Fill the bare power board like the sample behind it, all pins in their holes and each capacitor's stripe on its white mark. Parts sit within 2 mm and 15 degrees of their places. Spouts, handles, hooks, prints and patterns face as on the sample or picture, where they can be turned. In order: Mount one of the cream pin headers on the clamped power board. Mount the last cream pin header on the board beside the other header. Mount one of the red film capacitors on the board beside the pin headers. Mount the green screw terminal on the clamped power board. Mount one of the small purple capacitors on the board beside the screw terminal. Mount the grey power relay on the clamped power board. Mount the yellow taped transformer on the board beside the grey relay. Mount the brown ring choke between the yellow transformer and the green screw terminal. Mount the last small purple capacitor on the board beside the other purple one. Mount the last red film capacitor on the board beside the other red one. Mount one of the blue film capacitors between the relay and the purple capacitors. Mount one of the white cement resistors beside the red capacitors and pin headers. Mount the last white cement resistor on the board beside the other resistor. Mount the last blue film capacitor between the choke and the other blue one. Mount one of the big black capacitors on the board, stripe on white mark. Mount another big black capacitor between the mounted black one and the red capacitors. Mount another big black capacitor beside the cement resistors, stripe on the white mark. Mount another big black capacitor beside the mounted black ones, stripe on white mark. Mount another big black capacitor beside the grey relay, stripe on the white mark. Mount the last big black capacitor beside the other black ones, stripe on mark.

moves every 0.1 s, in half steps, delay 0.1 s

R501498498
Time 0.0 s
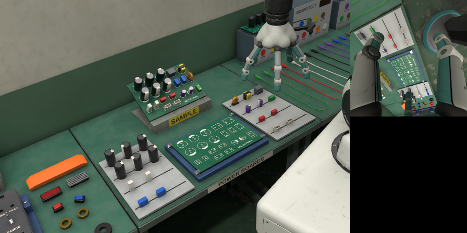C536 R557633480500600500431500427158t500410647i585472647m553573647r447573647l415472647e569506402

B504501500
B514504500
B526508500
B535511500
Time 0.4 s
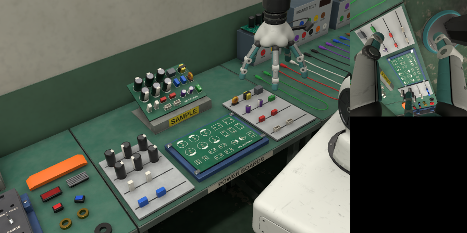C536 R555633482500600500431500427158t500410647i585472647m553573647r447573647l415472647e566506404

B536512500
B531510500
B520506500
hold
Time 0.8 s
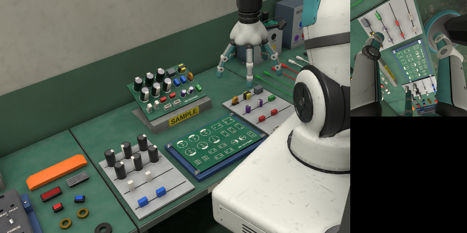C536 R539634489500600500431500427158t500410647i585472647m553573647r447573647l415472647e552506410

hold
hold
hold
hold
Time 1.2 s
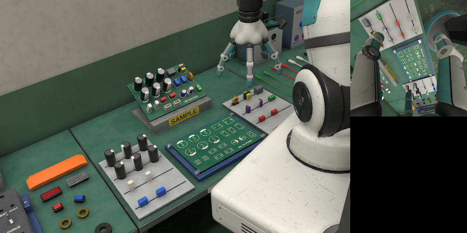C536 R540633489500600500431500427158t500410647i585472647m553573647r447573647l415472647e551506411

hold
hold
hold
hold
Ri503499499l497499499
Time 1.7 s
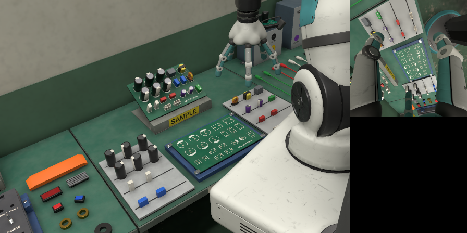C536 R539633489500600500431500427158t500410647i585472647m553573647r447573647l415472647e551506411

Ri511497495l489497495
Ri514496493l486496493
Ri522493485l478493485
hold
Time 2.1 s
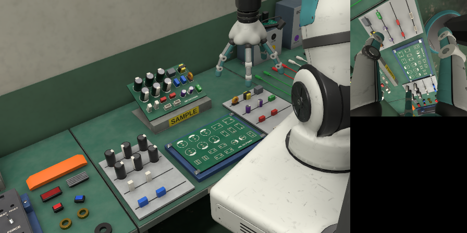C536 R539633489500600500431500427158t500410647i597469641m553573647r447573647l403469641e551506411

Ri512496490l488496490
Ri506498495l494498495
hold
Rt500501500
R503498499500502500500t500504500m498497500r502497500
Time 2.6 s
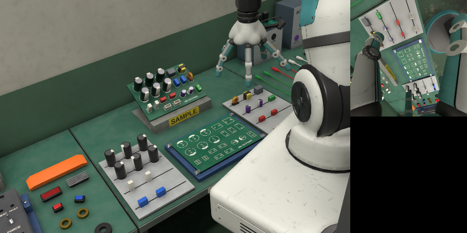C536 R539633489500600500431500427158t500410647i613464629m553573647r447573647l387464629e551506411

R504498500500504500500t500507500m496494500r504494500
R507500499500510500500t500510500m494492500r506492500
R512500498500516500500t500510500m494492500r506491500
R517498500500522500500t500508500m494491500r506491500
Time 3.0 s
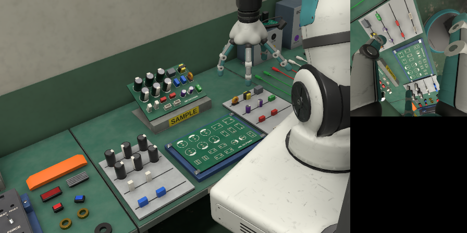C536 R540634489500600500429500430149t500418647i613464629m548567647r452567647l387464629e551506411

R522498500500526500500t500506500m494491500r506492500
R522498500500530500500t500505500m494491500r507491500
R522500500500530500500t500506500m494491500r507491500
R523504501500530500500t500507500m493491500r506491500
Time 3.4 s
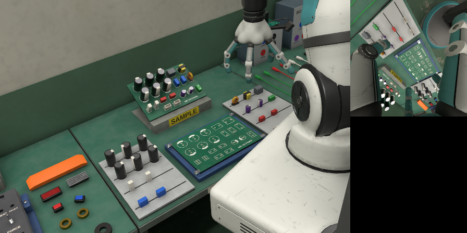C536 R544634490500600499416500445125t500427647i613464629m541556647r459556647l387464629e552506411

R523510501500532500500t500508500m493491500r506491500
R522518500500532500500t500508500m493491500r506491500
R522526500500530500500t500508500m493491500r507491500
R523532501501530498500t500508500m493491500r507491500
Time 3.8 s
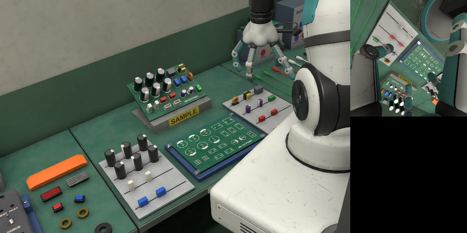C536 R549636490500600499406500467101t500437647i613464629m533545647r467545647l387464629e554507413

R523534501501530498500t500508500m493491500r507491500
R522536500500532500500t500509500m493491500r507490500
R522536500502532501500t500510500m493490500r507490500
R522536500502530501500t500510500m493490500r507490500
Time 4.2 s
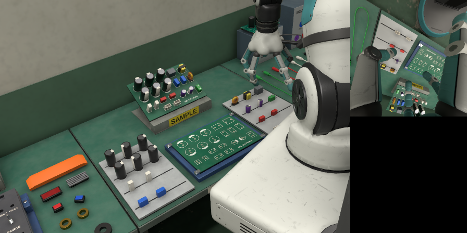C536 R554644491500600499400500491076t500447647i613464629m525534647r475534647l387464629e555510418

R524536499500530500500t500511499m493490499r507490499
R523536501500530500500t500511499m493490499r507491499
R522536500500530500500t500511500m493491500r507491500
R522536500501532498500t500511500m497496500r503496500
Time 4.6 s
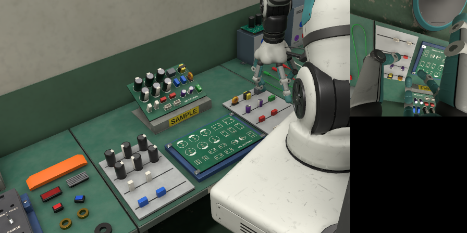C536 R559652491500600500401500514048t500461646i613464629m516523647r483523647l387464629e557513424

R522536500501532498500t500511500m497496500r503496500
R522536500502530501500t500511500m498497500r502497500
R523536501500530500500t500504499m499498499r501498499
R523536501500532500500t500508496i498501502m494491496r506491496l502500502
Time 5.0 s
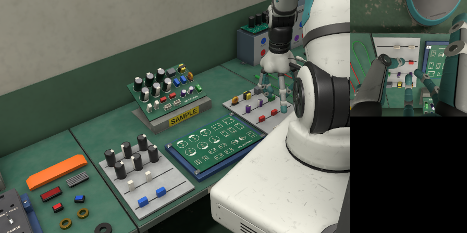C536 R563661491500600500407500538029t500474647i613464629m512517647r487517647l387464629e560518429

R522536500500532500500t500502500i500499500m500499500r501499500l500499500
R522536500500530500500t500502502i500500499l500500499
R522536500500530500500t500500502i501500499
R522536500503530499500t500505497i499501501m497496497r503496497l500501500
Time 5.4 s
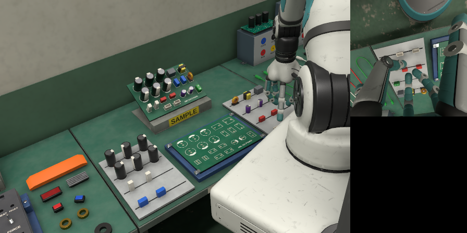C536 R568669492500600499419500559021t500479646i612463630m510514646r490514646l388463630e563523435

R522536500503530499500t500501500i501500500m500501500r499501500l498499498
R520534499500530500500t500500501l498499498
R520534499500528500500
R515532500500522500500l496499496
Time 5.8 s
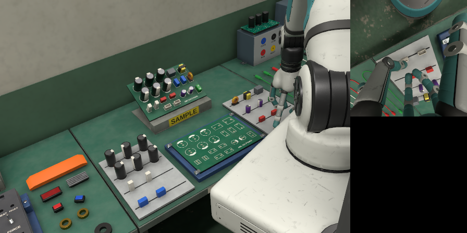C536 R573678493500600500435500576020t500481646i613464629m510514646r490514646l390464632e566528440

R512528498500514500500
R507518499501508498500i502499498
R503510499501504498500
R499502497502502501500
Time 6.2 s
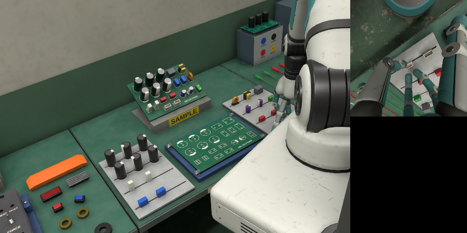C536 R576684493500600499445501584022t500480647i612464631m511515646r489515646l390464632e568533443

Ri500500499
hold
hold
hold
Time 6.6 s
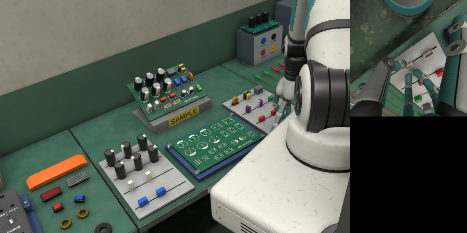C536 R576685493500600500446500584022t500480647i612464630m511515646r489515646l390464632e568533443

Ri500500501
hold
R501496498i500500501
hold
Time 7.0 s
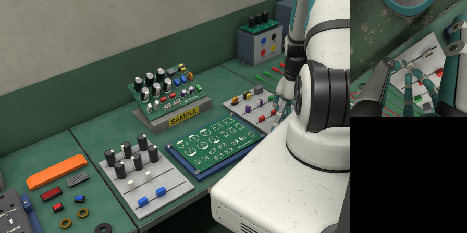C536 R576685493500600500446500584022t500480647i613463629m511515646r489515646l390464632e568533443

hold
R499504497i501500499
R499510497500502500500
R499516497i502499498
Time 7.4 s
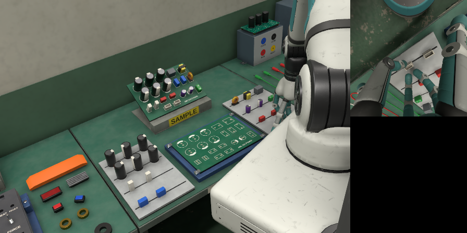C536 R576685493500600500446500584022t500480647i611464631m511515646r489515646l390464632e568533443

R499516497t500502500m500499500r501499500l498499498
R499512497t500505500m498497500r503497500
R501506498t500505500
R501502498t500505500m497496500r503496500
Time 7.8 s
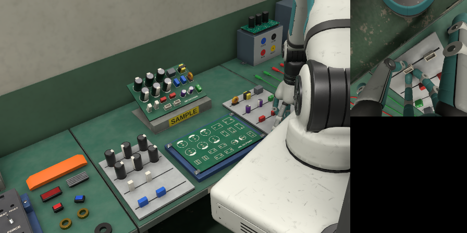C536 R575689493500600500447500584018t500484647i613463629m510514646r490514646l389464631e568536445

Rt500505500m497496500r503496500
Rt500502500m497496500r503496500
Rt500503498i499500500m499498499r501498499
Rt500508495i497501502m497495496r503495496l500501500
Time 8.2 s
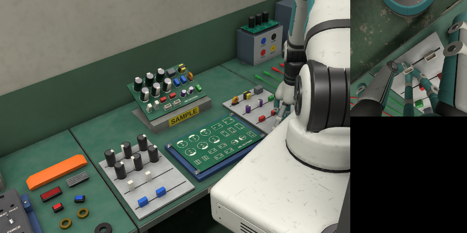C536 R576689493500600500447500584012t500486648i613463629m508511647r492512647l389464631e568536445

Rt500513492i495502505m495493494r505492494l503501503
R499496497i494502505m495492494r505492494l506502505
R499490497t500512493i495502504m495492495r505491495l506502505
R499482497i495502504l506502504
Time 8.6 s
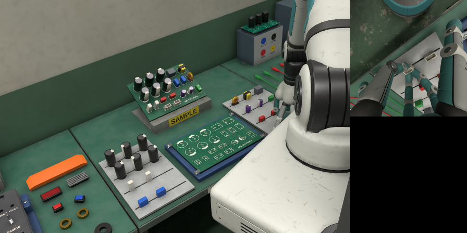C536 R575689493500600500447500585009t500488646i605466636m507511646r493511646l394466635e568536445

R494468493i494502504l505502504
R483458489l504501503
R464464477i496501503l505501503
R445478465i496501503l501500501
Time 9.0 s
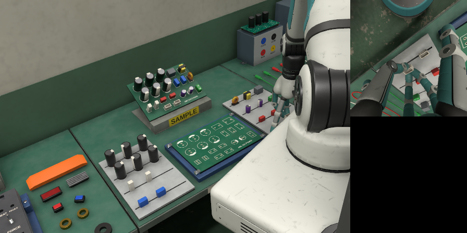C536 R573682491500600500447500585009t500488646i599468640m507511646r493511646l399467640e567531442

R424490454
R411496444i501500499m496491495r504491494l501501501
R404498439500498500500l501501501
R403498441l500500499
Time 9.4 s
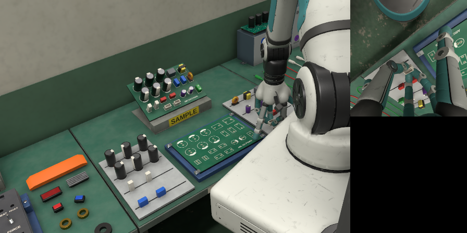C536 R555680481500600500446500584009t500488646i596469642m507511646r493511646l401468641e557526438

R402500438
R404500439
R411502444
R421504450
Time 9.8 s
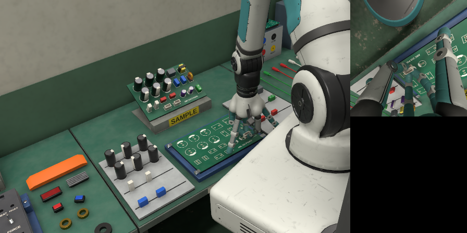C536 R534680467501600500446500584009t500488646i595469643m508511646r493511646l405469643e543522433

R438506462
R457510472
R478510485
R493506495
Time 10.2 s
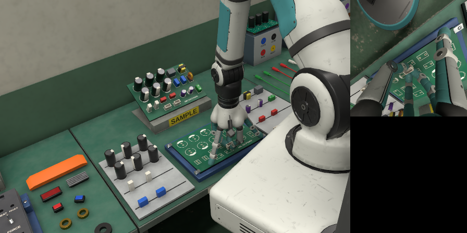C536 R522682460501600500446500584009t500488646i595469643m508511646r493511646l405469643e534523430

hold
Rm497491495r503491495
R501498498
hold
hold
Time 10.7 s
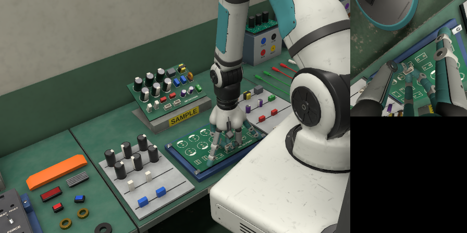C536 R521683460500600500446500584009t500488646i595469643m508510646r493511646l405469643e533523431

R502500501
R503504499
R503504499
R501504498
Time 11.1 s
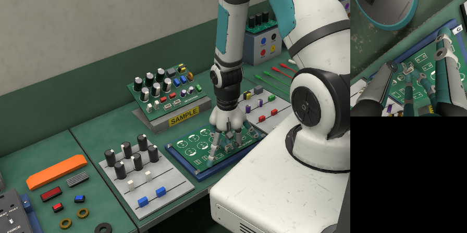C536 R521684460500600500446500584009t500488646i595469643m508510646r493511646l405469643e533524431

R500504500
R502504501
hold
hold
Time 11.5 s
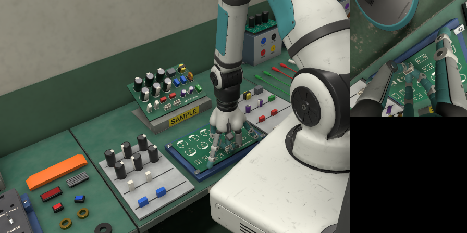C536 R521684460500600500446500584009t500488646i595469643m508510646r493511646l405469643e532524432

R501500498
hold
Rr502491495
hold
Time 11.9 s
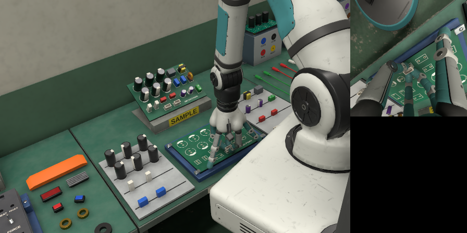C536 R521685460500600500446500584009t500488646i595469643m508510646r493511646l405469643e532525432

hold
R501502498
Rt500506497i502499499m499495498r501495498l498499499
Rt500499500i501500500m500499500r501500500l499500500
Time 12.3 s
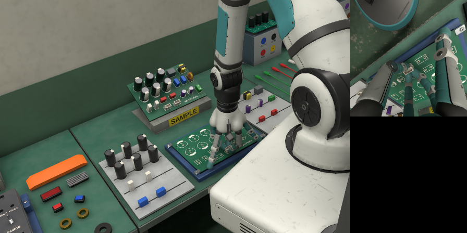C536 R521685460500600500446500584009t500488646i595469643m508510646r493510646l405469643e532525432

Rm500501500r500501500
Rm501501500r499501500
Rt500500499
Rt500499500i502499499m501501500r499501500l498499499
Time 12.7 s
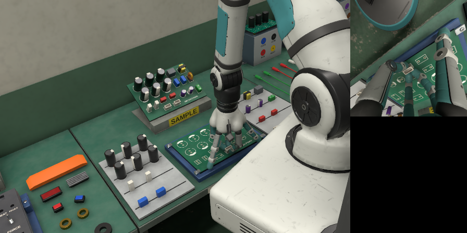C536 R521685460500600500446500584013t500486647i594470644m508512646r492512646l406470644e532525432

Rt500497500i504498497m502502500r498502500l496498497
hold
Ri507498495m501501500l493498495
Ri511497492l489497492
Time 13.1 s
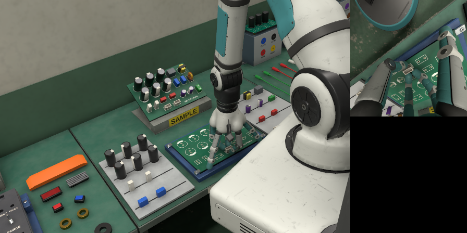C536 R521685460500600500446500584018t500483647i597468642m510514646r490514646l403468642e532525432

Ri511497492l489497492
Ri510497492l490497492
Ri506498494r499500501l494498494
Ri504498496
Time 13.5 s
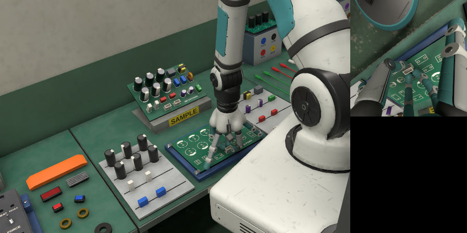C536 R521685460500600500446500584018t500483647i610465632m510514646r490514646l390465632e532525432

Ri503499497m501501501l497499497
hold
Rl496499496
R504500502i503499497l496499496
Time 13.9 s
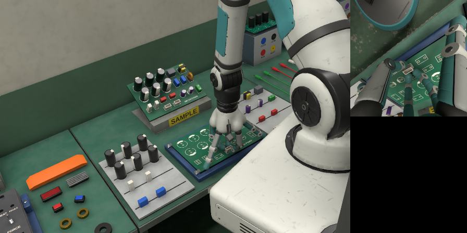C536 R521685460500600500446500584019t500483647i611464631m510514647r489514647l390465632e532525432

hold
R503498499l498499498
Rl498499498
hold
Rl496499496
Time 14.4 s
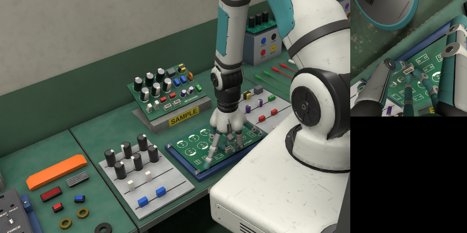C536 R521685460500600500446500584019t500483647i611464631m511515647r489514647l390464632e532525432

R500492500
R502484501
R509476504
R519472508
R536480519
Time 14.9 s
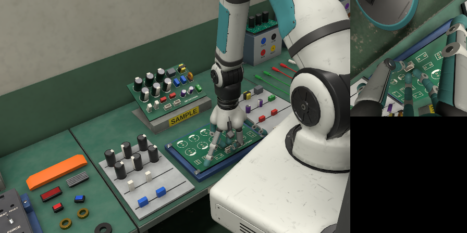C536 R522682460500600500446500584019t500483647i611464631m511515647r489514647l389464631e534523431

R554490531t500499500r500501500
R573498543t500498500m501501500
R587500551r499501500
R597498555
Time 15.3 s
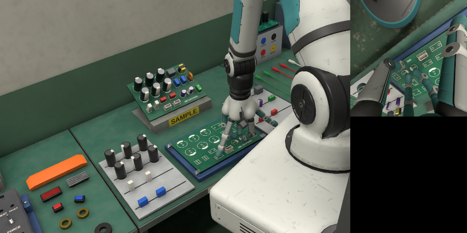C536 R533680467500600500446500584020t500482647i611464631m511515647r489515647l389464631e542522432

R597498555
R590504550
R580512543
R561516536
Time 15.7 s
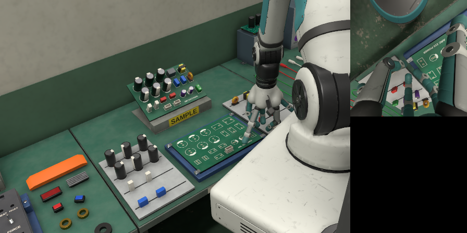C536 R553680479499600500446500584022t500481647i611464631m511515647r488515647l389464631e555525437

R542518524
R523514512
R509508504
hold
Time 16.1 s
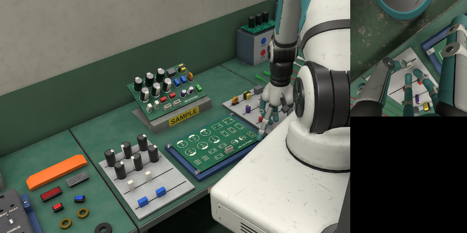C536 R563684485500600500446500584022t500481647i611464631m511516647r488515647l389464631e561530441

hold
hold
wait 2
R499498497
hold
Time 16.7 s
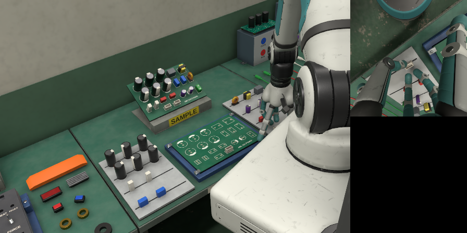C536 R564685485500600500446500584022t500481647i611464631m511516647r488515647l389464631e561530441

R499498497
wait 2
R501504498
R501510498
R501514498
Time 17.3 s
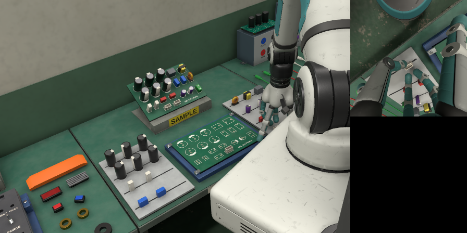C536 R563685485500600500446500584022t500481647i611464631m511516647r488515647l389464631e561530442

R501516498t500502500i501499498m498498500r502498500l498499498
R499512497t500505500m497495500r504496500
R499506497t500505500m496495500r504495500
Rt500505500m496495500r504495500
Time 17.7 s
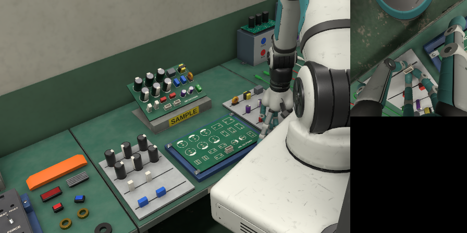C536 R563689485500600500446500584016t500484647i609464632m510513647r491513647l389464631e561533443

Rt500502499m499498499r501498499
Rt500505497i503499497m497496497r503496497l499500499
Rt500509494i500501500m495493494r505493494l502501502
Rt500512493i497501503m494491494r506491494l506502505
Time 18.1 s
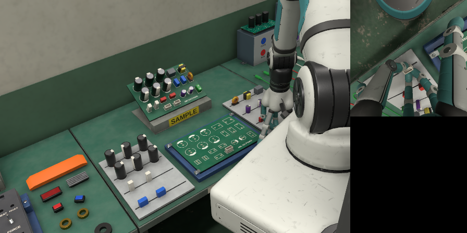C536 R563689485500600500446500584010t500486646i608464633m507511647r492511647l389464631e561533444

Ri495502504l507502506
Ri496501503l507502505
R500490500i496501503l506502505
R499478497i495502503l505501503
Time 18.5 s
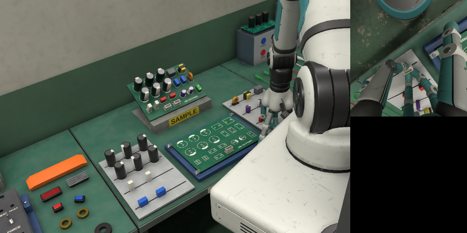C536 R563689485500600500446500584009t500487646i603467638m507510646r493510646l397467638e561533444

R492462493l505501503
R480452485
R459456473i495501503m496492495r505492495l505502503
R437470459i494502503l505502503
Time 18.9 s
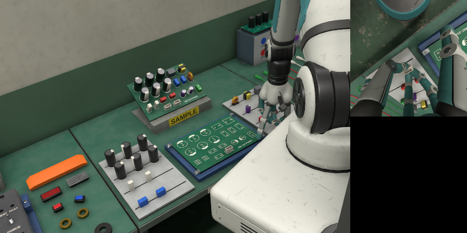C536 R560680483500600500446500584009t500487646i598468641m507510646r493510646l402468641e559527439

R413484447
R396494436
R388498430500498500500i496501502l502501501
R388500430
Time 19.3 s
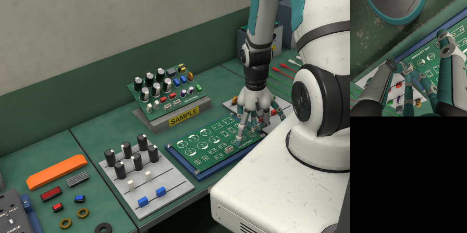C536 R540677471501600500446500584009t500487646i592470644m507510646r493510646l407470644e548521433

R395500435
R405500442r504492495l502500501
R428506453
R451512467
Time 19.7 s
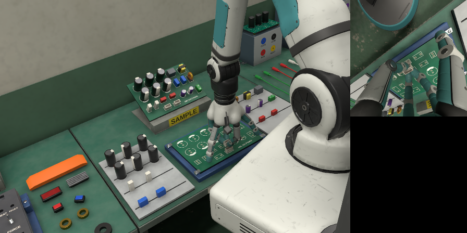C536 R517678458501600501445500584009t500487646i589471645m507510646r493510646l408470644e533519426

R474518483
R491520496
R498514499
R501508498
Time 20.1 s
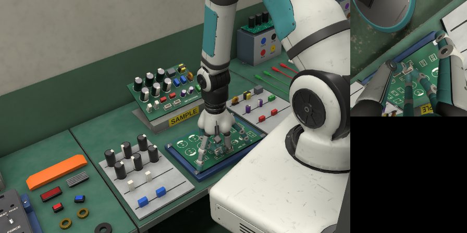C536 R512682454501600500445500584009t500487646i589471645m507510646r493510646l409470645e527522426

hold
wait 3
R502500501
R504500502
hold
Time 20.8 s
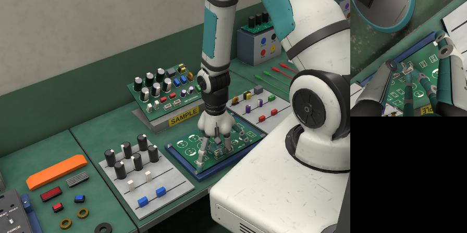C536 R512683454500600500445500584009t500487646i589471645m507510646r493510646l409470645e527523427

hold
hold
R503500499
R501504498500502500500
R501504498
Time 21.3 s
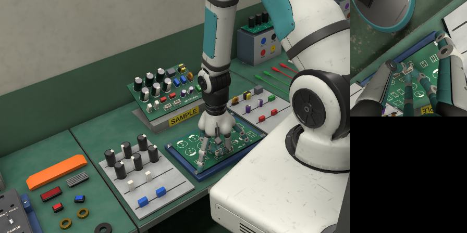C536 R512683454500600500445500584009t500487646i589471645m507510646r493510646l409470645e527523428

R502504501m497491495r503491495
R502504501
R501504498
R501502498
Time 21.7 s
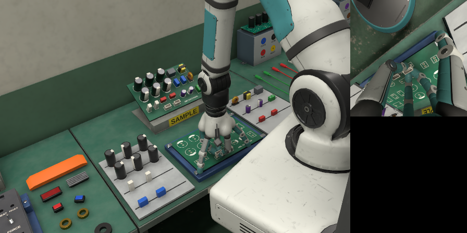C536 R512684455501600500446500584009t500487646i589471645m507510646r493510646l409470645e526524429

hold
hold
R502502501
Rt500509495m498494497r502494497
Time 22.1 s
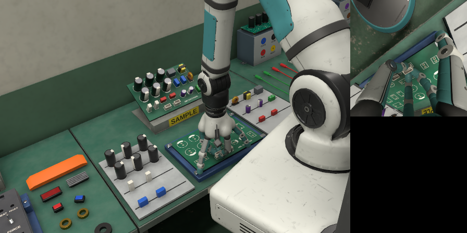C536 R512685454500600500446500584009t500487646i589471645m507510646r493510646l409470645e526524429

Rt500503499m499498499r501498499
Rt500499500m500501500r500501500
hold
Rt500499499m501500499r499500499
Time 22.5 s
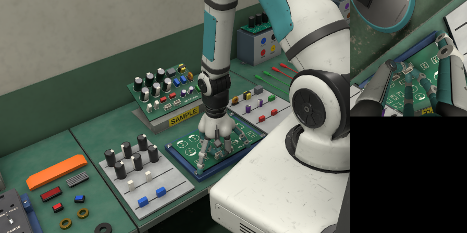C536 R512685455500600500446500584012t500485647i589471645m508511646r492511646l409470645e526525429

Rm501501500r499501500
Rt500498500m502502500r498502500
Rt500498500
Rt500499500i503499499l497499499
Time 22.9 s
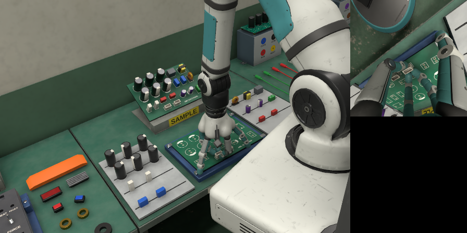C536 R512685455500600500446500584015t500483646i589471645m509512646r491512646l409470645e526525429

Ri513496493m501501500r499501500l488496493
Ri518494489m501501500r499501500l488496492
Ri515495489l490497493
Ri511496491l491497493
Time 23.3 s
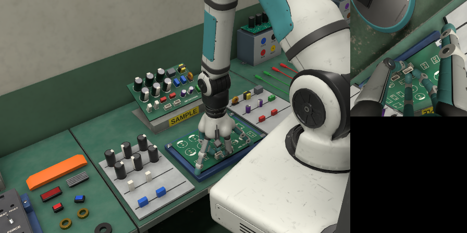C536 R512685455500600500446500584018t500483646i603466638m510513646r490513646l399467639e526525429

Ri506498494l490497492
R501492498m500501500r500501500
R503484499i506498494l495499496
R509476506i505499496
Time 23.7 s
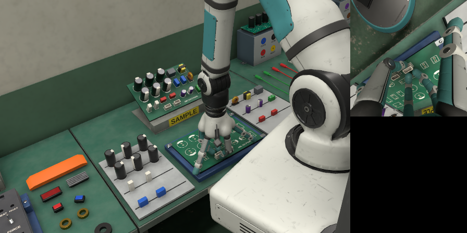C536 R512684455500600500446500584019t500483646i608465634m510514646r490514646l389464631e526524429

R519474516
R538480533
R556490553t500498500m501501500r499501500
R574496573
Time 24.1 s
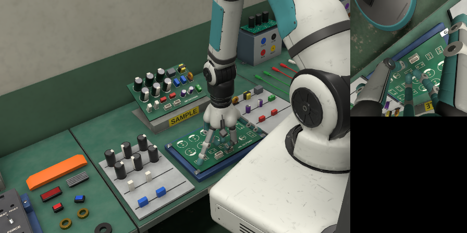C536 R518680460500600500446500584019t500483646i612464630m510514646r490515646l388464630e531521428

R588498586
R597500591500500500500
R598500594
R598498594
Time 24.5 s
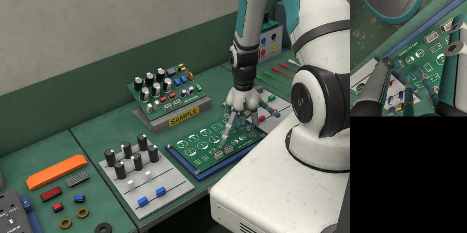C536 R537680479500600500446500584022t500481646i613464630m511515646r489515646l388464630e544524435

R596498593
R592502587
R581508576
R562512560
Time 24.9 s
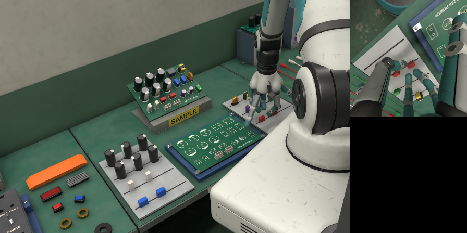C536 R558680500500600499446500584022t500481646i613464630m511515646r489515646l388464630e556532443

R542514541
R522512520
R509506506
hold
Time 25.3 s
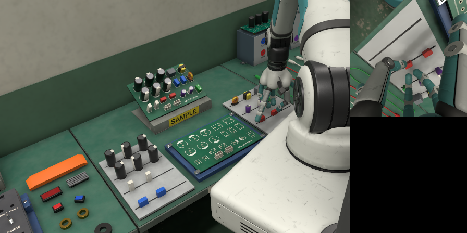C536 R566684508500600499446500584022t500481646i613464630m511515646r489515646l388464630e562538447

hold
R499498497
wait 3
R500498496
R498498495
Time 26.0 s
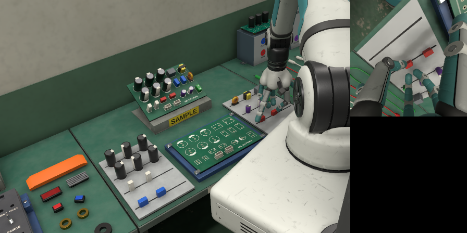C536 R566684508500600500446500584022t500481646i613464630m511515646r489515646l388464630e562539448

hold
hold
hold
R501504498
R501510498
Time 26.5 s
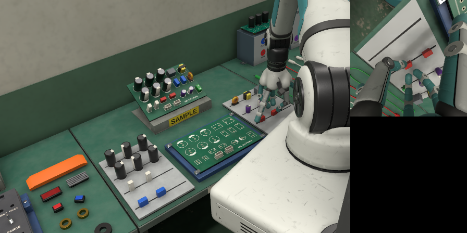C536 R566684508500600500446500584022t500481646i613464630m511515646r489515646l388464630e562539448

R501514498
R501516498t500501500m500499500r500499500
R502512496t500504500m498497500r502497500
R502506496
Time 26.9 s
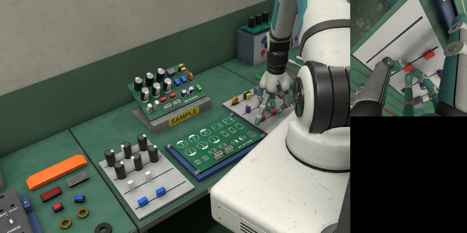C536 R566687508500600500446500584022t500481646i613464630m511515646r489515646l388464630e562541449

R501502498t500504500m497497500r503497500
Rt500504500m497496500r503496500
Rt500504500
Rt500500499m500499500r500499500
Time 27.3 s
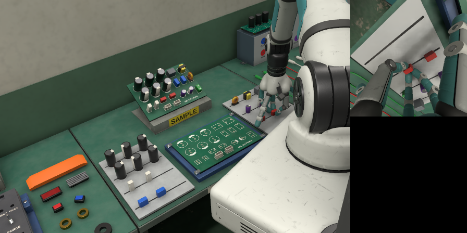C536 R566688508500600500446500584013t500486646i613464630m508512647r492512647l388464630e562542450

Rt500504497i499500501m498497497r502497497l500499500
Rt500509494i496501504m496494495r504494495l503501503
R499496497t500511494i494502505m495492494r506492494l506502505
R499490497i493502506r505493495l507503506
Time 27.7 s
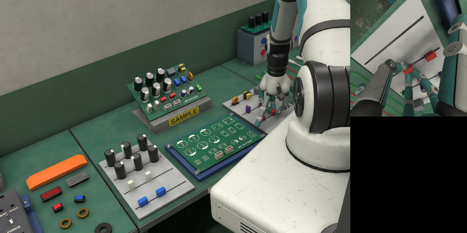C536 R566688508500600500446500584010t500486646i612464631m507511646r492511646l389464631e562542450

R499480497i494502505m496493496l506502505
R495468491i494502505r504493496l506502505
R485460483i494502505l506502504
R468466472l504501503
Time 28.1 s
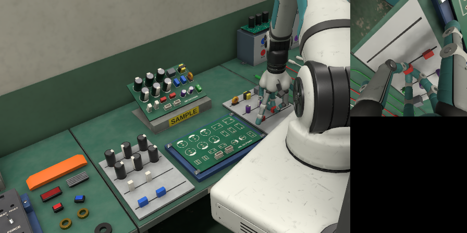C536 R565685507500600500446500584009t500487645i604466637m507510645r493511645l396467637e561539448

R451478456
R433490442l503501502
R420496431l501500500
R414498426
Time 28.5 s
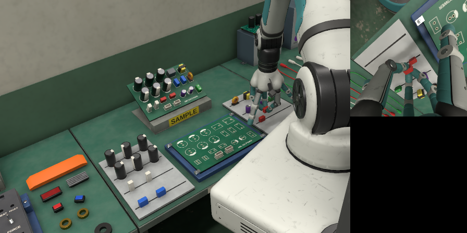C536 R555680499500600500446500584009t500487645i600468640m507510645r493511645l401468640e555532443

R412498425l501500500
R412498425l504501502
R414498426l505502503
R418500430499498502500l505502503
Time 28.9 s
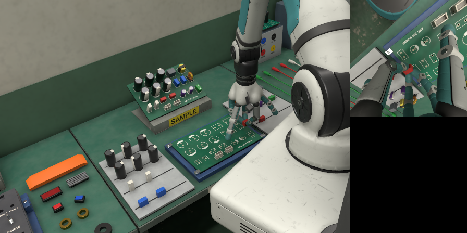C536 R535680482501600500446500584009t500487645i600468640m507510645r493511645l403468641e544526437

R429504436
R444508451
R462508467
R482508482
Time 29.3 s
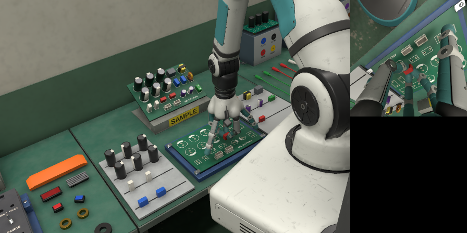C536 R519681469500600500445500584009t500487645i600468640m507510645r493511645l408470644e533524432

R494504493
hold
R500500500
hold
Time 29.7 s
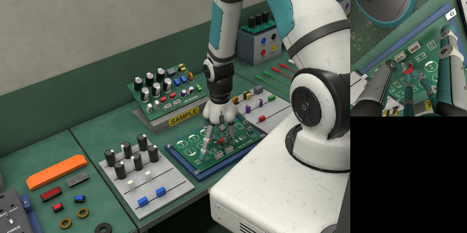C536 R516682467500600500445500584009t500487645i600468640m507510645r493511645l408470644e531525432

hold
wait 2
R503498499
R504498500
hold
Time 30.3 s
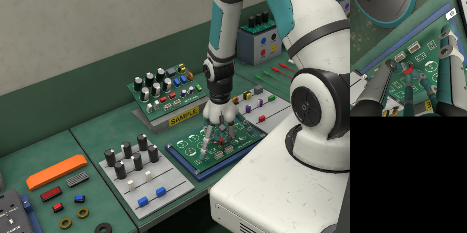C536 R516682467500600500445500584009t500487645i600468640m507510645r493511645l408470644e531525432

hold
Rr503492496l501500500
hold
R500500500l502500500
R500502500500502500500l502501501
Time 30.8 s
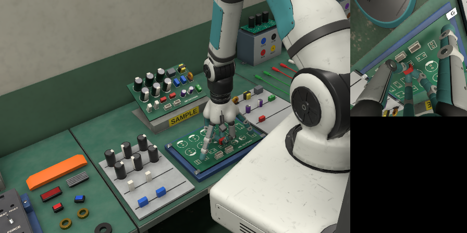C536 R517682467500600500445500584009t500487645i600468640m507510645r493510646l409470644e532525432

R501504498
R501506498
R503506499
R503506499
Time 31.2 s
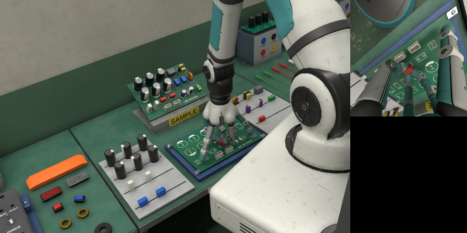C536 R516683467500600500446500584009t500487645i600468640m507510645r493510646l411471645e531526433

R501504498
hold
hold
hold
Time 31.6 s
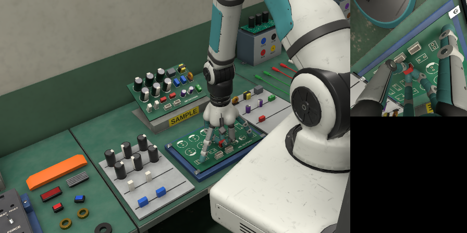C536 R516684467500600500446500584009t500487645i600468640m507510645r493510646l411471645e531527433

R503500499
R503502499t500507496m498494497r503494497
Rt500503499m499498499r501498499
Rt500499500m500501500r499500500
Rm500501500r499500500
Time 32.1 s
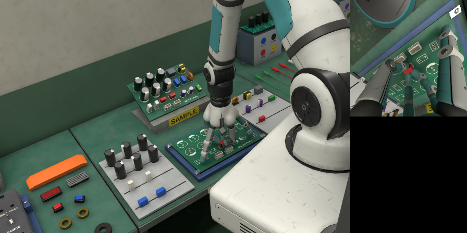C536 R517685467500600500446500584010t500487646i600468640m507511646r493511646l411471645e531527434

Rm501501500r499501500
Rt500499500
Rm501501500r499501500
Rt500499499
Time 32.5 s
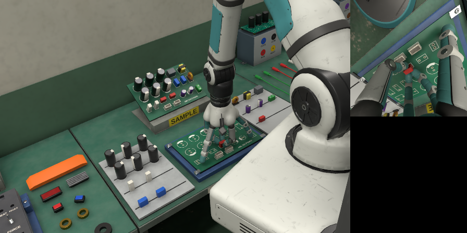C536 R517685467500600500446500584013t500485646i600468640m508512646r492512646l411471645e531527434

hold
Rt500499500i504499497m501501500r499501500l493498497
Rt500499501i507498494l487496492
Rt500498501i507498494m502501500r499502500l483494489
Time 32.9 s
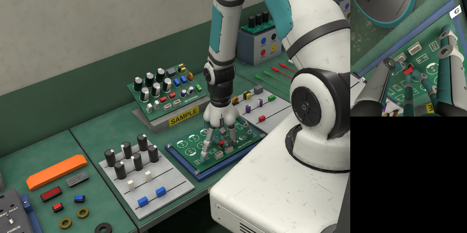C536 R517685467500600500446500584015t500484645i600468640m509513646r491513646l409471645e531527434

Rt500499501i509497493l485495489
Ri507497494m501501501l489496491
Rt500499501
hold
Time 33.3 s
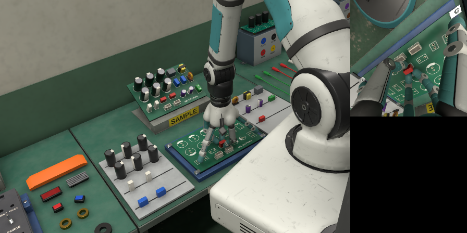C536 R517685467500600500446500584018t500483646i610464632m510514646r490514646l391465633e531527434

Ri501500499
hold
Rt500499500
R501498498
R501496498
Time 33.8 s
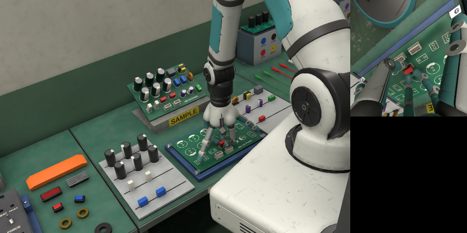C536 R517685467500600500446500584019t500483646i612464630m510515647r490515646l388464630e531527434

R500492500
R502484501
R509474506i501500499l499500500
R515470515
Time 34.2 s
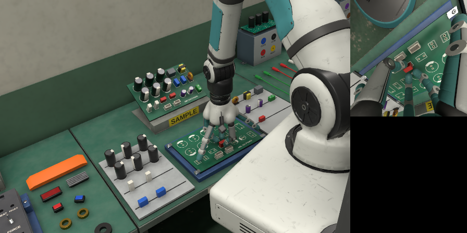C536 R517682467500600500446500584020t500482647i612464630m510515647r490515646l388464630e531526433

R529478534
R545488553t500498500m501502500r498502501
R561496572t500497500m502502500
R573498586t500498500
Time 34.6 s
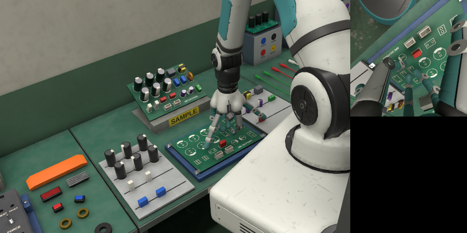C536 R524679476500600500446500584022t500481647i613464629m511515647r489515646l388464630e537524433

R577498592r499501500
R579498593
R579498593
R579498593
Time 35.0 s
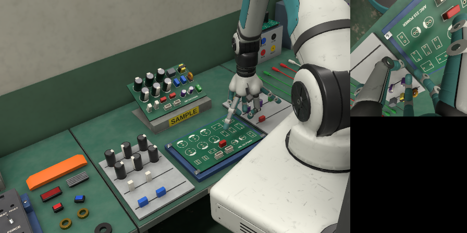C536 R541678497500600499446500584025t500479647i613464629m512516647r488517647l388464630e547530441

R579500593
R577500592
R573504586
R564510576
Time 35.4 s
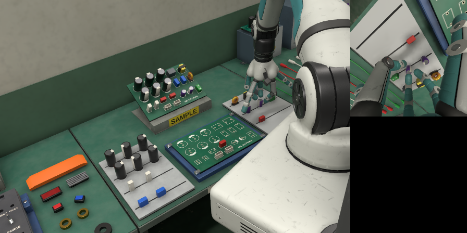C536 R558679518500600499446500584025t500479647i613464629m512517647r488517647l388464630e557540448

R549516559
R534518540
R518514520
R507506505
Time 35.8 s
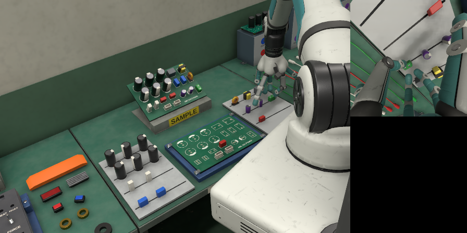C536 R568683530500600499446500584025t500479647i613464629m512517647r488517647l388464630e562551454

R503500499
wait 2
R499498497
R499498497500498500500
R499502497
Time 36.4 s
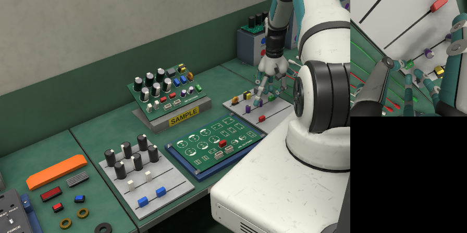C536 R569684530500600500446500584025t500479647i613464629m512517647r488517647l388464630e563553455

R499508497
R499514497
R499516497
R501514498t500503500m497497500r502497500
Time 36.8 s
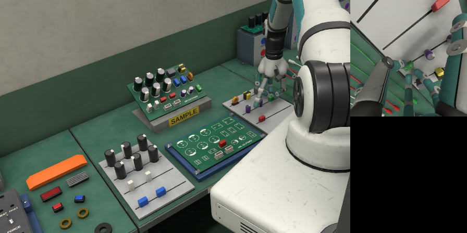C536 R569686530500600499445500584025t500479647i613464629m512517647r488517647l388464630e563554455

R501508498t500505500m497496500r503496500
R501504498t500505500m497496500r503496500
Rt500505500m496495500r503495500
Rt500505500r503496500
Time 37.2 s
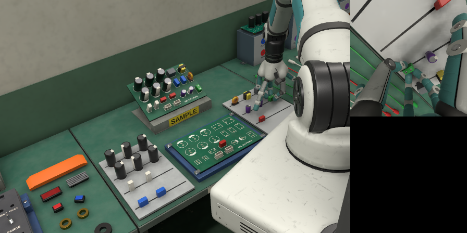C536 R569688530500600500445500584017t500484647i613464629m510513647r490514647l388464630e563556456

R500498496t500504498i499500501m498497498r502497498
Rt500508495i496501504m496494495r504494495l504501503
Rt500511492i494502505m494491493r506491493l506502505
Ri494502505m495492494r505492494l506502505
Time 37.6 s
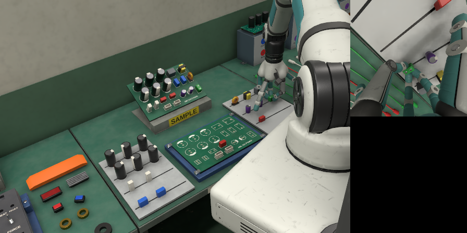C536 R569689530500600500445500584013t500486647i612464630m508512647r492512647l389464630e563556456

Rt500512494i494502505m495491495r505491495l506502505
Ri494502505l506502505
R499496497i494502504l506502504
Ri494502504l506502504
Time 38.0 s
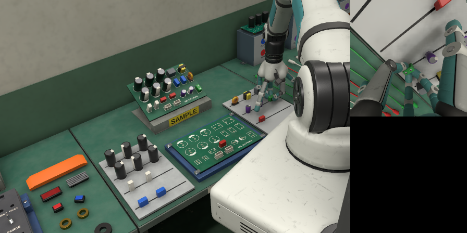C536 R569689530500600500445500584011t500486646i604466636m508511646r492511646l396466637e563556456

Ri493502504l507502504
Ri493502504l507502504
Ri493502504l507502504
R499496497i493502504l506502503
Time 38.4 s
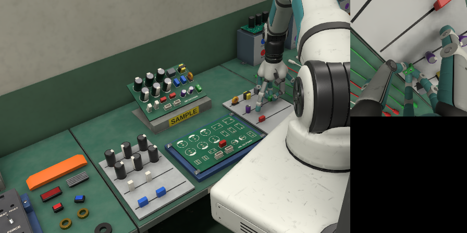C536 R568688530500600500445500584011t500486646i597468641m508511646r492511646l403469641e563556456

R499490497
R500480496
R497466492500496500500
R493458484500488500500
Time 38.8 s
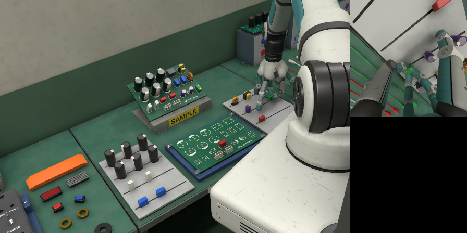C536 R568687530500600500445500584011t500486646i590471645m508511646r492511646l410471644e563554455

R485466468500476500500t500512493m496490495l501500501
R478480454500462500500
R469490440500448500500
R463496427500438500500
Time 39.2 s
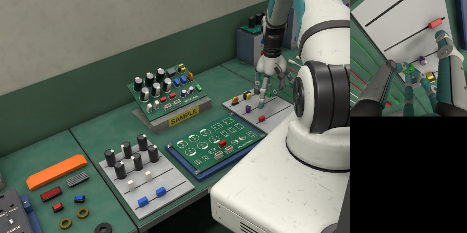C536 R565680524500600500431500572011t500486646i589471645m508511647r492511646l410471645e561546452

R461498421500434500500
R459498421500432500500
R460498419500432500500
R458498418499432502500
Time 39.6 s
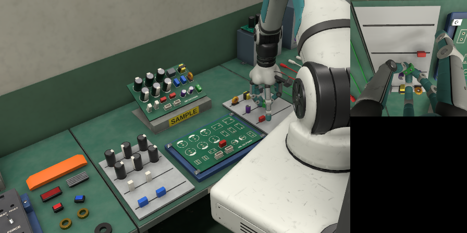C536 R557680507500600500405500530011t500486646i589471645m508511647r492511646l410471645e556536446

R459498421497432501500m496490494r504491495
R461498421498432499500
R463500427500436500500
R467502433499444502500
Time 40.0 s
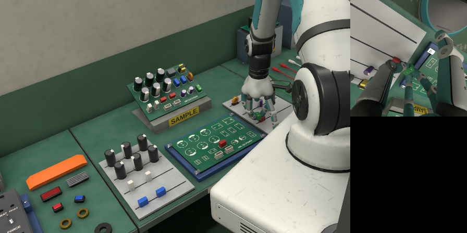C536 R547680490500600500402500478011t500486646i589471645m508511647r492511646l410471645e551529440

R474506448499456502500
R483508463500470500500
R491508479500484500500
R497504492
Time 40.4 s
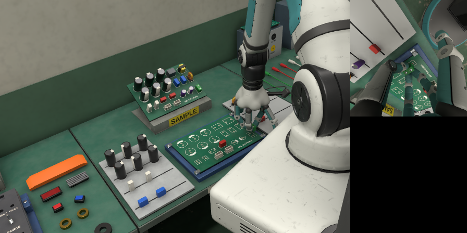C536 R541681478500600500416500446011t500486646i589471645m508511647r492511646l411471645e547526437

hold
R501498498500500500500m497490494r503491495
hold
hold
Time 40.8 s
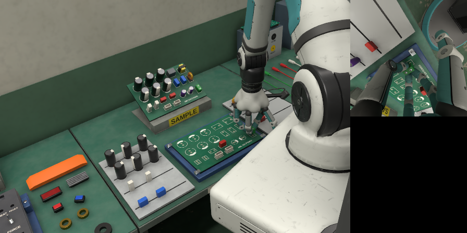C536 R541682478500600500417500444011t500486646i589471645m508511646r492511646l411471645e547526437

R503502499500504500500
R503504499500510500500
R501504498
R501504498
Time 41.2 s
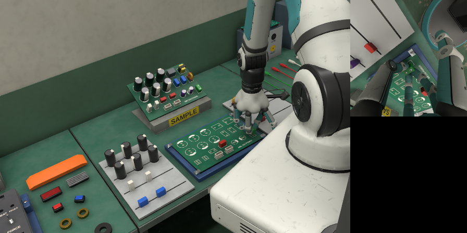C536 R541683478500600500415500447011t500486646i589471645m508511646r492511646l411471645e547527438

R501506498
R501504498
R501502498
hold
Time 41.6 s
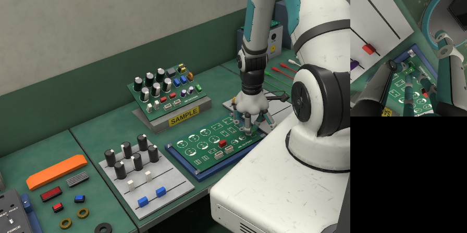C536 R541684478500600500415500448011t500486646i589471645m508511646r492511646l411471645e547528439

hold
Rt500512492m497490495r502490495
hold
R501500498
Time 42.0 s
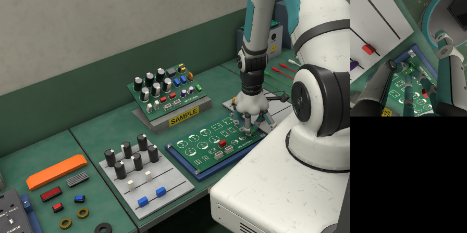C536 R541684478500600500415500448011t500486646i589471645m508511646r492511646l411471645e547528439

R501502498t500510495m498493497r502493497
Rt500503499m499498499r501498499
Rt500499500m500501500r500501500
Rm501501500
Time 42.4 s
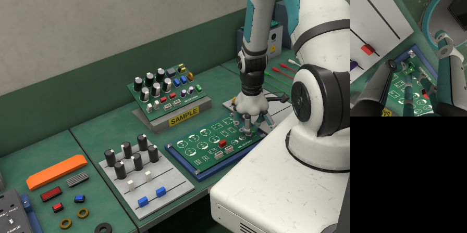C536 R541685478500600500415500448012t500485647i589471645m508511647r492511646l411471645e547528439

Rr499501500
Rt500500499m501501500
Rt500498500m502502500r498502500
Rt500497500
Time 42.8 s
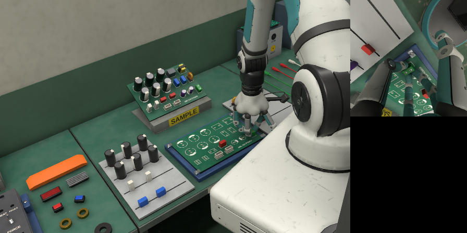C536 R541685478500600500415500448016t500484646i589471645m509513647r491513647l411471645e547528439

hold
Rt500499500i511496493m501501500r499501500l489496493
Ri513496492m501501500r499501500l487496492
Ri515495490l485495491
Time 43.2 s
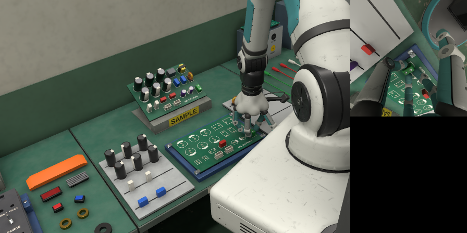C536 R541685478500600500415500448020t500481646i594469643m510514647r490515646l406469643e547528439

Ri514496490l486496490
Ri511497492l490497492
Rl494498494
Ri503499497
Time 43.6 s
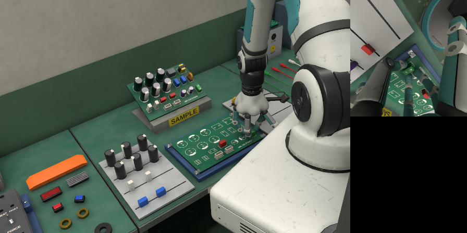C536 R541685478500600500415500448021t500481646i611464631m511515647r489515646l390464632e547528439

Rl498499498
R503498499
hold
Ri502499498
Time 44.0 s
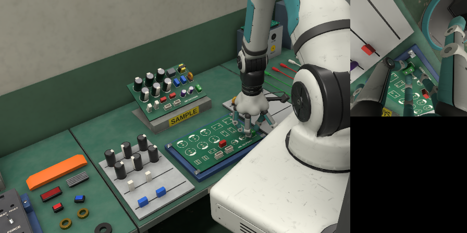C536 R541685478500600500415500448021t500481646i609465632m511515647r489515647l387463629e547528439

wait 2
R501492498i504499496
R500484500
R503474503500502500500
R505470509500506500500i502499498
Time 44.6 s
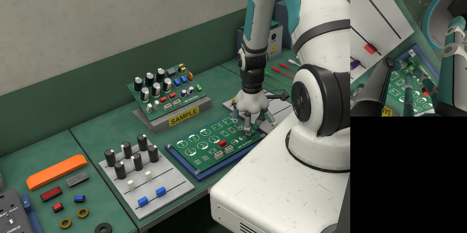C536 R541683478500600500415500448021t500481646i610465632m511515647r489515647l387463629e547527438

R511478526500516500500
R518488546500528500500t500498500m501502500r499502500
R527494572500540500500i504499496
R533498589500548500500
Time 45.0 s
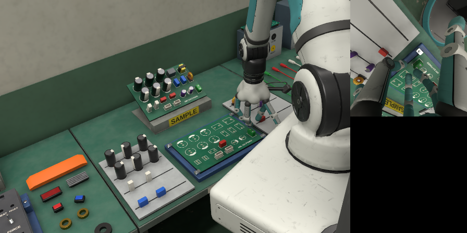C536 R544679486500600500407500462023t500480646i609464632m511516647r489516646l387463629e549526437

R537500599500554500500
R536500601502556501500
R535500594502554501500
R532502585501548498500
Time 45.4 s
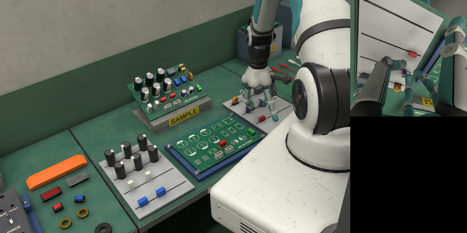C536 R552679508500600500400500503025t500479646i610464632m512517647r488517647l387463629e553534445

R525508566501536498500
R516512545502524501500
R510508523502514501500
R504504506
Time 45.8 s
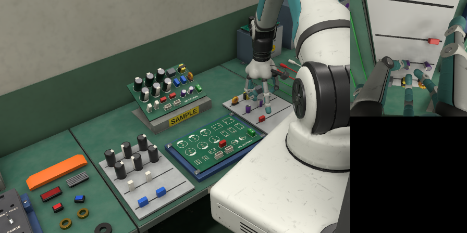C536 R557681522500600499404500528025t500479646i610464632m512517647r488517647l387463629e556544451

hold
R499498497
hold
hold
R501504498500502500500
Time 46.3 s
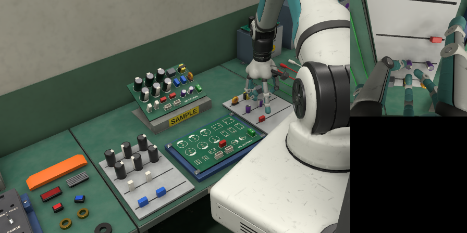C536 R557682522500600500404500529025t500479646i610464632m512517647r488517647l387463629e557545452

R499512497
R499518497
R499518497t500501500i503499497m499498500r501498500
R501512498t500505500m497496500r503496500
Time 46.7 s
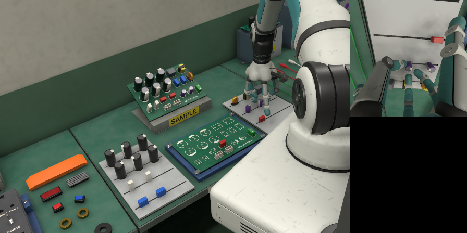C536 R557684522500600499404500530025t500479646i610464632m512517647r488517647l387463629e557547453

R502506496m497496500
Rt500505500m497495500r503496500
Rt500505500m497495500r503496500
Rt500505500r503496500
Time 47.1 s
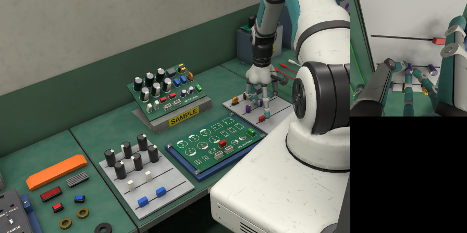C536 R557687522500600499404500530016t500484647i610464632m509513647r491513647l387463629e557549453

Rt500504497i502499498m497496497r502497497l501501501
Rt500508494i499500501m495493494r504494495l505502505
Rt500511493i496501504m494492493r506492494l506502505
R500496500i494502505m494492494l506502505
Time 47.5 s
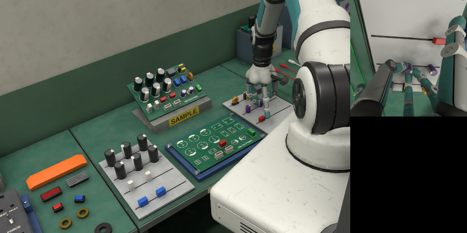C536 R557687522500600499404500530013t500485646i610464632m508511647r491512646l389464630e557549453

R501488498t500511494i493502505r506492495l506502505
R500478496i494502505l506502505
R496460490i494502504l506502504
R490448481i494502504l506502504
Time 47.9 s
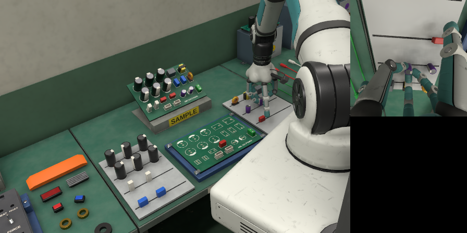C536 R557685522500600500404500530012t500486646i602467638m508511646r492511646l396466637e557547452

R482452460i496501502l506502504
R473464439i496501502m494492495l507502504
R463480420500502500500i496501502r507492495
R455492408i496502502
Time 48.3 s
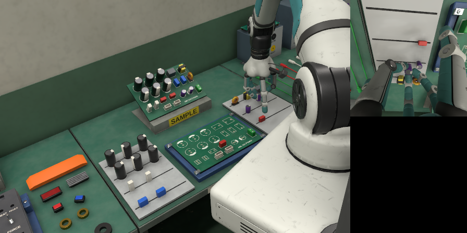C536 R553675514500600500404500530012t500486646i596469642m508511646r492511646l404469642e555536446

R452498400500502500500i496502502l503501502
R453498399i496501502l503501502
R455498399
R458500407i497501501l501500500
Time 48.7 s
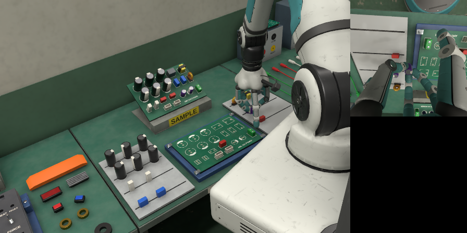C536 R543674493500600500405500531012t500486646i592470644m508511646r492511646l408470644e549526438

R466508425500502500500
R475514444
R484520465l501501500
R494522483497500501500
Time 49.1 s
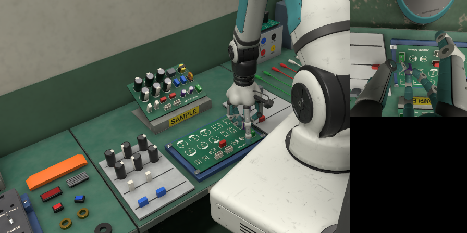C536 R535676476501600501405500532012t500486646i589471645m508511646r492511646l409470645e544522432

R499518493
R501510498
hold
hold
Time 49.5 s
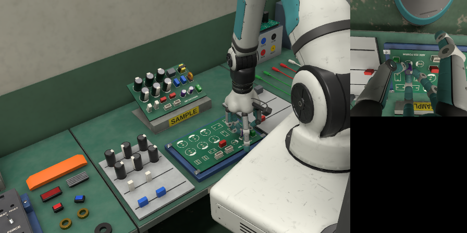C536 R533680474500600500405500532012t500486646i589471645m508511646r492511646l411471645e542524435

hold
R503502499500492500500
R502504501500486500500
R500504500
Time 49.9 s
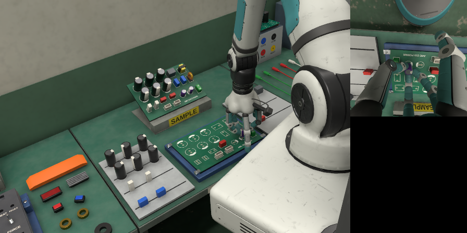C536 R534681474500600499404500528012t500486646i589471645m508511646r492511646l411471645e543524435

R501504498502498501500
R501506498
R502506496
R501502498
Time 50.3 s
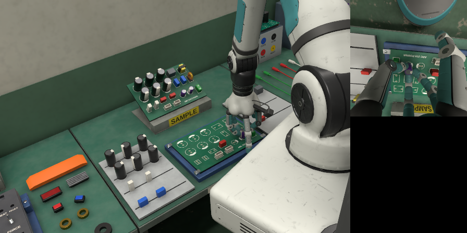C536 R534682474500600500403500526012t500486646i589471645m508511646r492511646l411471645e542525436

hold
Rt500507496m495495497r505495496l501500500
hold
hold
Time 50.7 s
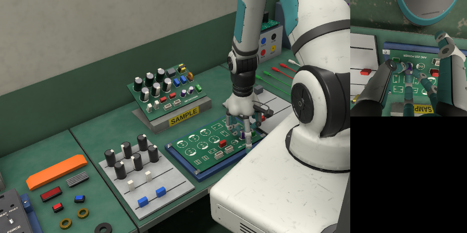C536 R534683474500600500403500526012t500486646i589471645m508512647r492512646l411471645e542526436

R501500498
R501502498t500505497m496496497r504496497
Rt500502499m499498499r501498499
Rt500499500m500501500r500501500
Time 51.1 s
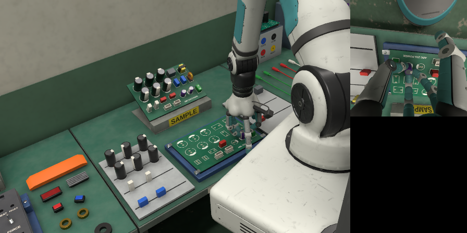C536 R534683474500600500403500526013t500486646i589471645m508512647r492512646l412471645e542526436

Rr500501500
Rt500499500m501501500r500501500
Rm501501500r499501500
Rt500498500i503499499m502503500r498502500l497499499
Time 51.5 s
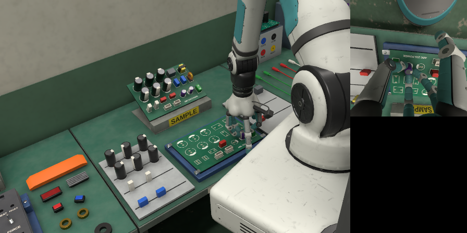C536 R534683474500600500403500526016t500484646i589471645m509513647r491513647l412471645e542526436

hold
Ri510497494l490497495
Rt500499500i513496492l485495491
Ri515495490l485495490
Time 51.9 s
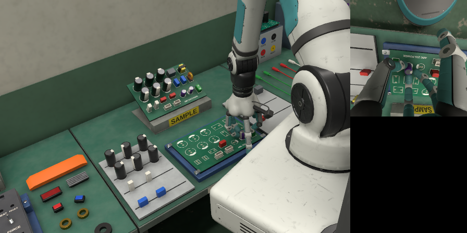C536 R534683474500600500403500526021t500482646i595469642m511516647r489515647l405469642e542526436

Ri513496491l487496490
Ri509497493l491497493
Ri506498495
Rl497499497
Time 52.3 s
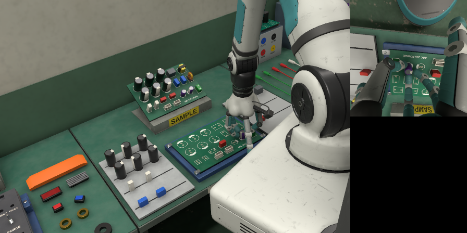C536 R534683474500600500403500526021t500482646i610464632m511516647r489515647l389464631e542526436

Ri502499498
R503492499
R502484501
R503474503
R505468509500502500500
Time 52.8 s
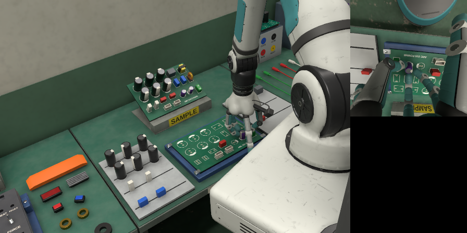C536 R534681474500600500403500526021t500482646i612463629m511516647r489515647l388464629e543525435

R510474528500508500500
R519488549500516500500t500498501m501501500r499501500
R528496574500524500500t500494501m503503500r497504500
R536498592500528500500t500494500m503504500r496505500
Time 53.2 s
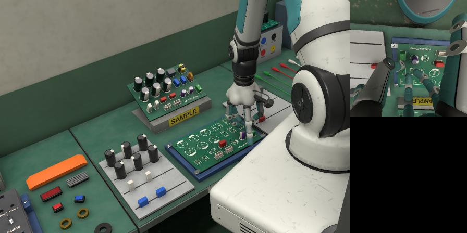C536 R536677481500600500405500532022t500481646i613463629m511516647r489515647l388464629e545523434

R539498605500530500500r497504500
R540498607500532500500
R540498607500534500500t500499500
R540498609502534501500
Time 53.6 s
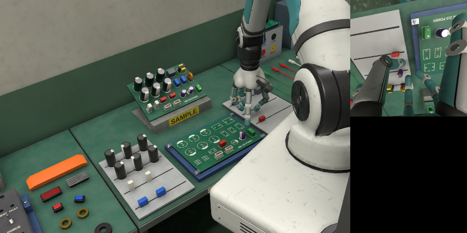C536 R544677503500600499415500553033t500476646i613463629m514520647r485520647l388464629e550532443

R540500609503532499500
R540500607501532498500
R537504599500530500500
R533508589502526501500
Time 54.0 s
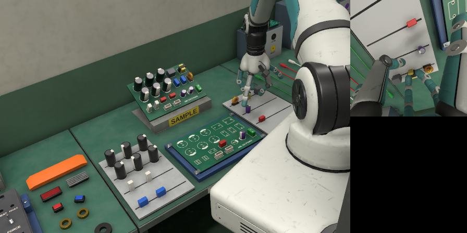C536 R553677528500600499431501573033t500475647i613463629m514520647r485520647l388464629e555546452

R526514569503522499500
R517518548503514499500
R507514525503508499500
R503506508
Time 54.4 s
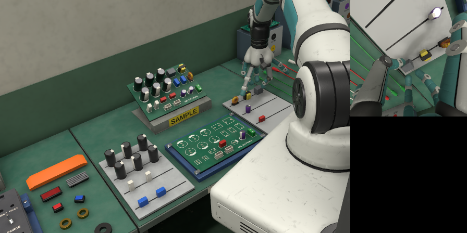C536 R559681544500600499444501583033t500475647i613463629m514520647r485520647l388464629e558563458

hold
R501498498
hold
hold
R499506497502500501500
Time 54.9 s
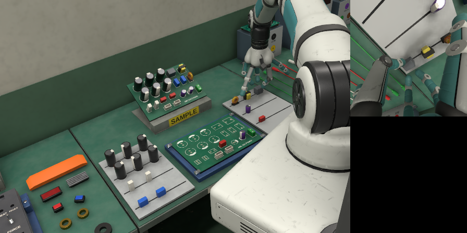C536 R559682545500600499446501584033t500475647i613463629m514520647r485520647l388464629e558565459

R499512497
R501516498
R501516498t500502500m498498500r501498500
R499514497t500505500m496495500r503496500
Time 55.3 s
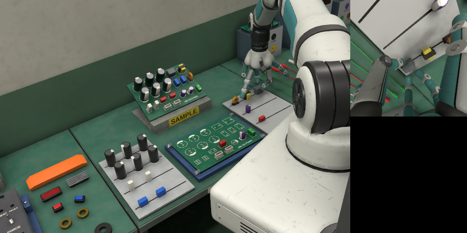C536 R559684545500600500446500584033t500475647i613463629m514520647r485520647l388464629e558566459

R499506497t500505500r503496500
R501500498t500505500m496494499r503496500
Rt500505500r503496500
Rt500501500m499498499
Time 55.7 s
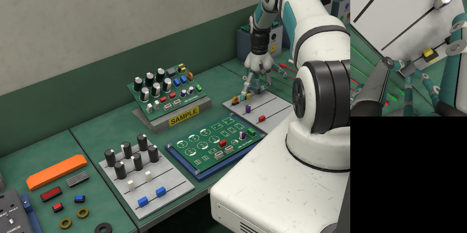C536 R559687545500600500446500584024t500480647i613463629m511516647r488516647l388464629e558568460

Rt500505497i499500501m497495497r503496497l500500501
Rt500510494i494502505m494492495r505493495l502501502
Rt500513493m493490494r506492494l506502505
R499496497i494502505r505492495l506502505
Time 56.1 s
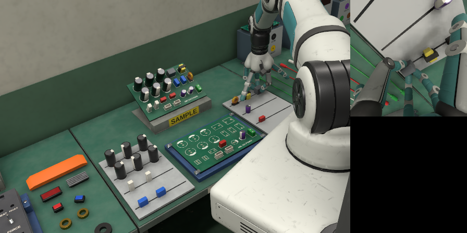C536 R559687545500600500446500584021t500481647i611464631m510515647r489515646l388464629e558568460

R499488497i494502505l506502505
R499478497i494502505l506502505
R495462491i494502504m495490495l506502504
R487454479i494502504l506502504
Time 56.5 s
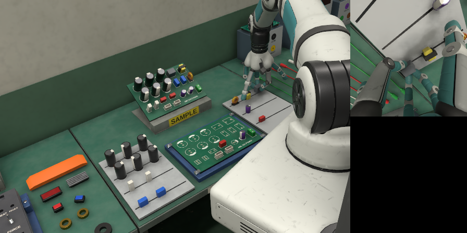C536 R559685545500600500446500584019t500481646i604466636m509514647r490514646l394466635e558566459

R470458462i494502504r504492496l507502504
R454472444i493502504l507502504
R438484425i494502504l507502504
R428492412
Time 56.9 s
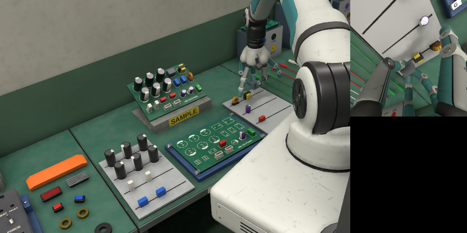C536 R553677538500600500446500584019t500481646i596469642m509514647r490514646l403469641e555553455

R422496405i497501502m496489494l505501503
R421498403i499501500l504501502
R421498403
R422498405
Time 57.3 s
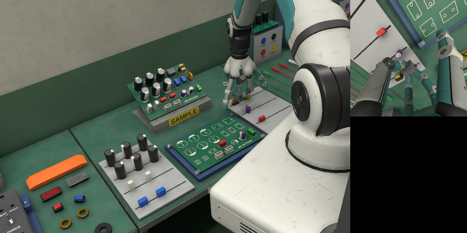C536 R536676518500600501446500584019t500481646i592470645m509514647r490514646l409470644e546540448

R427502410i498501501r503492496
R434508419
R450514438
R465516458
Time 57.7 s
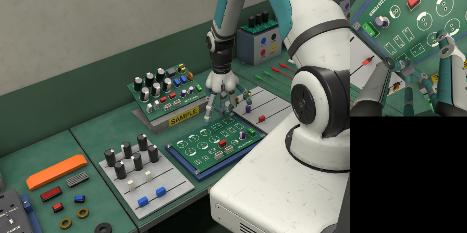C536 R519677498500600501446500584019t500481646i591471645m509514647r490514646l410471645e536532440

R482514475
R496508490
hold
R501500498
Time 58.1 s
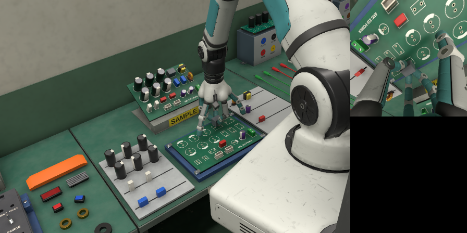C536 R514680492500600500446500584019t500481646i590471645m509514647r490514646l410471645e533532439

hold
R500498500
Rm497489494r502491496
R500500500500502500500
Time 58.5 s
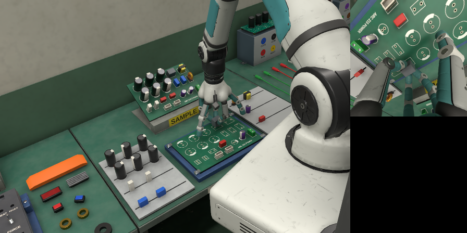C536 R514681492500600500446500584019t500481646i590471645m509514647r490514646l410471645e533533439

R500502500500504500500
R501504498
R503504499
R503504499
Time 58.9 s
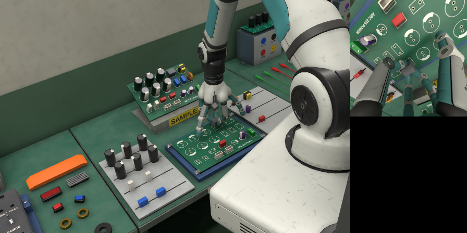C536 R514682492500600500447500585019t500481647i590471645m510514646r490514646l410471645e533533440

R501504498
R501502498
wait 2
R501500498
R501502498t500510495m498492496r501494497
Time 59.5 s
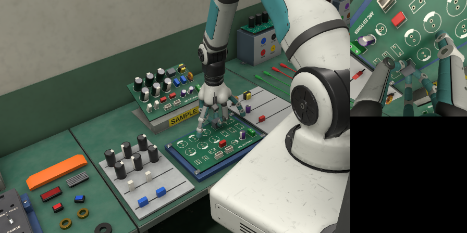C536 R514683492500600500447500585019t500481647i590471645m510514646r490514646l410471645e533534440

Rt500503498m499497499r500498499
Rt500499500m501500500r500501500
hold
Rm501501500r499501500
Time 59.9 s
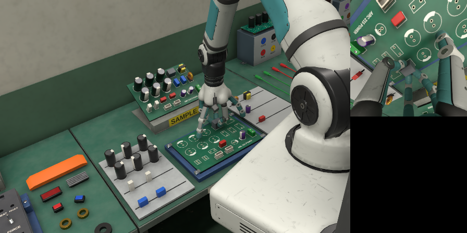C536 R514683492500600500447500585021t500479647i590471645m510514647r489515646l410471645e533534441

Rt500499500
Rt500497500m502502500r497502500
Rt500496500m502503500r497502500
Rt500498500i503499499r498502500l497499499
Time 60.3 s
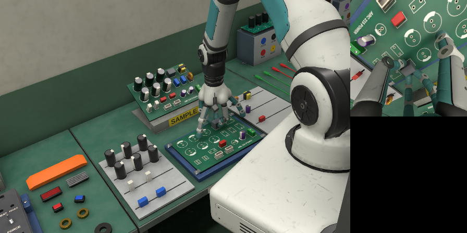C536 R514683492500600500447500585025t500478647i590471645m511516647r488516646l410471645e533534441

Ri513496493m502503500r499502500l488496494
Rt500501500i513495492l487496492
Ri511496493m501501500l485495489
Ri508497494
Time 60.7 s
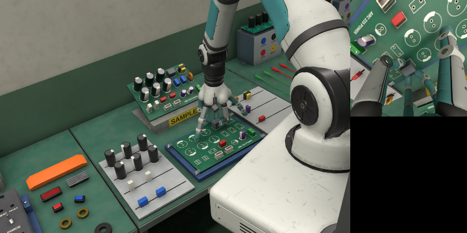C536 R514683492500600500447500585031t500476647i600468640m513519647r486518646l401468640e533534441

Ri508497493l491497493
Ri506498494l494498495
hold
R501492498
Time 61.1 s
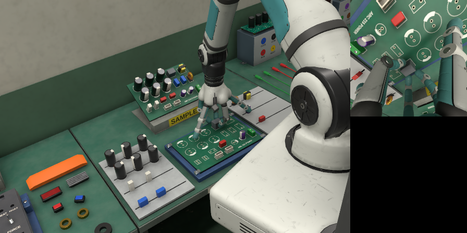C536 R514683492500600500447500585031t500476647i607465634m513519647r486519646l389464630e533534441

R502484501
R505472504
R509468510
R522476526
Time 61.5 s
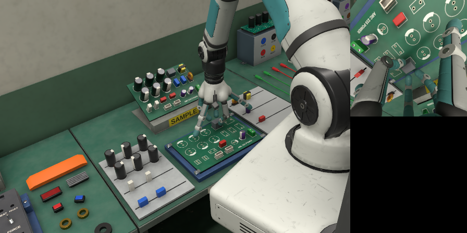C536 R515680493500600500447500585031t500476647i607465635m513519647r486519646l387463629e533532439

R537488547t500499500m501501500r499501501
R555494572500498500500t500497500m502503500r498503501
R567498590r498503500
R576498600
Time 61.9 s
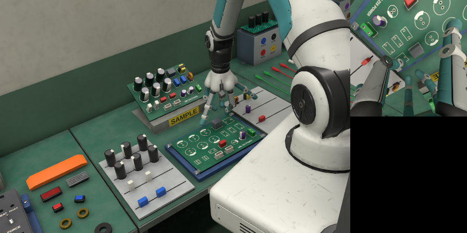C536 R522677503500600500446500584033t500475647i607465635m514520647r485520647l387463629e538534442

R577500603
R573504597
R567510586500498500500
R551516566
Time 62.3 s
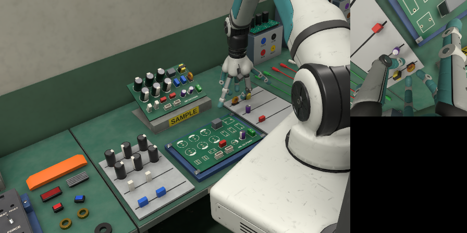C536 R538677526500600499446500584037t500473647i607465635m515522647r484522646l387463629e547545451

R534518544503500499500
R517514522
R506508507
R502502501
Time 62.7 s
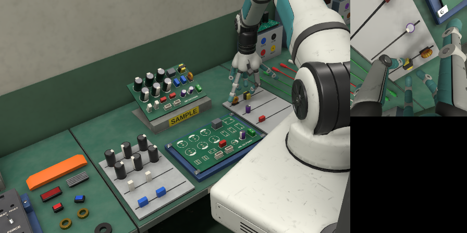C536 R547681537500600499446500584037t500473647i607465635m515522647r484522646l387463629e552556456

hold
hold
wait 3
R497496497
hold
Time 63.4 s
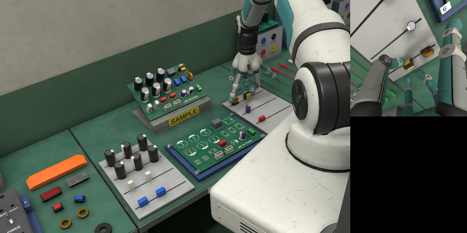C536 R547682537500600500446500584037t500473647i607465635m515522647r484522646l387463629e552557456

hold
hold
R502506496
R502514496
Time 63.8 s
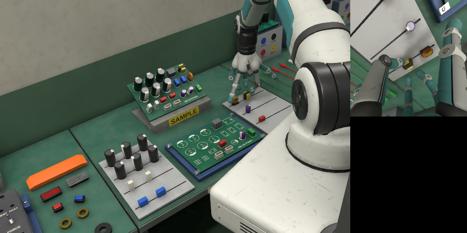C536 R547682537500600500446500584037t500473647i607465635m515522647r484522646l387463629e552556456

R502518496
R501518498t500503500i506498494m499498500r501499500
R501516498t500506500m497495500r503496500
R501508498t500506500r505494500
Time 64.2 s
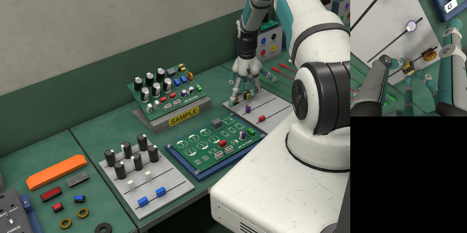C536 R547686537500600500446500584035t500475647i607465634m515521647r484521646l387463629e552559457

Rt500506500m497495500r503496500
R499498497t500505500m497495500r503496500
Rt500504498i504499496m498497499r501498499
Rt500508495i502499498m496494496r504494496l504501504
Rt500512492i499500501m493491493r506491494l506502505
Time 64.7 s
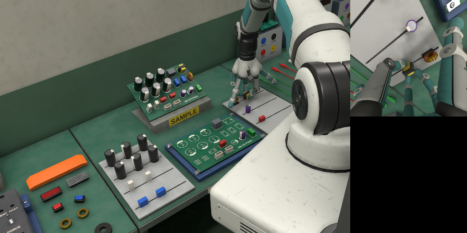C536 R547687537500600500446500584026t500480648i608465633m513517648r487517647l387463629e552560457

Rt500509495i496501503m495494495r505494496l506502505
R501496498i495502504m495494496l506502505
R501488498t500508496i495502504m496494497l506502505
R499478497i494502504l506502505
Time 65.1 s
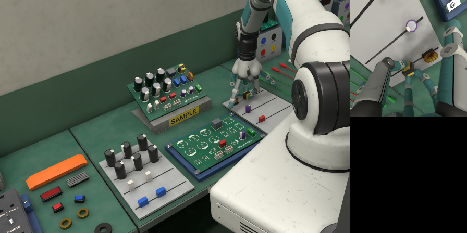C536 R547687537500600500446500584025t500481646i604466637m512517646r488517646l394465635e552560458

R498462495l506502504
R495452487
R484456470i496501502m495494496l503501502
R474470453i495502503l505502503
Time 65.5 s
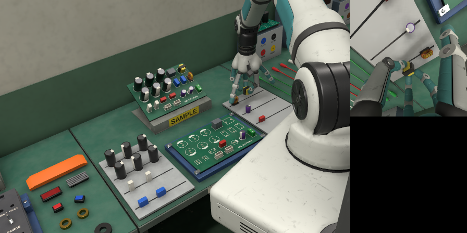C536 R546680536500600500446500584025t500481646i598468641m513517647r488517646l401468640e551554455

R463484433t500509496i495502503m494493496r505493496
R453494414i496501502
R446496405500498500500i497501501l503501501
R446498405t500510495
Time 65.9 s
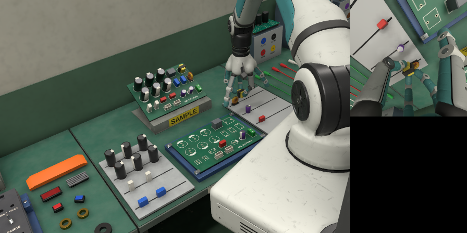C536 R538677522500600500446500584025t500481647i593470644m512517646r488517646l406469643e547542449

R452504411i497501501m494492496l503501501
R459508425r506492495l503501502
R470514447t500511494m494492495
R481518466
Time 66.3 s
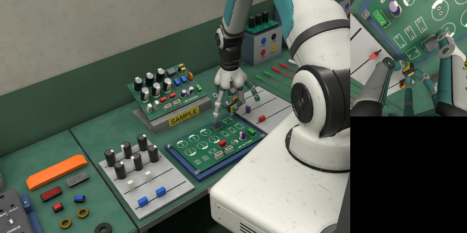C536 R527678503500600501445500583025t500481647i590471645m512517647r488517646l409470644e541534443

R492514482l501500500
R499508493l500500499
hold
Rl500501500
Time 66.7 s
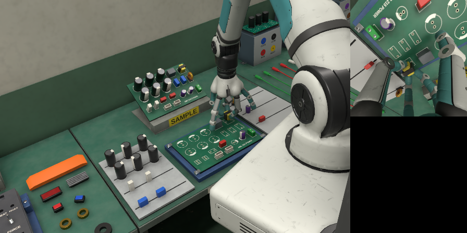C536 R525681499500600500445500583024t500481646i589471645m512517646r488517646l411471645e539534442

hold
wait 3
R503498499
hold
hold
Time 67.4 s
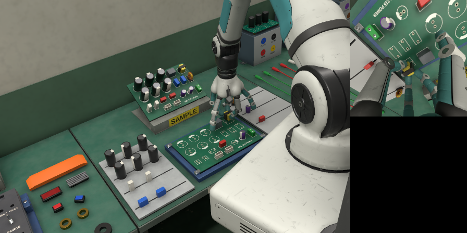C536 R525681499500600500445500583024t500481646i589471645m512517646r488517646l411472645e539534443

hold
R501502498
R501504498
R501504498
R500504500
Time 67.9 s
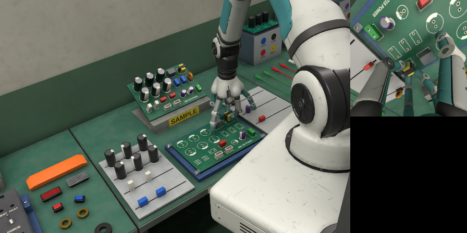C536 R525682499500600500445500583024t500481646i589471645m512517646r488517646l411472645e539535443

R501504498
R501504498
hold
hold
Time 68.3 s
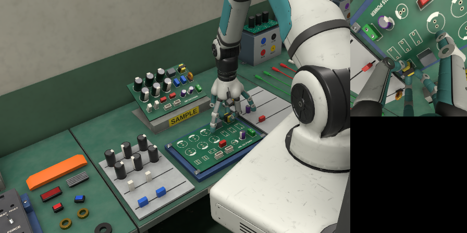C536 R525683499500600500445500583024t500481646i589471645m512517646r488517646l411472645e539536444

hold
R501500498
R501502498t500508496m495494496r505494496l500499500
Rt500503499m498498499r502498499l500499500
Rt500499500m500501500r499500500l500501500
Rl500501500
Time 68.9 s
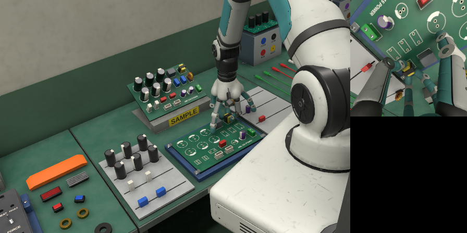C536 R525684499500600500445500583025t500481647i589471645m512517646r488517646l411471645e539536444

Rt500499500m500501500r500501500
Rm501501500r500501500
Rt500497500m502502500r499503500
Rr498503500
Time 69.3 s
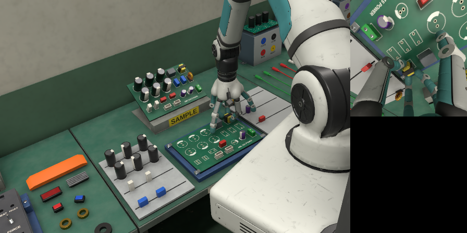C536 R525684499500600500445500583028t500479647i589471645m513519647r487518647l411472645e539536444

Ri503499499r499502500l497499499
Rt500498500i512496493r499500500l488495493
Ri513496492l485494491
Ri513496492l486495490
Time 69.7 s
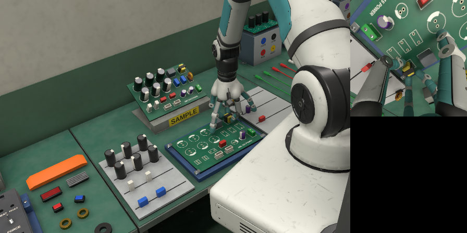C536 R525684499500600500445500583034t500476647i593470643m515520647r485521646l407471643e539536444

Ri511497492l488496491
Ri509497493l491497493
Ri507498494l494498495
hold
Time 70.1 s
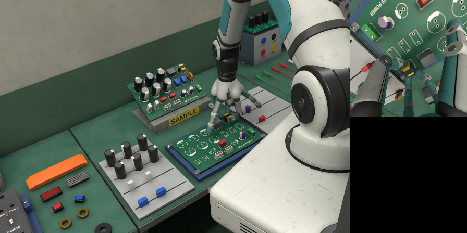C536 R525684499500600500445500583034t500475647i608465633m515520647r485520646l390464632e539536444

R501490498
R502482501i501499499l497499497
R504472506
R505466513
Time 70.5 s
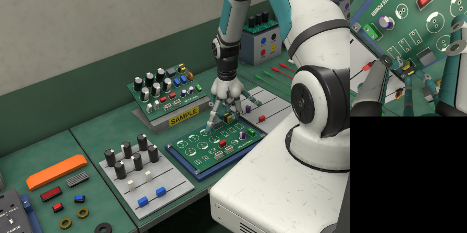C536 R525682499500600500445500583034t500475647i612464630m515520647r485520646l390464632e539535443

R511472531
R518484551t500502500m499498500r501499500l499499499
R523494570t500505500m497496500r503496500
R526500580t500505500
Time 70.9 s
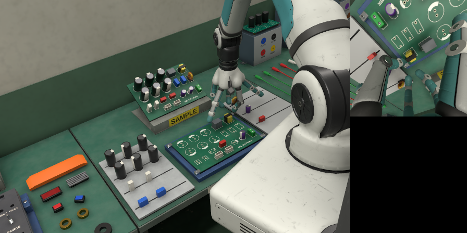C536 R527677506500600500445500583034t500475647i613463629m515520647r485520646l388464630e541535443

R528502580t500502499m499499499r501500499l499500499
R524504573t500505498i498501502m497496498r503497498l500501500
R519510555t500501500i501500500m499499500r501499500l499500499
R513512536
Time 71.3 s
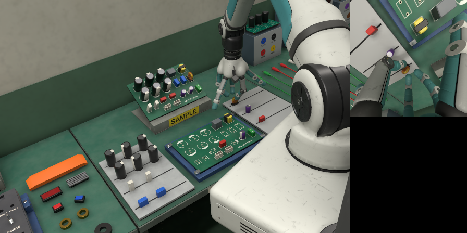C536 R533677524500600500445500583025t500480646i612463630m512516646r488517646l389464631e544545450

R508510518l497499497
R504506506500502500500
hold
R500498500
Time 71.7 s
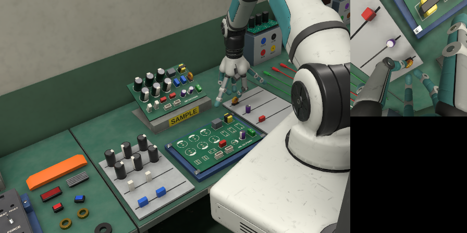C536 R535680529500600499445501584023t500481647i612463630m511516647r488516646l389464631e545550453

hold
hold
R501506498
R501514498
R501520498
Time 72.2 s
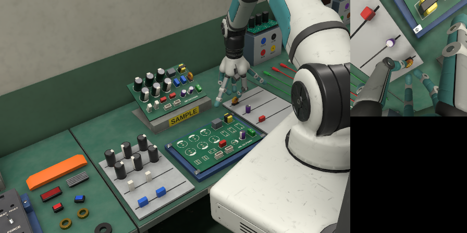C536 R535681529500600500446500584023t500481647i612464630m511516647r488516646l389464631e545551453

R501522498t500502500i501500499m499499500r501499500l498499498
R502516496t500505500m497496500r503496500
R502510496t500505500
Rt500505500m497496500r503496500
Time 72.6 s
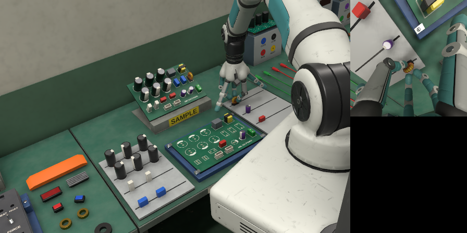C536 R535686529500600499446500584020t500483647i611464631m511515647r489515646l388464630e545554455

Rt500505500m497495500r503496500
R498496499r503496500
Rt500503498m498497498r501498498
Rt500508495i499500501m496495495r503495496l502501502
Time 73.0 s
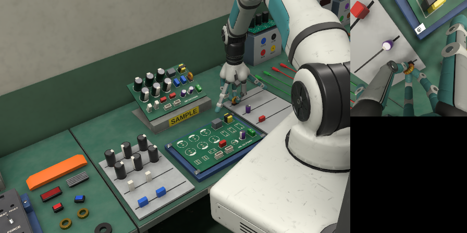C536 R535686529500600500446500584012t500487648i611464631m508511648r492512647l387463629e545554455

Rt500511493i495501504m495493494r504493495l506502505
R501496498t500511493i493502506m495492494r505493495l508503507
R501488498i493502505l508503506
R501476498i494502505r504492495l504501503
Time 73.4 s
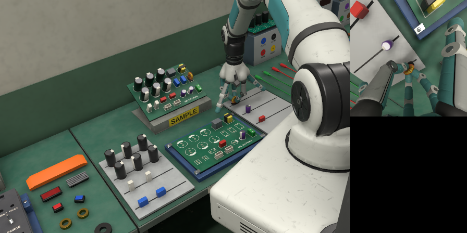C536 R535686529500600499446500584009t500488646i607465634m507511646r493511646l394466636e545555455

R500458494502506501500i494502504l502501501
R500446485500512500500i494502504m496492495
R500444474500524500500i498501502l499500499
R500454463500538500500
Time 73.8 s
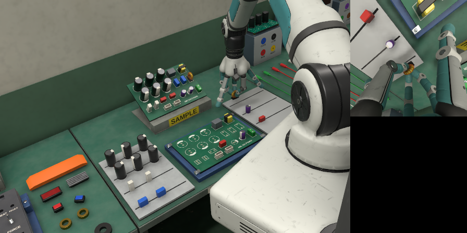C536 R535678528500600500449500586009t500488646i598468641m507511646r493511646l403469642e545548452

R498472452500554500500
R497488443500564500500
R498496436498568499500
R498498436498570499500
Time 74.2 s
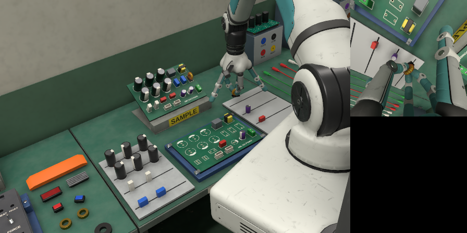C536 R534672518500600501486499599009t500488646i598468641m507511646r493511646l405469643e545538446

R498498436500570500500
R500498437500570500500
R500500437499570502500
R499504439499568502500
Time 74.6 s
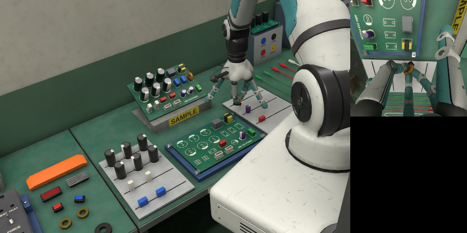C536 R534672505500600500539500592009t500488646i598468641m507511646r493511646l405469643e545530441

R499512444498560499500
R500520452498552499500m497491496r503493496
R499528465500538500500
R500528478500524500500
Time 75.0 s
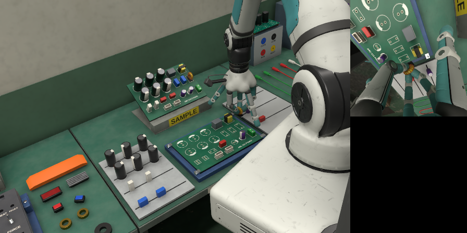C536 R534675493500600500576500565009t500488646i598468641m507511646r493511646l405469643e544527438

R500520489500512500500
R502512496
hold
R501500498
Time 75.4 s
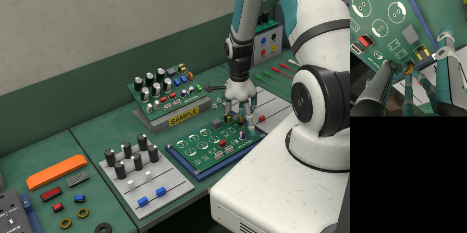C536 R534680490500600500583500556009t500488646i598468641m507510646r493511646l405469643e543529440

hold
hold
R501500498502500501500
R501502498
R501504498
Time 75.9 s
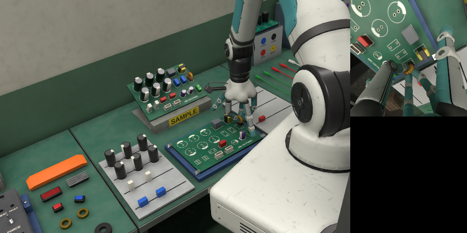C536 R533680490500600500583500556009t500488646i598468641m507510646r493511646l405469643e543529440

R501504498
R501504498
R501504498
hold
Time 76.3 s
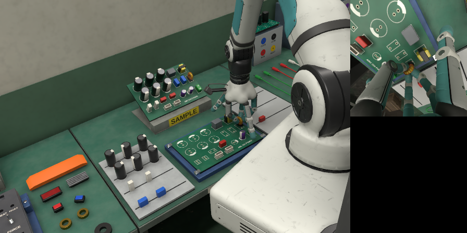C536 R533682490500600500583500556009t500488646i598468641m507510646r493511646l405469643e543530440

hold
R500498500t500511493m497491494r502493496
hold
hold
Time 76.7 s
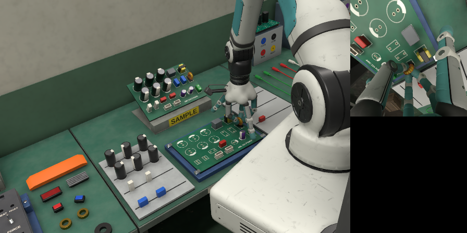C536 R533682490500600500583500556009t500488646i598468641m507510646r493511646l405469643e543530441

R501500498
R501502498t500508495i501500499m498493496r502495497l496499498
Rt500503498m499498499r501498499l499499499
Rt500499500i501500500m500501500r500501500l501500500
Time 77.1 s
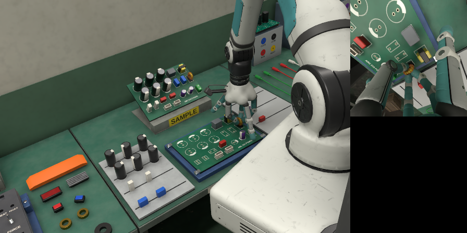C536 R533683490500600500583500556009t500488646i598468642m507510646r492511645l404469643e543531441

Rr499501500l501500501
Rm501501500l503501502
Rt500499500r499501500
Rt500497500i503499498m502502500r498502500l497499499
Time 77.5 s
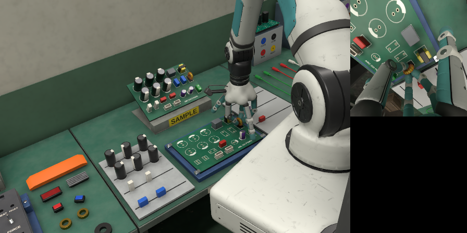C536 R533683490500600500583500556013t500486646i598469642m508512646r492512645l405469643e543531441

hold
Ri505498496l493498495
Rt500499500i508497493r499501501l490497493
Ri509497493m501501501l493498494
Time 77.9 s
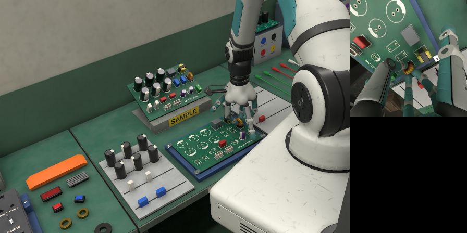C536 R533683490500600500583500556017t500483646i601468639m509514646r490514645l402468642e543531441

Ri509497493l488496490
Rt500499500i506498495
Ri503499497l493497494
hold
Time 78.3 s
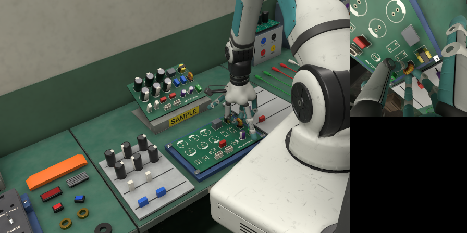C536 R533683490500600500583500556019t500482646i611464631m510515647r490515646l395466636e543531441

R501496498l496499496
R501490498i503499497
R501482498
R504472502l497499497
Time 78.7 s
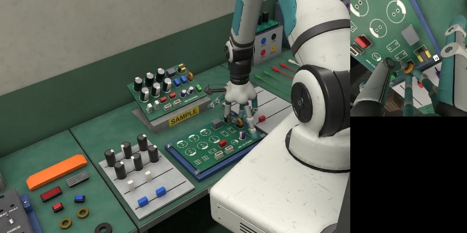C536 R533681490500600500583500556020t500482646i611464631m510515647r490515646l394466635e543530440

R506464507
R511472520
R516484535t500498500m502502500r499502500l495498496
R525494551r498502500
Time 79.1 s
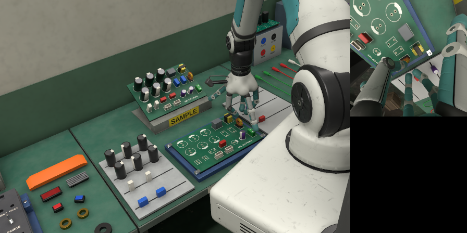C536 R535675493500600501583500556020t500482646i612464630m510515647r490515646l395466636e545527438

R532500565500502500500
R533508567l496499497
R531516562l496499496
R523522548
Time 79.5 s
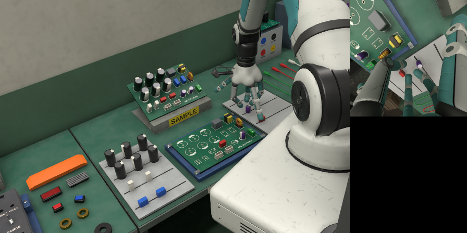C536 R541677507500600500583500555025t500480646i612464630m512517647r488516646l390464632e548533443

R517522533
R508516516
R503510503
R500502500500502500500
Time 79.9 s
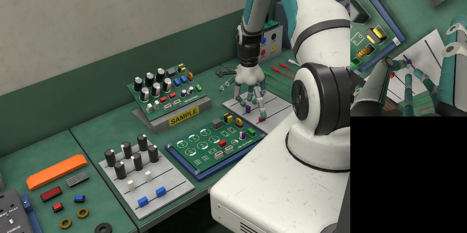C536 R545681514500600500583500555025t500480646i612464630m512517647r488516646l388464629e550540448

hold
R501498498
hold
R502500496
R499506497
R499512497
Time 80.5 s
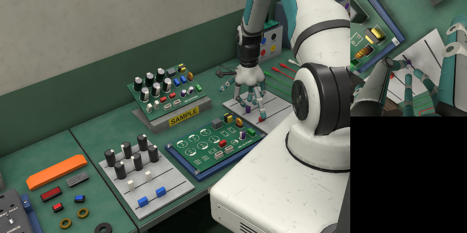C536 R545682514500600500584500554025t500480646i612464630m512517647r488516646l388464629e550541449

R499516497
R501516498t500501500i501500499m499498500r501499500
R501512498t500504500m497496500r503496500
R501506498m497496500
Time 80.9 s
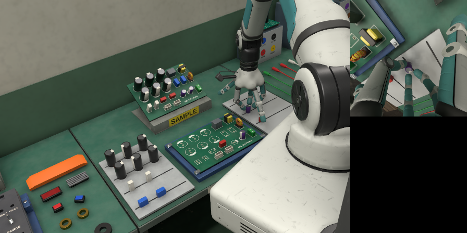C536 R544685514500600500584500554025t500480646i612464630m512517647r488516646l388464629e550543450

R501502498t500504500i502499498m497495499r503496500
Rt500504500m497495499r503496500
Rt500504500r503496500
Rt500502498i501500499m498498498r502498498
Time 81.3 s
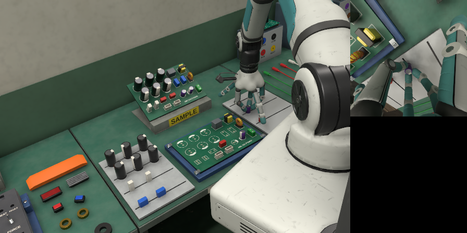C536 R545687514500600500584501554014t500484647i612464630m509512647r491512647l388464629e550544451

Rt500507496i498501502m496495496r504495496l504501504
Rt500511493i495502505m493492494r506492494l506502505
R499496497t500507496i493502506m496495497r504495497l506502505
R499488497i492502506r504495496l506502505
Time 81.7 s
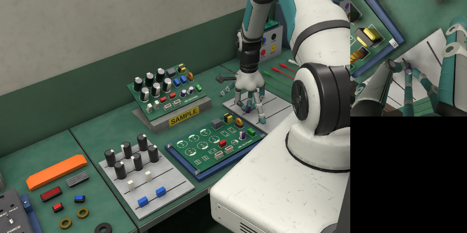C536 R545687514500600500584500554012t500485646i610465632m508511646r492511646l390464632e550544451

R500476496i493502505l506502505
R498458488i495502504l506502504
R492444477i494502504r504495497l506502504
R482440454l506502504
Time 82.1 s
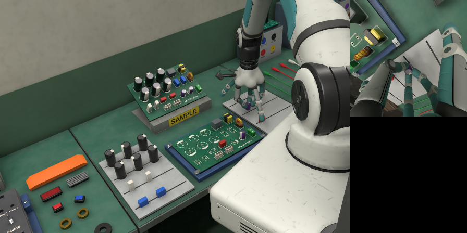C536 R544682513500600500584500554012t500485646i602467639m508511646r491511646l398467638e550540448

R473448428i498501501l507502504
R461466404i498501501l507502504
R456484387t500508496i497501501m495494496r505494496
R455498382i496501502l504501502
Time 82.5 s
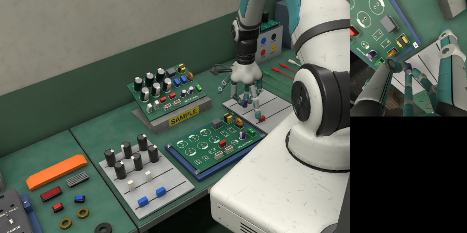C536 R538671499500600500584500554012t500485646i597469642m508511646r491511646l406469643e547527438

R457506389i496501502
R465518410500498500500t500509495i496501502m494493495r505493495l503501501
R476528432
R485532457i497501501m494492495r506492495
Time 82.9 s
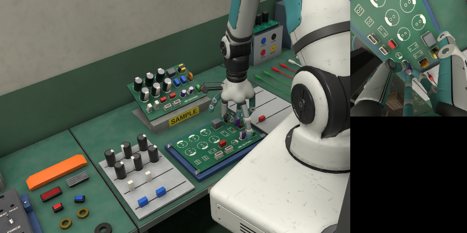C536 R529673475500600501584499555012t500486646i592470644m508511646r491511646l410470645e541520430

R493532480t500510494r506493495
R499524493
R501512498
R502504501
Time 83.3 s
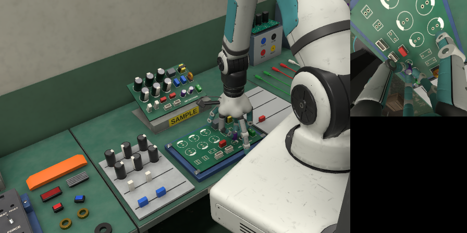C536 R527680469500600500583500555012t500486646i589471645m508511646r491511646l411471645e538523432

R503500499
hold
hold
R500500500
R500504500500498500500
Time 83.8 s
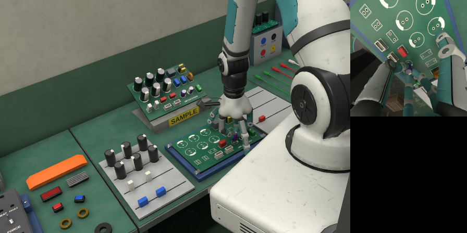C536 R527680470500600500583500555012t500486645i589471645m508511646r491511646l411471645e538523433

R500506500
R500506500
R501506498
R501504498
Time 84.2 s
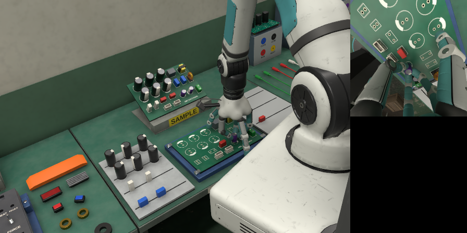C536 R526682470500600500583500556012t500486645i589471645m508511646r491511646l411471645e538524434

hold
hold
R503502499
Rt500507496m495494496r505495496
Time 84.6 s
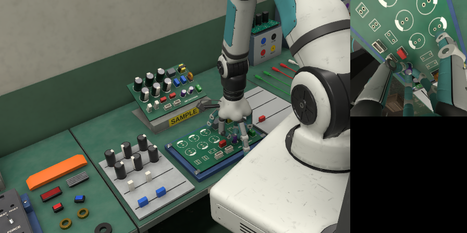C536 R526682470500600500583500556012t500486645i589471645m508511646r491511646l411471645e537525434

Rt500502499m498498499r502498499
Rt500499500m500501500r500501500
hold
Rm501501500r499501500
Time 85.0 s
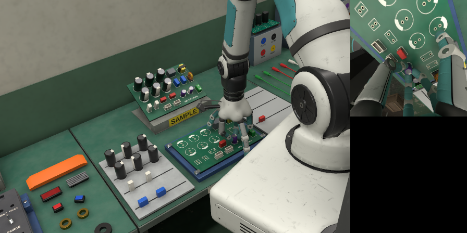C536 R527683470500600500583500556014t500484646i589471645m509512647r491512646l411471645e538525434

Rt500499500
Rt500498500m501501500r499501500
hold
Ri506498497m501502500r499501500l494498497
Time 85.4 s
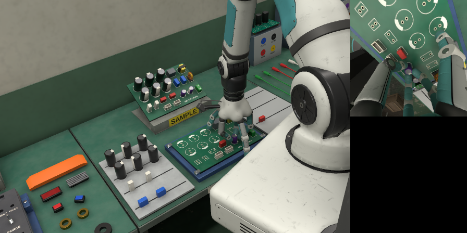C536 R527683470500600500583500556017t500483646i589471645m510513647r490513646l411471645e538525434

Ri513496493m501502500r499501500l487496493
Rt500499500i513496492r499501500l487496492
Ri513496491m501501500l487496491
Rt500499501i511496492r500501500l489496491
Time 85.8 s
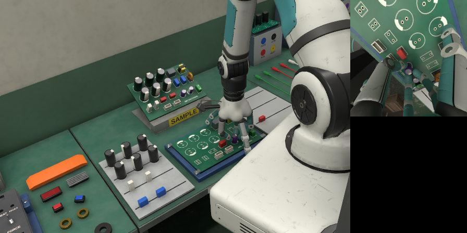C536 R527683470500600500583500556020t500482646i601467638m511515647r489514646l399467638e538525434

Ri508497494l490497493
Ri506498495
R501498498
R501492498l499500499
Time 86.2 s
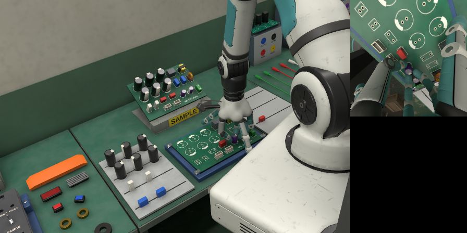C536 R527683470500600500583500556021t500481647i611464631m511515647r489515646l388464630e538525434

R501484498
R506472502
R511464509
R524472525
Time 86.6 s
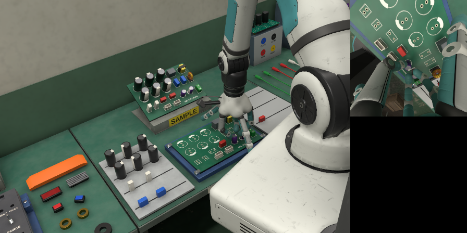C536 R527679470500600500583500556021t500481647i612464630m511515647r489515646l388464629e538523432

R543486543t500499500m501501500r499501500
R562496564500502500500t500495500m503504500r497504500
R575502580t500495500r497505500
R580512585m502504500
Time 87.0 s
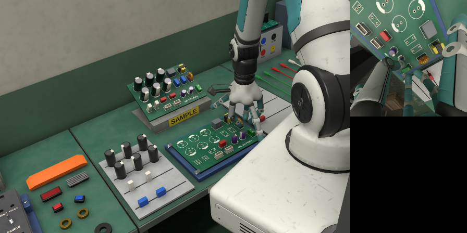C536 R538676482500600500583500555026t500478647i612464630m513517646r488517646l388464629e545523434

R577520577m501502500
R560526559
R540528540501502498500
R521520522
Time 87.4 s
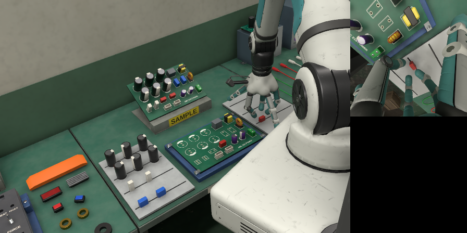C536 R552681498500600500584501555032t500476647i612464630m514520647r486520646l388464629e554531442

R508510507
hold
hold
hold
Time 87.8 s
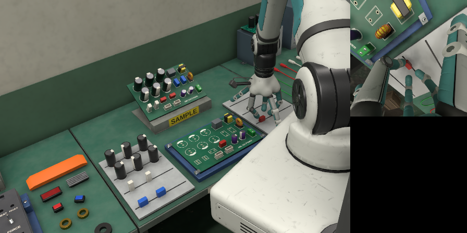C536 R554684500500600500584500554032t500476647i612464630m514520647r486520646l388464629e555535445

hold
R501506498
R501512498
R500516496
R500518496t500502500m499499500r500499500
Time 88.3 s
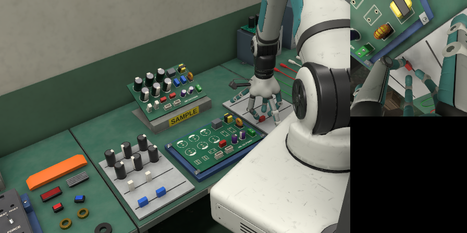C536 R554685500500600500584500554032t500476647i612464630m514520647r486520646l388464629e555536446

R501514498500498500500t500506500m497496500r502496500
R501506498
R501500498t500506500m497496500r503496500
Rm497496500r503496500
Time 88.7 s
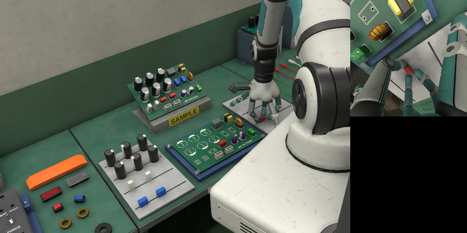C536 R554688499500600500583500555025t500481647i612464630m512517647r487517647l388464629e555538447

Rr503496500
Rt500503498m499498498r501498499
Rt500507496i499500501m497496497r503497497l503501503
Rt500510495i495502504m496494496r504495496l506502505
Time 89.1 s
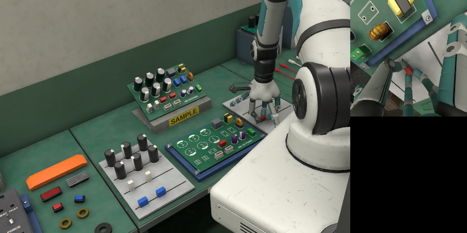C536 R554688499500600500583500555021t500483647i612464630m511515647r489515647l388464629e555538447

Rt500509495i492503507m495494496
R501488498i494502505m495493496r505494496l506502505
R499476497i494502505l506502505
R494458493i494502505l506502504
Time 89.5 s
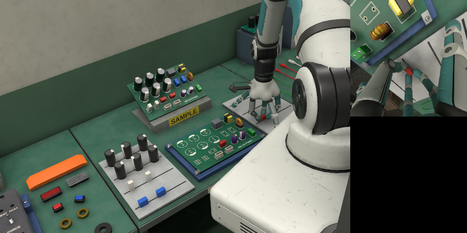C536 R554687499500600500583500555019t500484646i605466636m511515646r489515646l394466635e555538447

R485446483l506502504
R467446469t500508496l507502504
R447454455l507502504
R430472439l507502504
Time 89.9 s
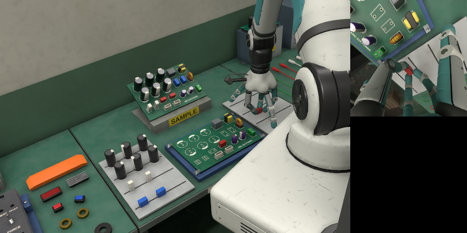C536 R549676495500600500583500555019t500484646i600468640m511515646r489515646l402468640e553529441

R419488428l506502503
R413496423499498502500m494494496l505502503
R411498422
R410500424
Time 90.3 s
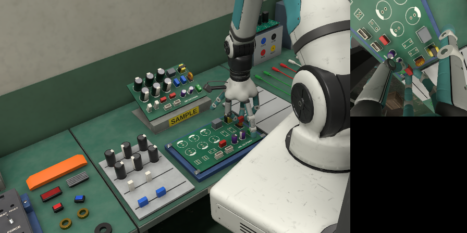C536 R530674479500600500583500556019t500484646i600468640m511515646r489515646l409471644e543522433

R414504426
R427514436
R442522451
R464528466499498502500
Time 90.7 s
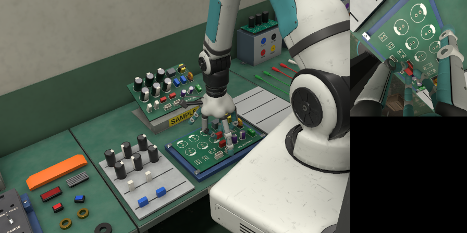C536 R512676464500600500583500556019t500484646i600468640m511515646r489515646l410471645e532520427

R482530482
R492522493
R498512499
R503504499500500500500
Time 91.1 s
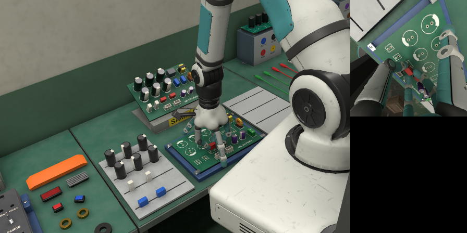C536 R508682461500600500582500557019t500484646i600468640m511515646r489515646l410471645e526524428

hold
hold
hold
R500500500500502500500
R500502500
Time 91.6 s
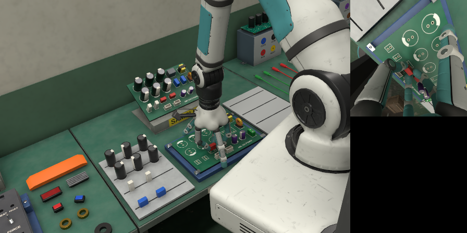C536 R508682461500600500583500556019t500484646i600468640m511515646r489515646l410471645e526525429

R501504498
R501506498
R503506499
R503506499
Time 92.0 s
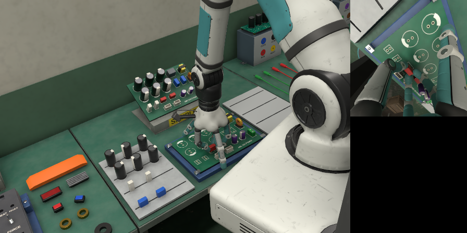C536 R508684461500600500583500556019t500484646i600468640m511515646r489515646l410471645e525525430

hold
hold
hold
R500500500
R500502500t500506497m496495497r504496497
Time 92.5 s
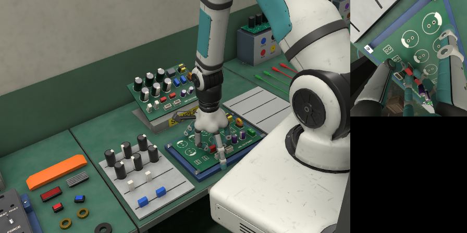C536 R508684461500600500583500556019t500484646i600468640m511515646r489515646l410471645e525526430

Rt500502499m499498499r502499499
R503498499t500499500m500501500r500501500
hold
Rt500499500m500501500r499501500
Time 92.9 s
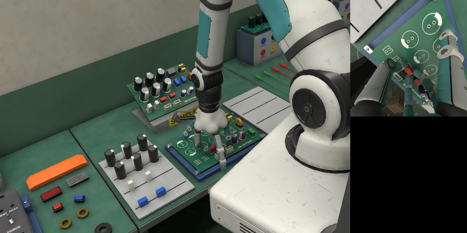C536 R508685461500600500583500556021t500483647i600468640m511516647r488516646l410471645e525526430

Rm501501500
Rt500497500m502503500r498502500
Rr498502500
Rt500496500i504499497m501501500r499502500l493498497
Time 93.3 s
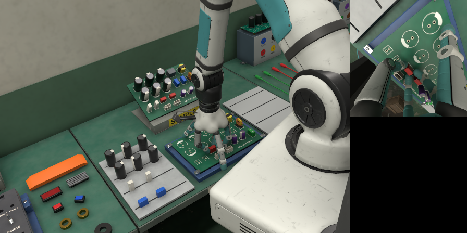C536 R508685461500600500583500556024t500482647i600468640m512517647r487517646l410471645e525526430

Ri507498494r500501500l487495492
Ri510497492l484495490
Ri509497493l486495489
Ri507498494l490497492
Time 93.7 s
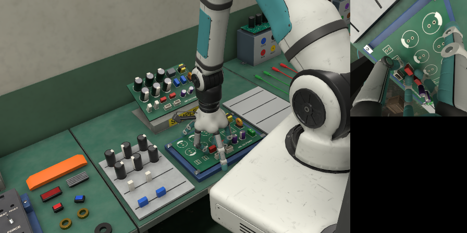C536 R508685461500600500583500556029t500478647i605466636m513518647r486519646l399467639e525526430

Ri503499497
Ri502499498
Ri503499497
R500492500l496498496
R501484498
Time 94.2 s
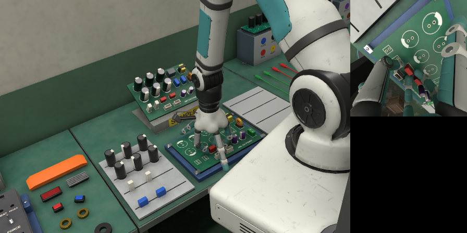C536 R508685461500600500583500556029t500478647i611464631m513518647r486519646l392465633e525526430

R500472496500498500500
R495466491500492500500l496499496
R480474481500482500500
R463486468500470500500t500502500i502499498m499498500r501499500l497499497
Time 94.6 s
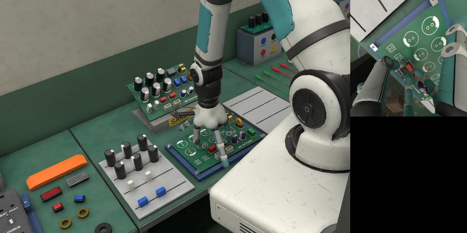C536 R507680460500600500581500558029t500478647i611464631m513518647r486519646l390464632e526522427

R446494452500452500500m499499500r500499500
R434498439500440500500t500505498i500500499m498496498r502497499l498500498
R427500431499434502500t500501500i501500499m499499500r501498500l497499497
R421498429499432502500t500502499m499498499r501499499l497499497
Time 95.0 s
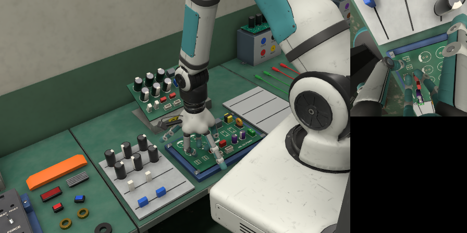C536 R496678450501600500557499582026t500480646i612464630m512517646r487518646l390464632e519521420

R421498429500430500500t500499501i503499497m500500501r500500501
R421498429500430500500i504499496l496499496
R421500429499432502500r500500501
R423500430497432501500
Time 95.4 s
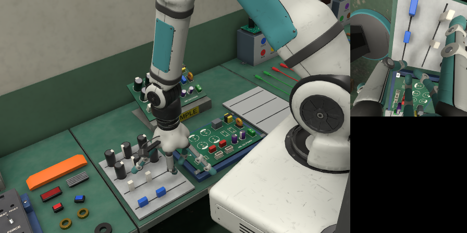C536 R478678434501600501507499600024t500481646i610464632m512516647r488517647l390464632e509521410

R430504434497436501500
R437508442499442502500
R451514456499456502500
R467518469497470501500
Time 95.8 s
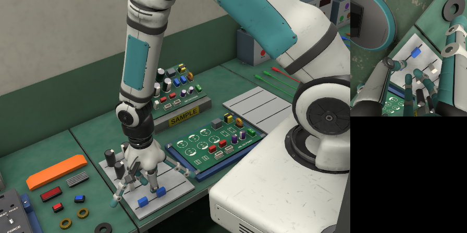C536 R462679420500600501459499591024t500480647i611465631m512516647r488517647l390464632e500524401

R483514484497484501500
R494506493499494502500
R501502498
R504500500500500500500
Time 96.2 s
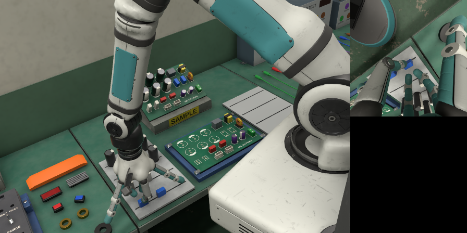C536 R456682415500600500446500584024t500480647i611465631m512516647r488517647l390464632e496527399

R504498502
hold
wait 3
R504498502
hold
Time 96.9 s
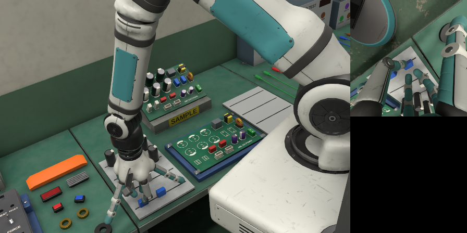C536 R456683415500600500446500584024t500480647i611465631m512516647r488517647l390464632e496527399

hold
hold
R502504501
R504512502
R504518502
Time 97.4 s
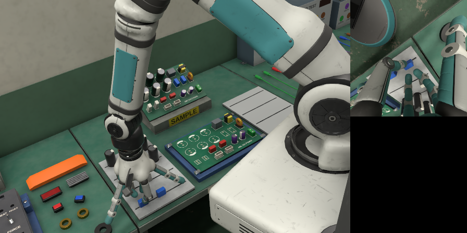C536 R457684416500600500446500584024t500480647i611465631m512516647r488517647l390464632e495527399

R503518499t500502500i502499498m499498500r501498500l497499497
R503512499t500505500m497496500r503496500
R502506501t500505500m497496500r503495500
R502502501t500505500m496495500r504495500
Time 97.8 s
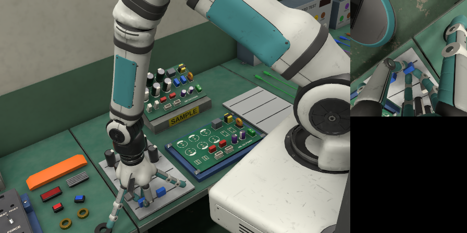C536 R457687416500600500446500584018t500483647i611464631m510514647r489514647l390464631e493530400

Rt500505500m497496500r504495500
Rt500504498i501499499m498497498r503497498l498499498
Rt500508495i498500502m496493495r504494495l501500501
Rt500510493i494502505m494491493r505492493l505501504
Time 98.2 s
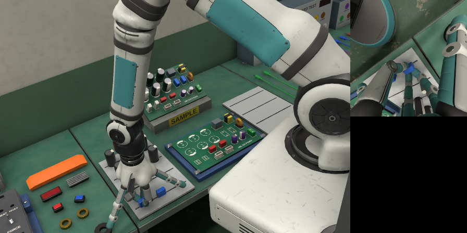C536 R457687416500600500446500584012t500486647i612464630m508512647r492512648l389464631e493531400

Rt500510493i493503506m495492494l507502506
R502496501t500511493i494502505l507502505
R502488501i494502505l506502505
R504478502i494502504r504493496l505502504
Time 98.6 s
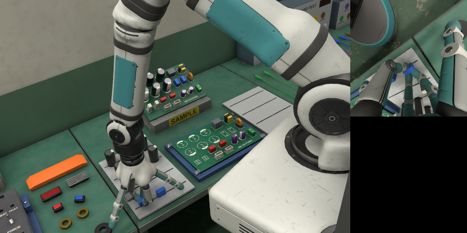C536 R457687416500600500446500584010t500487646i605466636m507511646r493511646l397466637e493531400

R509462506500496500500t500510494m496492495l506502504
R516450513500490500500i497501502l502501501
R533452531500480500500i495501503r503492495
R548464548500470500500l502501501
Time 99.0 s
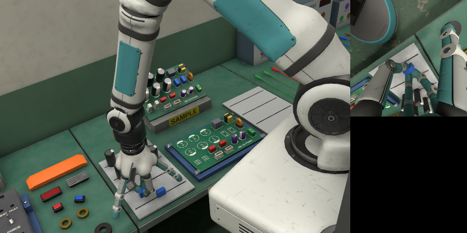C536 R459679418500600500441500581010t500487646i599468640m507511646r492511646l402468641e498525399

R564482565500458500500l504501502
R575494576500448500500i498501501r503492496l505501503
R581498583500444500500i498501501l504501502
R584498584501442498500i498501501m497492495l504501502
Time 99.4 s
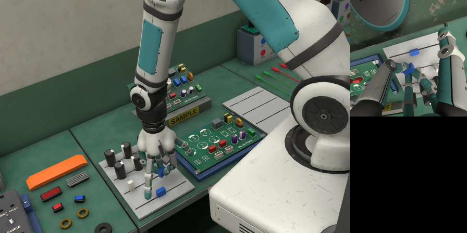C536 R473675433500600499417500556010t500487646i594469643m507511646r492511646l405469643e507520407

R584498584503442499500
R583498583502442501500i498501501l503501501
R584500586500440500500
R584500586501440498500
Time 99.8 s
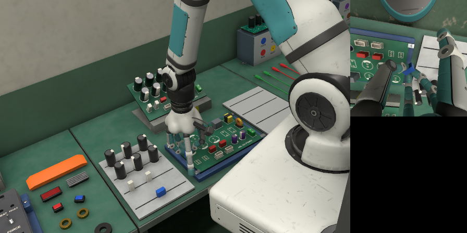C536 R491675452499600499401499515010t500487646i592470644m507511645r492511646l410470645e518520417

R583500583503442499500i498500501l501501500
R581500583503444499500
R578508579501446498500
R570514572501452498500
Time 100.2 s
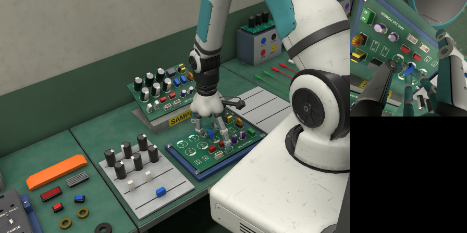C536 R509676470500600500404499472010t500487646i591470645m507511645r492511646l411471645e529522427

R553520554503462499500
R535522536503474499500t500511494m498491496
R518518518500486500500
R508510507500494500500
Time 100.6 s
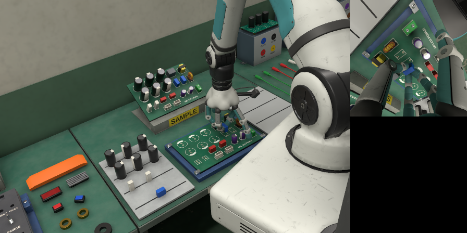C536 R520680481500600500414500448011t500487646i590470645m508511646r492511646l411471645e535527435

hold
R501500498503500499500
R501498498
hold
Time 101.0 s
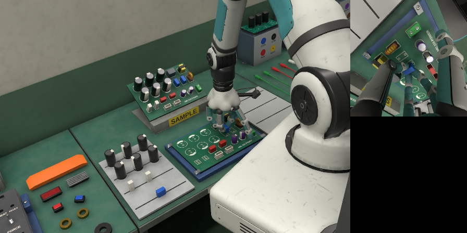C536 R520682482500600500415500447010t500487646i590470645m508510646r492511646l411471645e535529437

hold
Rr502492496
hold
R499498497
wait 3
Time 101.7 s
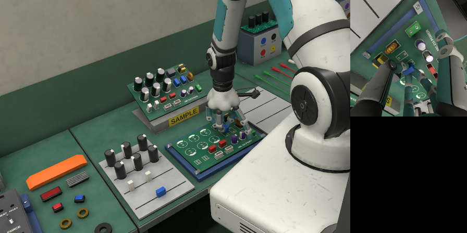C536 R520681482500600500415500447010t500487646i590470645m508510646r492511646l411471645e535528437

R501502498499498502500
R502504496
R502504496
R501506498
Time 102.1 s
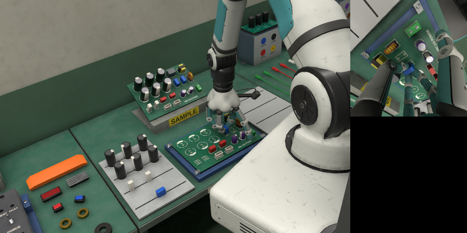C536 R520682481500600500416500446010t500487646i590470645m508510646r492511646l411471645e535529437

R501506498
R503504499
R503502499r501492496
hold
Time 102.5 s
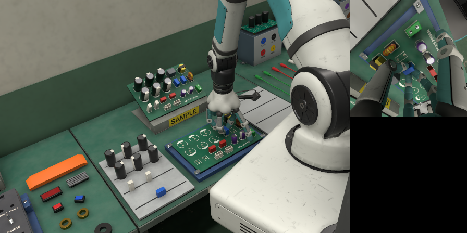C536 R520684481500600500416500446010t500487646i590470645m508510646r492511646l411471645e535530438

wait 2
R501500498
R501502498t500509495m499493497r501494497
Rt500503498m500498499r500498499
Rt500499500m500501500r500501500
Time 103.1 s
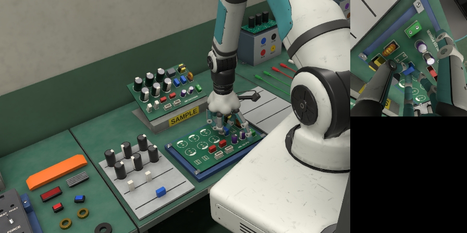C536 R520684481500600500416500446011t500486646i590470645m508511646r492511646l411471645e535530438

hold
Rt500499500m501500500r499500500
Rm501501500r499500500
Rt500498500i503499499m502502500r498502500l497499499
Rm502502500
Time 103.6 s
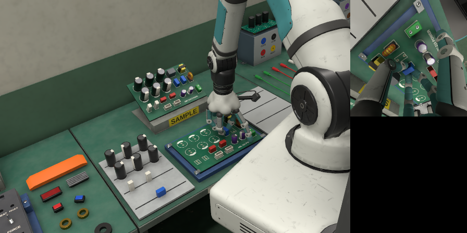C536 R520684481500600500416500446014t500484646i590470645m508512646r491512646l411471645e535530438

Ri503499498r499501500l496499498
Rt500499500i508498495r499501500l489496493
Ri513496491m501501500l485495490
Ri515495489l485495490
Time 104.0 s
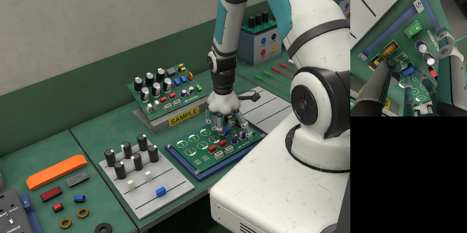C536 R520684481500600500416500446018t500483646i595469643m510514646r490514646l406470642e535530438

Ri510497492l489496492
Ri508498493l493497494
hold
Ri503499497l497499498
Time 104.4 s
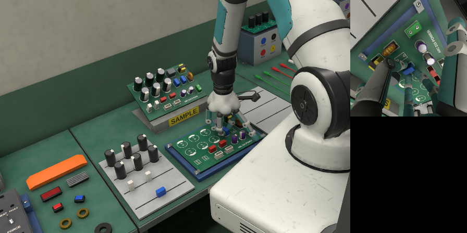C536 R520684481500600500416500446020t500482646i609464632m511515646r489514646l390464631e535530438

R500490500
R501480498500498500500
R494466493500494500500
R486456488500488500500
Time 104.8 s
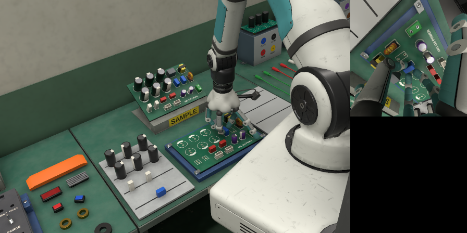C536 R520682481500600500416500446020t500482646i612464629m511515646r489514646l387463629e535529437

R468462474500476500500
R449476460500462500500t500498500m501501500r499502500
R432488449500448500500
R420496441500438500500r499501501
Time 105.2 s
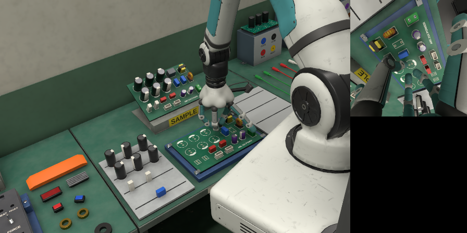C536 R513675476500600500427500431020t500482646i612464629m511515646r489515646l387463629e532523430

R412498436500434500500
R411498433500434500500
R412498434499432502500
R412498434499432502500
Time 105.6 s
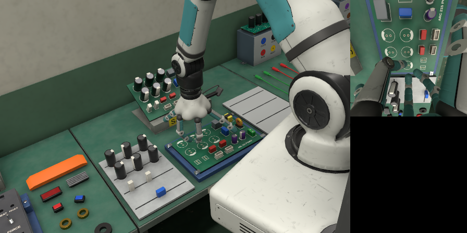C536 R494674462501600500469501405023t500480646i612464629m511516646r488516647l387463629e521522423

R412498434499432502500
R412500434499434502500
R419506439499438502500
R427512446500444500500
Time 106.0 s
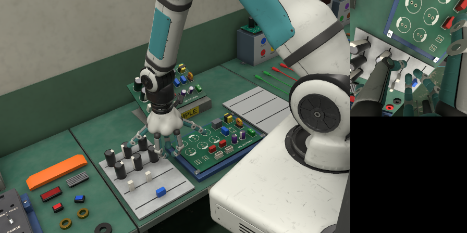C536 R476674450500600500514500401023t500480646i612464629m511516646r488516647l387463629e510523414

R446518458500458500500
R464520472499472502500
R482514486497484501500
R493506495
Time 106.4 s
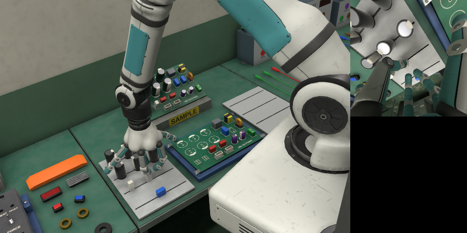C536 R461678438501600501552500415023t500480646i612464629m511516646r488516647l387463629e502527410

R501502498499498502500
hold
hold
hold
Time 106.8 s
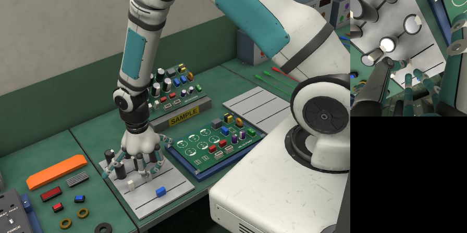C536 R459679437500600500555500417023t500480646i612464629m511516646r488516647l387463629e501528410

hold
R504500502
hold
R504498502
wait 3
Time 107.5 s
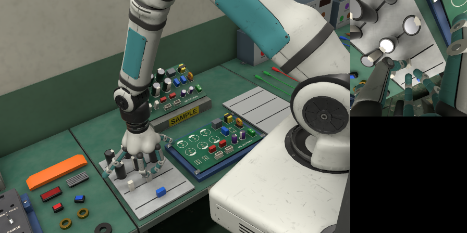C536 R460680438500600500555500416023t500480646i612464629m511516646r488516647l387463629e501528410

R503504499
R503512499
R502516501
R502516501t500501501r502498500
R502514501t500504501m498497501r504496500
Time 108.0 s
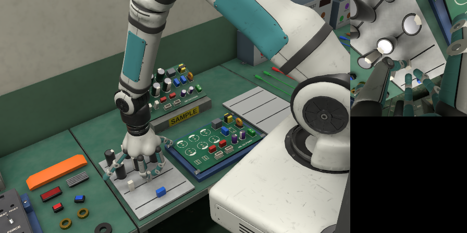C536 R460682437500600500555500416023t500480646i612464629m511516646r488516647l387463629e500529411

R502508501t500505500r504495499
Rt500506499m497496500r504495499
Rt500506500m496495500r503496500
Rt500502499m498498499r501498499
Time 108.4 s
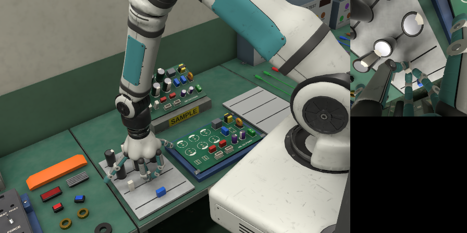C536 R459684438500600500555500416014t500485647i612464629m510513647r492511647l387463629e499531412

Rt500506496i498501502m497495496r503495496l503501502
Rt500510493i495502504m495492494r505492494l506502505
Rt500511493i494502505m495492494r506492494l506502505
Rt500511494i494502505l506502505
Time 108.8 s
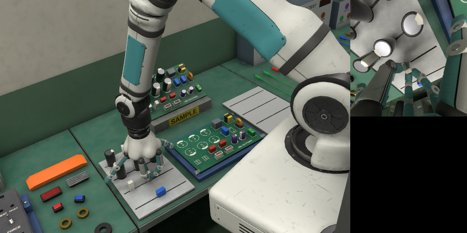C536 R460684438500600500555500416010t500487646i611464631m508511646r493510646l390464632e499531412

R503490499i494502505r505492495l506502505
R504480500500502500500i494502504m495493496l506502505
R507464503500506500500i494502504l506502504
R513454505500512500500i493502504l506502504
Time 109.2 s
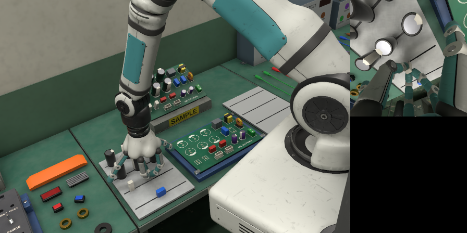C536 R460682438500600500554500416009t500487646i603467637m508511646r493510646l397466637e500530411

R527460509500524500500i494502504l506502504
R538474513500536500500i494502503l507502504
R551488519500548500500i495501503
R560496522500558500500i495501503
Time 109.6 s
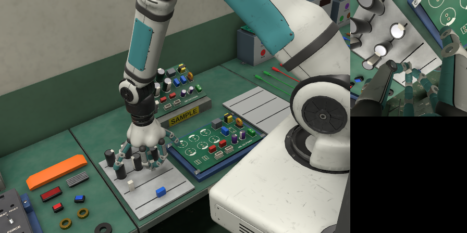C536 R465675439500600500539500408009t500487646i596469641m508511646r493510646l404469642e506523410

R564498524500564500500r504491495l503501501
R566498523500566500500i496501502l503501501
R566500523500566500500
R566498525500564500500
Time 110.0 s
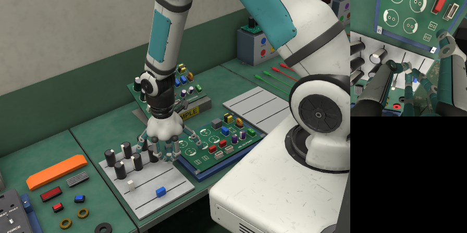C536 R478674445500600500492500400009t500487646i591470644m507511646r493510646l409470644e512521413

R566498525500564500500
R566500523501564498500
R560504522501560498500
R553508519500554500500
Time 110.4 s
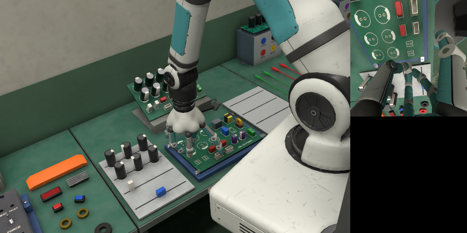C536 R492674450500600500445500417009t500487646i589471645m507511646r493510646l410471645e520519417

R541512515500542500500
R530516510501528498500
R517512505501514498500
R508506501500506500500
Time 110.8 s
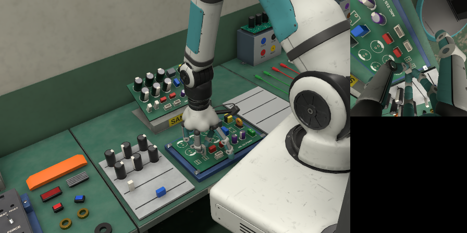C536 R501677453500600500421500439009t500487646i589471645m507511646r493510646l410471645e523520422

R503502499
hold
hold
hold
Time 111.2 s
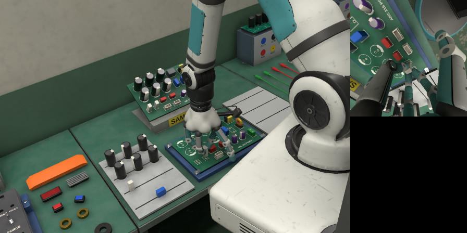C536 R502678454500600500419500441009t500487646i589471645m507511646r493510646l410471645e523521423

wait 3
R501498498
Rm497492496l501501500
hold
hold
R503502499
R503504499
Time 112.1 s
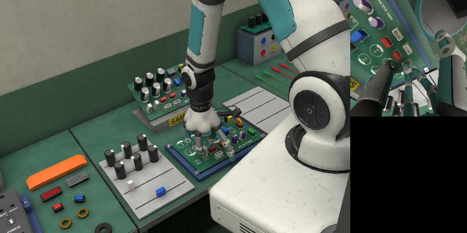C536 R502678454500600500419500441009t500487646i589471645m508511646r493510646l412471645e523521423

R500504500
R500504500
R503506499
R503506499
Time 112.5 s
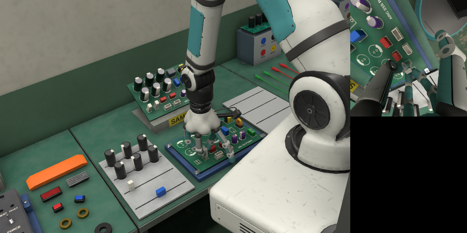C536 R502680454500600500419500441009t500487646i589471645m508511646r493510646l412471645e522522423

hold
hold
hold
R502500501
R502502501t500508495m497495497r503493496
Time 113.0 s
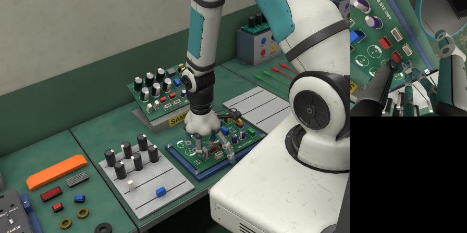C536 R502681453500600500419500441009t500487646i589471645m508511646r493510646l412471645e522522424

Rt500503499m499498499r501498499
Rt500499500m501500500r500501500
Rm501501500
Rr499501500
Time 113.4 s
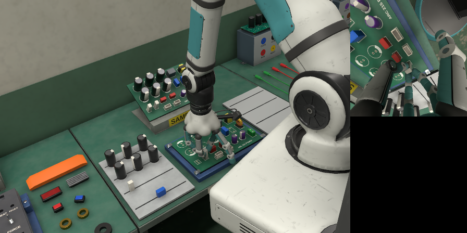C536 R502681454500600500419500441011t500486647i589471645m508511646r493510646l412471645e522523424

Rt500499500m501501500
Rt500497500i504499498m502502500r497503500l496499498
hold
Ri508497496l492497496
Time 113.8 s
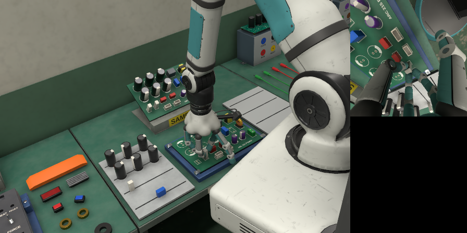C536 R502681454500600500419500441015t500484647i590471644m509513646r492512646l411471644e522523424

Ri511496493l487495492
Ri513496492m500501500l488496493
Ri512497492l487496491
Ri509497493l490497493
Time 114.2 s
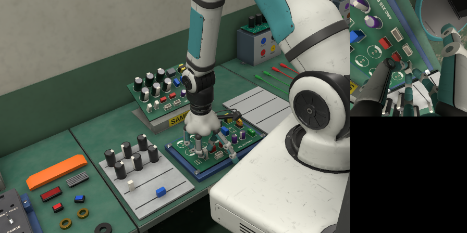C536 R502681454500600500419500441019t500482646i602467638m511514646r490514646l399467638e522523424

Ri506498494
Ri504499496l496499497
R501496498i503499497
R501492498
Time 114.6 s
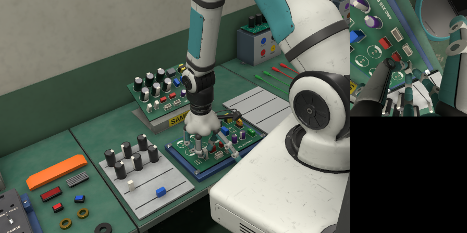C536 R502681454500600500419500441019t500482646i611464631m510515646r490514646l388464630e522523424

R503484499
R499474497500504500500l500500499
R493470495500508500500
R479478489500518500500l499499499
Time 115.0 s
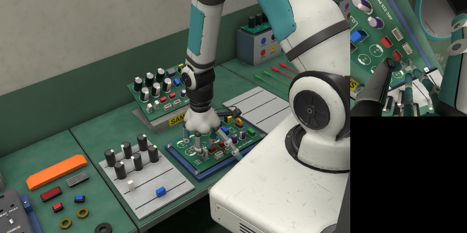C536 R502678453500600500418500442019t500482646i612463629m510515646r490514646l388464630e523520422

R462488482500532500500t500498500m501501500r499502500l498499498
R443494475500548500500
R430498469500562500500
R421498466499570502500l499500499
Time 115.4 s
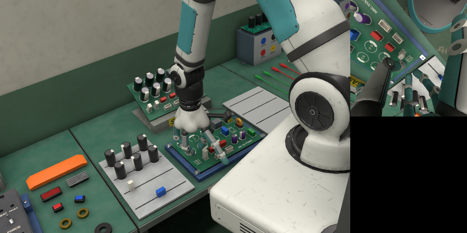C536 R493675450500600500407501463022t500481646i612463629m511515646r489515646l388464630e520519417

R417498464499572502500
R416498463499574502500
R416500463499574502500
R417500464500574500500
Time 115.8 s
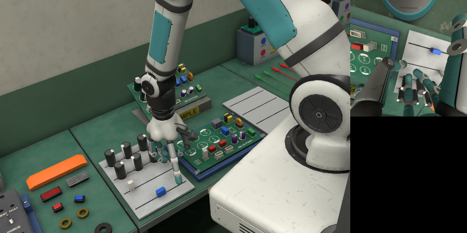C536 R475675442500600500401500517023t500480646i612463629m511515646r489516646l388464629e510521412

R417500464500572500500
R423504466499568502500
R432510470499562502500
R448514479499548502500
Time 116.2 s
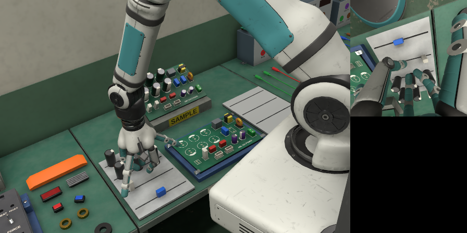C536 R456675434501600500425501566023t500480646i612463629m511516646r489516646l387464629e501526406

R466518484499532502500
R482514491499518502500
R494508498
hold
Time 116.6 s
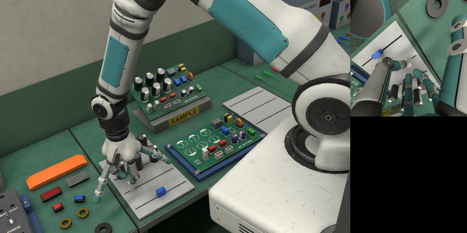C536 R447679430501600500445500583023t500480646i612463629m511516646r489516646l387464629e495530405

hold
hold
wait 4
R504504502500502500500
R504512502
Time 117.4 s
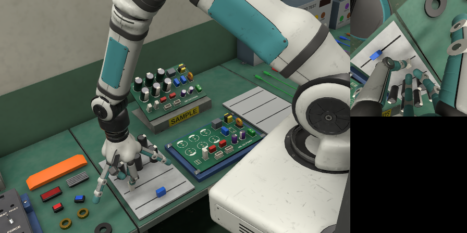C536 R447680430500600500445500584023t500480646i612463629m511516646r489516646l387464629e495531405

R503516499
R503516499t500501500m499499500r500499500
R502512501t500505500m497496500r502496500
R502506501
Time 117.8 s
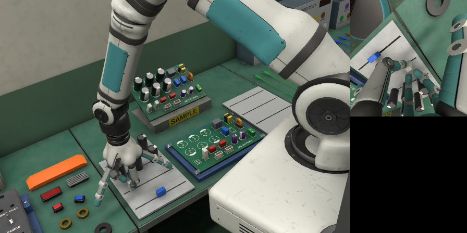C536 R447683430501600500446501584022t500481646i612463629m511515646r489516646l387464629e494533406

R502502501t500505500m497496500r503496500
Rt500505500m497496500r503496500
hold
Rt500502499m499498499r501499499
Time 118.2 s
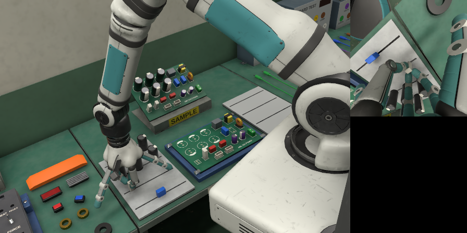C536 R447684430500600500446500584012t500486647i612463629m508512647r491512647l387464629e493534406

Rt500507495i498501502m497495496r503495496l504501503
R503500499t500511493i496502504m494492494r505492494l506502505
Rt500511493i494502505m494491494r506492494l506502505
Rt500511493i494502505l506502505
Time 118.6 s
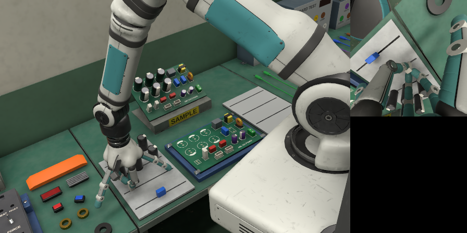C536 R447684430500600500446500584010t500487646i611464631m507511646r492511646l391465632e493534406

R502492501i494502505r505492495l506502505
R502484501t500511494i494502505l506502504
R506472500502504501500i494502504l506502504
R512458503502508501500i494502504l507502504
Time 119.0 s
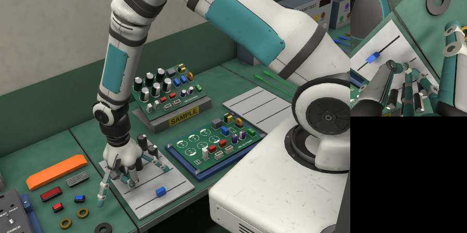C536 R447683430500600500446500584009t500488646i604467637m507510646r492511646l398467638e494533406

R523456507500518500500i493502504l507502504
R535468514500530500500i493502504l507502504
R550482520501544498500i493502504l506502503
R564492524501558498500i494502503l505502503
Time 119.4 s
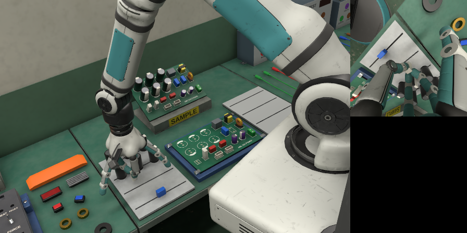C536 R451675432500600501458500591009t500487646i596469642m507510646r492511646l406469642e499526405

R571498527503564499500
R575498528503566497500
R575498528503568497500
R574498530504568500500
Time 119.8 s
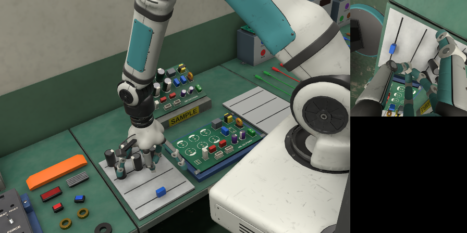C536 R466674438502600501504499600009t500487646i590471644m507510646r492511646l410471645e506523408

R575498528504568500500
R577498527503568497500
R573502528503566497500
R565506526504562500500
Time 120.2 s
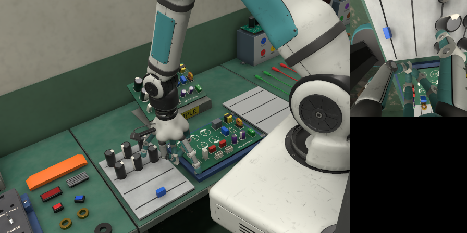C536 R483674444504600502554496584009t500487646i590471644m507510646r492511646l411471645e513520413

R554510520504550500500i499500501m496491495r504492496
R541514515504536500500
R527514509503522499500
R514508503501510498500
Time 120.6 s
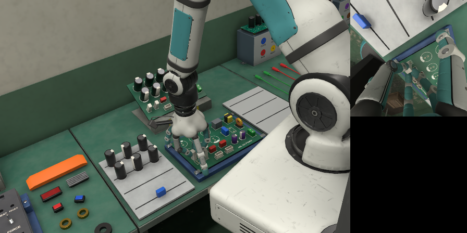C536 R494677449505600503582494557009t500487646i590471645m507510646r492511646l411471645e517520417

R506504502
hold
R503498499502500501500
hold
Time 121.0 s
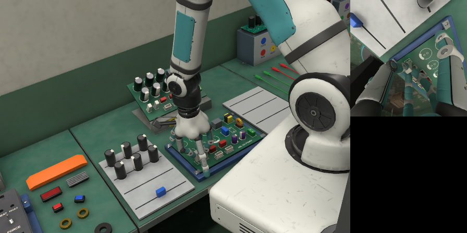C536 R496678450506600503584493553009t500487646i589471645m507510646r492511646l411471645e517521419

hold
hold
hold
R500502500500502500500
R500504500500504500500
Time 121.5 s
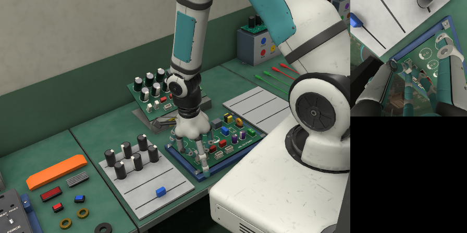C536 R496678450506600504585493553009t500487646i589471645m507510646r492511646l411471645e517521419

R503504499500504500500
R503504499
R503506499
R502504501
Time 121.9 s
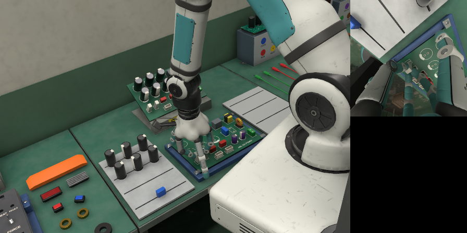C536 R496680450506600504586493551009t500487646i589471645m507510646r492511646l411471645e516522419

R502502501
hold
Rm496491494r503491495
hold
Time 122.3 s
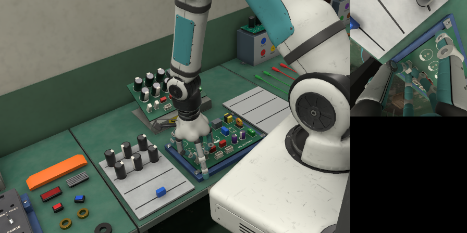C536 R496680450506600504586493551009t500487646i589471645m507510646r492511646l411471645e516523420

hold
R503500499
R503502499t500509495m497493496r503494496
Rt500503499m499498499r501498499
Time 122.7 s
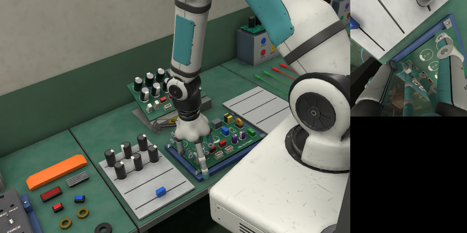C536 R496681450506600504586493551009t500487646i589471645m507510646r492510646l411471645e516523420

Rt500499500m500501500r499500500
Rr499500500
Rt500499500m501500500r499501500
Rt500499500m501500500
Rt500497500m502502500r498502500
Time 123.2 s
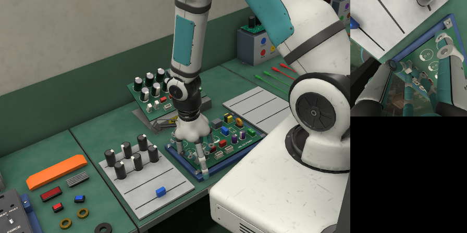C536 R496681450506600504586493551013t500485647i589471645m508512646r491512646l411471645e516523420

hold
Ri502500499r499501500l498499499
Ri512496493m501501500r500501500l488496493
Ri513496492m501501500r500501500l487496492
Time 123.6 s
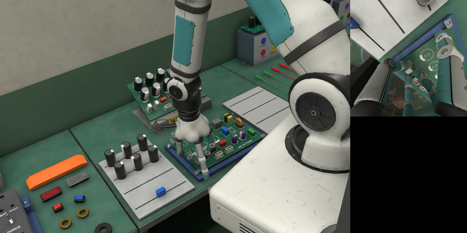C536 R496681450506600504586493551017t500483647i589471645m509513646r490513646l410471645e516523420

Ri513496492l487496492
Ri512496491l488496491
Rt500499500i510497492l490496492
Ri507497494l493497494
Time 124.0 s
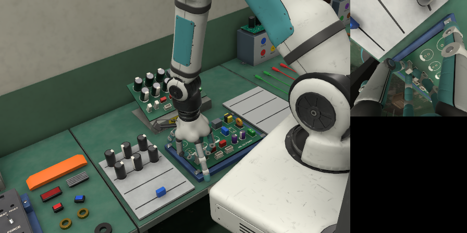C536 R496681450506600504586493551019t500483647i605466636m510514646r490514646l395466636e516523420

Ri504498496
R500492500i502499498l498500498
R501484498
R500474496499500502500i501500499l499500499
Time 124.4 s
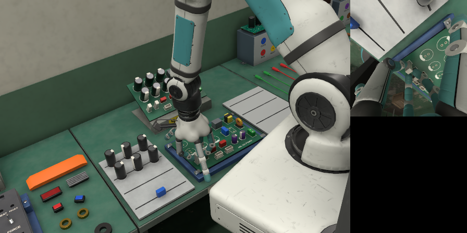C536 R496680450506600504586493551019t500482647i612463630m510514646r490514646l388463630e516523420

R493468491l497499497
R479476478
R462490461497498501500t500498500m502502501r498502501l497499497
R442498442496498505500t500495500m504505501r496505501l498499498
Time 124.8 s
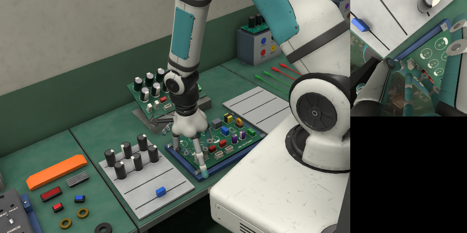C536 R493675447506600504586493551019t500482647i612463629m510514646r490514646l388464630e517519415

R427502429498498506500t500492500m505507500r495507500
R425512424498496506500
R430522428496496505500l500500499
R447528446496498505500
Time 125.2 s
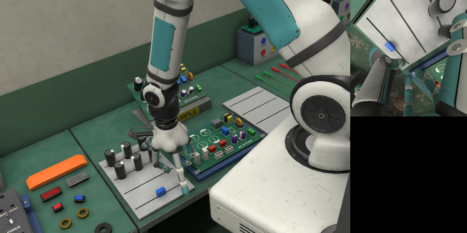C536 R478676432503600502585497553034t500474647i613463629m514520646r485520646l387463629e509520408

R463528463
R482520480498500504500
R493510491l498499498
R501504498l498499498
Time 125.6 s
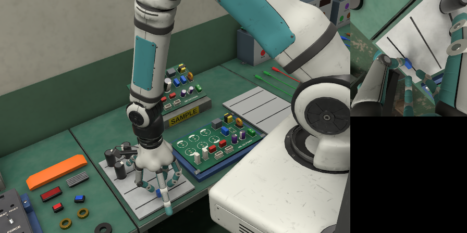C536 R469682423501600501584499554037t500473647i613463629m515521646r484521646l391464632e501524405

hold
Rl496499496
hold
hold
R503504499
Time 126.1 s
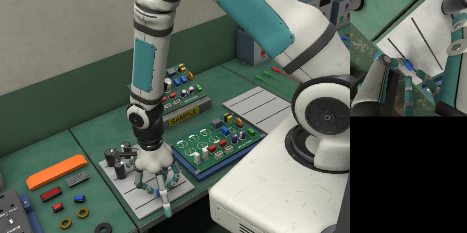C536 R469683423500600500584500554037t500473647i613463629m515521646r484521646l391464633e501525405

R503512499
R502518501
R502518501t500502500m499499500r501499500
R502512501t500505500m498497500r502497500
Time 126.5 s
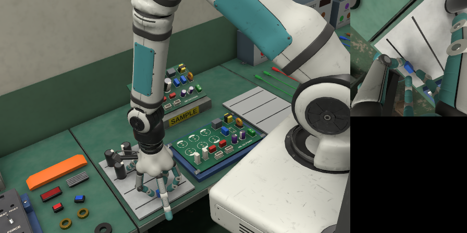C536 R469686423500600500584500554037t500473647i613463629m515521646r484521646l391465633e499527406

R502506501t500505500
R502502501t500505500m497496500r503496500
Rt500505500m497496500r503496500
hold
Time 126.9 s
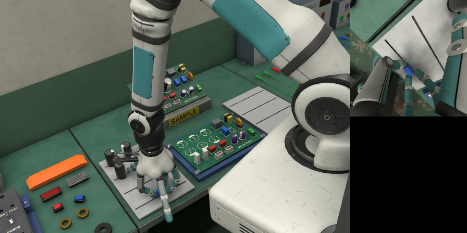C536 R469688423500600500584500554027t500479647i613463629m513518646r487518646l391465633e498529406

Rt500501499m500499499r500499499
Rt500504497i498501502m498497498r502497498l498499498
Rt500507496i495502504m496495497r504495497l501500501
R503496499t500508496i494502505m496495497r504495497l504501504
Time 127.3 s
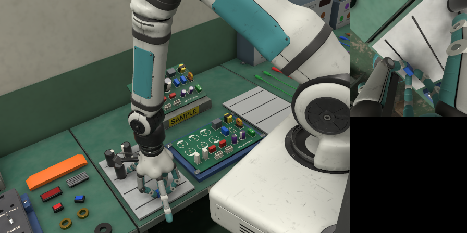C536 R469687423500600500584500554024t500481646i612464630m512517646r488517646l391465633e498529406

R503488499i494502505m496495497r505495497l506502505
R504478502i494502505l506502505
R510458508500504500500i494502504m495495497l505502504
R517442516500510500500i494502504
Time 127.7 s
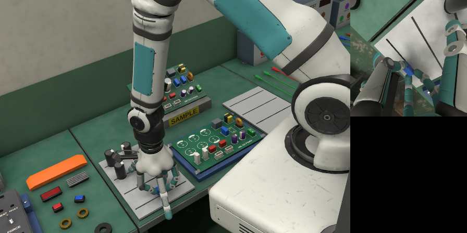C536 R469684423500600500584500554023t500482646i604466636m512516646r488516646l397466638e499527406

R531440530500522500500i494502504
R548448548500534500500i494502504
R563466567498548499500i494502504
R573484580500556500500i494502503l501500500
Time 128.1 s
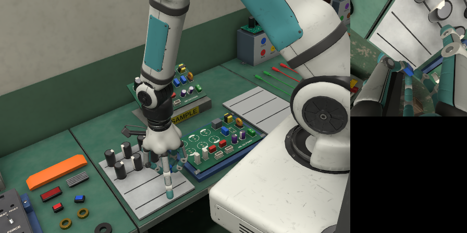C536 R477672432500600500594500535023t500482646i597469641m512516646r488516646l400467640e510518405

R581494583500560500500i494502503
R583498583500562500500i495502503
R582500585501562498500i496501502l504501502
R581500587501562498500l506502503
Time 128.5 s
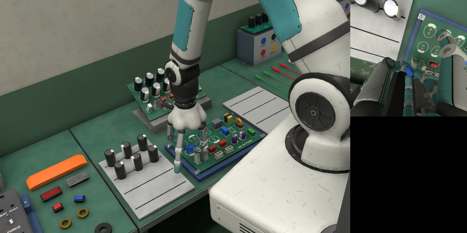C536 R494671450499600499599501489023t500482646i591471644m512516646r488516646l401468640e521516415

R581498587501562498500
R584500586501562498500l505502503
R582504585503562499500l505502503
R577510581503560499500
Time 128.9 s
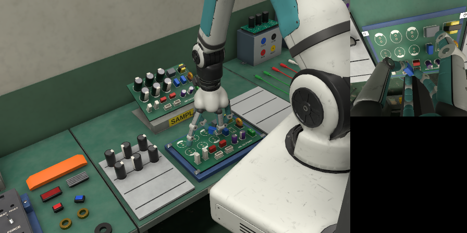C536 R512671470499600499583500444023t500482646i589471645m512516646r488516646l408470644e531519425

R566520570501550498500
R553530556501540498500
R535534536501526498500
R520532519503514499500
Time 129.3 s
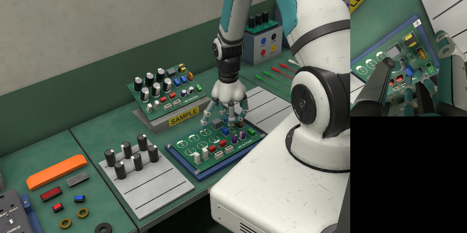C536 R525677484500600499558500419023t500482646i589471645m512516646r488516646l411471645e539525434

R508524507502506501500
R502514501
hold
hold
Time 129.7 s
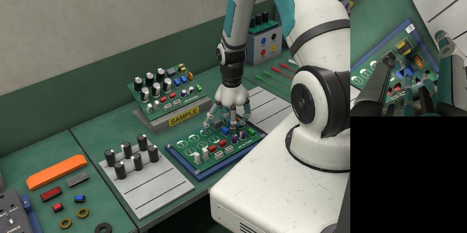C536 R527681486500600500555500416023t500482646i589471645m512516646r488516646l411471645e539529439

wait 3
R499500497t500506497m494496496r506495496
hold
hold
R501498498
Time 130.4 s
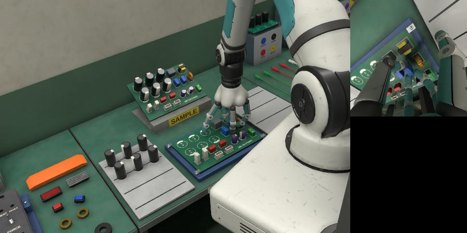C536 R526682486500600500555500416023t500482646i589471645m512516645r488516646l411471645e539529439

hold
hold
R501500498
R501502498500498500500
R501504498
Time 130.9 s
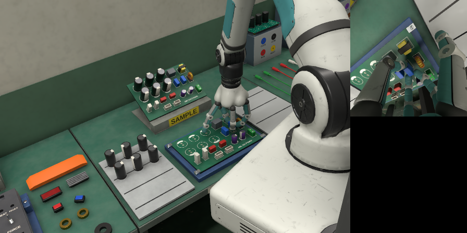C536 R526682485500600500555500417023t500482646i589471645m512516645r488516646l411471645e539529439

R501506498
R501506498
R500504500
hold
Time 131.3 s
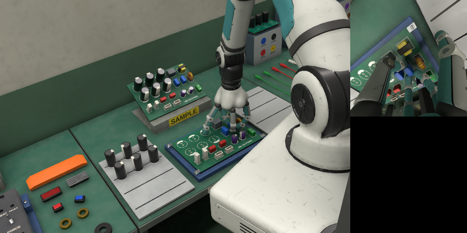C536 R526683485500600500556500417023t500482646i589471645m512516645r488516646l411471645e539530440

hold
R501498498
hold
hold
R501500498
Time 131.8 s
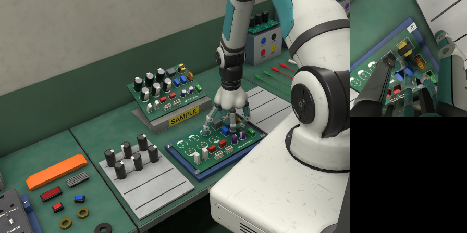C536 R526684485500600500556500417023t500482646i589471645m512516645r488516646l411471645e539531440

R501502498t500505498m496497498r505496498
Rt500502499m499499499r502499499
Rt500499500m500501500r500501500
hold
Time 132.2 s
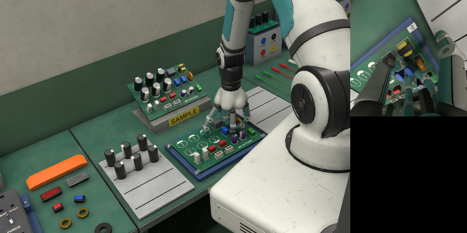C536 R526684485500600500556500417023t500482646i589471645m512517645r488517646l411471645e539531440

Rt500499500m500501500r500501500
Rt500499500m500501500r499501500
Rt500497500i502499499m501502500r498502500l498500499
hold
Rt500497500i505498497r499501500l495498497
Rt500498500i512496493l487495492
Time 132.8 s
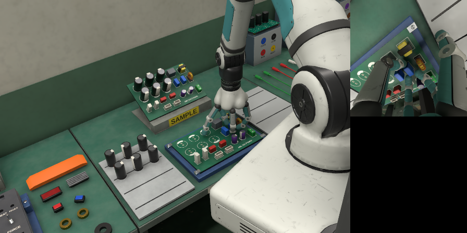C536 R526684485500600500556500417030t500478646i590471644m513519646r486519646l410471645e539531440

Rt500498500i513496492r500501500l487495492
Ri515495490m501501501l487496491
Ri512497492l489497491
Ri509497493
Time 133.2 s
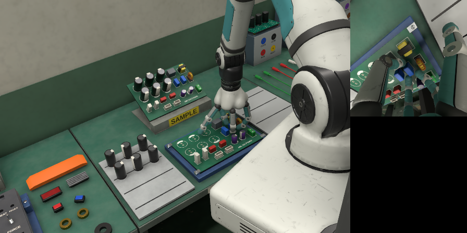C536 R526684485500600500556500417032t500476646i603466636m514519646r486520646l396466637e539531440

Rl495498495
hold
R501490498i503499497l498499499
R501478498
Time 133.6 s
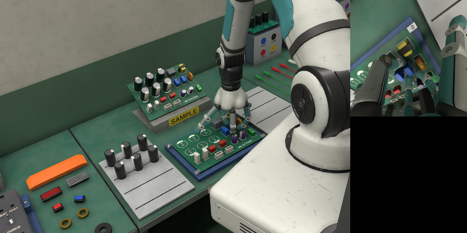C536 R526684485500600500556500417033t500475646i610464632m514520647r486520646l389464630e539531440

R493464497500498500500
R480454490500494500500
R458460481500486500500
R435472474500480500500t500497500m501502500r498502500
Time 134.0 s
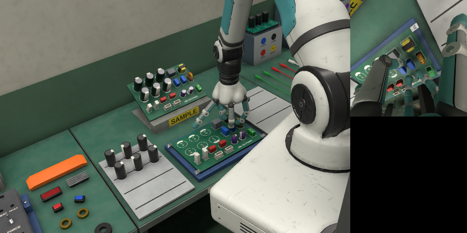C536 R524677485500600500557500418033t500475646i612463630m514520647r486520646l387463629e538526436

R413486464500474500500
R396494458500468500500
R389498455500466500500
R387500454499466502500
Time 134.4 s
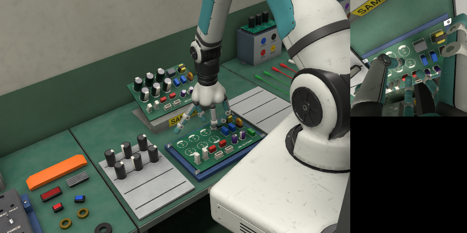C536 R506673478500600500572500431038t500473646i612463630m515522647r484522646l387463629e529524430

R385498453499464502500
R387498454499464502500
R394500457499468502500
R407502462499472502500
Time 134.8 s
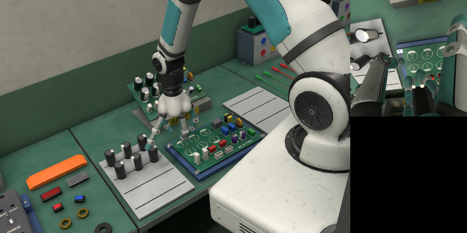C536 R480673467500600500588500453038t500472646i612463630m515522647r484522646l387463629e515526423

R430504471499478502500
R452508480500484500500
R474506489
R491504496499498502500
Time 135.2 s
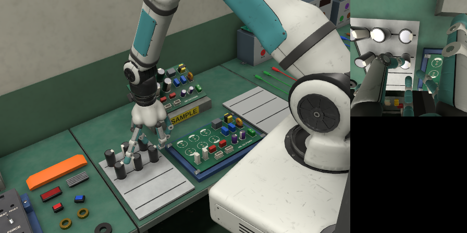C536 R463675461501600500595499469038t500472646i612463630m515522647r484522646l387463629e507530420

hold
hold
hold
hold
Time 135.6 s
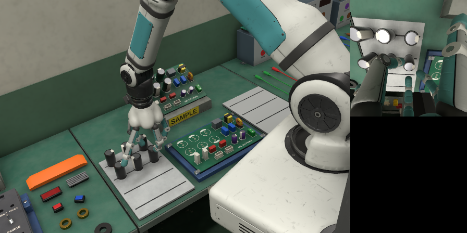C536 R462676460500600500596500470038t500472646i612463630m515522647r484522646l387463629e506530420

hold
hold
R504498502
hold
R504498502
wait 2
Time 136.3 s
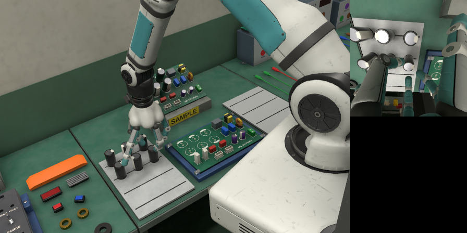C536 R462676461500600500595500470038t500472646i612463630m515522647r484522646l387463629e506530420

R503504499
R503512499
R503518499
R502518501i501500499m499498500
R502514501t500504500m497496500r503497500
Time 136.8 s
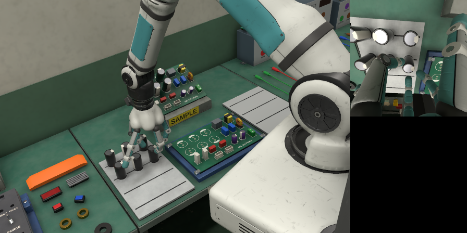C536 R462678460500600500595500470038t500472646i612463630m515522647r484522646l387463629e505532421

R502508501t500508500r505494500
Rt500510501m497496500r506492501
Rt500504500m497496500r502496500
Rt500499500m497496500r500500499
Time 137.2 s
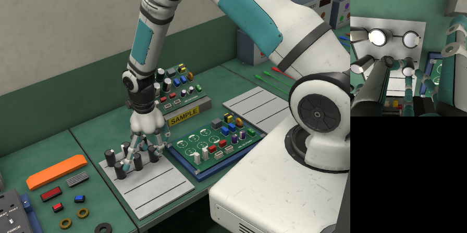C536 R462681461500600500595500470027t500479647i611464631m513518647r487518647l387463629e504534422

Rt500505497i501500499m498496498r503496497l501500501
Rt500510495i498501502m496494496r506493496l505502504
Ri495502504m497495496l506502505
R503496499i493502505r505493497l506502505
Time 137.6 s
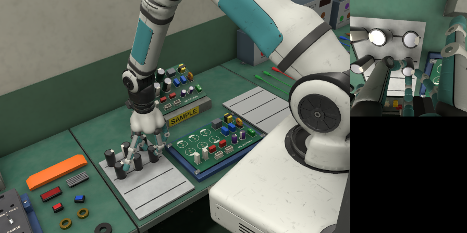C536 R462681461500600500595500470025t500480647i610464632m512517647r488517646l389464630e504534422

R503490499i493502505m496495497l506502505
R503480499i494502504l506502505
R506468502500496500500i494502504r504493496l506502504
R511458505500488500500i493502504l506502504
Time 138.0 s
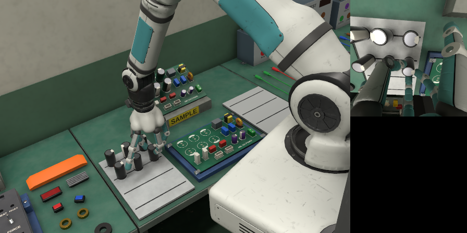C536 R462679460500600500595500470025t500480646i602467638m512517646r488517647l396466637e505532421

R520466510500474500500i493502504l506502504
R528478516500462500500i493502504l507502504
R539490520500448500500t500509495i493502503
R548496524500438500500t500511495m495493496r505492496l504501502
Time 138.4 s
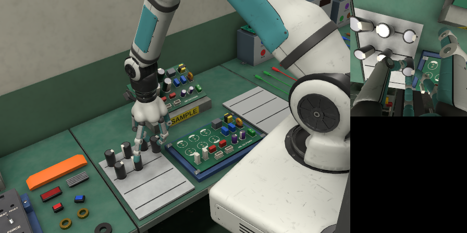C536 R466672463500600500599500488025t500480646i594469643m512517646r488517647l404469642e509528420

R550498527500434500500t500512494r506491495l504502502
R549498529500432500500m494492495r506490494l504501502
R551498527500430500500
R551498527500430500500l502501501
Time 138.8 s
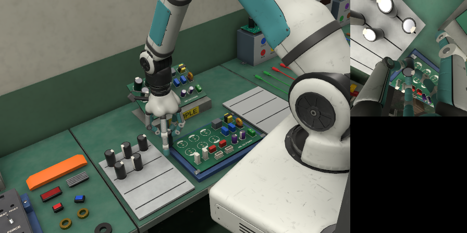C536 R476672468500600500593500537024t500481646i589471645m512517646r488517647l409470644e514526423

R550498527500430500500
R550500527500430500500
R547502523500436500500
R543504522501444498500
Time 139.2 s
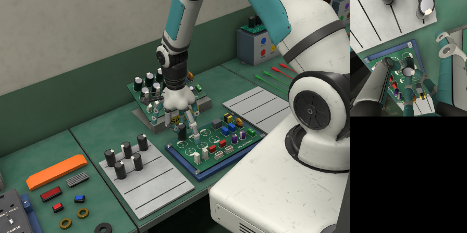C536 R487672475500600500561500580024t500480646i589471645m512517646r488517646l411471645e520526426

R533508515501456498500
R521510511500468500500
R513506505502482501500
R506504502
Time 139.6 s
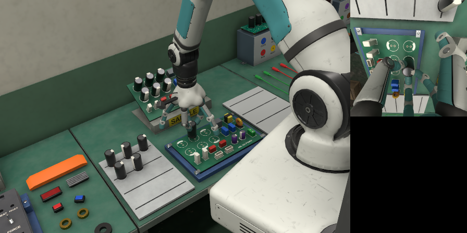C536 R494674478500600500530500595024t500480646i589471645m512517646r488517646l411471645e523527429

R503500499500498500500t500508496i500500501m496495497r504493496l501500500
hold
hold
hold
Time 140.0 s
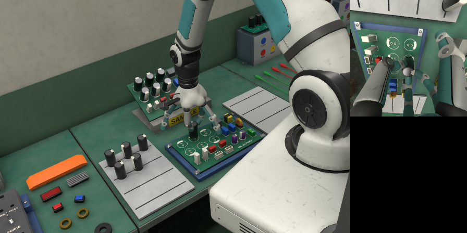C536 R494674479500600500527500596025t500480646i589471645m512517646r488517646l412471645e523527430

hold
hold
R501500498
hold
R501498498
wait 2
R503500499500492500500
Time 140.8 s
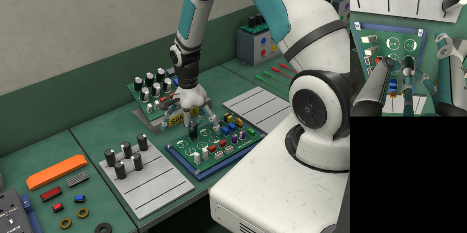C536 R494675479500600500527500596025t500480646i589471646m511517646r488517646l412471645e523527430

R503502499500486500500
R503504499500490500500
R503506499
R503506499
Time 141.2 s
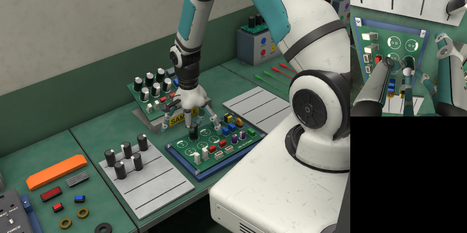C536 R494675479500600500520500598025t500480646i589471646m511517646r488517646l412471645e523527430

R503504499
hold
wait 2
R501500498
R501502498t500506497m498496498r504495497
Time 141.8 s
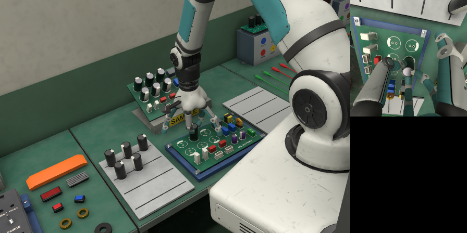C536 R495677479500600500520500598025t500480646i589471646m511517646r488517646l412471645e523528431

Rt500502499m499499499r501498499
Rt500499500m500501500r499500500
Rr499500500
Rt500499500m500501500r499501500
Rm501501500
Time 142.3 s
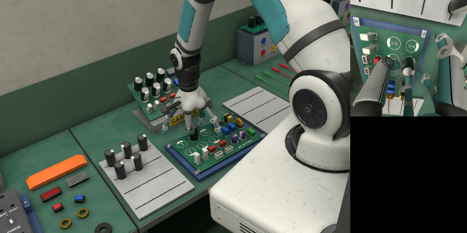C536 R495677478500600500520500598028t500479647i589471646m512518646r486518647l412471645e522528431

Rt500497500i502500499m502503500r498503500l498499499
Rm502502500
Ri505498497r499502500l495498497
Rt500499500i513495492l488496493
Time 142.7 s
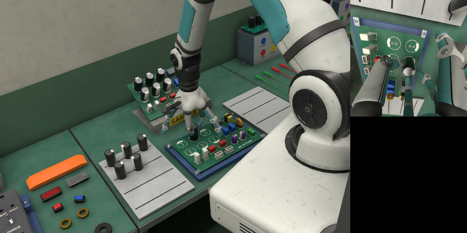C536 R495677478500600500520500598033t500476647i590471645m514520646r485520647l410471644e522528431

Rt500499500i513496492l487496492
Ri513496491l484495490
Ri511497491l488496492
Ri509497493l492497494
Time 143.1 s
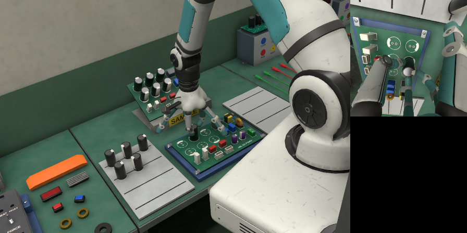C536 R495677478500600500520500598034t500475647i605466636m514520646r485520647l393465634e522528431

Ri506498495l496499497
R502496501
R502490501
R501484498i502499498l498499498
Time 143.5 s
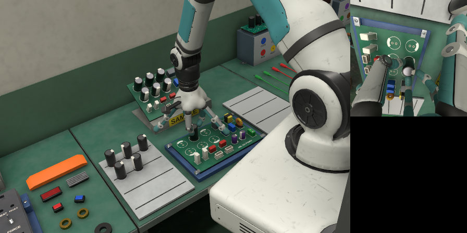C536 R495677479500600500520500598034t500475647i611464631m514520646r485520647l389464631e522528431

R497476497
R489470495500498500500
R468476489500492500500i501500499l499500499
R445486482500488500500t500498500m502501500r499501500
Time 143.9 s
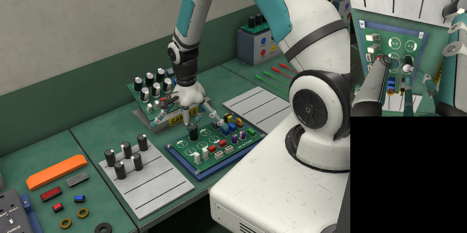C536 R492671478500600500519500598034t500475647i613463629m514520646r485520647l387463629e523525428

R416494474500484500500
R394498470499482502500i502499498
R383500465499478502500r500501500
R379498463500476500500i502499498
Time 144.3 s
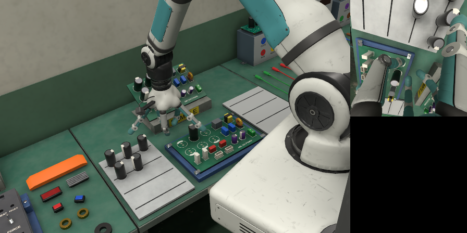C536 R472671472500600500506500600038t500473647i612464630m516521647r484521647l388464630e515527424

R377498463500478500500
R379500463499478502500
R386504466499478502500
R398510469499480502500
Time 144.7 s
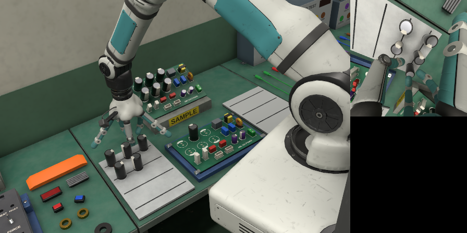C536 R444671464501600500488500599038t500473647i613463629m516521647r484522647l389464631e501534419

R423516477501486503500
R448518485501490503500
R473514491499494502500
R491508496
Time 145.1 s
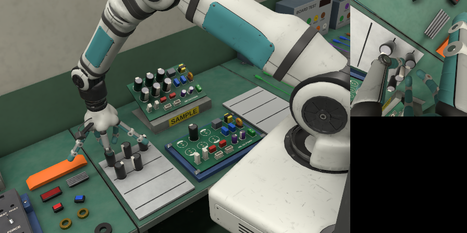C536 R428675459500600500478500598038t500473647i613463629m516521647r484522647l389464631e492543417

hold
hold
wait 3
R504498502
hold
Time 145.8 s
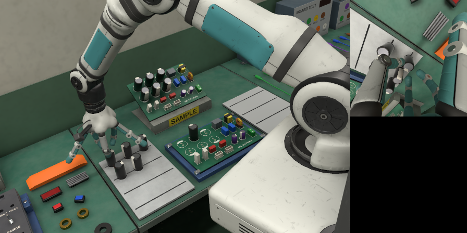C536 R428676459500600500478500597038t500473647i613463629m516521647r484522647l389464631e491545417

hold
hold
R504504500
R504512500
R502516501
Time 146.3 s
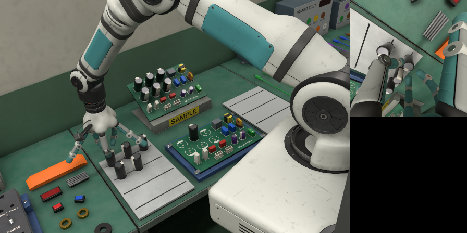C536 R428676459500600500478500597038t500473647i613463629m516521647r484522647l389464631e491545417

R502518501t500502500m499499500r501498500
R503514499t500505500m497496500r503496500
R502506501t500505500r503496500
Rt500505500m497496500r503496500
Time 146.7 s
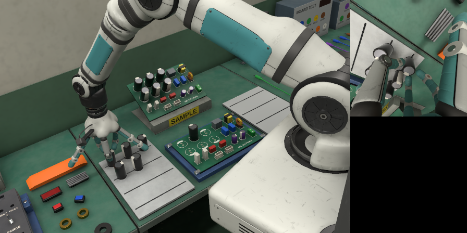C536 R428680459500600500478500597034t500475647i613463629m515520647r485520647l389464631e490548418

Rt500505500m497496500r503496500
R503498499t500501500m499500500r501499500
Rt500505497i499501501m497496497r503496497l500500499
Rt500509494i496502504m495493495r505493495l503501502
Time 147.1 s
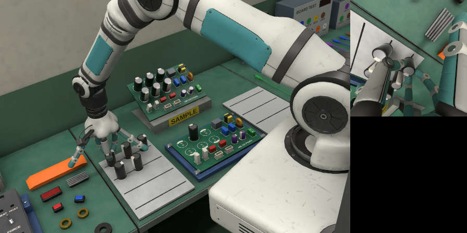C536 R428680459500600500478500597028t500478648i613463629m513518647r487518647l389464631e490548418

Rt500512493i493502506m493491494r506491494l506502505
Rl506502504
R502488501t500509496i494502505m495493497r504494497l504501503
R502476501t500507497i494502505m497494498r504495498l502501501
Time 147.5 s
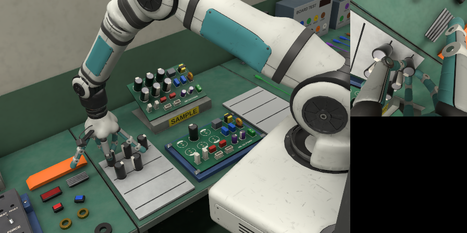C536 R428681459500600500478500597025t500479646i607465634m512517646r488516646l397467638e490548418

R504458500i494502505m497494497
R511442500500504500500i494502504r504495497l499500499
R527440502500514500500i497501502
R545448506500526500500t500508496m496493497
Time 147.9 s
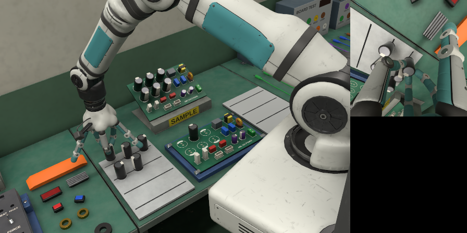C536 R429672459500600500479500598026t500479646i601467640m513517646r488517646l404469642e493542416

R570468509500542500500t500510495i497501502m496493496r504494496
R592486514500556500500t500511495m495492496r505493496
R608494516500566500500t500511494m495491495
R619496516500572500500
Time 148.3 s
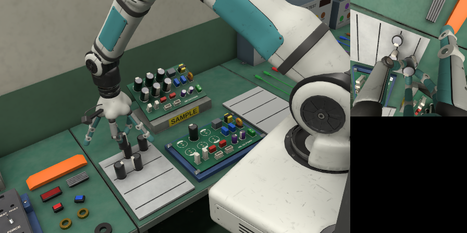C536 R443665461500600500509500600025t500479646i597468642m513517646r488516646l405469643e501532416

R621498515498574499500
R621500515498572499500
R621502515501572498500
R619506514501572498500
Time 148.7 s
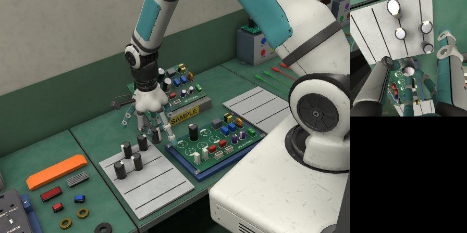C536 R469665465499600500561501579025t500480646i596469642m513517646r488517646l405469643e514523418

R611516513500568500500
R601526513500562500500
R578530510501546498500
R553530507501532498500
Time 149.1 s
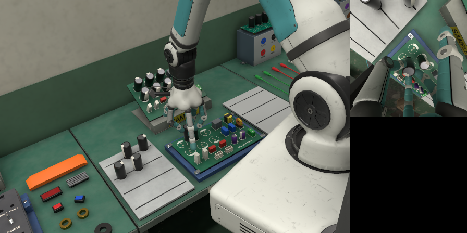C536 R493669468499600500593501538025t500480646i596469642m513517646r488517646l405469643e524520422

R529522503501518498500
R513512499t500507497m497493497r503495498l496498497
R503504499500500500500
hold
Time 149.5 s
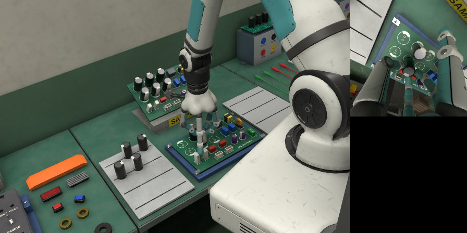C536 R501674469500600500597500523025t500479646i596469642m513517646r488517646l405469643e526522426

Rr503495497
hold
hold
hold
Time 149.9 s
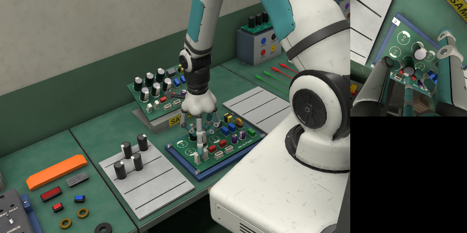C536 R501674469500600500597500523026t500479646i596469642m513517646r488517646l405469643e526522426

R501498498
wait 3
R501502498
R502504496
R502504496
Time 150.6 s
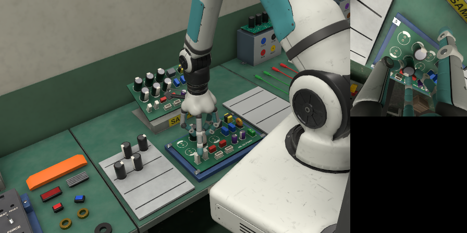C536 R501674469500600500597500523026t500479646i596469642m513517646r488517646l405469643e526523426

R503504499
R503506499
R503506499
hold
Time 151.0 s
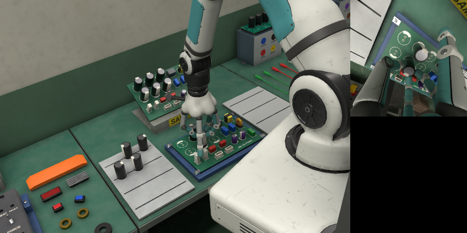C536 R501676469500600500597500523026t500479646i596469642m513517646r488517646l405469643e525523427

R500498500
hold
hold
R503500499
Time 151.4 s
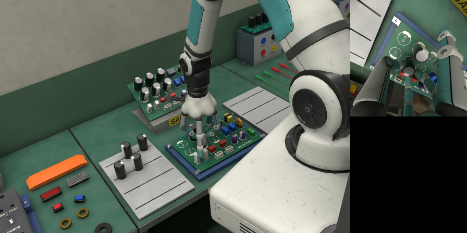C536 R501676469500600500597500523026t500479646i596469642m513517646r488517646l405469643e525524427

R503502499t500506497m497495497r502497498l496499498
Rt500502499m499498499r501499499l499500499
Rt500499500m501500500r500501500l501500500
Rm501501500
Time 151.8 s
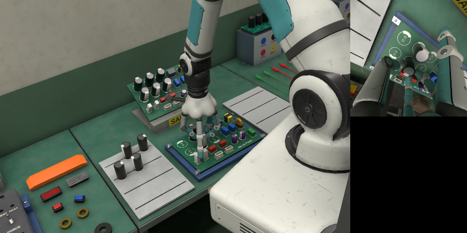C536 R501677469500600500597500523027t500478646i596469642m513517646r488517646l404469643e525524428

Rt500499500r499501500l503501502
Rt500499500m501501500l501501501
Rt500497500i503499498m501502500r498502500l499500500
Rt500498500l498499499
Ri508498495l491497494
Ri509497493l489496492
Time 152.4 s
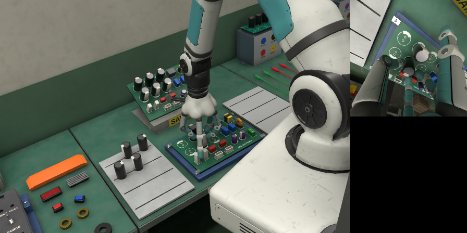C536 R501677469500600500597500523033t500475647i599468641m515520647r486520646l404469643e525524428

Ri511496491r499501500l492498494
Rl491497492
Ri506498495l492498493
Ri504499497l493498494
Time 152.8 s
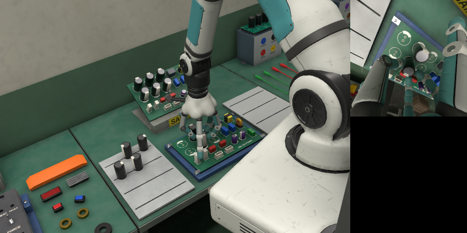C536 R501677469500600500597500523034t500475647i610464632m515520647r485521646l393465635e525524428

Rl496499496
Rl498499498
R501492498i501500498
R501484498
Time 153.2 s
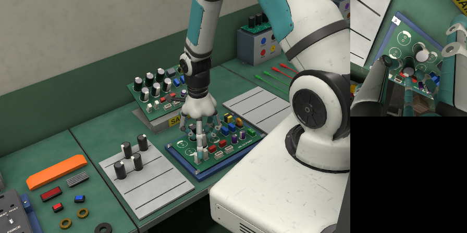C536 R501677469500600500597500523034t500475647i611464631m515520647r485521646l388464630e525524428

R500474500i503499497
R494470498i502499498
R478476491
R455488484t500498500i503499497m501502500r499501500
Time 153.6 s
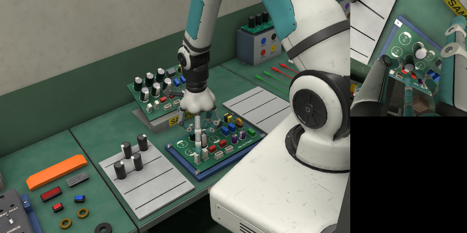C536 R499671468500600500597500523034t500475647i610464632m515520647r485521646l387463629e526521425

R426494476
R401498468
R384498461i503499497
R377500458
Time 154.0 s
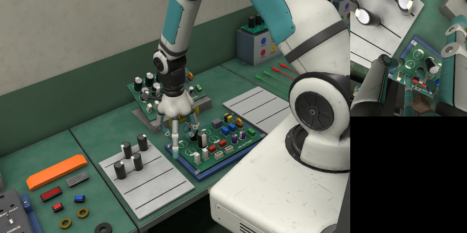C536 R481671463500600500597500523038t500473647i611464631m516522647r484522646l387463629e518522421

R380504462
R393510465
R420516474
R447518483
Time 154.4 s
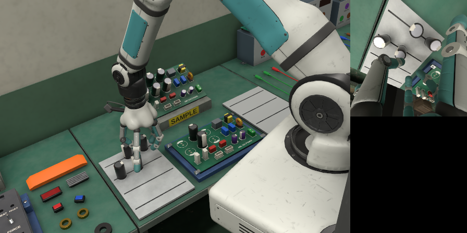C536 R455672454501600500597499523038t500473647i611464631m516522647r484522646l387463629e505528416

R473514491499502502500
R491508496
hold
hold
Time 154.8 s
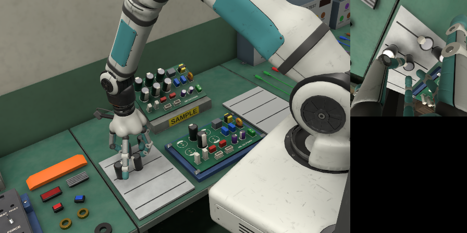C536 R450676452500600500597500522038t500473647i611464631m516522647r484522646l387463629e500532415

hold
hold
hold
R504498502
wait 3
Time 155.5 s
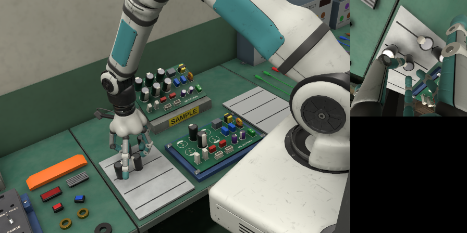C536 R450676453500600500597500522038t500473647i611464631m516522647r484522646l387463629e500532415

R502506501500498500500
R502512501
R503518499
R503518499t500502500i501500498m499499500r501499500
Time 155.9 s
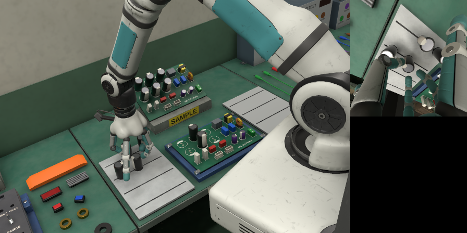C536 R450678453500600500597500523038t500473647i611464631m516522647r484522646l387463629e499533416

R502514501t500505500m497496500r503496500
R502506501t500505500r505494500
R502502501t500505500i503499497m497496500r503496500
Rt500505500m497496500r503496500
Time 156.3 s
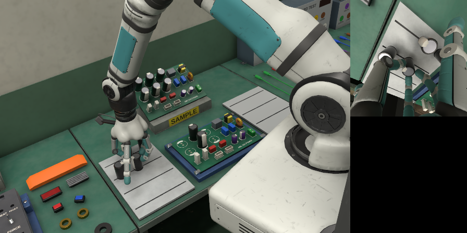C536 R450681453500600500597500523029t500477647i609465633m514519647r487518647l387463629e498535416

Rt500500499m498498500r499500500
R503498499500498500500t500504498i503499497m497497498r502496498l501501501
Rt500509495i499500500m495494496r505493496l505502505
Rt500513493i496501503m494491494r507491494l506502505
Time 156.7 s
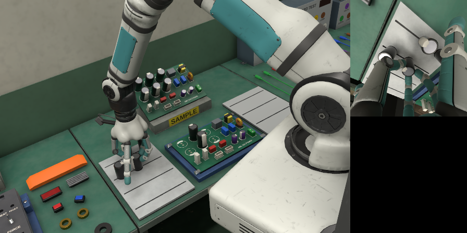C536 R450681453500600500597500524027t500478647i609465632m512518647r487517647l388464630e498536417

R504496502t500512494i495502504l506502505
R504490502t500512494i496501503l506502505
R504482502i498501501l506502505
R506468500499496502500l506502504
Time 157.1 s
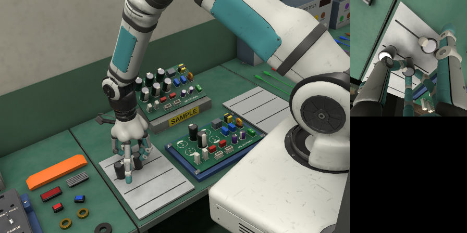C536 R450680453500600500597500524025t500479646i600468640m512517646r488516646l395466636e498535416

R512460503500488500500i501500499l506502504
R526468506500476500500l506502504
R537482509500462500500i503499498m495491495l507502504
R549492512500448500500
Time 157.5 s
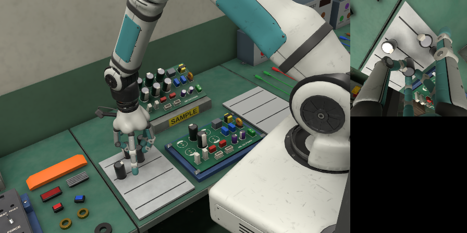C536 R453673454500600500593500537025t500479646i596469643m512517646r488516646l402468641e502530415

R557496513500438500500
R563498515500434500500l503501501
R566498514500434500500
R563498515500432500500r506492496l503501501
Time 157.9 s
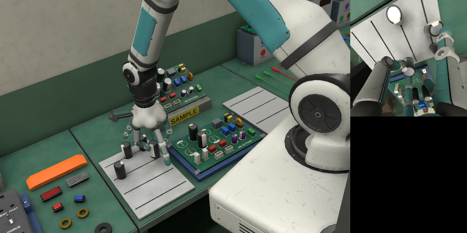C536 R466673457500600500566500575025t500479646i597469642m512517646r488516646l408470644e508526417

R563498515500432500500
R563500515500432500500
R563498515501432498500
R559500513501436498500
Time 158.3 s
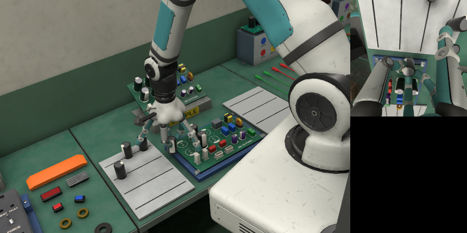C536 R480673460500600500520500598025t500479646i597469642m512517646r488516646l410471645e515523419

R554502511500442500500
R542504508500456500500
R528506505500470500500
R516506504500484500500
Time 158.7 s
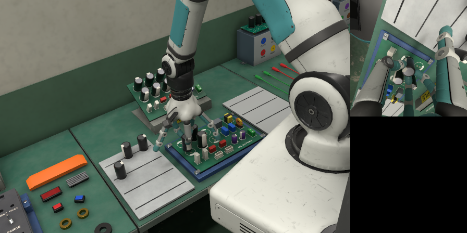C536 R490674462500600500481500598025t500479646i597469642m512517646r488516646l410471645e520522422

R508504501501494498500
hold
hold
hold
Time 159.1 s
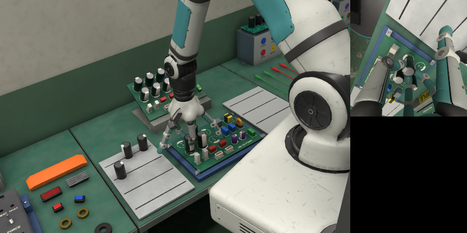C536 R491675463500600500476500597025t500479646i597469642m512517646r488516646l410471645e520523423

hold
Rm496490495
R500498500499498502500
hold
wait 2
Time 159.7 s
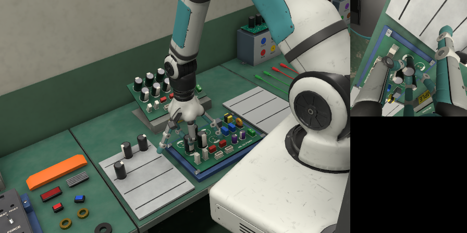C536 R491675463500600500475500597025t500479646i597469642m513517646r489516646l410471645e520523423

R503502497
R504504495
R502504496
R501504498
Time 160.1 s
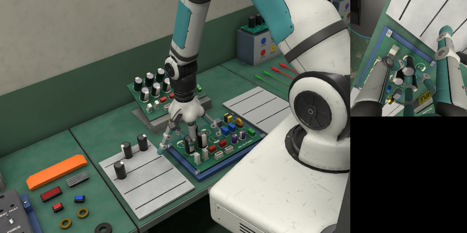C536 R491675462500600500475500597025t500479646i597469642m513517646r489516646l410471645e520523423

R503504499
R503504499
hold
hold
R503498499
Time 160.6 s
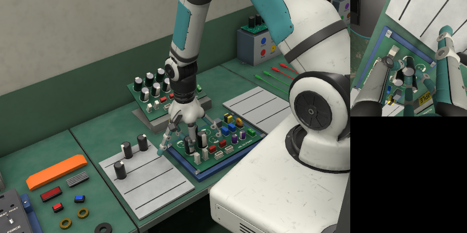C536 R491676462500600500475500597025t500479646i597469642m513516646r489516646l410471645e520523424

R503496499
R503496499
R503496499500502500500
R503498499
R503502499
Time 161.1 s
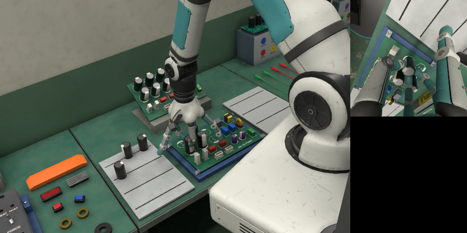C536 R491676462500600500476500597025t500479646i597469642m513516646r489516646l410471645e520523423

R503504499m494491495r505491495
R502504501
hold
hold
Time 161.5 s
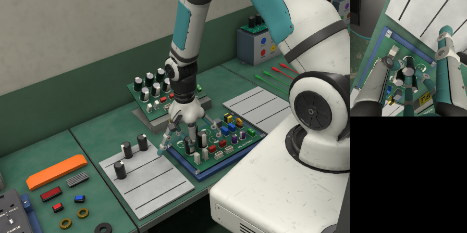C536 R491676462500600500476500597024t500479646i597469642m513517646r489516646l410471645e520523424

R503500499
R503496499
R501496498
R501496498
R503498499
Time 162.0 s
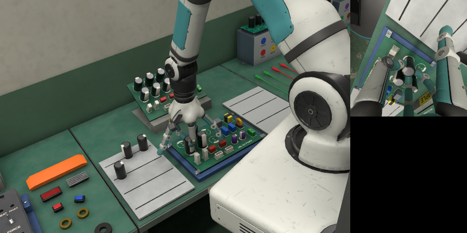C536 R491676462500600500476500597025t500479646i597469642m513517646r489516646l410471645e520523423

R503502499
R503504499
R501504498
hold
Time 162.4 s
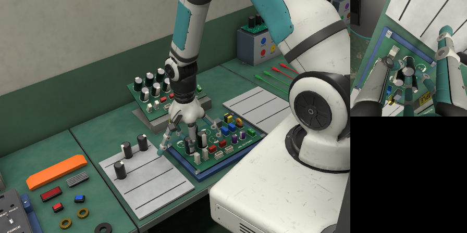C536 R491676462500600500476500597024t500479646i597469642m513517646r489516646l410471645e520523423

R503504499
hold
hold
R503500499
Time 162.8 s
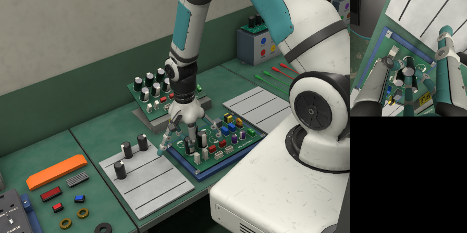C536 R491676462500600500476500597024t500479646i597469642m512517646r489516646l410471645e519523424

R503496499
R502496501499498502500
R503496503497498501500
R503498503
R502502501
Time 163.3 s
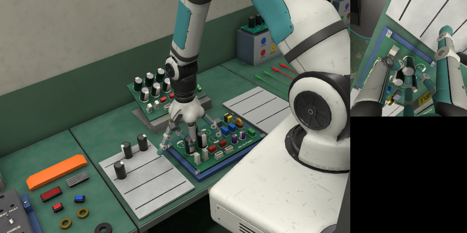C536 R491676462499600499475501597025t500479646i597469642m513517646r489516646l410471645e520523424

R501504498
R501504498
hold
R503500499499500502500
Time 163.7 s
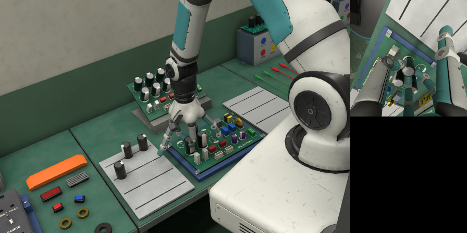C536 R491677462500600499475501597025t500479646i597469642m513517646r489516646l410471645e520524424

hold
hold
R501500498
R501502498t500509496m497493497r503494497
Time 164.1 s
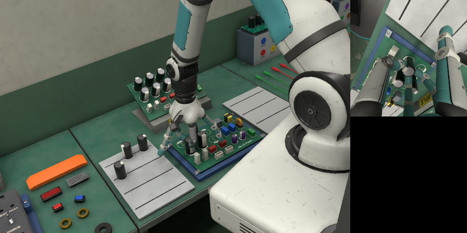C536 R491677462499600498475501597025t500479646i597469642m513517646r489516646l410471645e520524425

Rt500503499i501500500m499498499r501498499
Rt500499500m500501500r500501500
hold
Rt500499500m501500500r499500500
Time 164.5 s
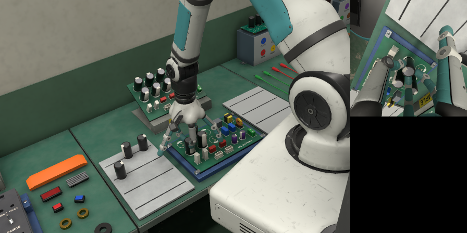C536 R491677462499600498475501597027t500478647i597469642m513518646r488517646l410471645e520524425

Ri499500501m501500500r499500500
R502498501t500498500i500500501m502502500r498502500l499500499
Rt500497499i501500500
hold
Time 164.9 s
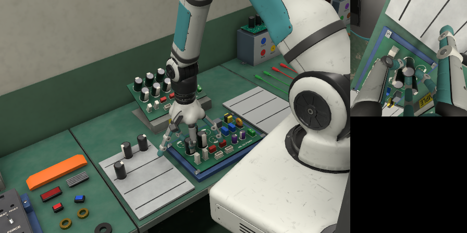C536 R491677462499600498475502597030t500477647i598469641m514519647r487518646l410471644e520524425

Rt500499500i506498495r499502500l490497495
Ri508497494l487496493
Ri509497493r499501500l483494489
Ri509496492l487495491
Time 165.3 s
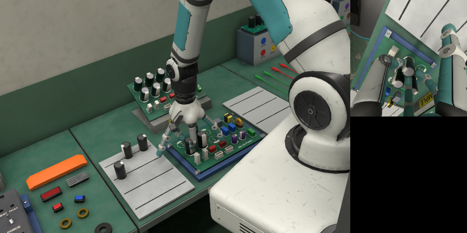C536 R491677462499600498475502597034t500474646i602467638m515520647r486520646l402468640e520524425

Ri507497494l491497493
Ri505498495l495498496
hold
R503492499
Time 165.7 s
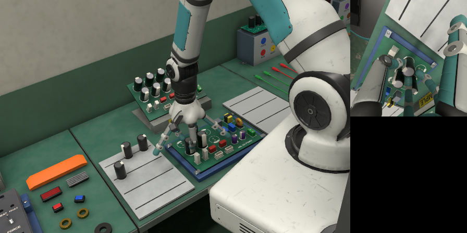C536 R491677462499600498475502597034t500474646i611464631m515520647r485520646l388464630e520524425

R501484498i501500499
R497472497l499500499
R489468495500502500500
R468476489500508500500l498500498
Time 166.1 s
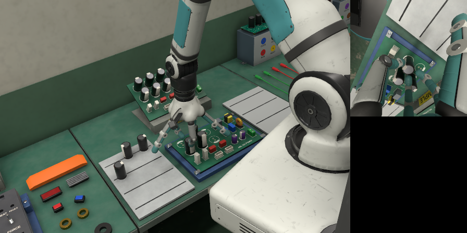C536 R491674462499600498475501597034t500474646i612464629m515520647r485520646l389464630e521522423

R444488479501512498500t500498500m501502500r499502500
R414494472501516498500
R392498462500522500500t500499500l497499497
R381498458500524500500
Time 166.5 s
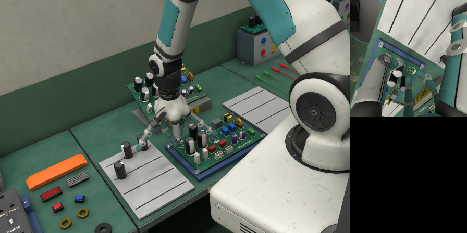C536 R478671458500600499484501599037t500473646i612464629m516521646r485521646l389464631e515522418

R377500456502524501500
R384504461502524501500
R398510465499522502500
R421516472499518502500
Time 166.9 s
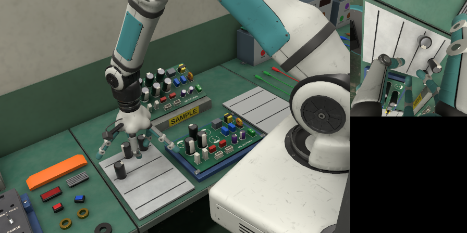C536 R451671449501600500502500600038t500473646i612464629m516522647r484522646l388464630e502528412

R447518481501512503500
R471514491501506503500
R490508498
hold
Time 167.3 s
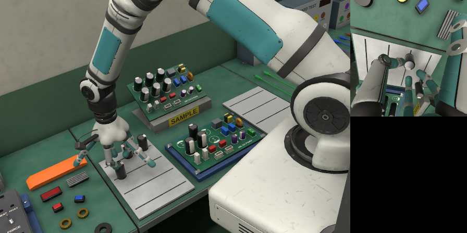C536 R438675445500600500512500599038t500473646i612464629m516522647r484522646l388464630e495535410

hold
R503498499500500500500
hold
R502498501
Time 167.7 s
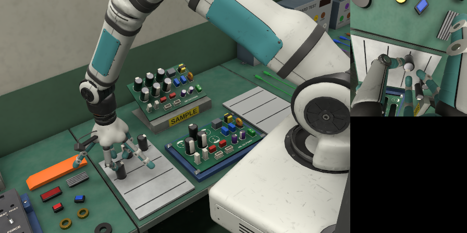C536 R438676444500600500512500599038t500473646i612464629m516522647r484522646l388464630e494535410

hold
hold
hold
R504496502
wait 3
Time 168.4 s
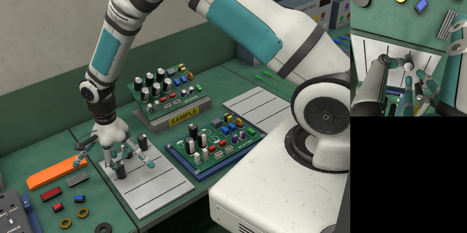C536 R438676445500600500512500599038t500473646i612464629m516522647r484522646l388464630e494535410

R503506499
R503512499
R503516499
R503518499500498500500t500501500m499499500r501499500l499499499
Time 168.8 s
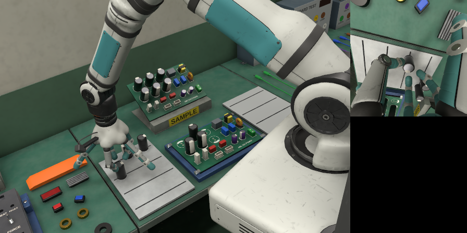C536 R438677445500600500512500599038t500473646i612464629m516522647r484522646l388464630e494536411

R503514499t500505500m497496500r503496500
R502508501t500506500m495493500r505493500
Rm497496500r503496500l499500499
Rt500505500m497496500r503496500
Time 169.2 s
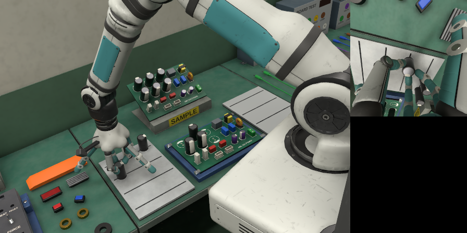C536 R438681445500600500511500599028t500478647i612464629m513518647r487518647l388463630e493538411

Rt500502499m499498499r501498499
Rt500506497i498501502m496495497r503495497l501500501
Rt500510494i495501504m494492494r506492494l504501503
Rt500512494i494502505m493491495r506491495l506502505
Rt500511494i494502505m494492495l506502505
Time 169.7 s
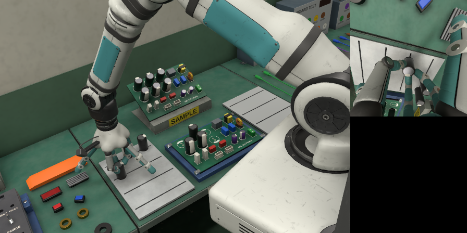C536 R438681445500600500511500599024t500479646i610464631m512516646r488516646l390464632e492538411

R504490500i494502505l506502505
R504478500i494502504l506502505
R507464503500496500500i494502504r506492495l506502504
R514454508500488500500i494502504l503501502
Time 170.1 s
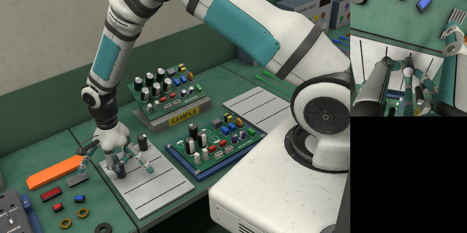C536 R438679445500600500511500599024t500480646i603466637m512516646r488516646l397466638e493537411

R528460516500476500500i493502504l502501501
R542474524500464500500i493502504l503501502
R556486532500450500500i494502503l504501502
R565494537500440500500i495502503l504501502
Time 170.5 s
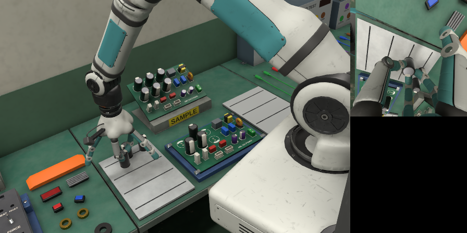C536 R443671448500600500493500600024t500480646i595469642m512516646r488516646l402468641e499531411

R570498540500436500500
R572498540500434500500i497501502m493493495l503501502
R571498542500432500500l504501502
R572498540501432498500
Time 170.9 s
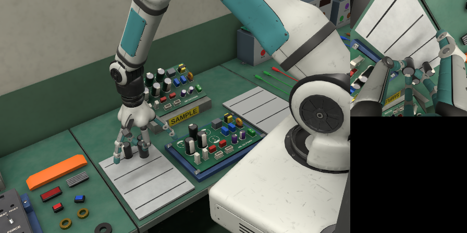C536 R458671456499600500448500585024t500480646i590471644m512516646r488516646l406469643e506527416

R572498540501434498500
R571498542500434500500
R568504539500438500500r507492495l501501500
R560508533501444498500
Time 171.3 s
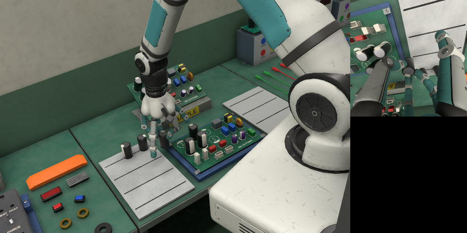C536 R473671466500600500413500549024t500480646i589471645m512516646r488516646l409470645e514525421

R547512523501456498500
R532514517500470500500
R518512509500484500500
R509506504
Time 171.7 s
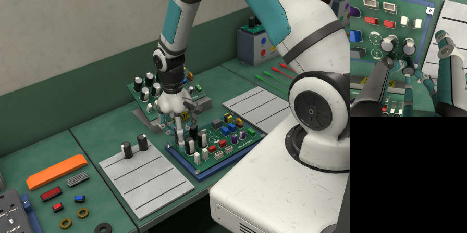C536 R484673472500600500401500517024t500480646i589471645m512516646r488516646l410471645e518526426

hold
hold
R501498498
hold
hold
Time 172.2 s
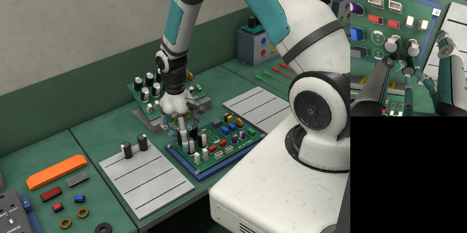C536 R485674472500600500401500515024t500480646i589471645m512516646r488516646l410471645e518527426

hold
R501498498
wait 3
R502500501500498500500
R502504501
R502506501
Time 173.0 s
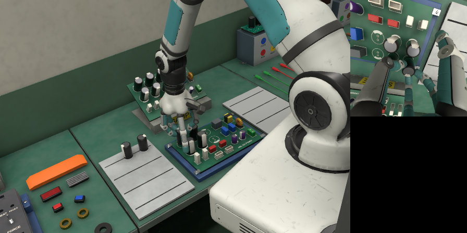C536 R484675472500600500401500514024t500480646i589471645m512516646r488516646l410471645e518527426

R502506501
R502504501
R502504501
hold
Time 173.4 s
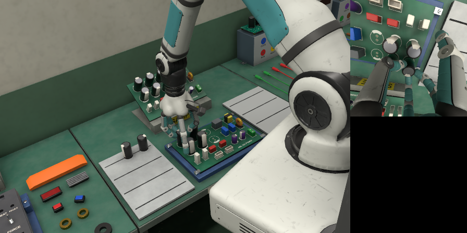C536 R485676472500600500401500514024t500480646i589471645m512516646r488516646l410471645e517528427

hold
hold
R503500499
R503502499t500508496m495494496r505494496
Rt500503499m498498499r502498499
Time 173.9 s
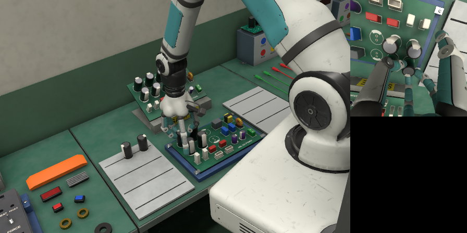C536 R485677472500600500401500514024t500480646i589471645m512516646r488516646l410471645e517529428

Rt500499500m500501500r500501500
Rr500501500
Rt500499500m500501500r499501500
Rm500501500
Rt500497500m502502500r498502500
hold
Ri504499498m502502500l496499498
Ri513496493r499501500l488496493
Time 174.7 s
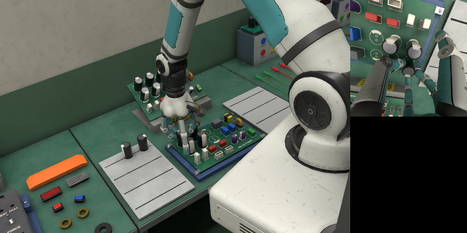C536 R485677472500600500401500514031t500476646i589471645m514519646r486519646l410471645e517529428

Ri513496492l487496492
Ri513496491l487496492
Ri511496491l490497493
Rt500499500i509497493r500501500l492497494
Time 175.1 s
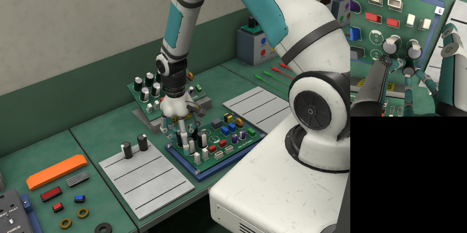C536 R485677472500600500401500514034t500475646i602467638m515520647r485520646l398467637e517529428

Ri507498495l493498494
R501496498i504499497l495498496
R501490498
R503484499
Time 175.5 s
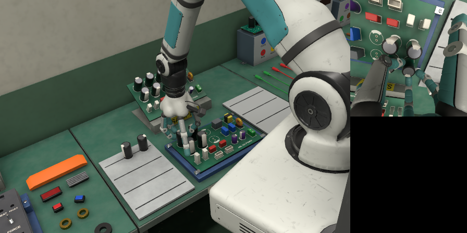C536 R485677472500600500401500514035t500474646i613464630m515520647r485521646l388464630e517529428

R500474500
R496468498
R480474496500502500500
R461486495500504500500t500499500m501502500r499501500
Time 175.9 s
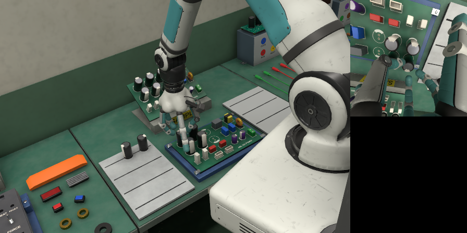C536 R484672472500600500401500514035t500474646i613464630m515520647r485521646l387463629e518526425

R437496491500506500500
R416498489500510500500
R399498487500510500500
R393500487499510502500
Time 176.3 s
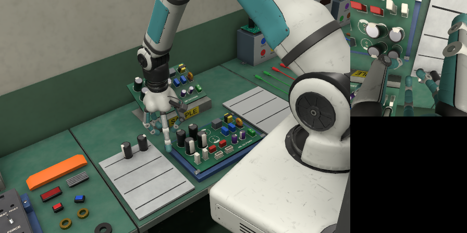C536 R470670471500600500402500519037t500473646i613464630m516522647r485522646l387463629e512528423

R397504488501510503500
R408510488501510503500
R430516491499508502500
R453520494500506500500
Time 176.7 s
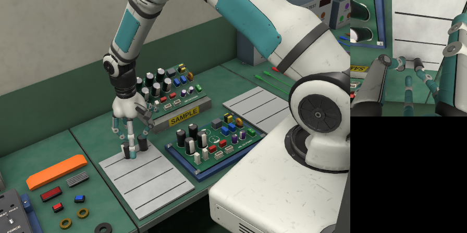C536 R447672468500600500404500527038t500473646i613464630m516522647r484522646l387463629e501536421

R476514496
R492508499
R502502501
hold
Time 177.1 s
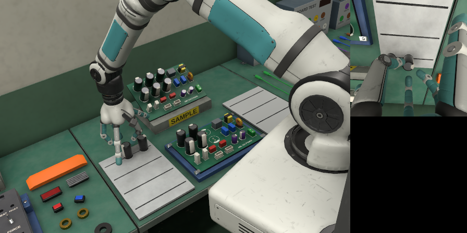C536 R440675467501600500404501529038t500473646i613464630m516522647r484522646l387463629e497541421

hold
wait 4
R504498502
hold
hold
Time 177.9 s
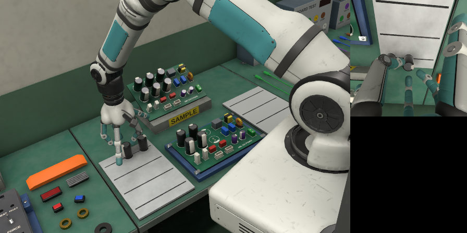C536 R440676467500600500404500529038t500473646i613464630m516522647r484522646l387463629e497541421

hold
R503504499
R503512499
R503518499
R502518501499502502500t500501500m499499500r501499500
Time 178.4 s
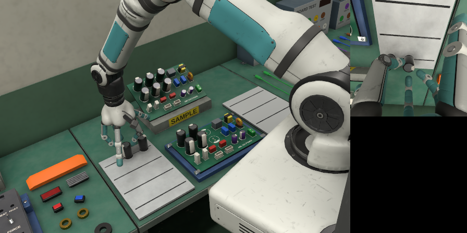C536 R440677467500600500404500529038t500473646i613464630m516522647r484522646l387463629e497542421

R502512501t500505500m497496500r503496500
R504506500t500508500m495493500
R503502499t500504500m497496500r503496500
Rt500505500m497495500r503496500
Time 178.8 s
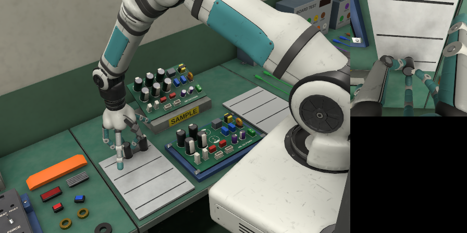C536 R440680467500600500405500530030t500478646i613464630m514519647r486519647l387463629e496544422

R502498501t500501499m499499499r500499499
Rt500506497i499500501m497496497r502497497l501500501
Rt500510495i496501504m494493495r505493496l504501504
Rt500512494i493502506m494491495r507492495l506502505
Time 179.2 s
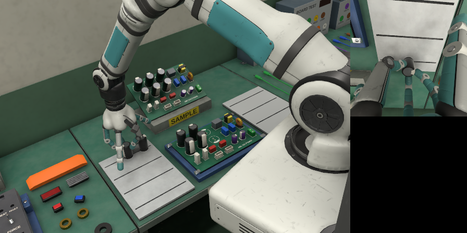C536 R440681467500600500405500530026t500480646i612464630m512517647r487518646l387463629e496544422

R502496501i493502506l507502506
R502486501i494502505m494491495l506502505
R504474500i494502505l506502505
R506456500500502500500i495502504l506502505
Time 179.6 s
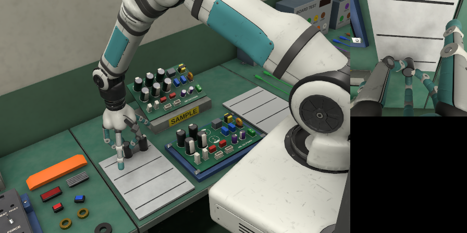C536 R440680467500600500405500530024t500481646i606466635m512517646r488517646l394465635e496544422

R512440503500506500500
R529430508500518500500
R547432513500530500500
R567450516500542500500
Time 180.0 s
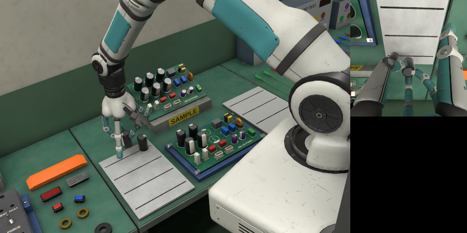C536 R443668468500600500407500536024t500481646i601468640m512517646r488517646l400467640e501535420

R582468523500554500500
R592484524498562499500
R597494527498564499500
R597498527500564500500
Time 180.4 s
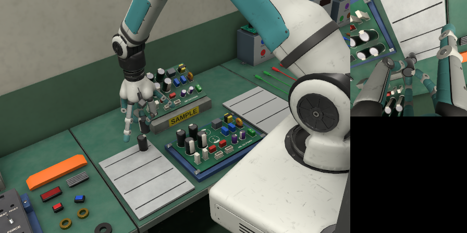C536 R460660473500600500428500569024t500481646i600468640m512517646r488517646l400467640e511526420

R597498527500564500500
R597498527501564498500
R597500527501564498500
R593500525500562500500
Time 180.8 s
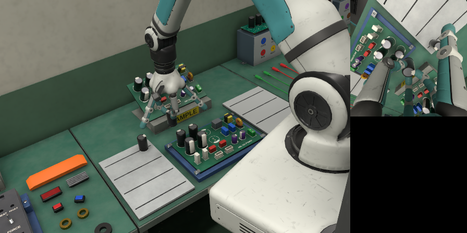C536 R481660479500600500470500595024t500481646i600468640m512517646r488517646l400467640e521522423

R586502522500558500500
R570508518500548500500
R553518513501536498500
R534534507501520498500
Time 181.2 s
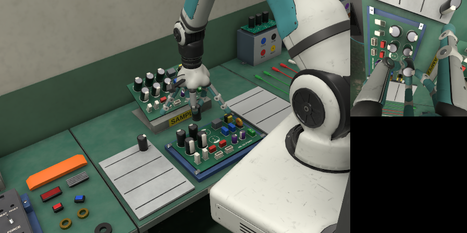C536 R500661484499600500513500599024t500481646i600468640m512517646r488517646l400467640e530520426

R516544504500508500500
R506544500500504500500
R503538499
R501526498
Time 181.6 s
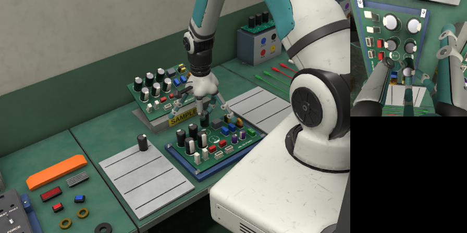C536 R504670485500600500524500597024t500481646i600468640m512517646r488517646l400467640e530525431

R501514498
R501504498
hold
hold
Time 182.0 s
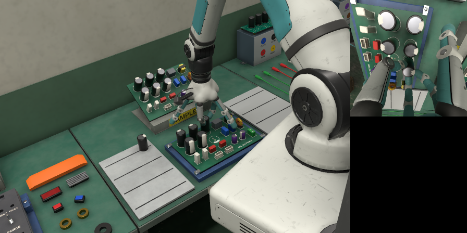C536 R504675485500600500524500597024t500481646i600468640m512517646r488517646l400467640e529527433

hold
hold
hold
R499498497
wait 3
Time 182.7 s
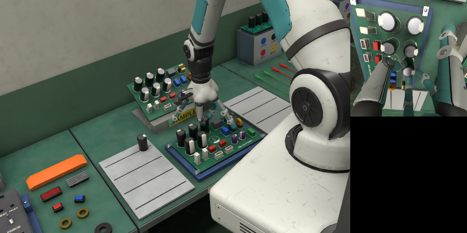C536 R504675485500600500524500597024t500481646i600468640m512517646r488517646l400467640e528527433

R503500499
R503502499
R503504499
R502504501
R502504501
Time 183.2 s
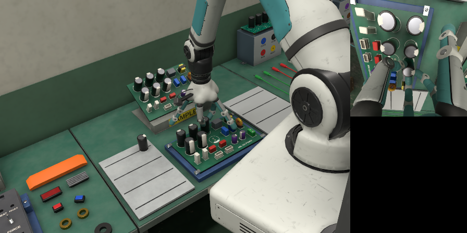C536 R504675485500600500524500597024t500481646i600468640m512517646r488517646l400467640e528528433

R501504498
R501502498
hold
hold
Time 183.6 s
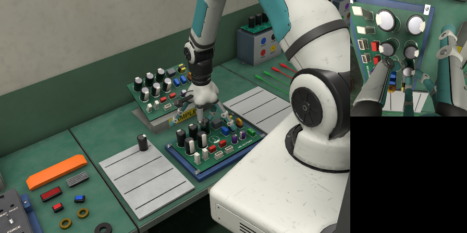C536 R504677485500600500524500597024t500481646i600468640m512517646r488517646l400467640e528529434

R503500499
R503502499t500508496m495494497r505494497
Rt500503499m498498499r502498499
Rt500499500m500501500r500501500
hold
Rt500499500m501501500r499501500
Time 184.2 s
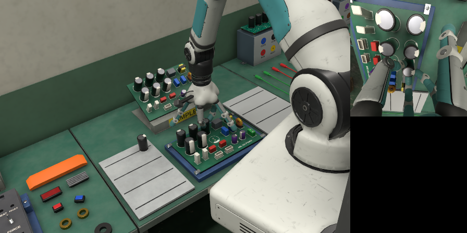C536 R504677485500600500524500597027t500480646i600468640m513518647r487518646l400467640e528529434

Rt500499500
R501498498t500497500m502502500r498502500
hold
Rt500497500i503499497l496499497
Ri506498495l493498495
Ri505498496m500501500l490497492
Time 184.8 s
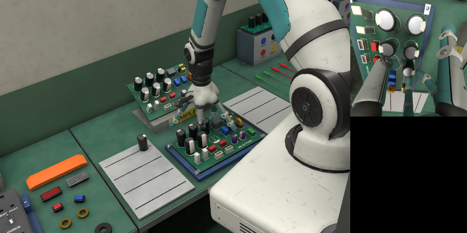C536 R504677485500600500524500597033t500476646i601468640m515520647r485520646l400467640e528529434

Rt500499500i511496491l491497493
Rl496499496
Ri507498494l496499496
Ri504499496
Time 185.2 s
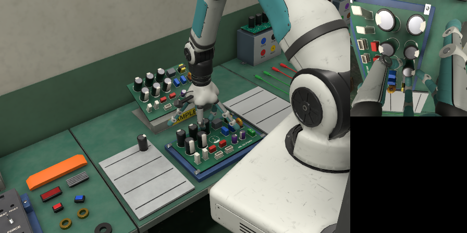C536 R504677485500600500524500597035t500475646i608465634m515521647r485521646l391464633e528529434

Ri503499497l496499496
R500492500
R500482500
R499472497l494498494
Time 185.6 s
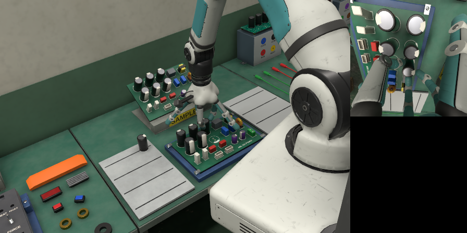C536 R504677485500600500524500597035t500475646i612464630m515521647r485521646l392465633e528529434

R495468496
R477476493
R454488490t500498500m501501500r499501500l496499496
R425496487500502500500l496499496
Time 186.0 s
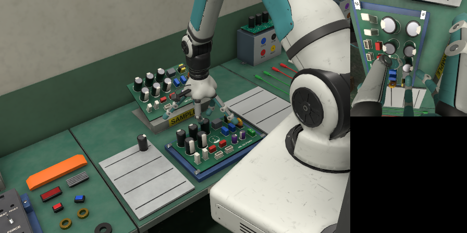C536 R502671484500600500524500597035t500475646i613463629m515521647r485521646l390464632e528525431

R400498481500504500500
R382498476500504500500
R375500473500504500500l496498496
R379504474499504502500
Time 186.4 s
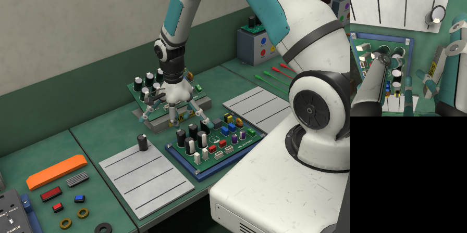C536 R480671481500600500526500597038t500473646i613463629m515521647r484522646l390465631e517529428

R392510478499504502500l497499497
R418516484l499500499
R444518490
R472514495
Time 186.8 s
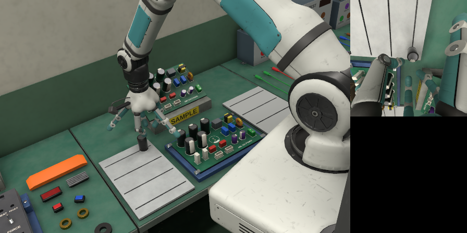C536 R457673476501600500529500596038t500473646i613463629m515522647r484522646l388464630e505536425

R490508498l498499498
R500502500499502502500
hold
Rl500500499
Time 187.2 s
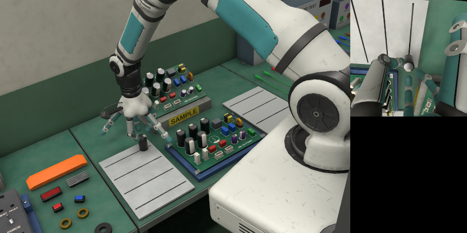C536 R452675475500600500529500596038t500473646i613463629m515522647r484522646l388463630e503539426

hold
R503498499
hold
R503502499l500500501
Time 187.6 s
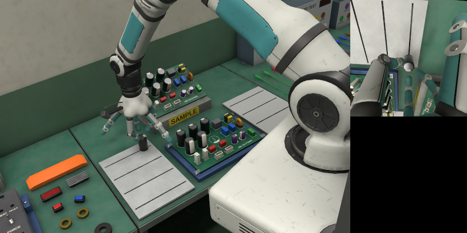C536 R452675475500600500529500596038t500473646i613463629m515522647r484522646l388464629e503539426

R503510499
R502516501l500500501
R502518501
R503516499t500503500m498497500r502498500
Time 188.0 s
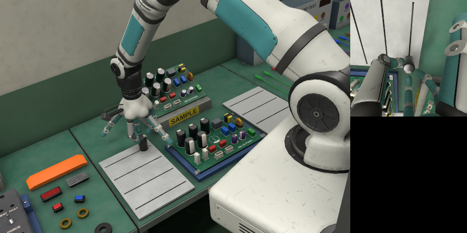C536 R452678475500600500529500596038t500473646i613463629m515522647r484522646l387463629e502541426

R503510499t500507500m497496500r504495500
R502504501t500509500m497496500r503496500
Rt500505500m497495500r503496500
Rm497495500r503496500
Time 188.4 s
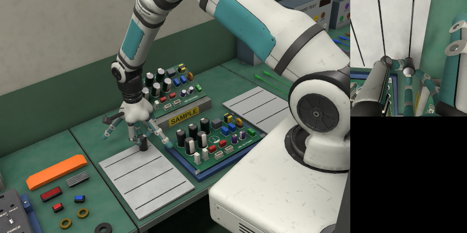C536 R452681475500600500529500596028t500479647i613463629m513518647r487518647l389464631e501542427

Rt500503498i499500501m498497498r502497498
Rt500508496i496501504m496495496r504495496l501500501
Rt500513493i494502505m494492494r506492494l504501504
Ri494502505l507502506
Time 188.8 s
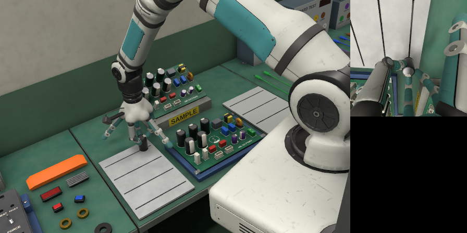C536 R452681475500600500529500596025t500480647i612464630m512517647r487517646l389464631e501542427

R503492499t500511494i494502505m494492495l507503506
R503482499i494502505l506502505
R506466500500502500500i494502505l505502504
R513446501500508500500i494502504
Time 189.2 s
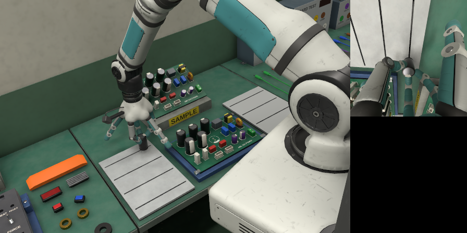C536 R452679475500600500529500596024t500481646i605466636m512517646r488517646l396466637e502541427

R528434501500520500500
R546430499500534500500
R565440499500548500500i496501502l501500501
R584458500500562500500i495502503
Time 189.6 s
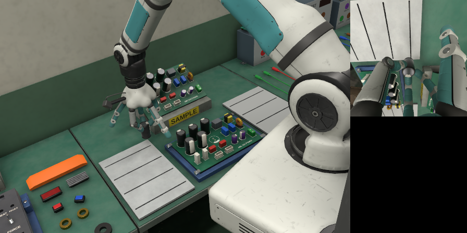C536 R458666475500600500544500590024t500481646i598468641m512517646r488517646l399467640e508531423

R594476502498570499500
R596490503498572499500i496501502
R597498501500572500500
R598500499501574498500
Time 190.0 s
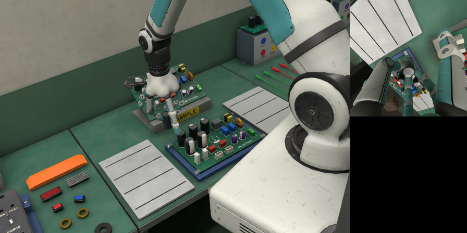C536 R477660475499600500582501557024t500481646i594470643m512517646r488517646l400468640e519522421

R596498498501574498500i498501501r506493496
R593500499500572500500
R586504501500564500500
R574514500498554499500i498501501
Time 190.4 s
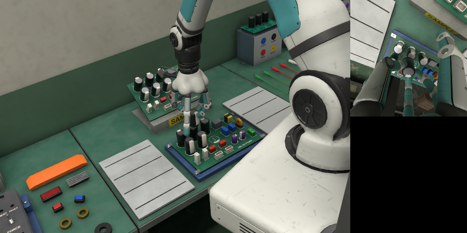C536 R498660475499600500600501504024t500481646i591470644m512517646r488517646l400468640e529517421

R552526500499540497500
R530540499501524498500
R515546500500512500500
R507544499500504500500
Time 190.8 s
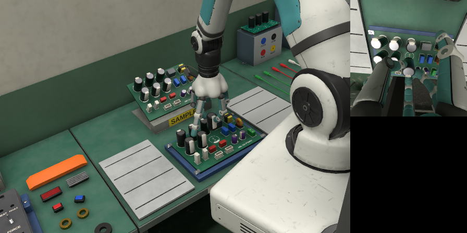C536 R510665475500600500596500474024t500481646i590471645m512517646r488517646l400468640e533518425

R503532499
R501518498
R501508498
hold
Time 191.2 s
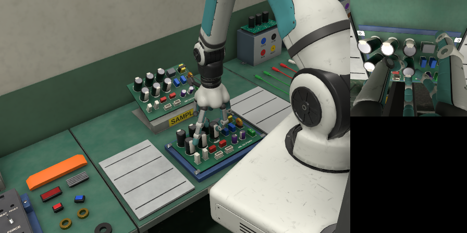C536 R511674475500600500596500471024t500481646i589471645m512517646r488517646l400468640e531523430

hold
hold
R501500498500498500500
R501502498500496500500
R501504498
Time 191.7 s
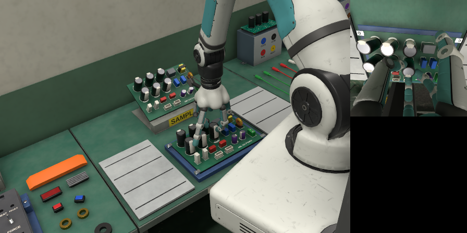C536 R511675475500600500596500471024t500481646i589471645m512517646r488517646l400468640e531523430

R501506498
R501506498
R503504499
hold
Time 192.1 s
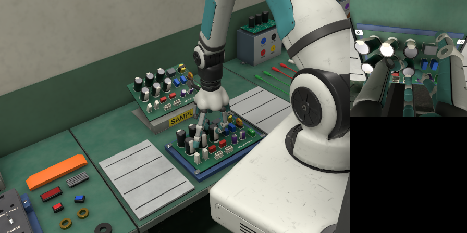C536 R511676475500600500596500472024t500481646i589471645m512517646r488517646l400468640e531524431

hold
hold
R500500500
R500502500t500508496m495494496r505494497
Rt500503499m498498499r502498499
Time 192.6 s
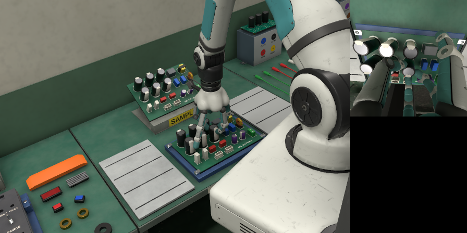C536 R511677475500600500596500472024t500481646i589471645m512517646r488517646l400468640e531525431

Rt500499500m501500500r500501500
hold
Rt500499500m500501500r499501500
Rm500501500
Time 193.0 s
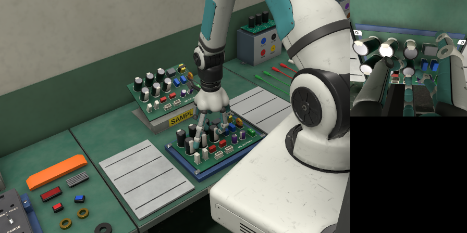C536 R511677475500600500596500472027t500479646i589471645m513518647r487518646l400468640e530525431

Rt500497500m501503500r498502500
Rt500497499
Rt500497500i504499498l498499498
Ri513496492m501501500l493498494
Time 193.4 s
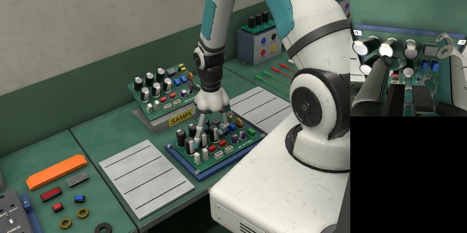C536 R511677475500600500596500472032t500477646i589471645m514520647r486520646l400468640e530525431

Ri515495491l492498494
Ri515495490l490497492
Rt500499500i511496491l493498494
Ri508497493l495498496
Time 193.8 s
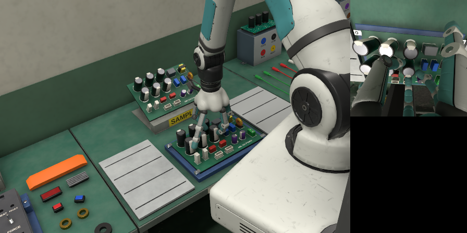C536 R511677475500600500596500472034t500475646i606466635m515521647r485520647l391465633e530525431

hold
R503496499i503499497
R503488499l499500499
R502476496
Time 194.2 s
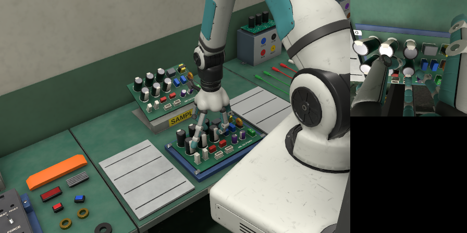C536 R511677475500600500596500472035t500474646i612464630m515521647r485520647l389464631e531525431

R499454493
R497434490t500498500i501500500m501502500r499502500
R494424483t500495500m503504500r497505500
R491422475t500492500m505507500r495507500
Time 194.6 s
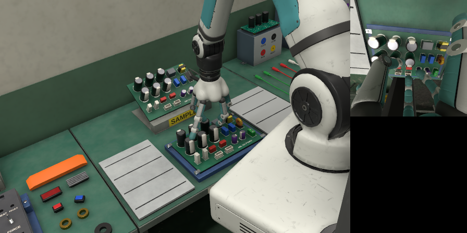C536 R510665474500600500596500472037t500473646i613463629m515522647r485521646l389464631e533518425

R488420471t500490500m507509500r494509500
R487424469t500489500m507509500r493509500
R488440467t500489500m507509500r493510500
R486456466t500489500m507509500r493509500
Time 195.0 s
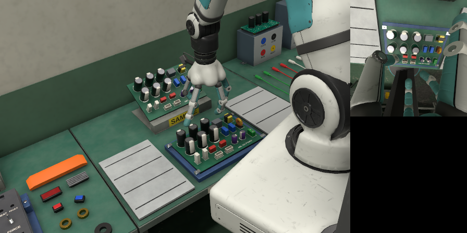C536 R507649467500600500596500472061t500461646i613464629m522531647r478531646l389464631e537509411

R488476467
R490492472
R494498478
R495498485
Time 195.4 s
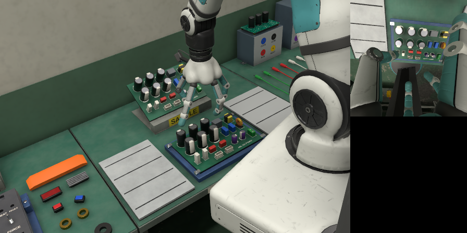C536 R504645461500600500596500472079t500452646i613464629m528538647r472538647l389464631e538505404

R497500490
hold
hold
hold
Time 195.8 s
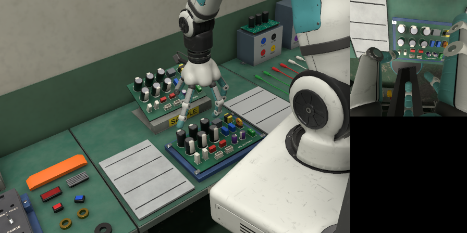C536 R504645459500600500596500472080t500452646i613464629m528539647r472538647l389464631e538505403

hold
hold
hold
hold
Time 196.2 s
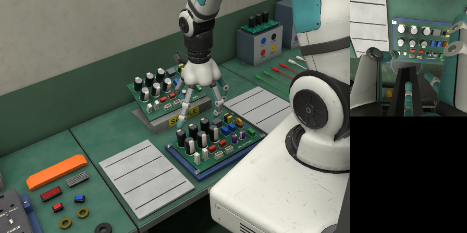C536 R504645459500600500596500472080t500452646i613464629m528539647r472538647l389464631e538505403

hold
hold
hold
hold
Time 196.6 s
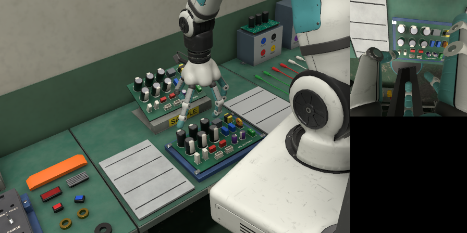C536 R504645459500600500596500472080t500452646i613464629m528539647r472538647l389464631e538505403

done
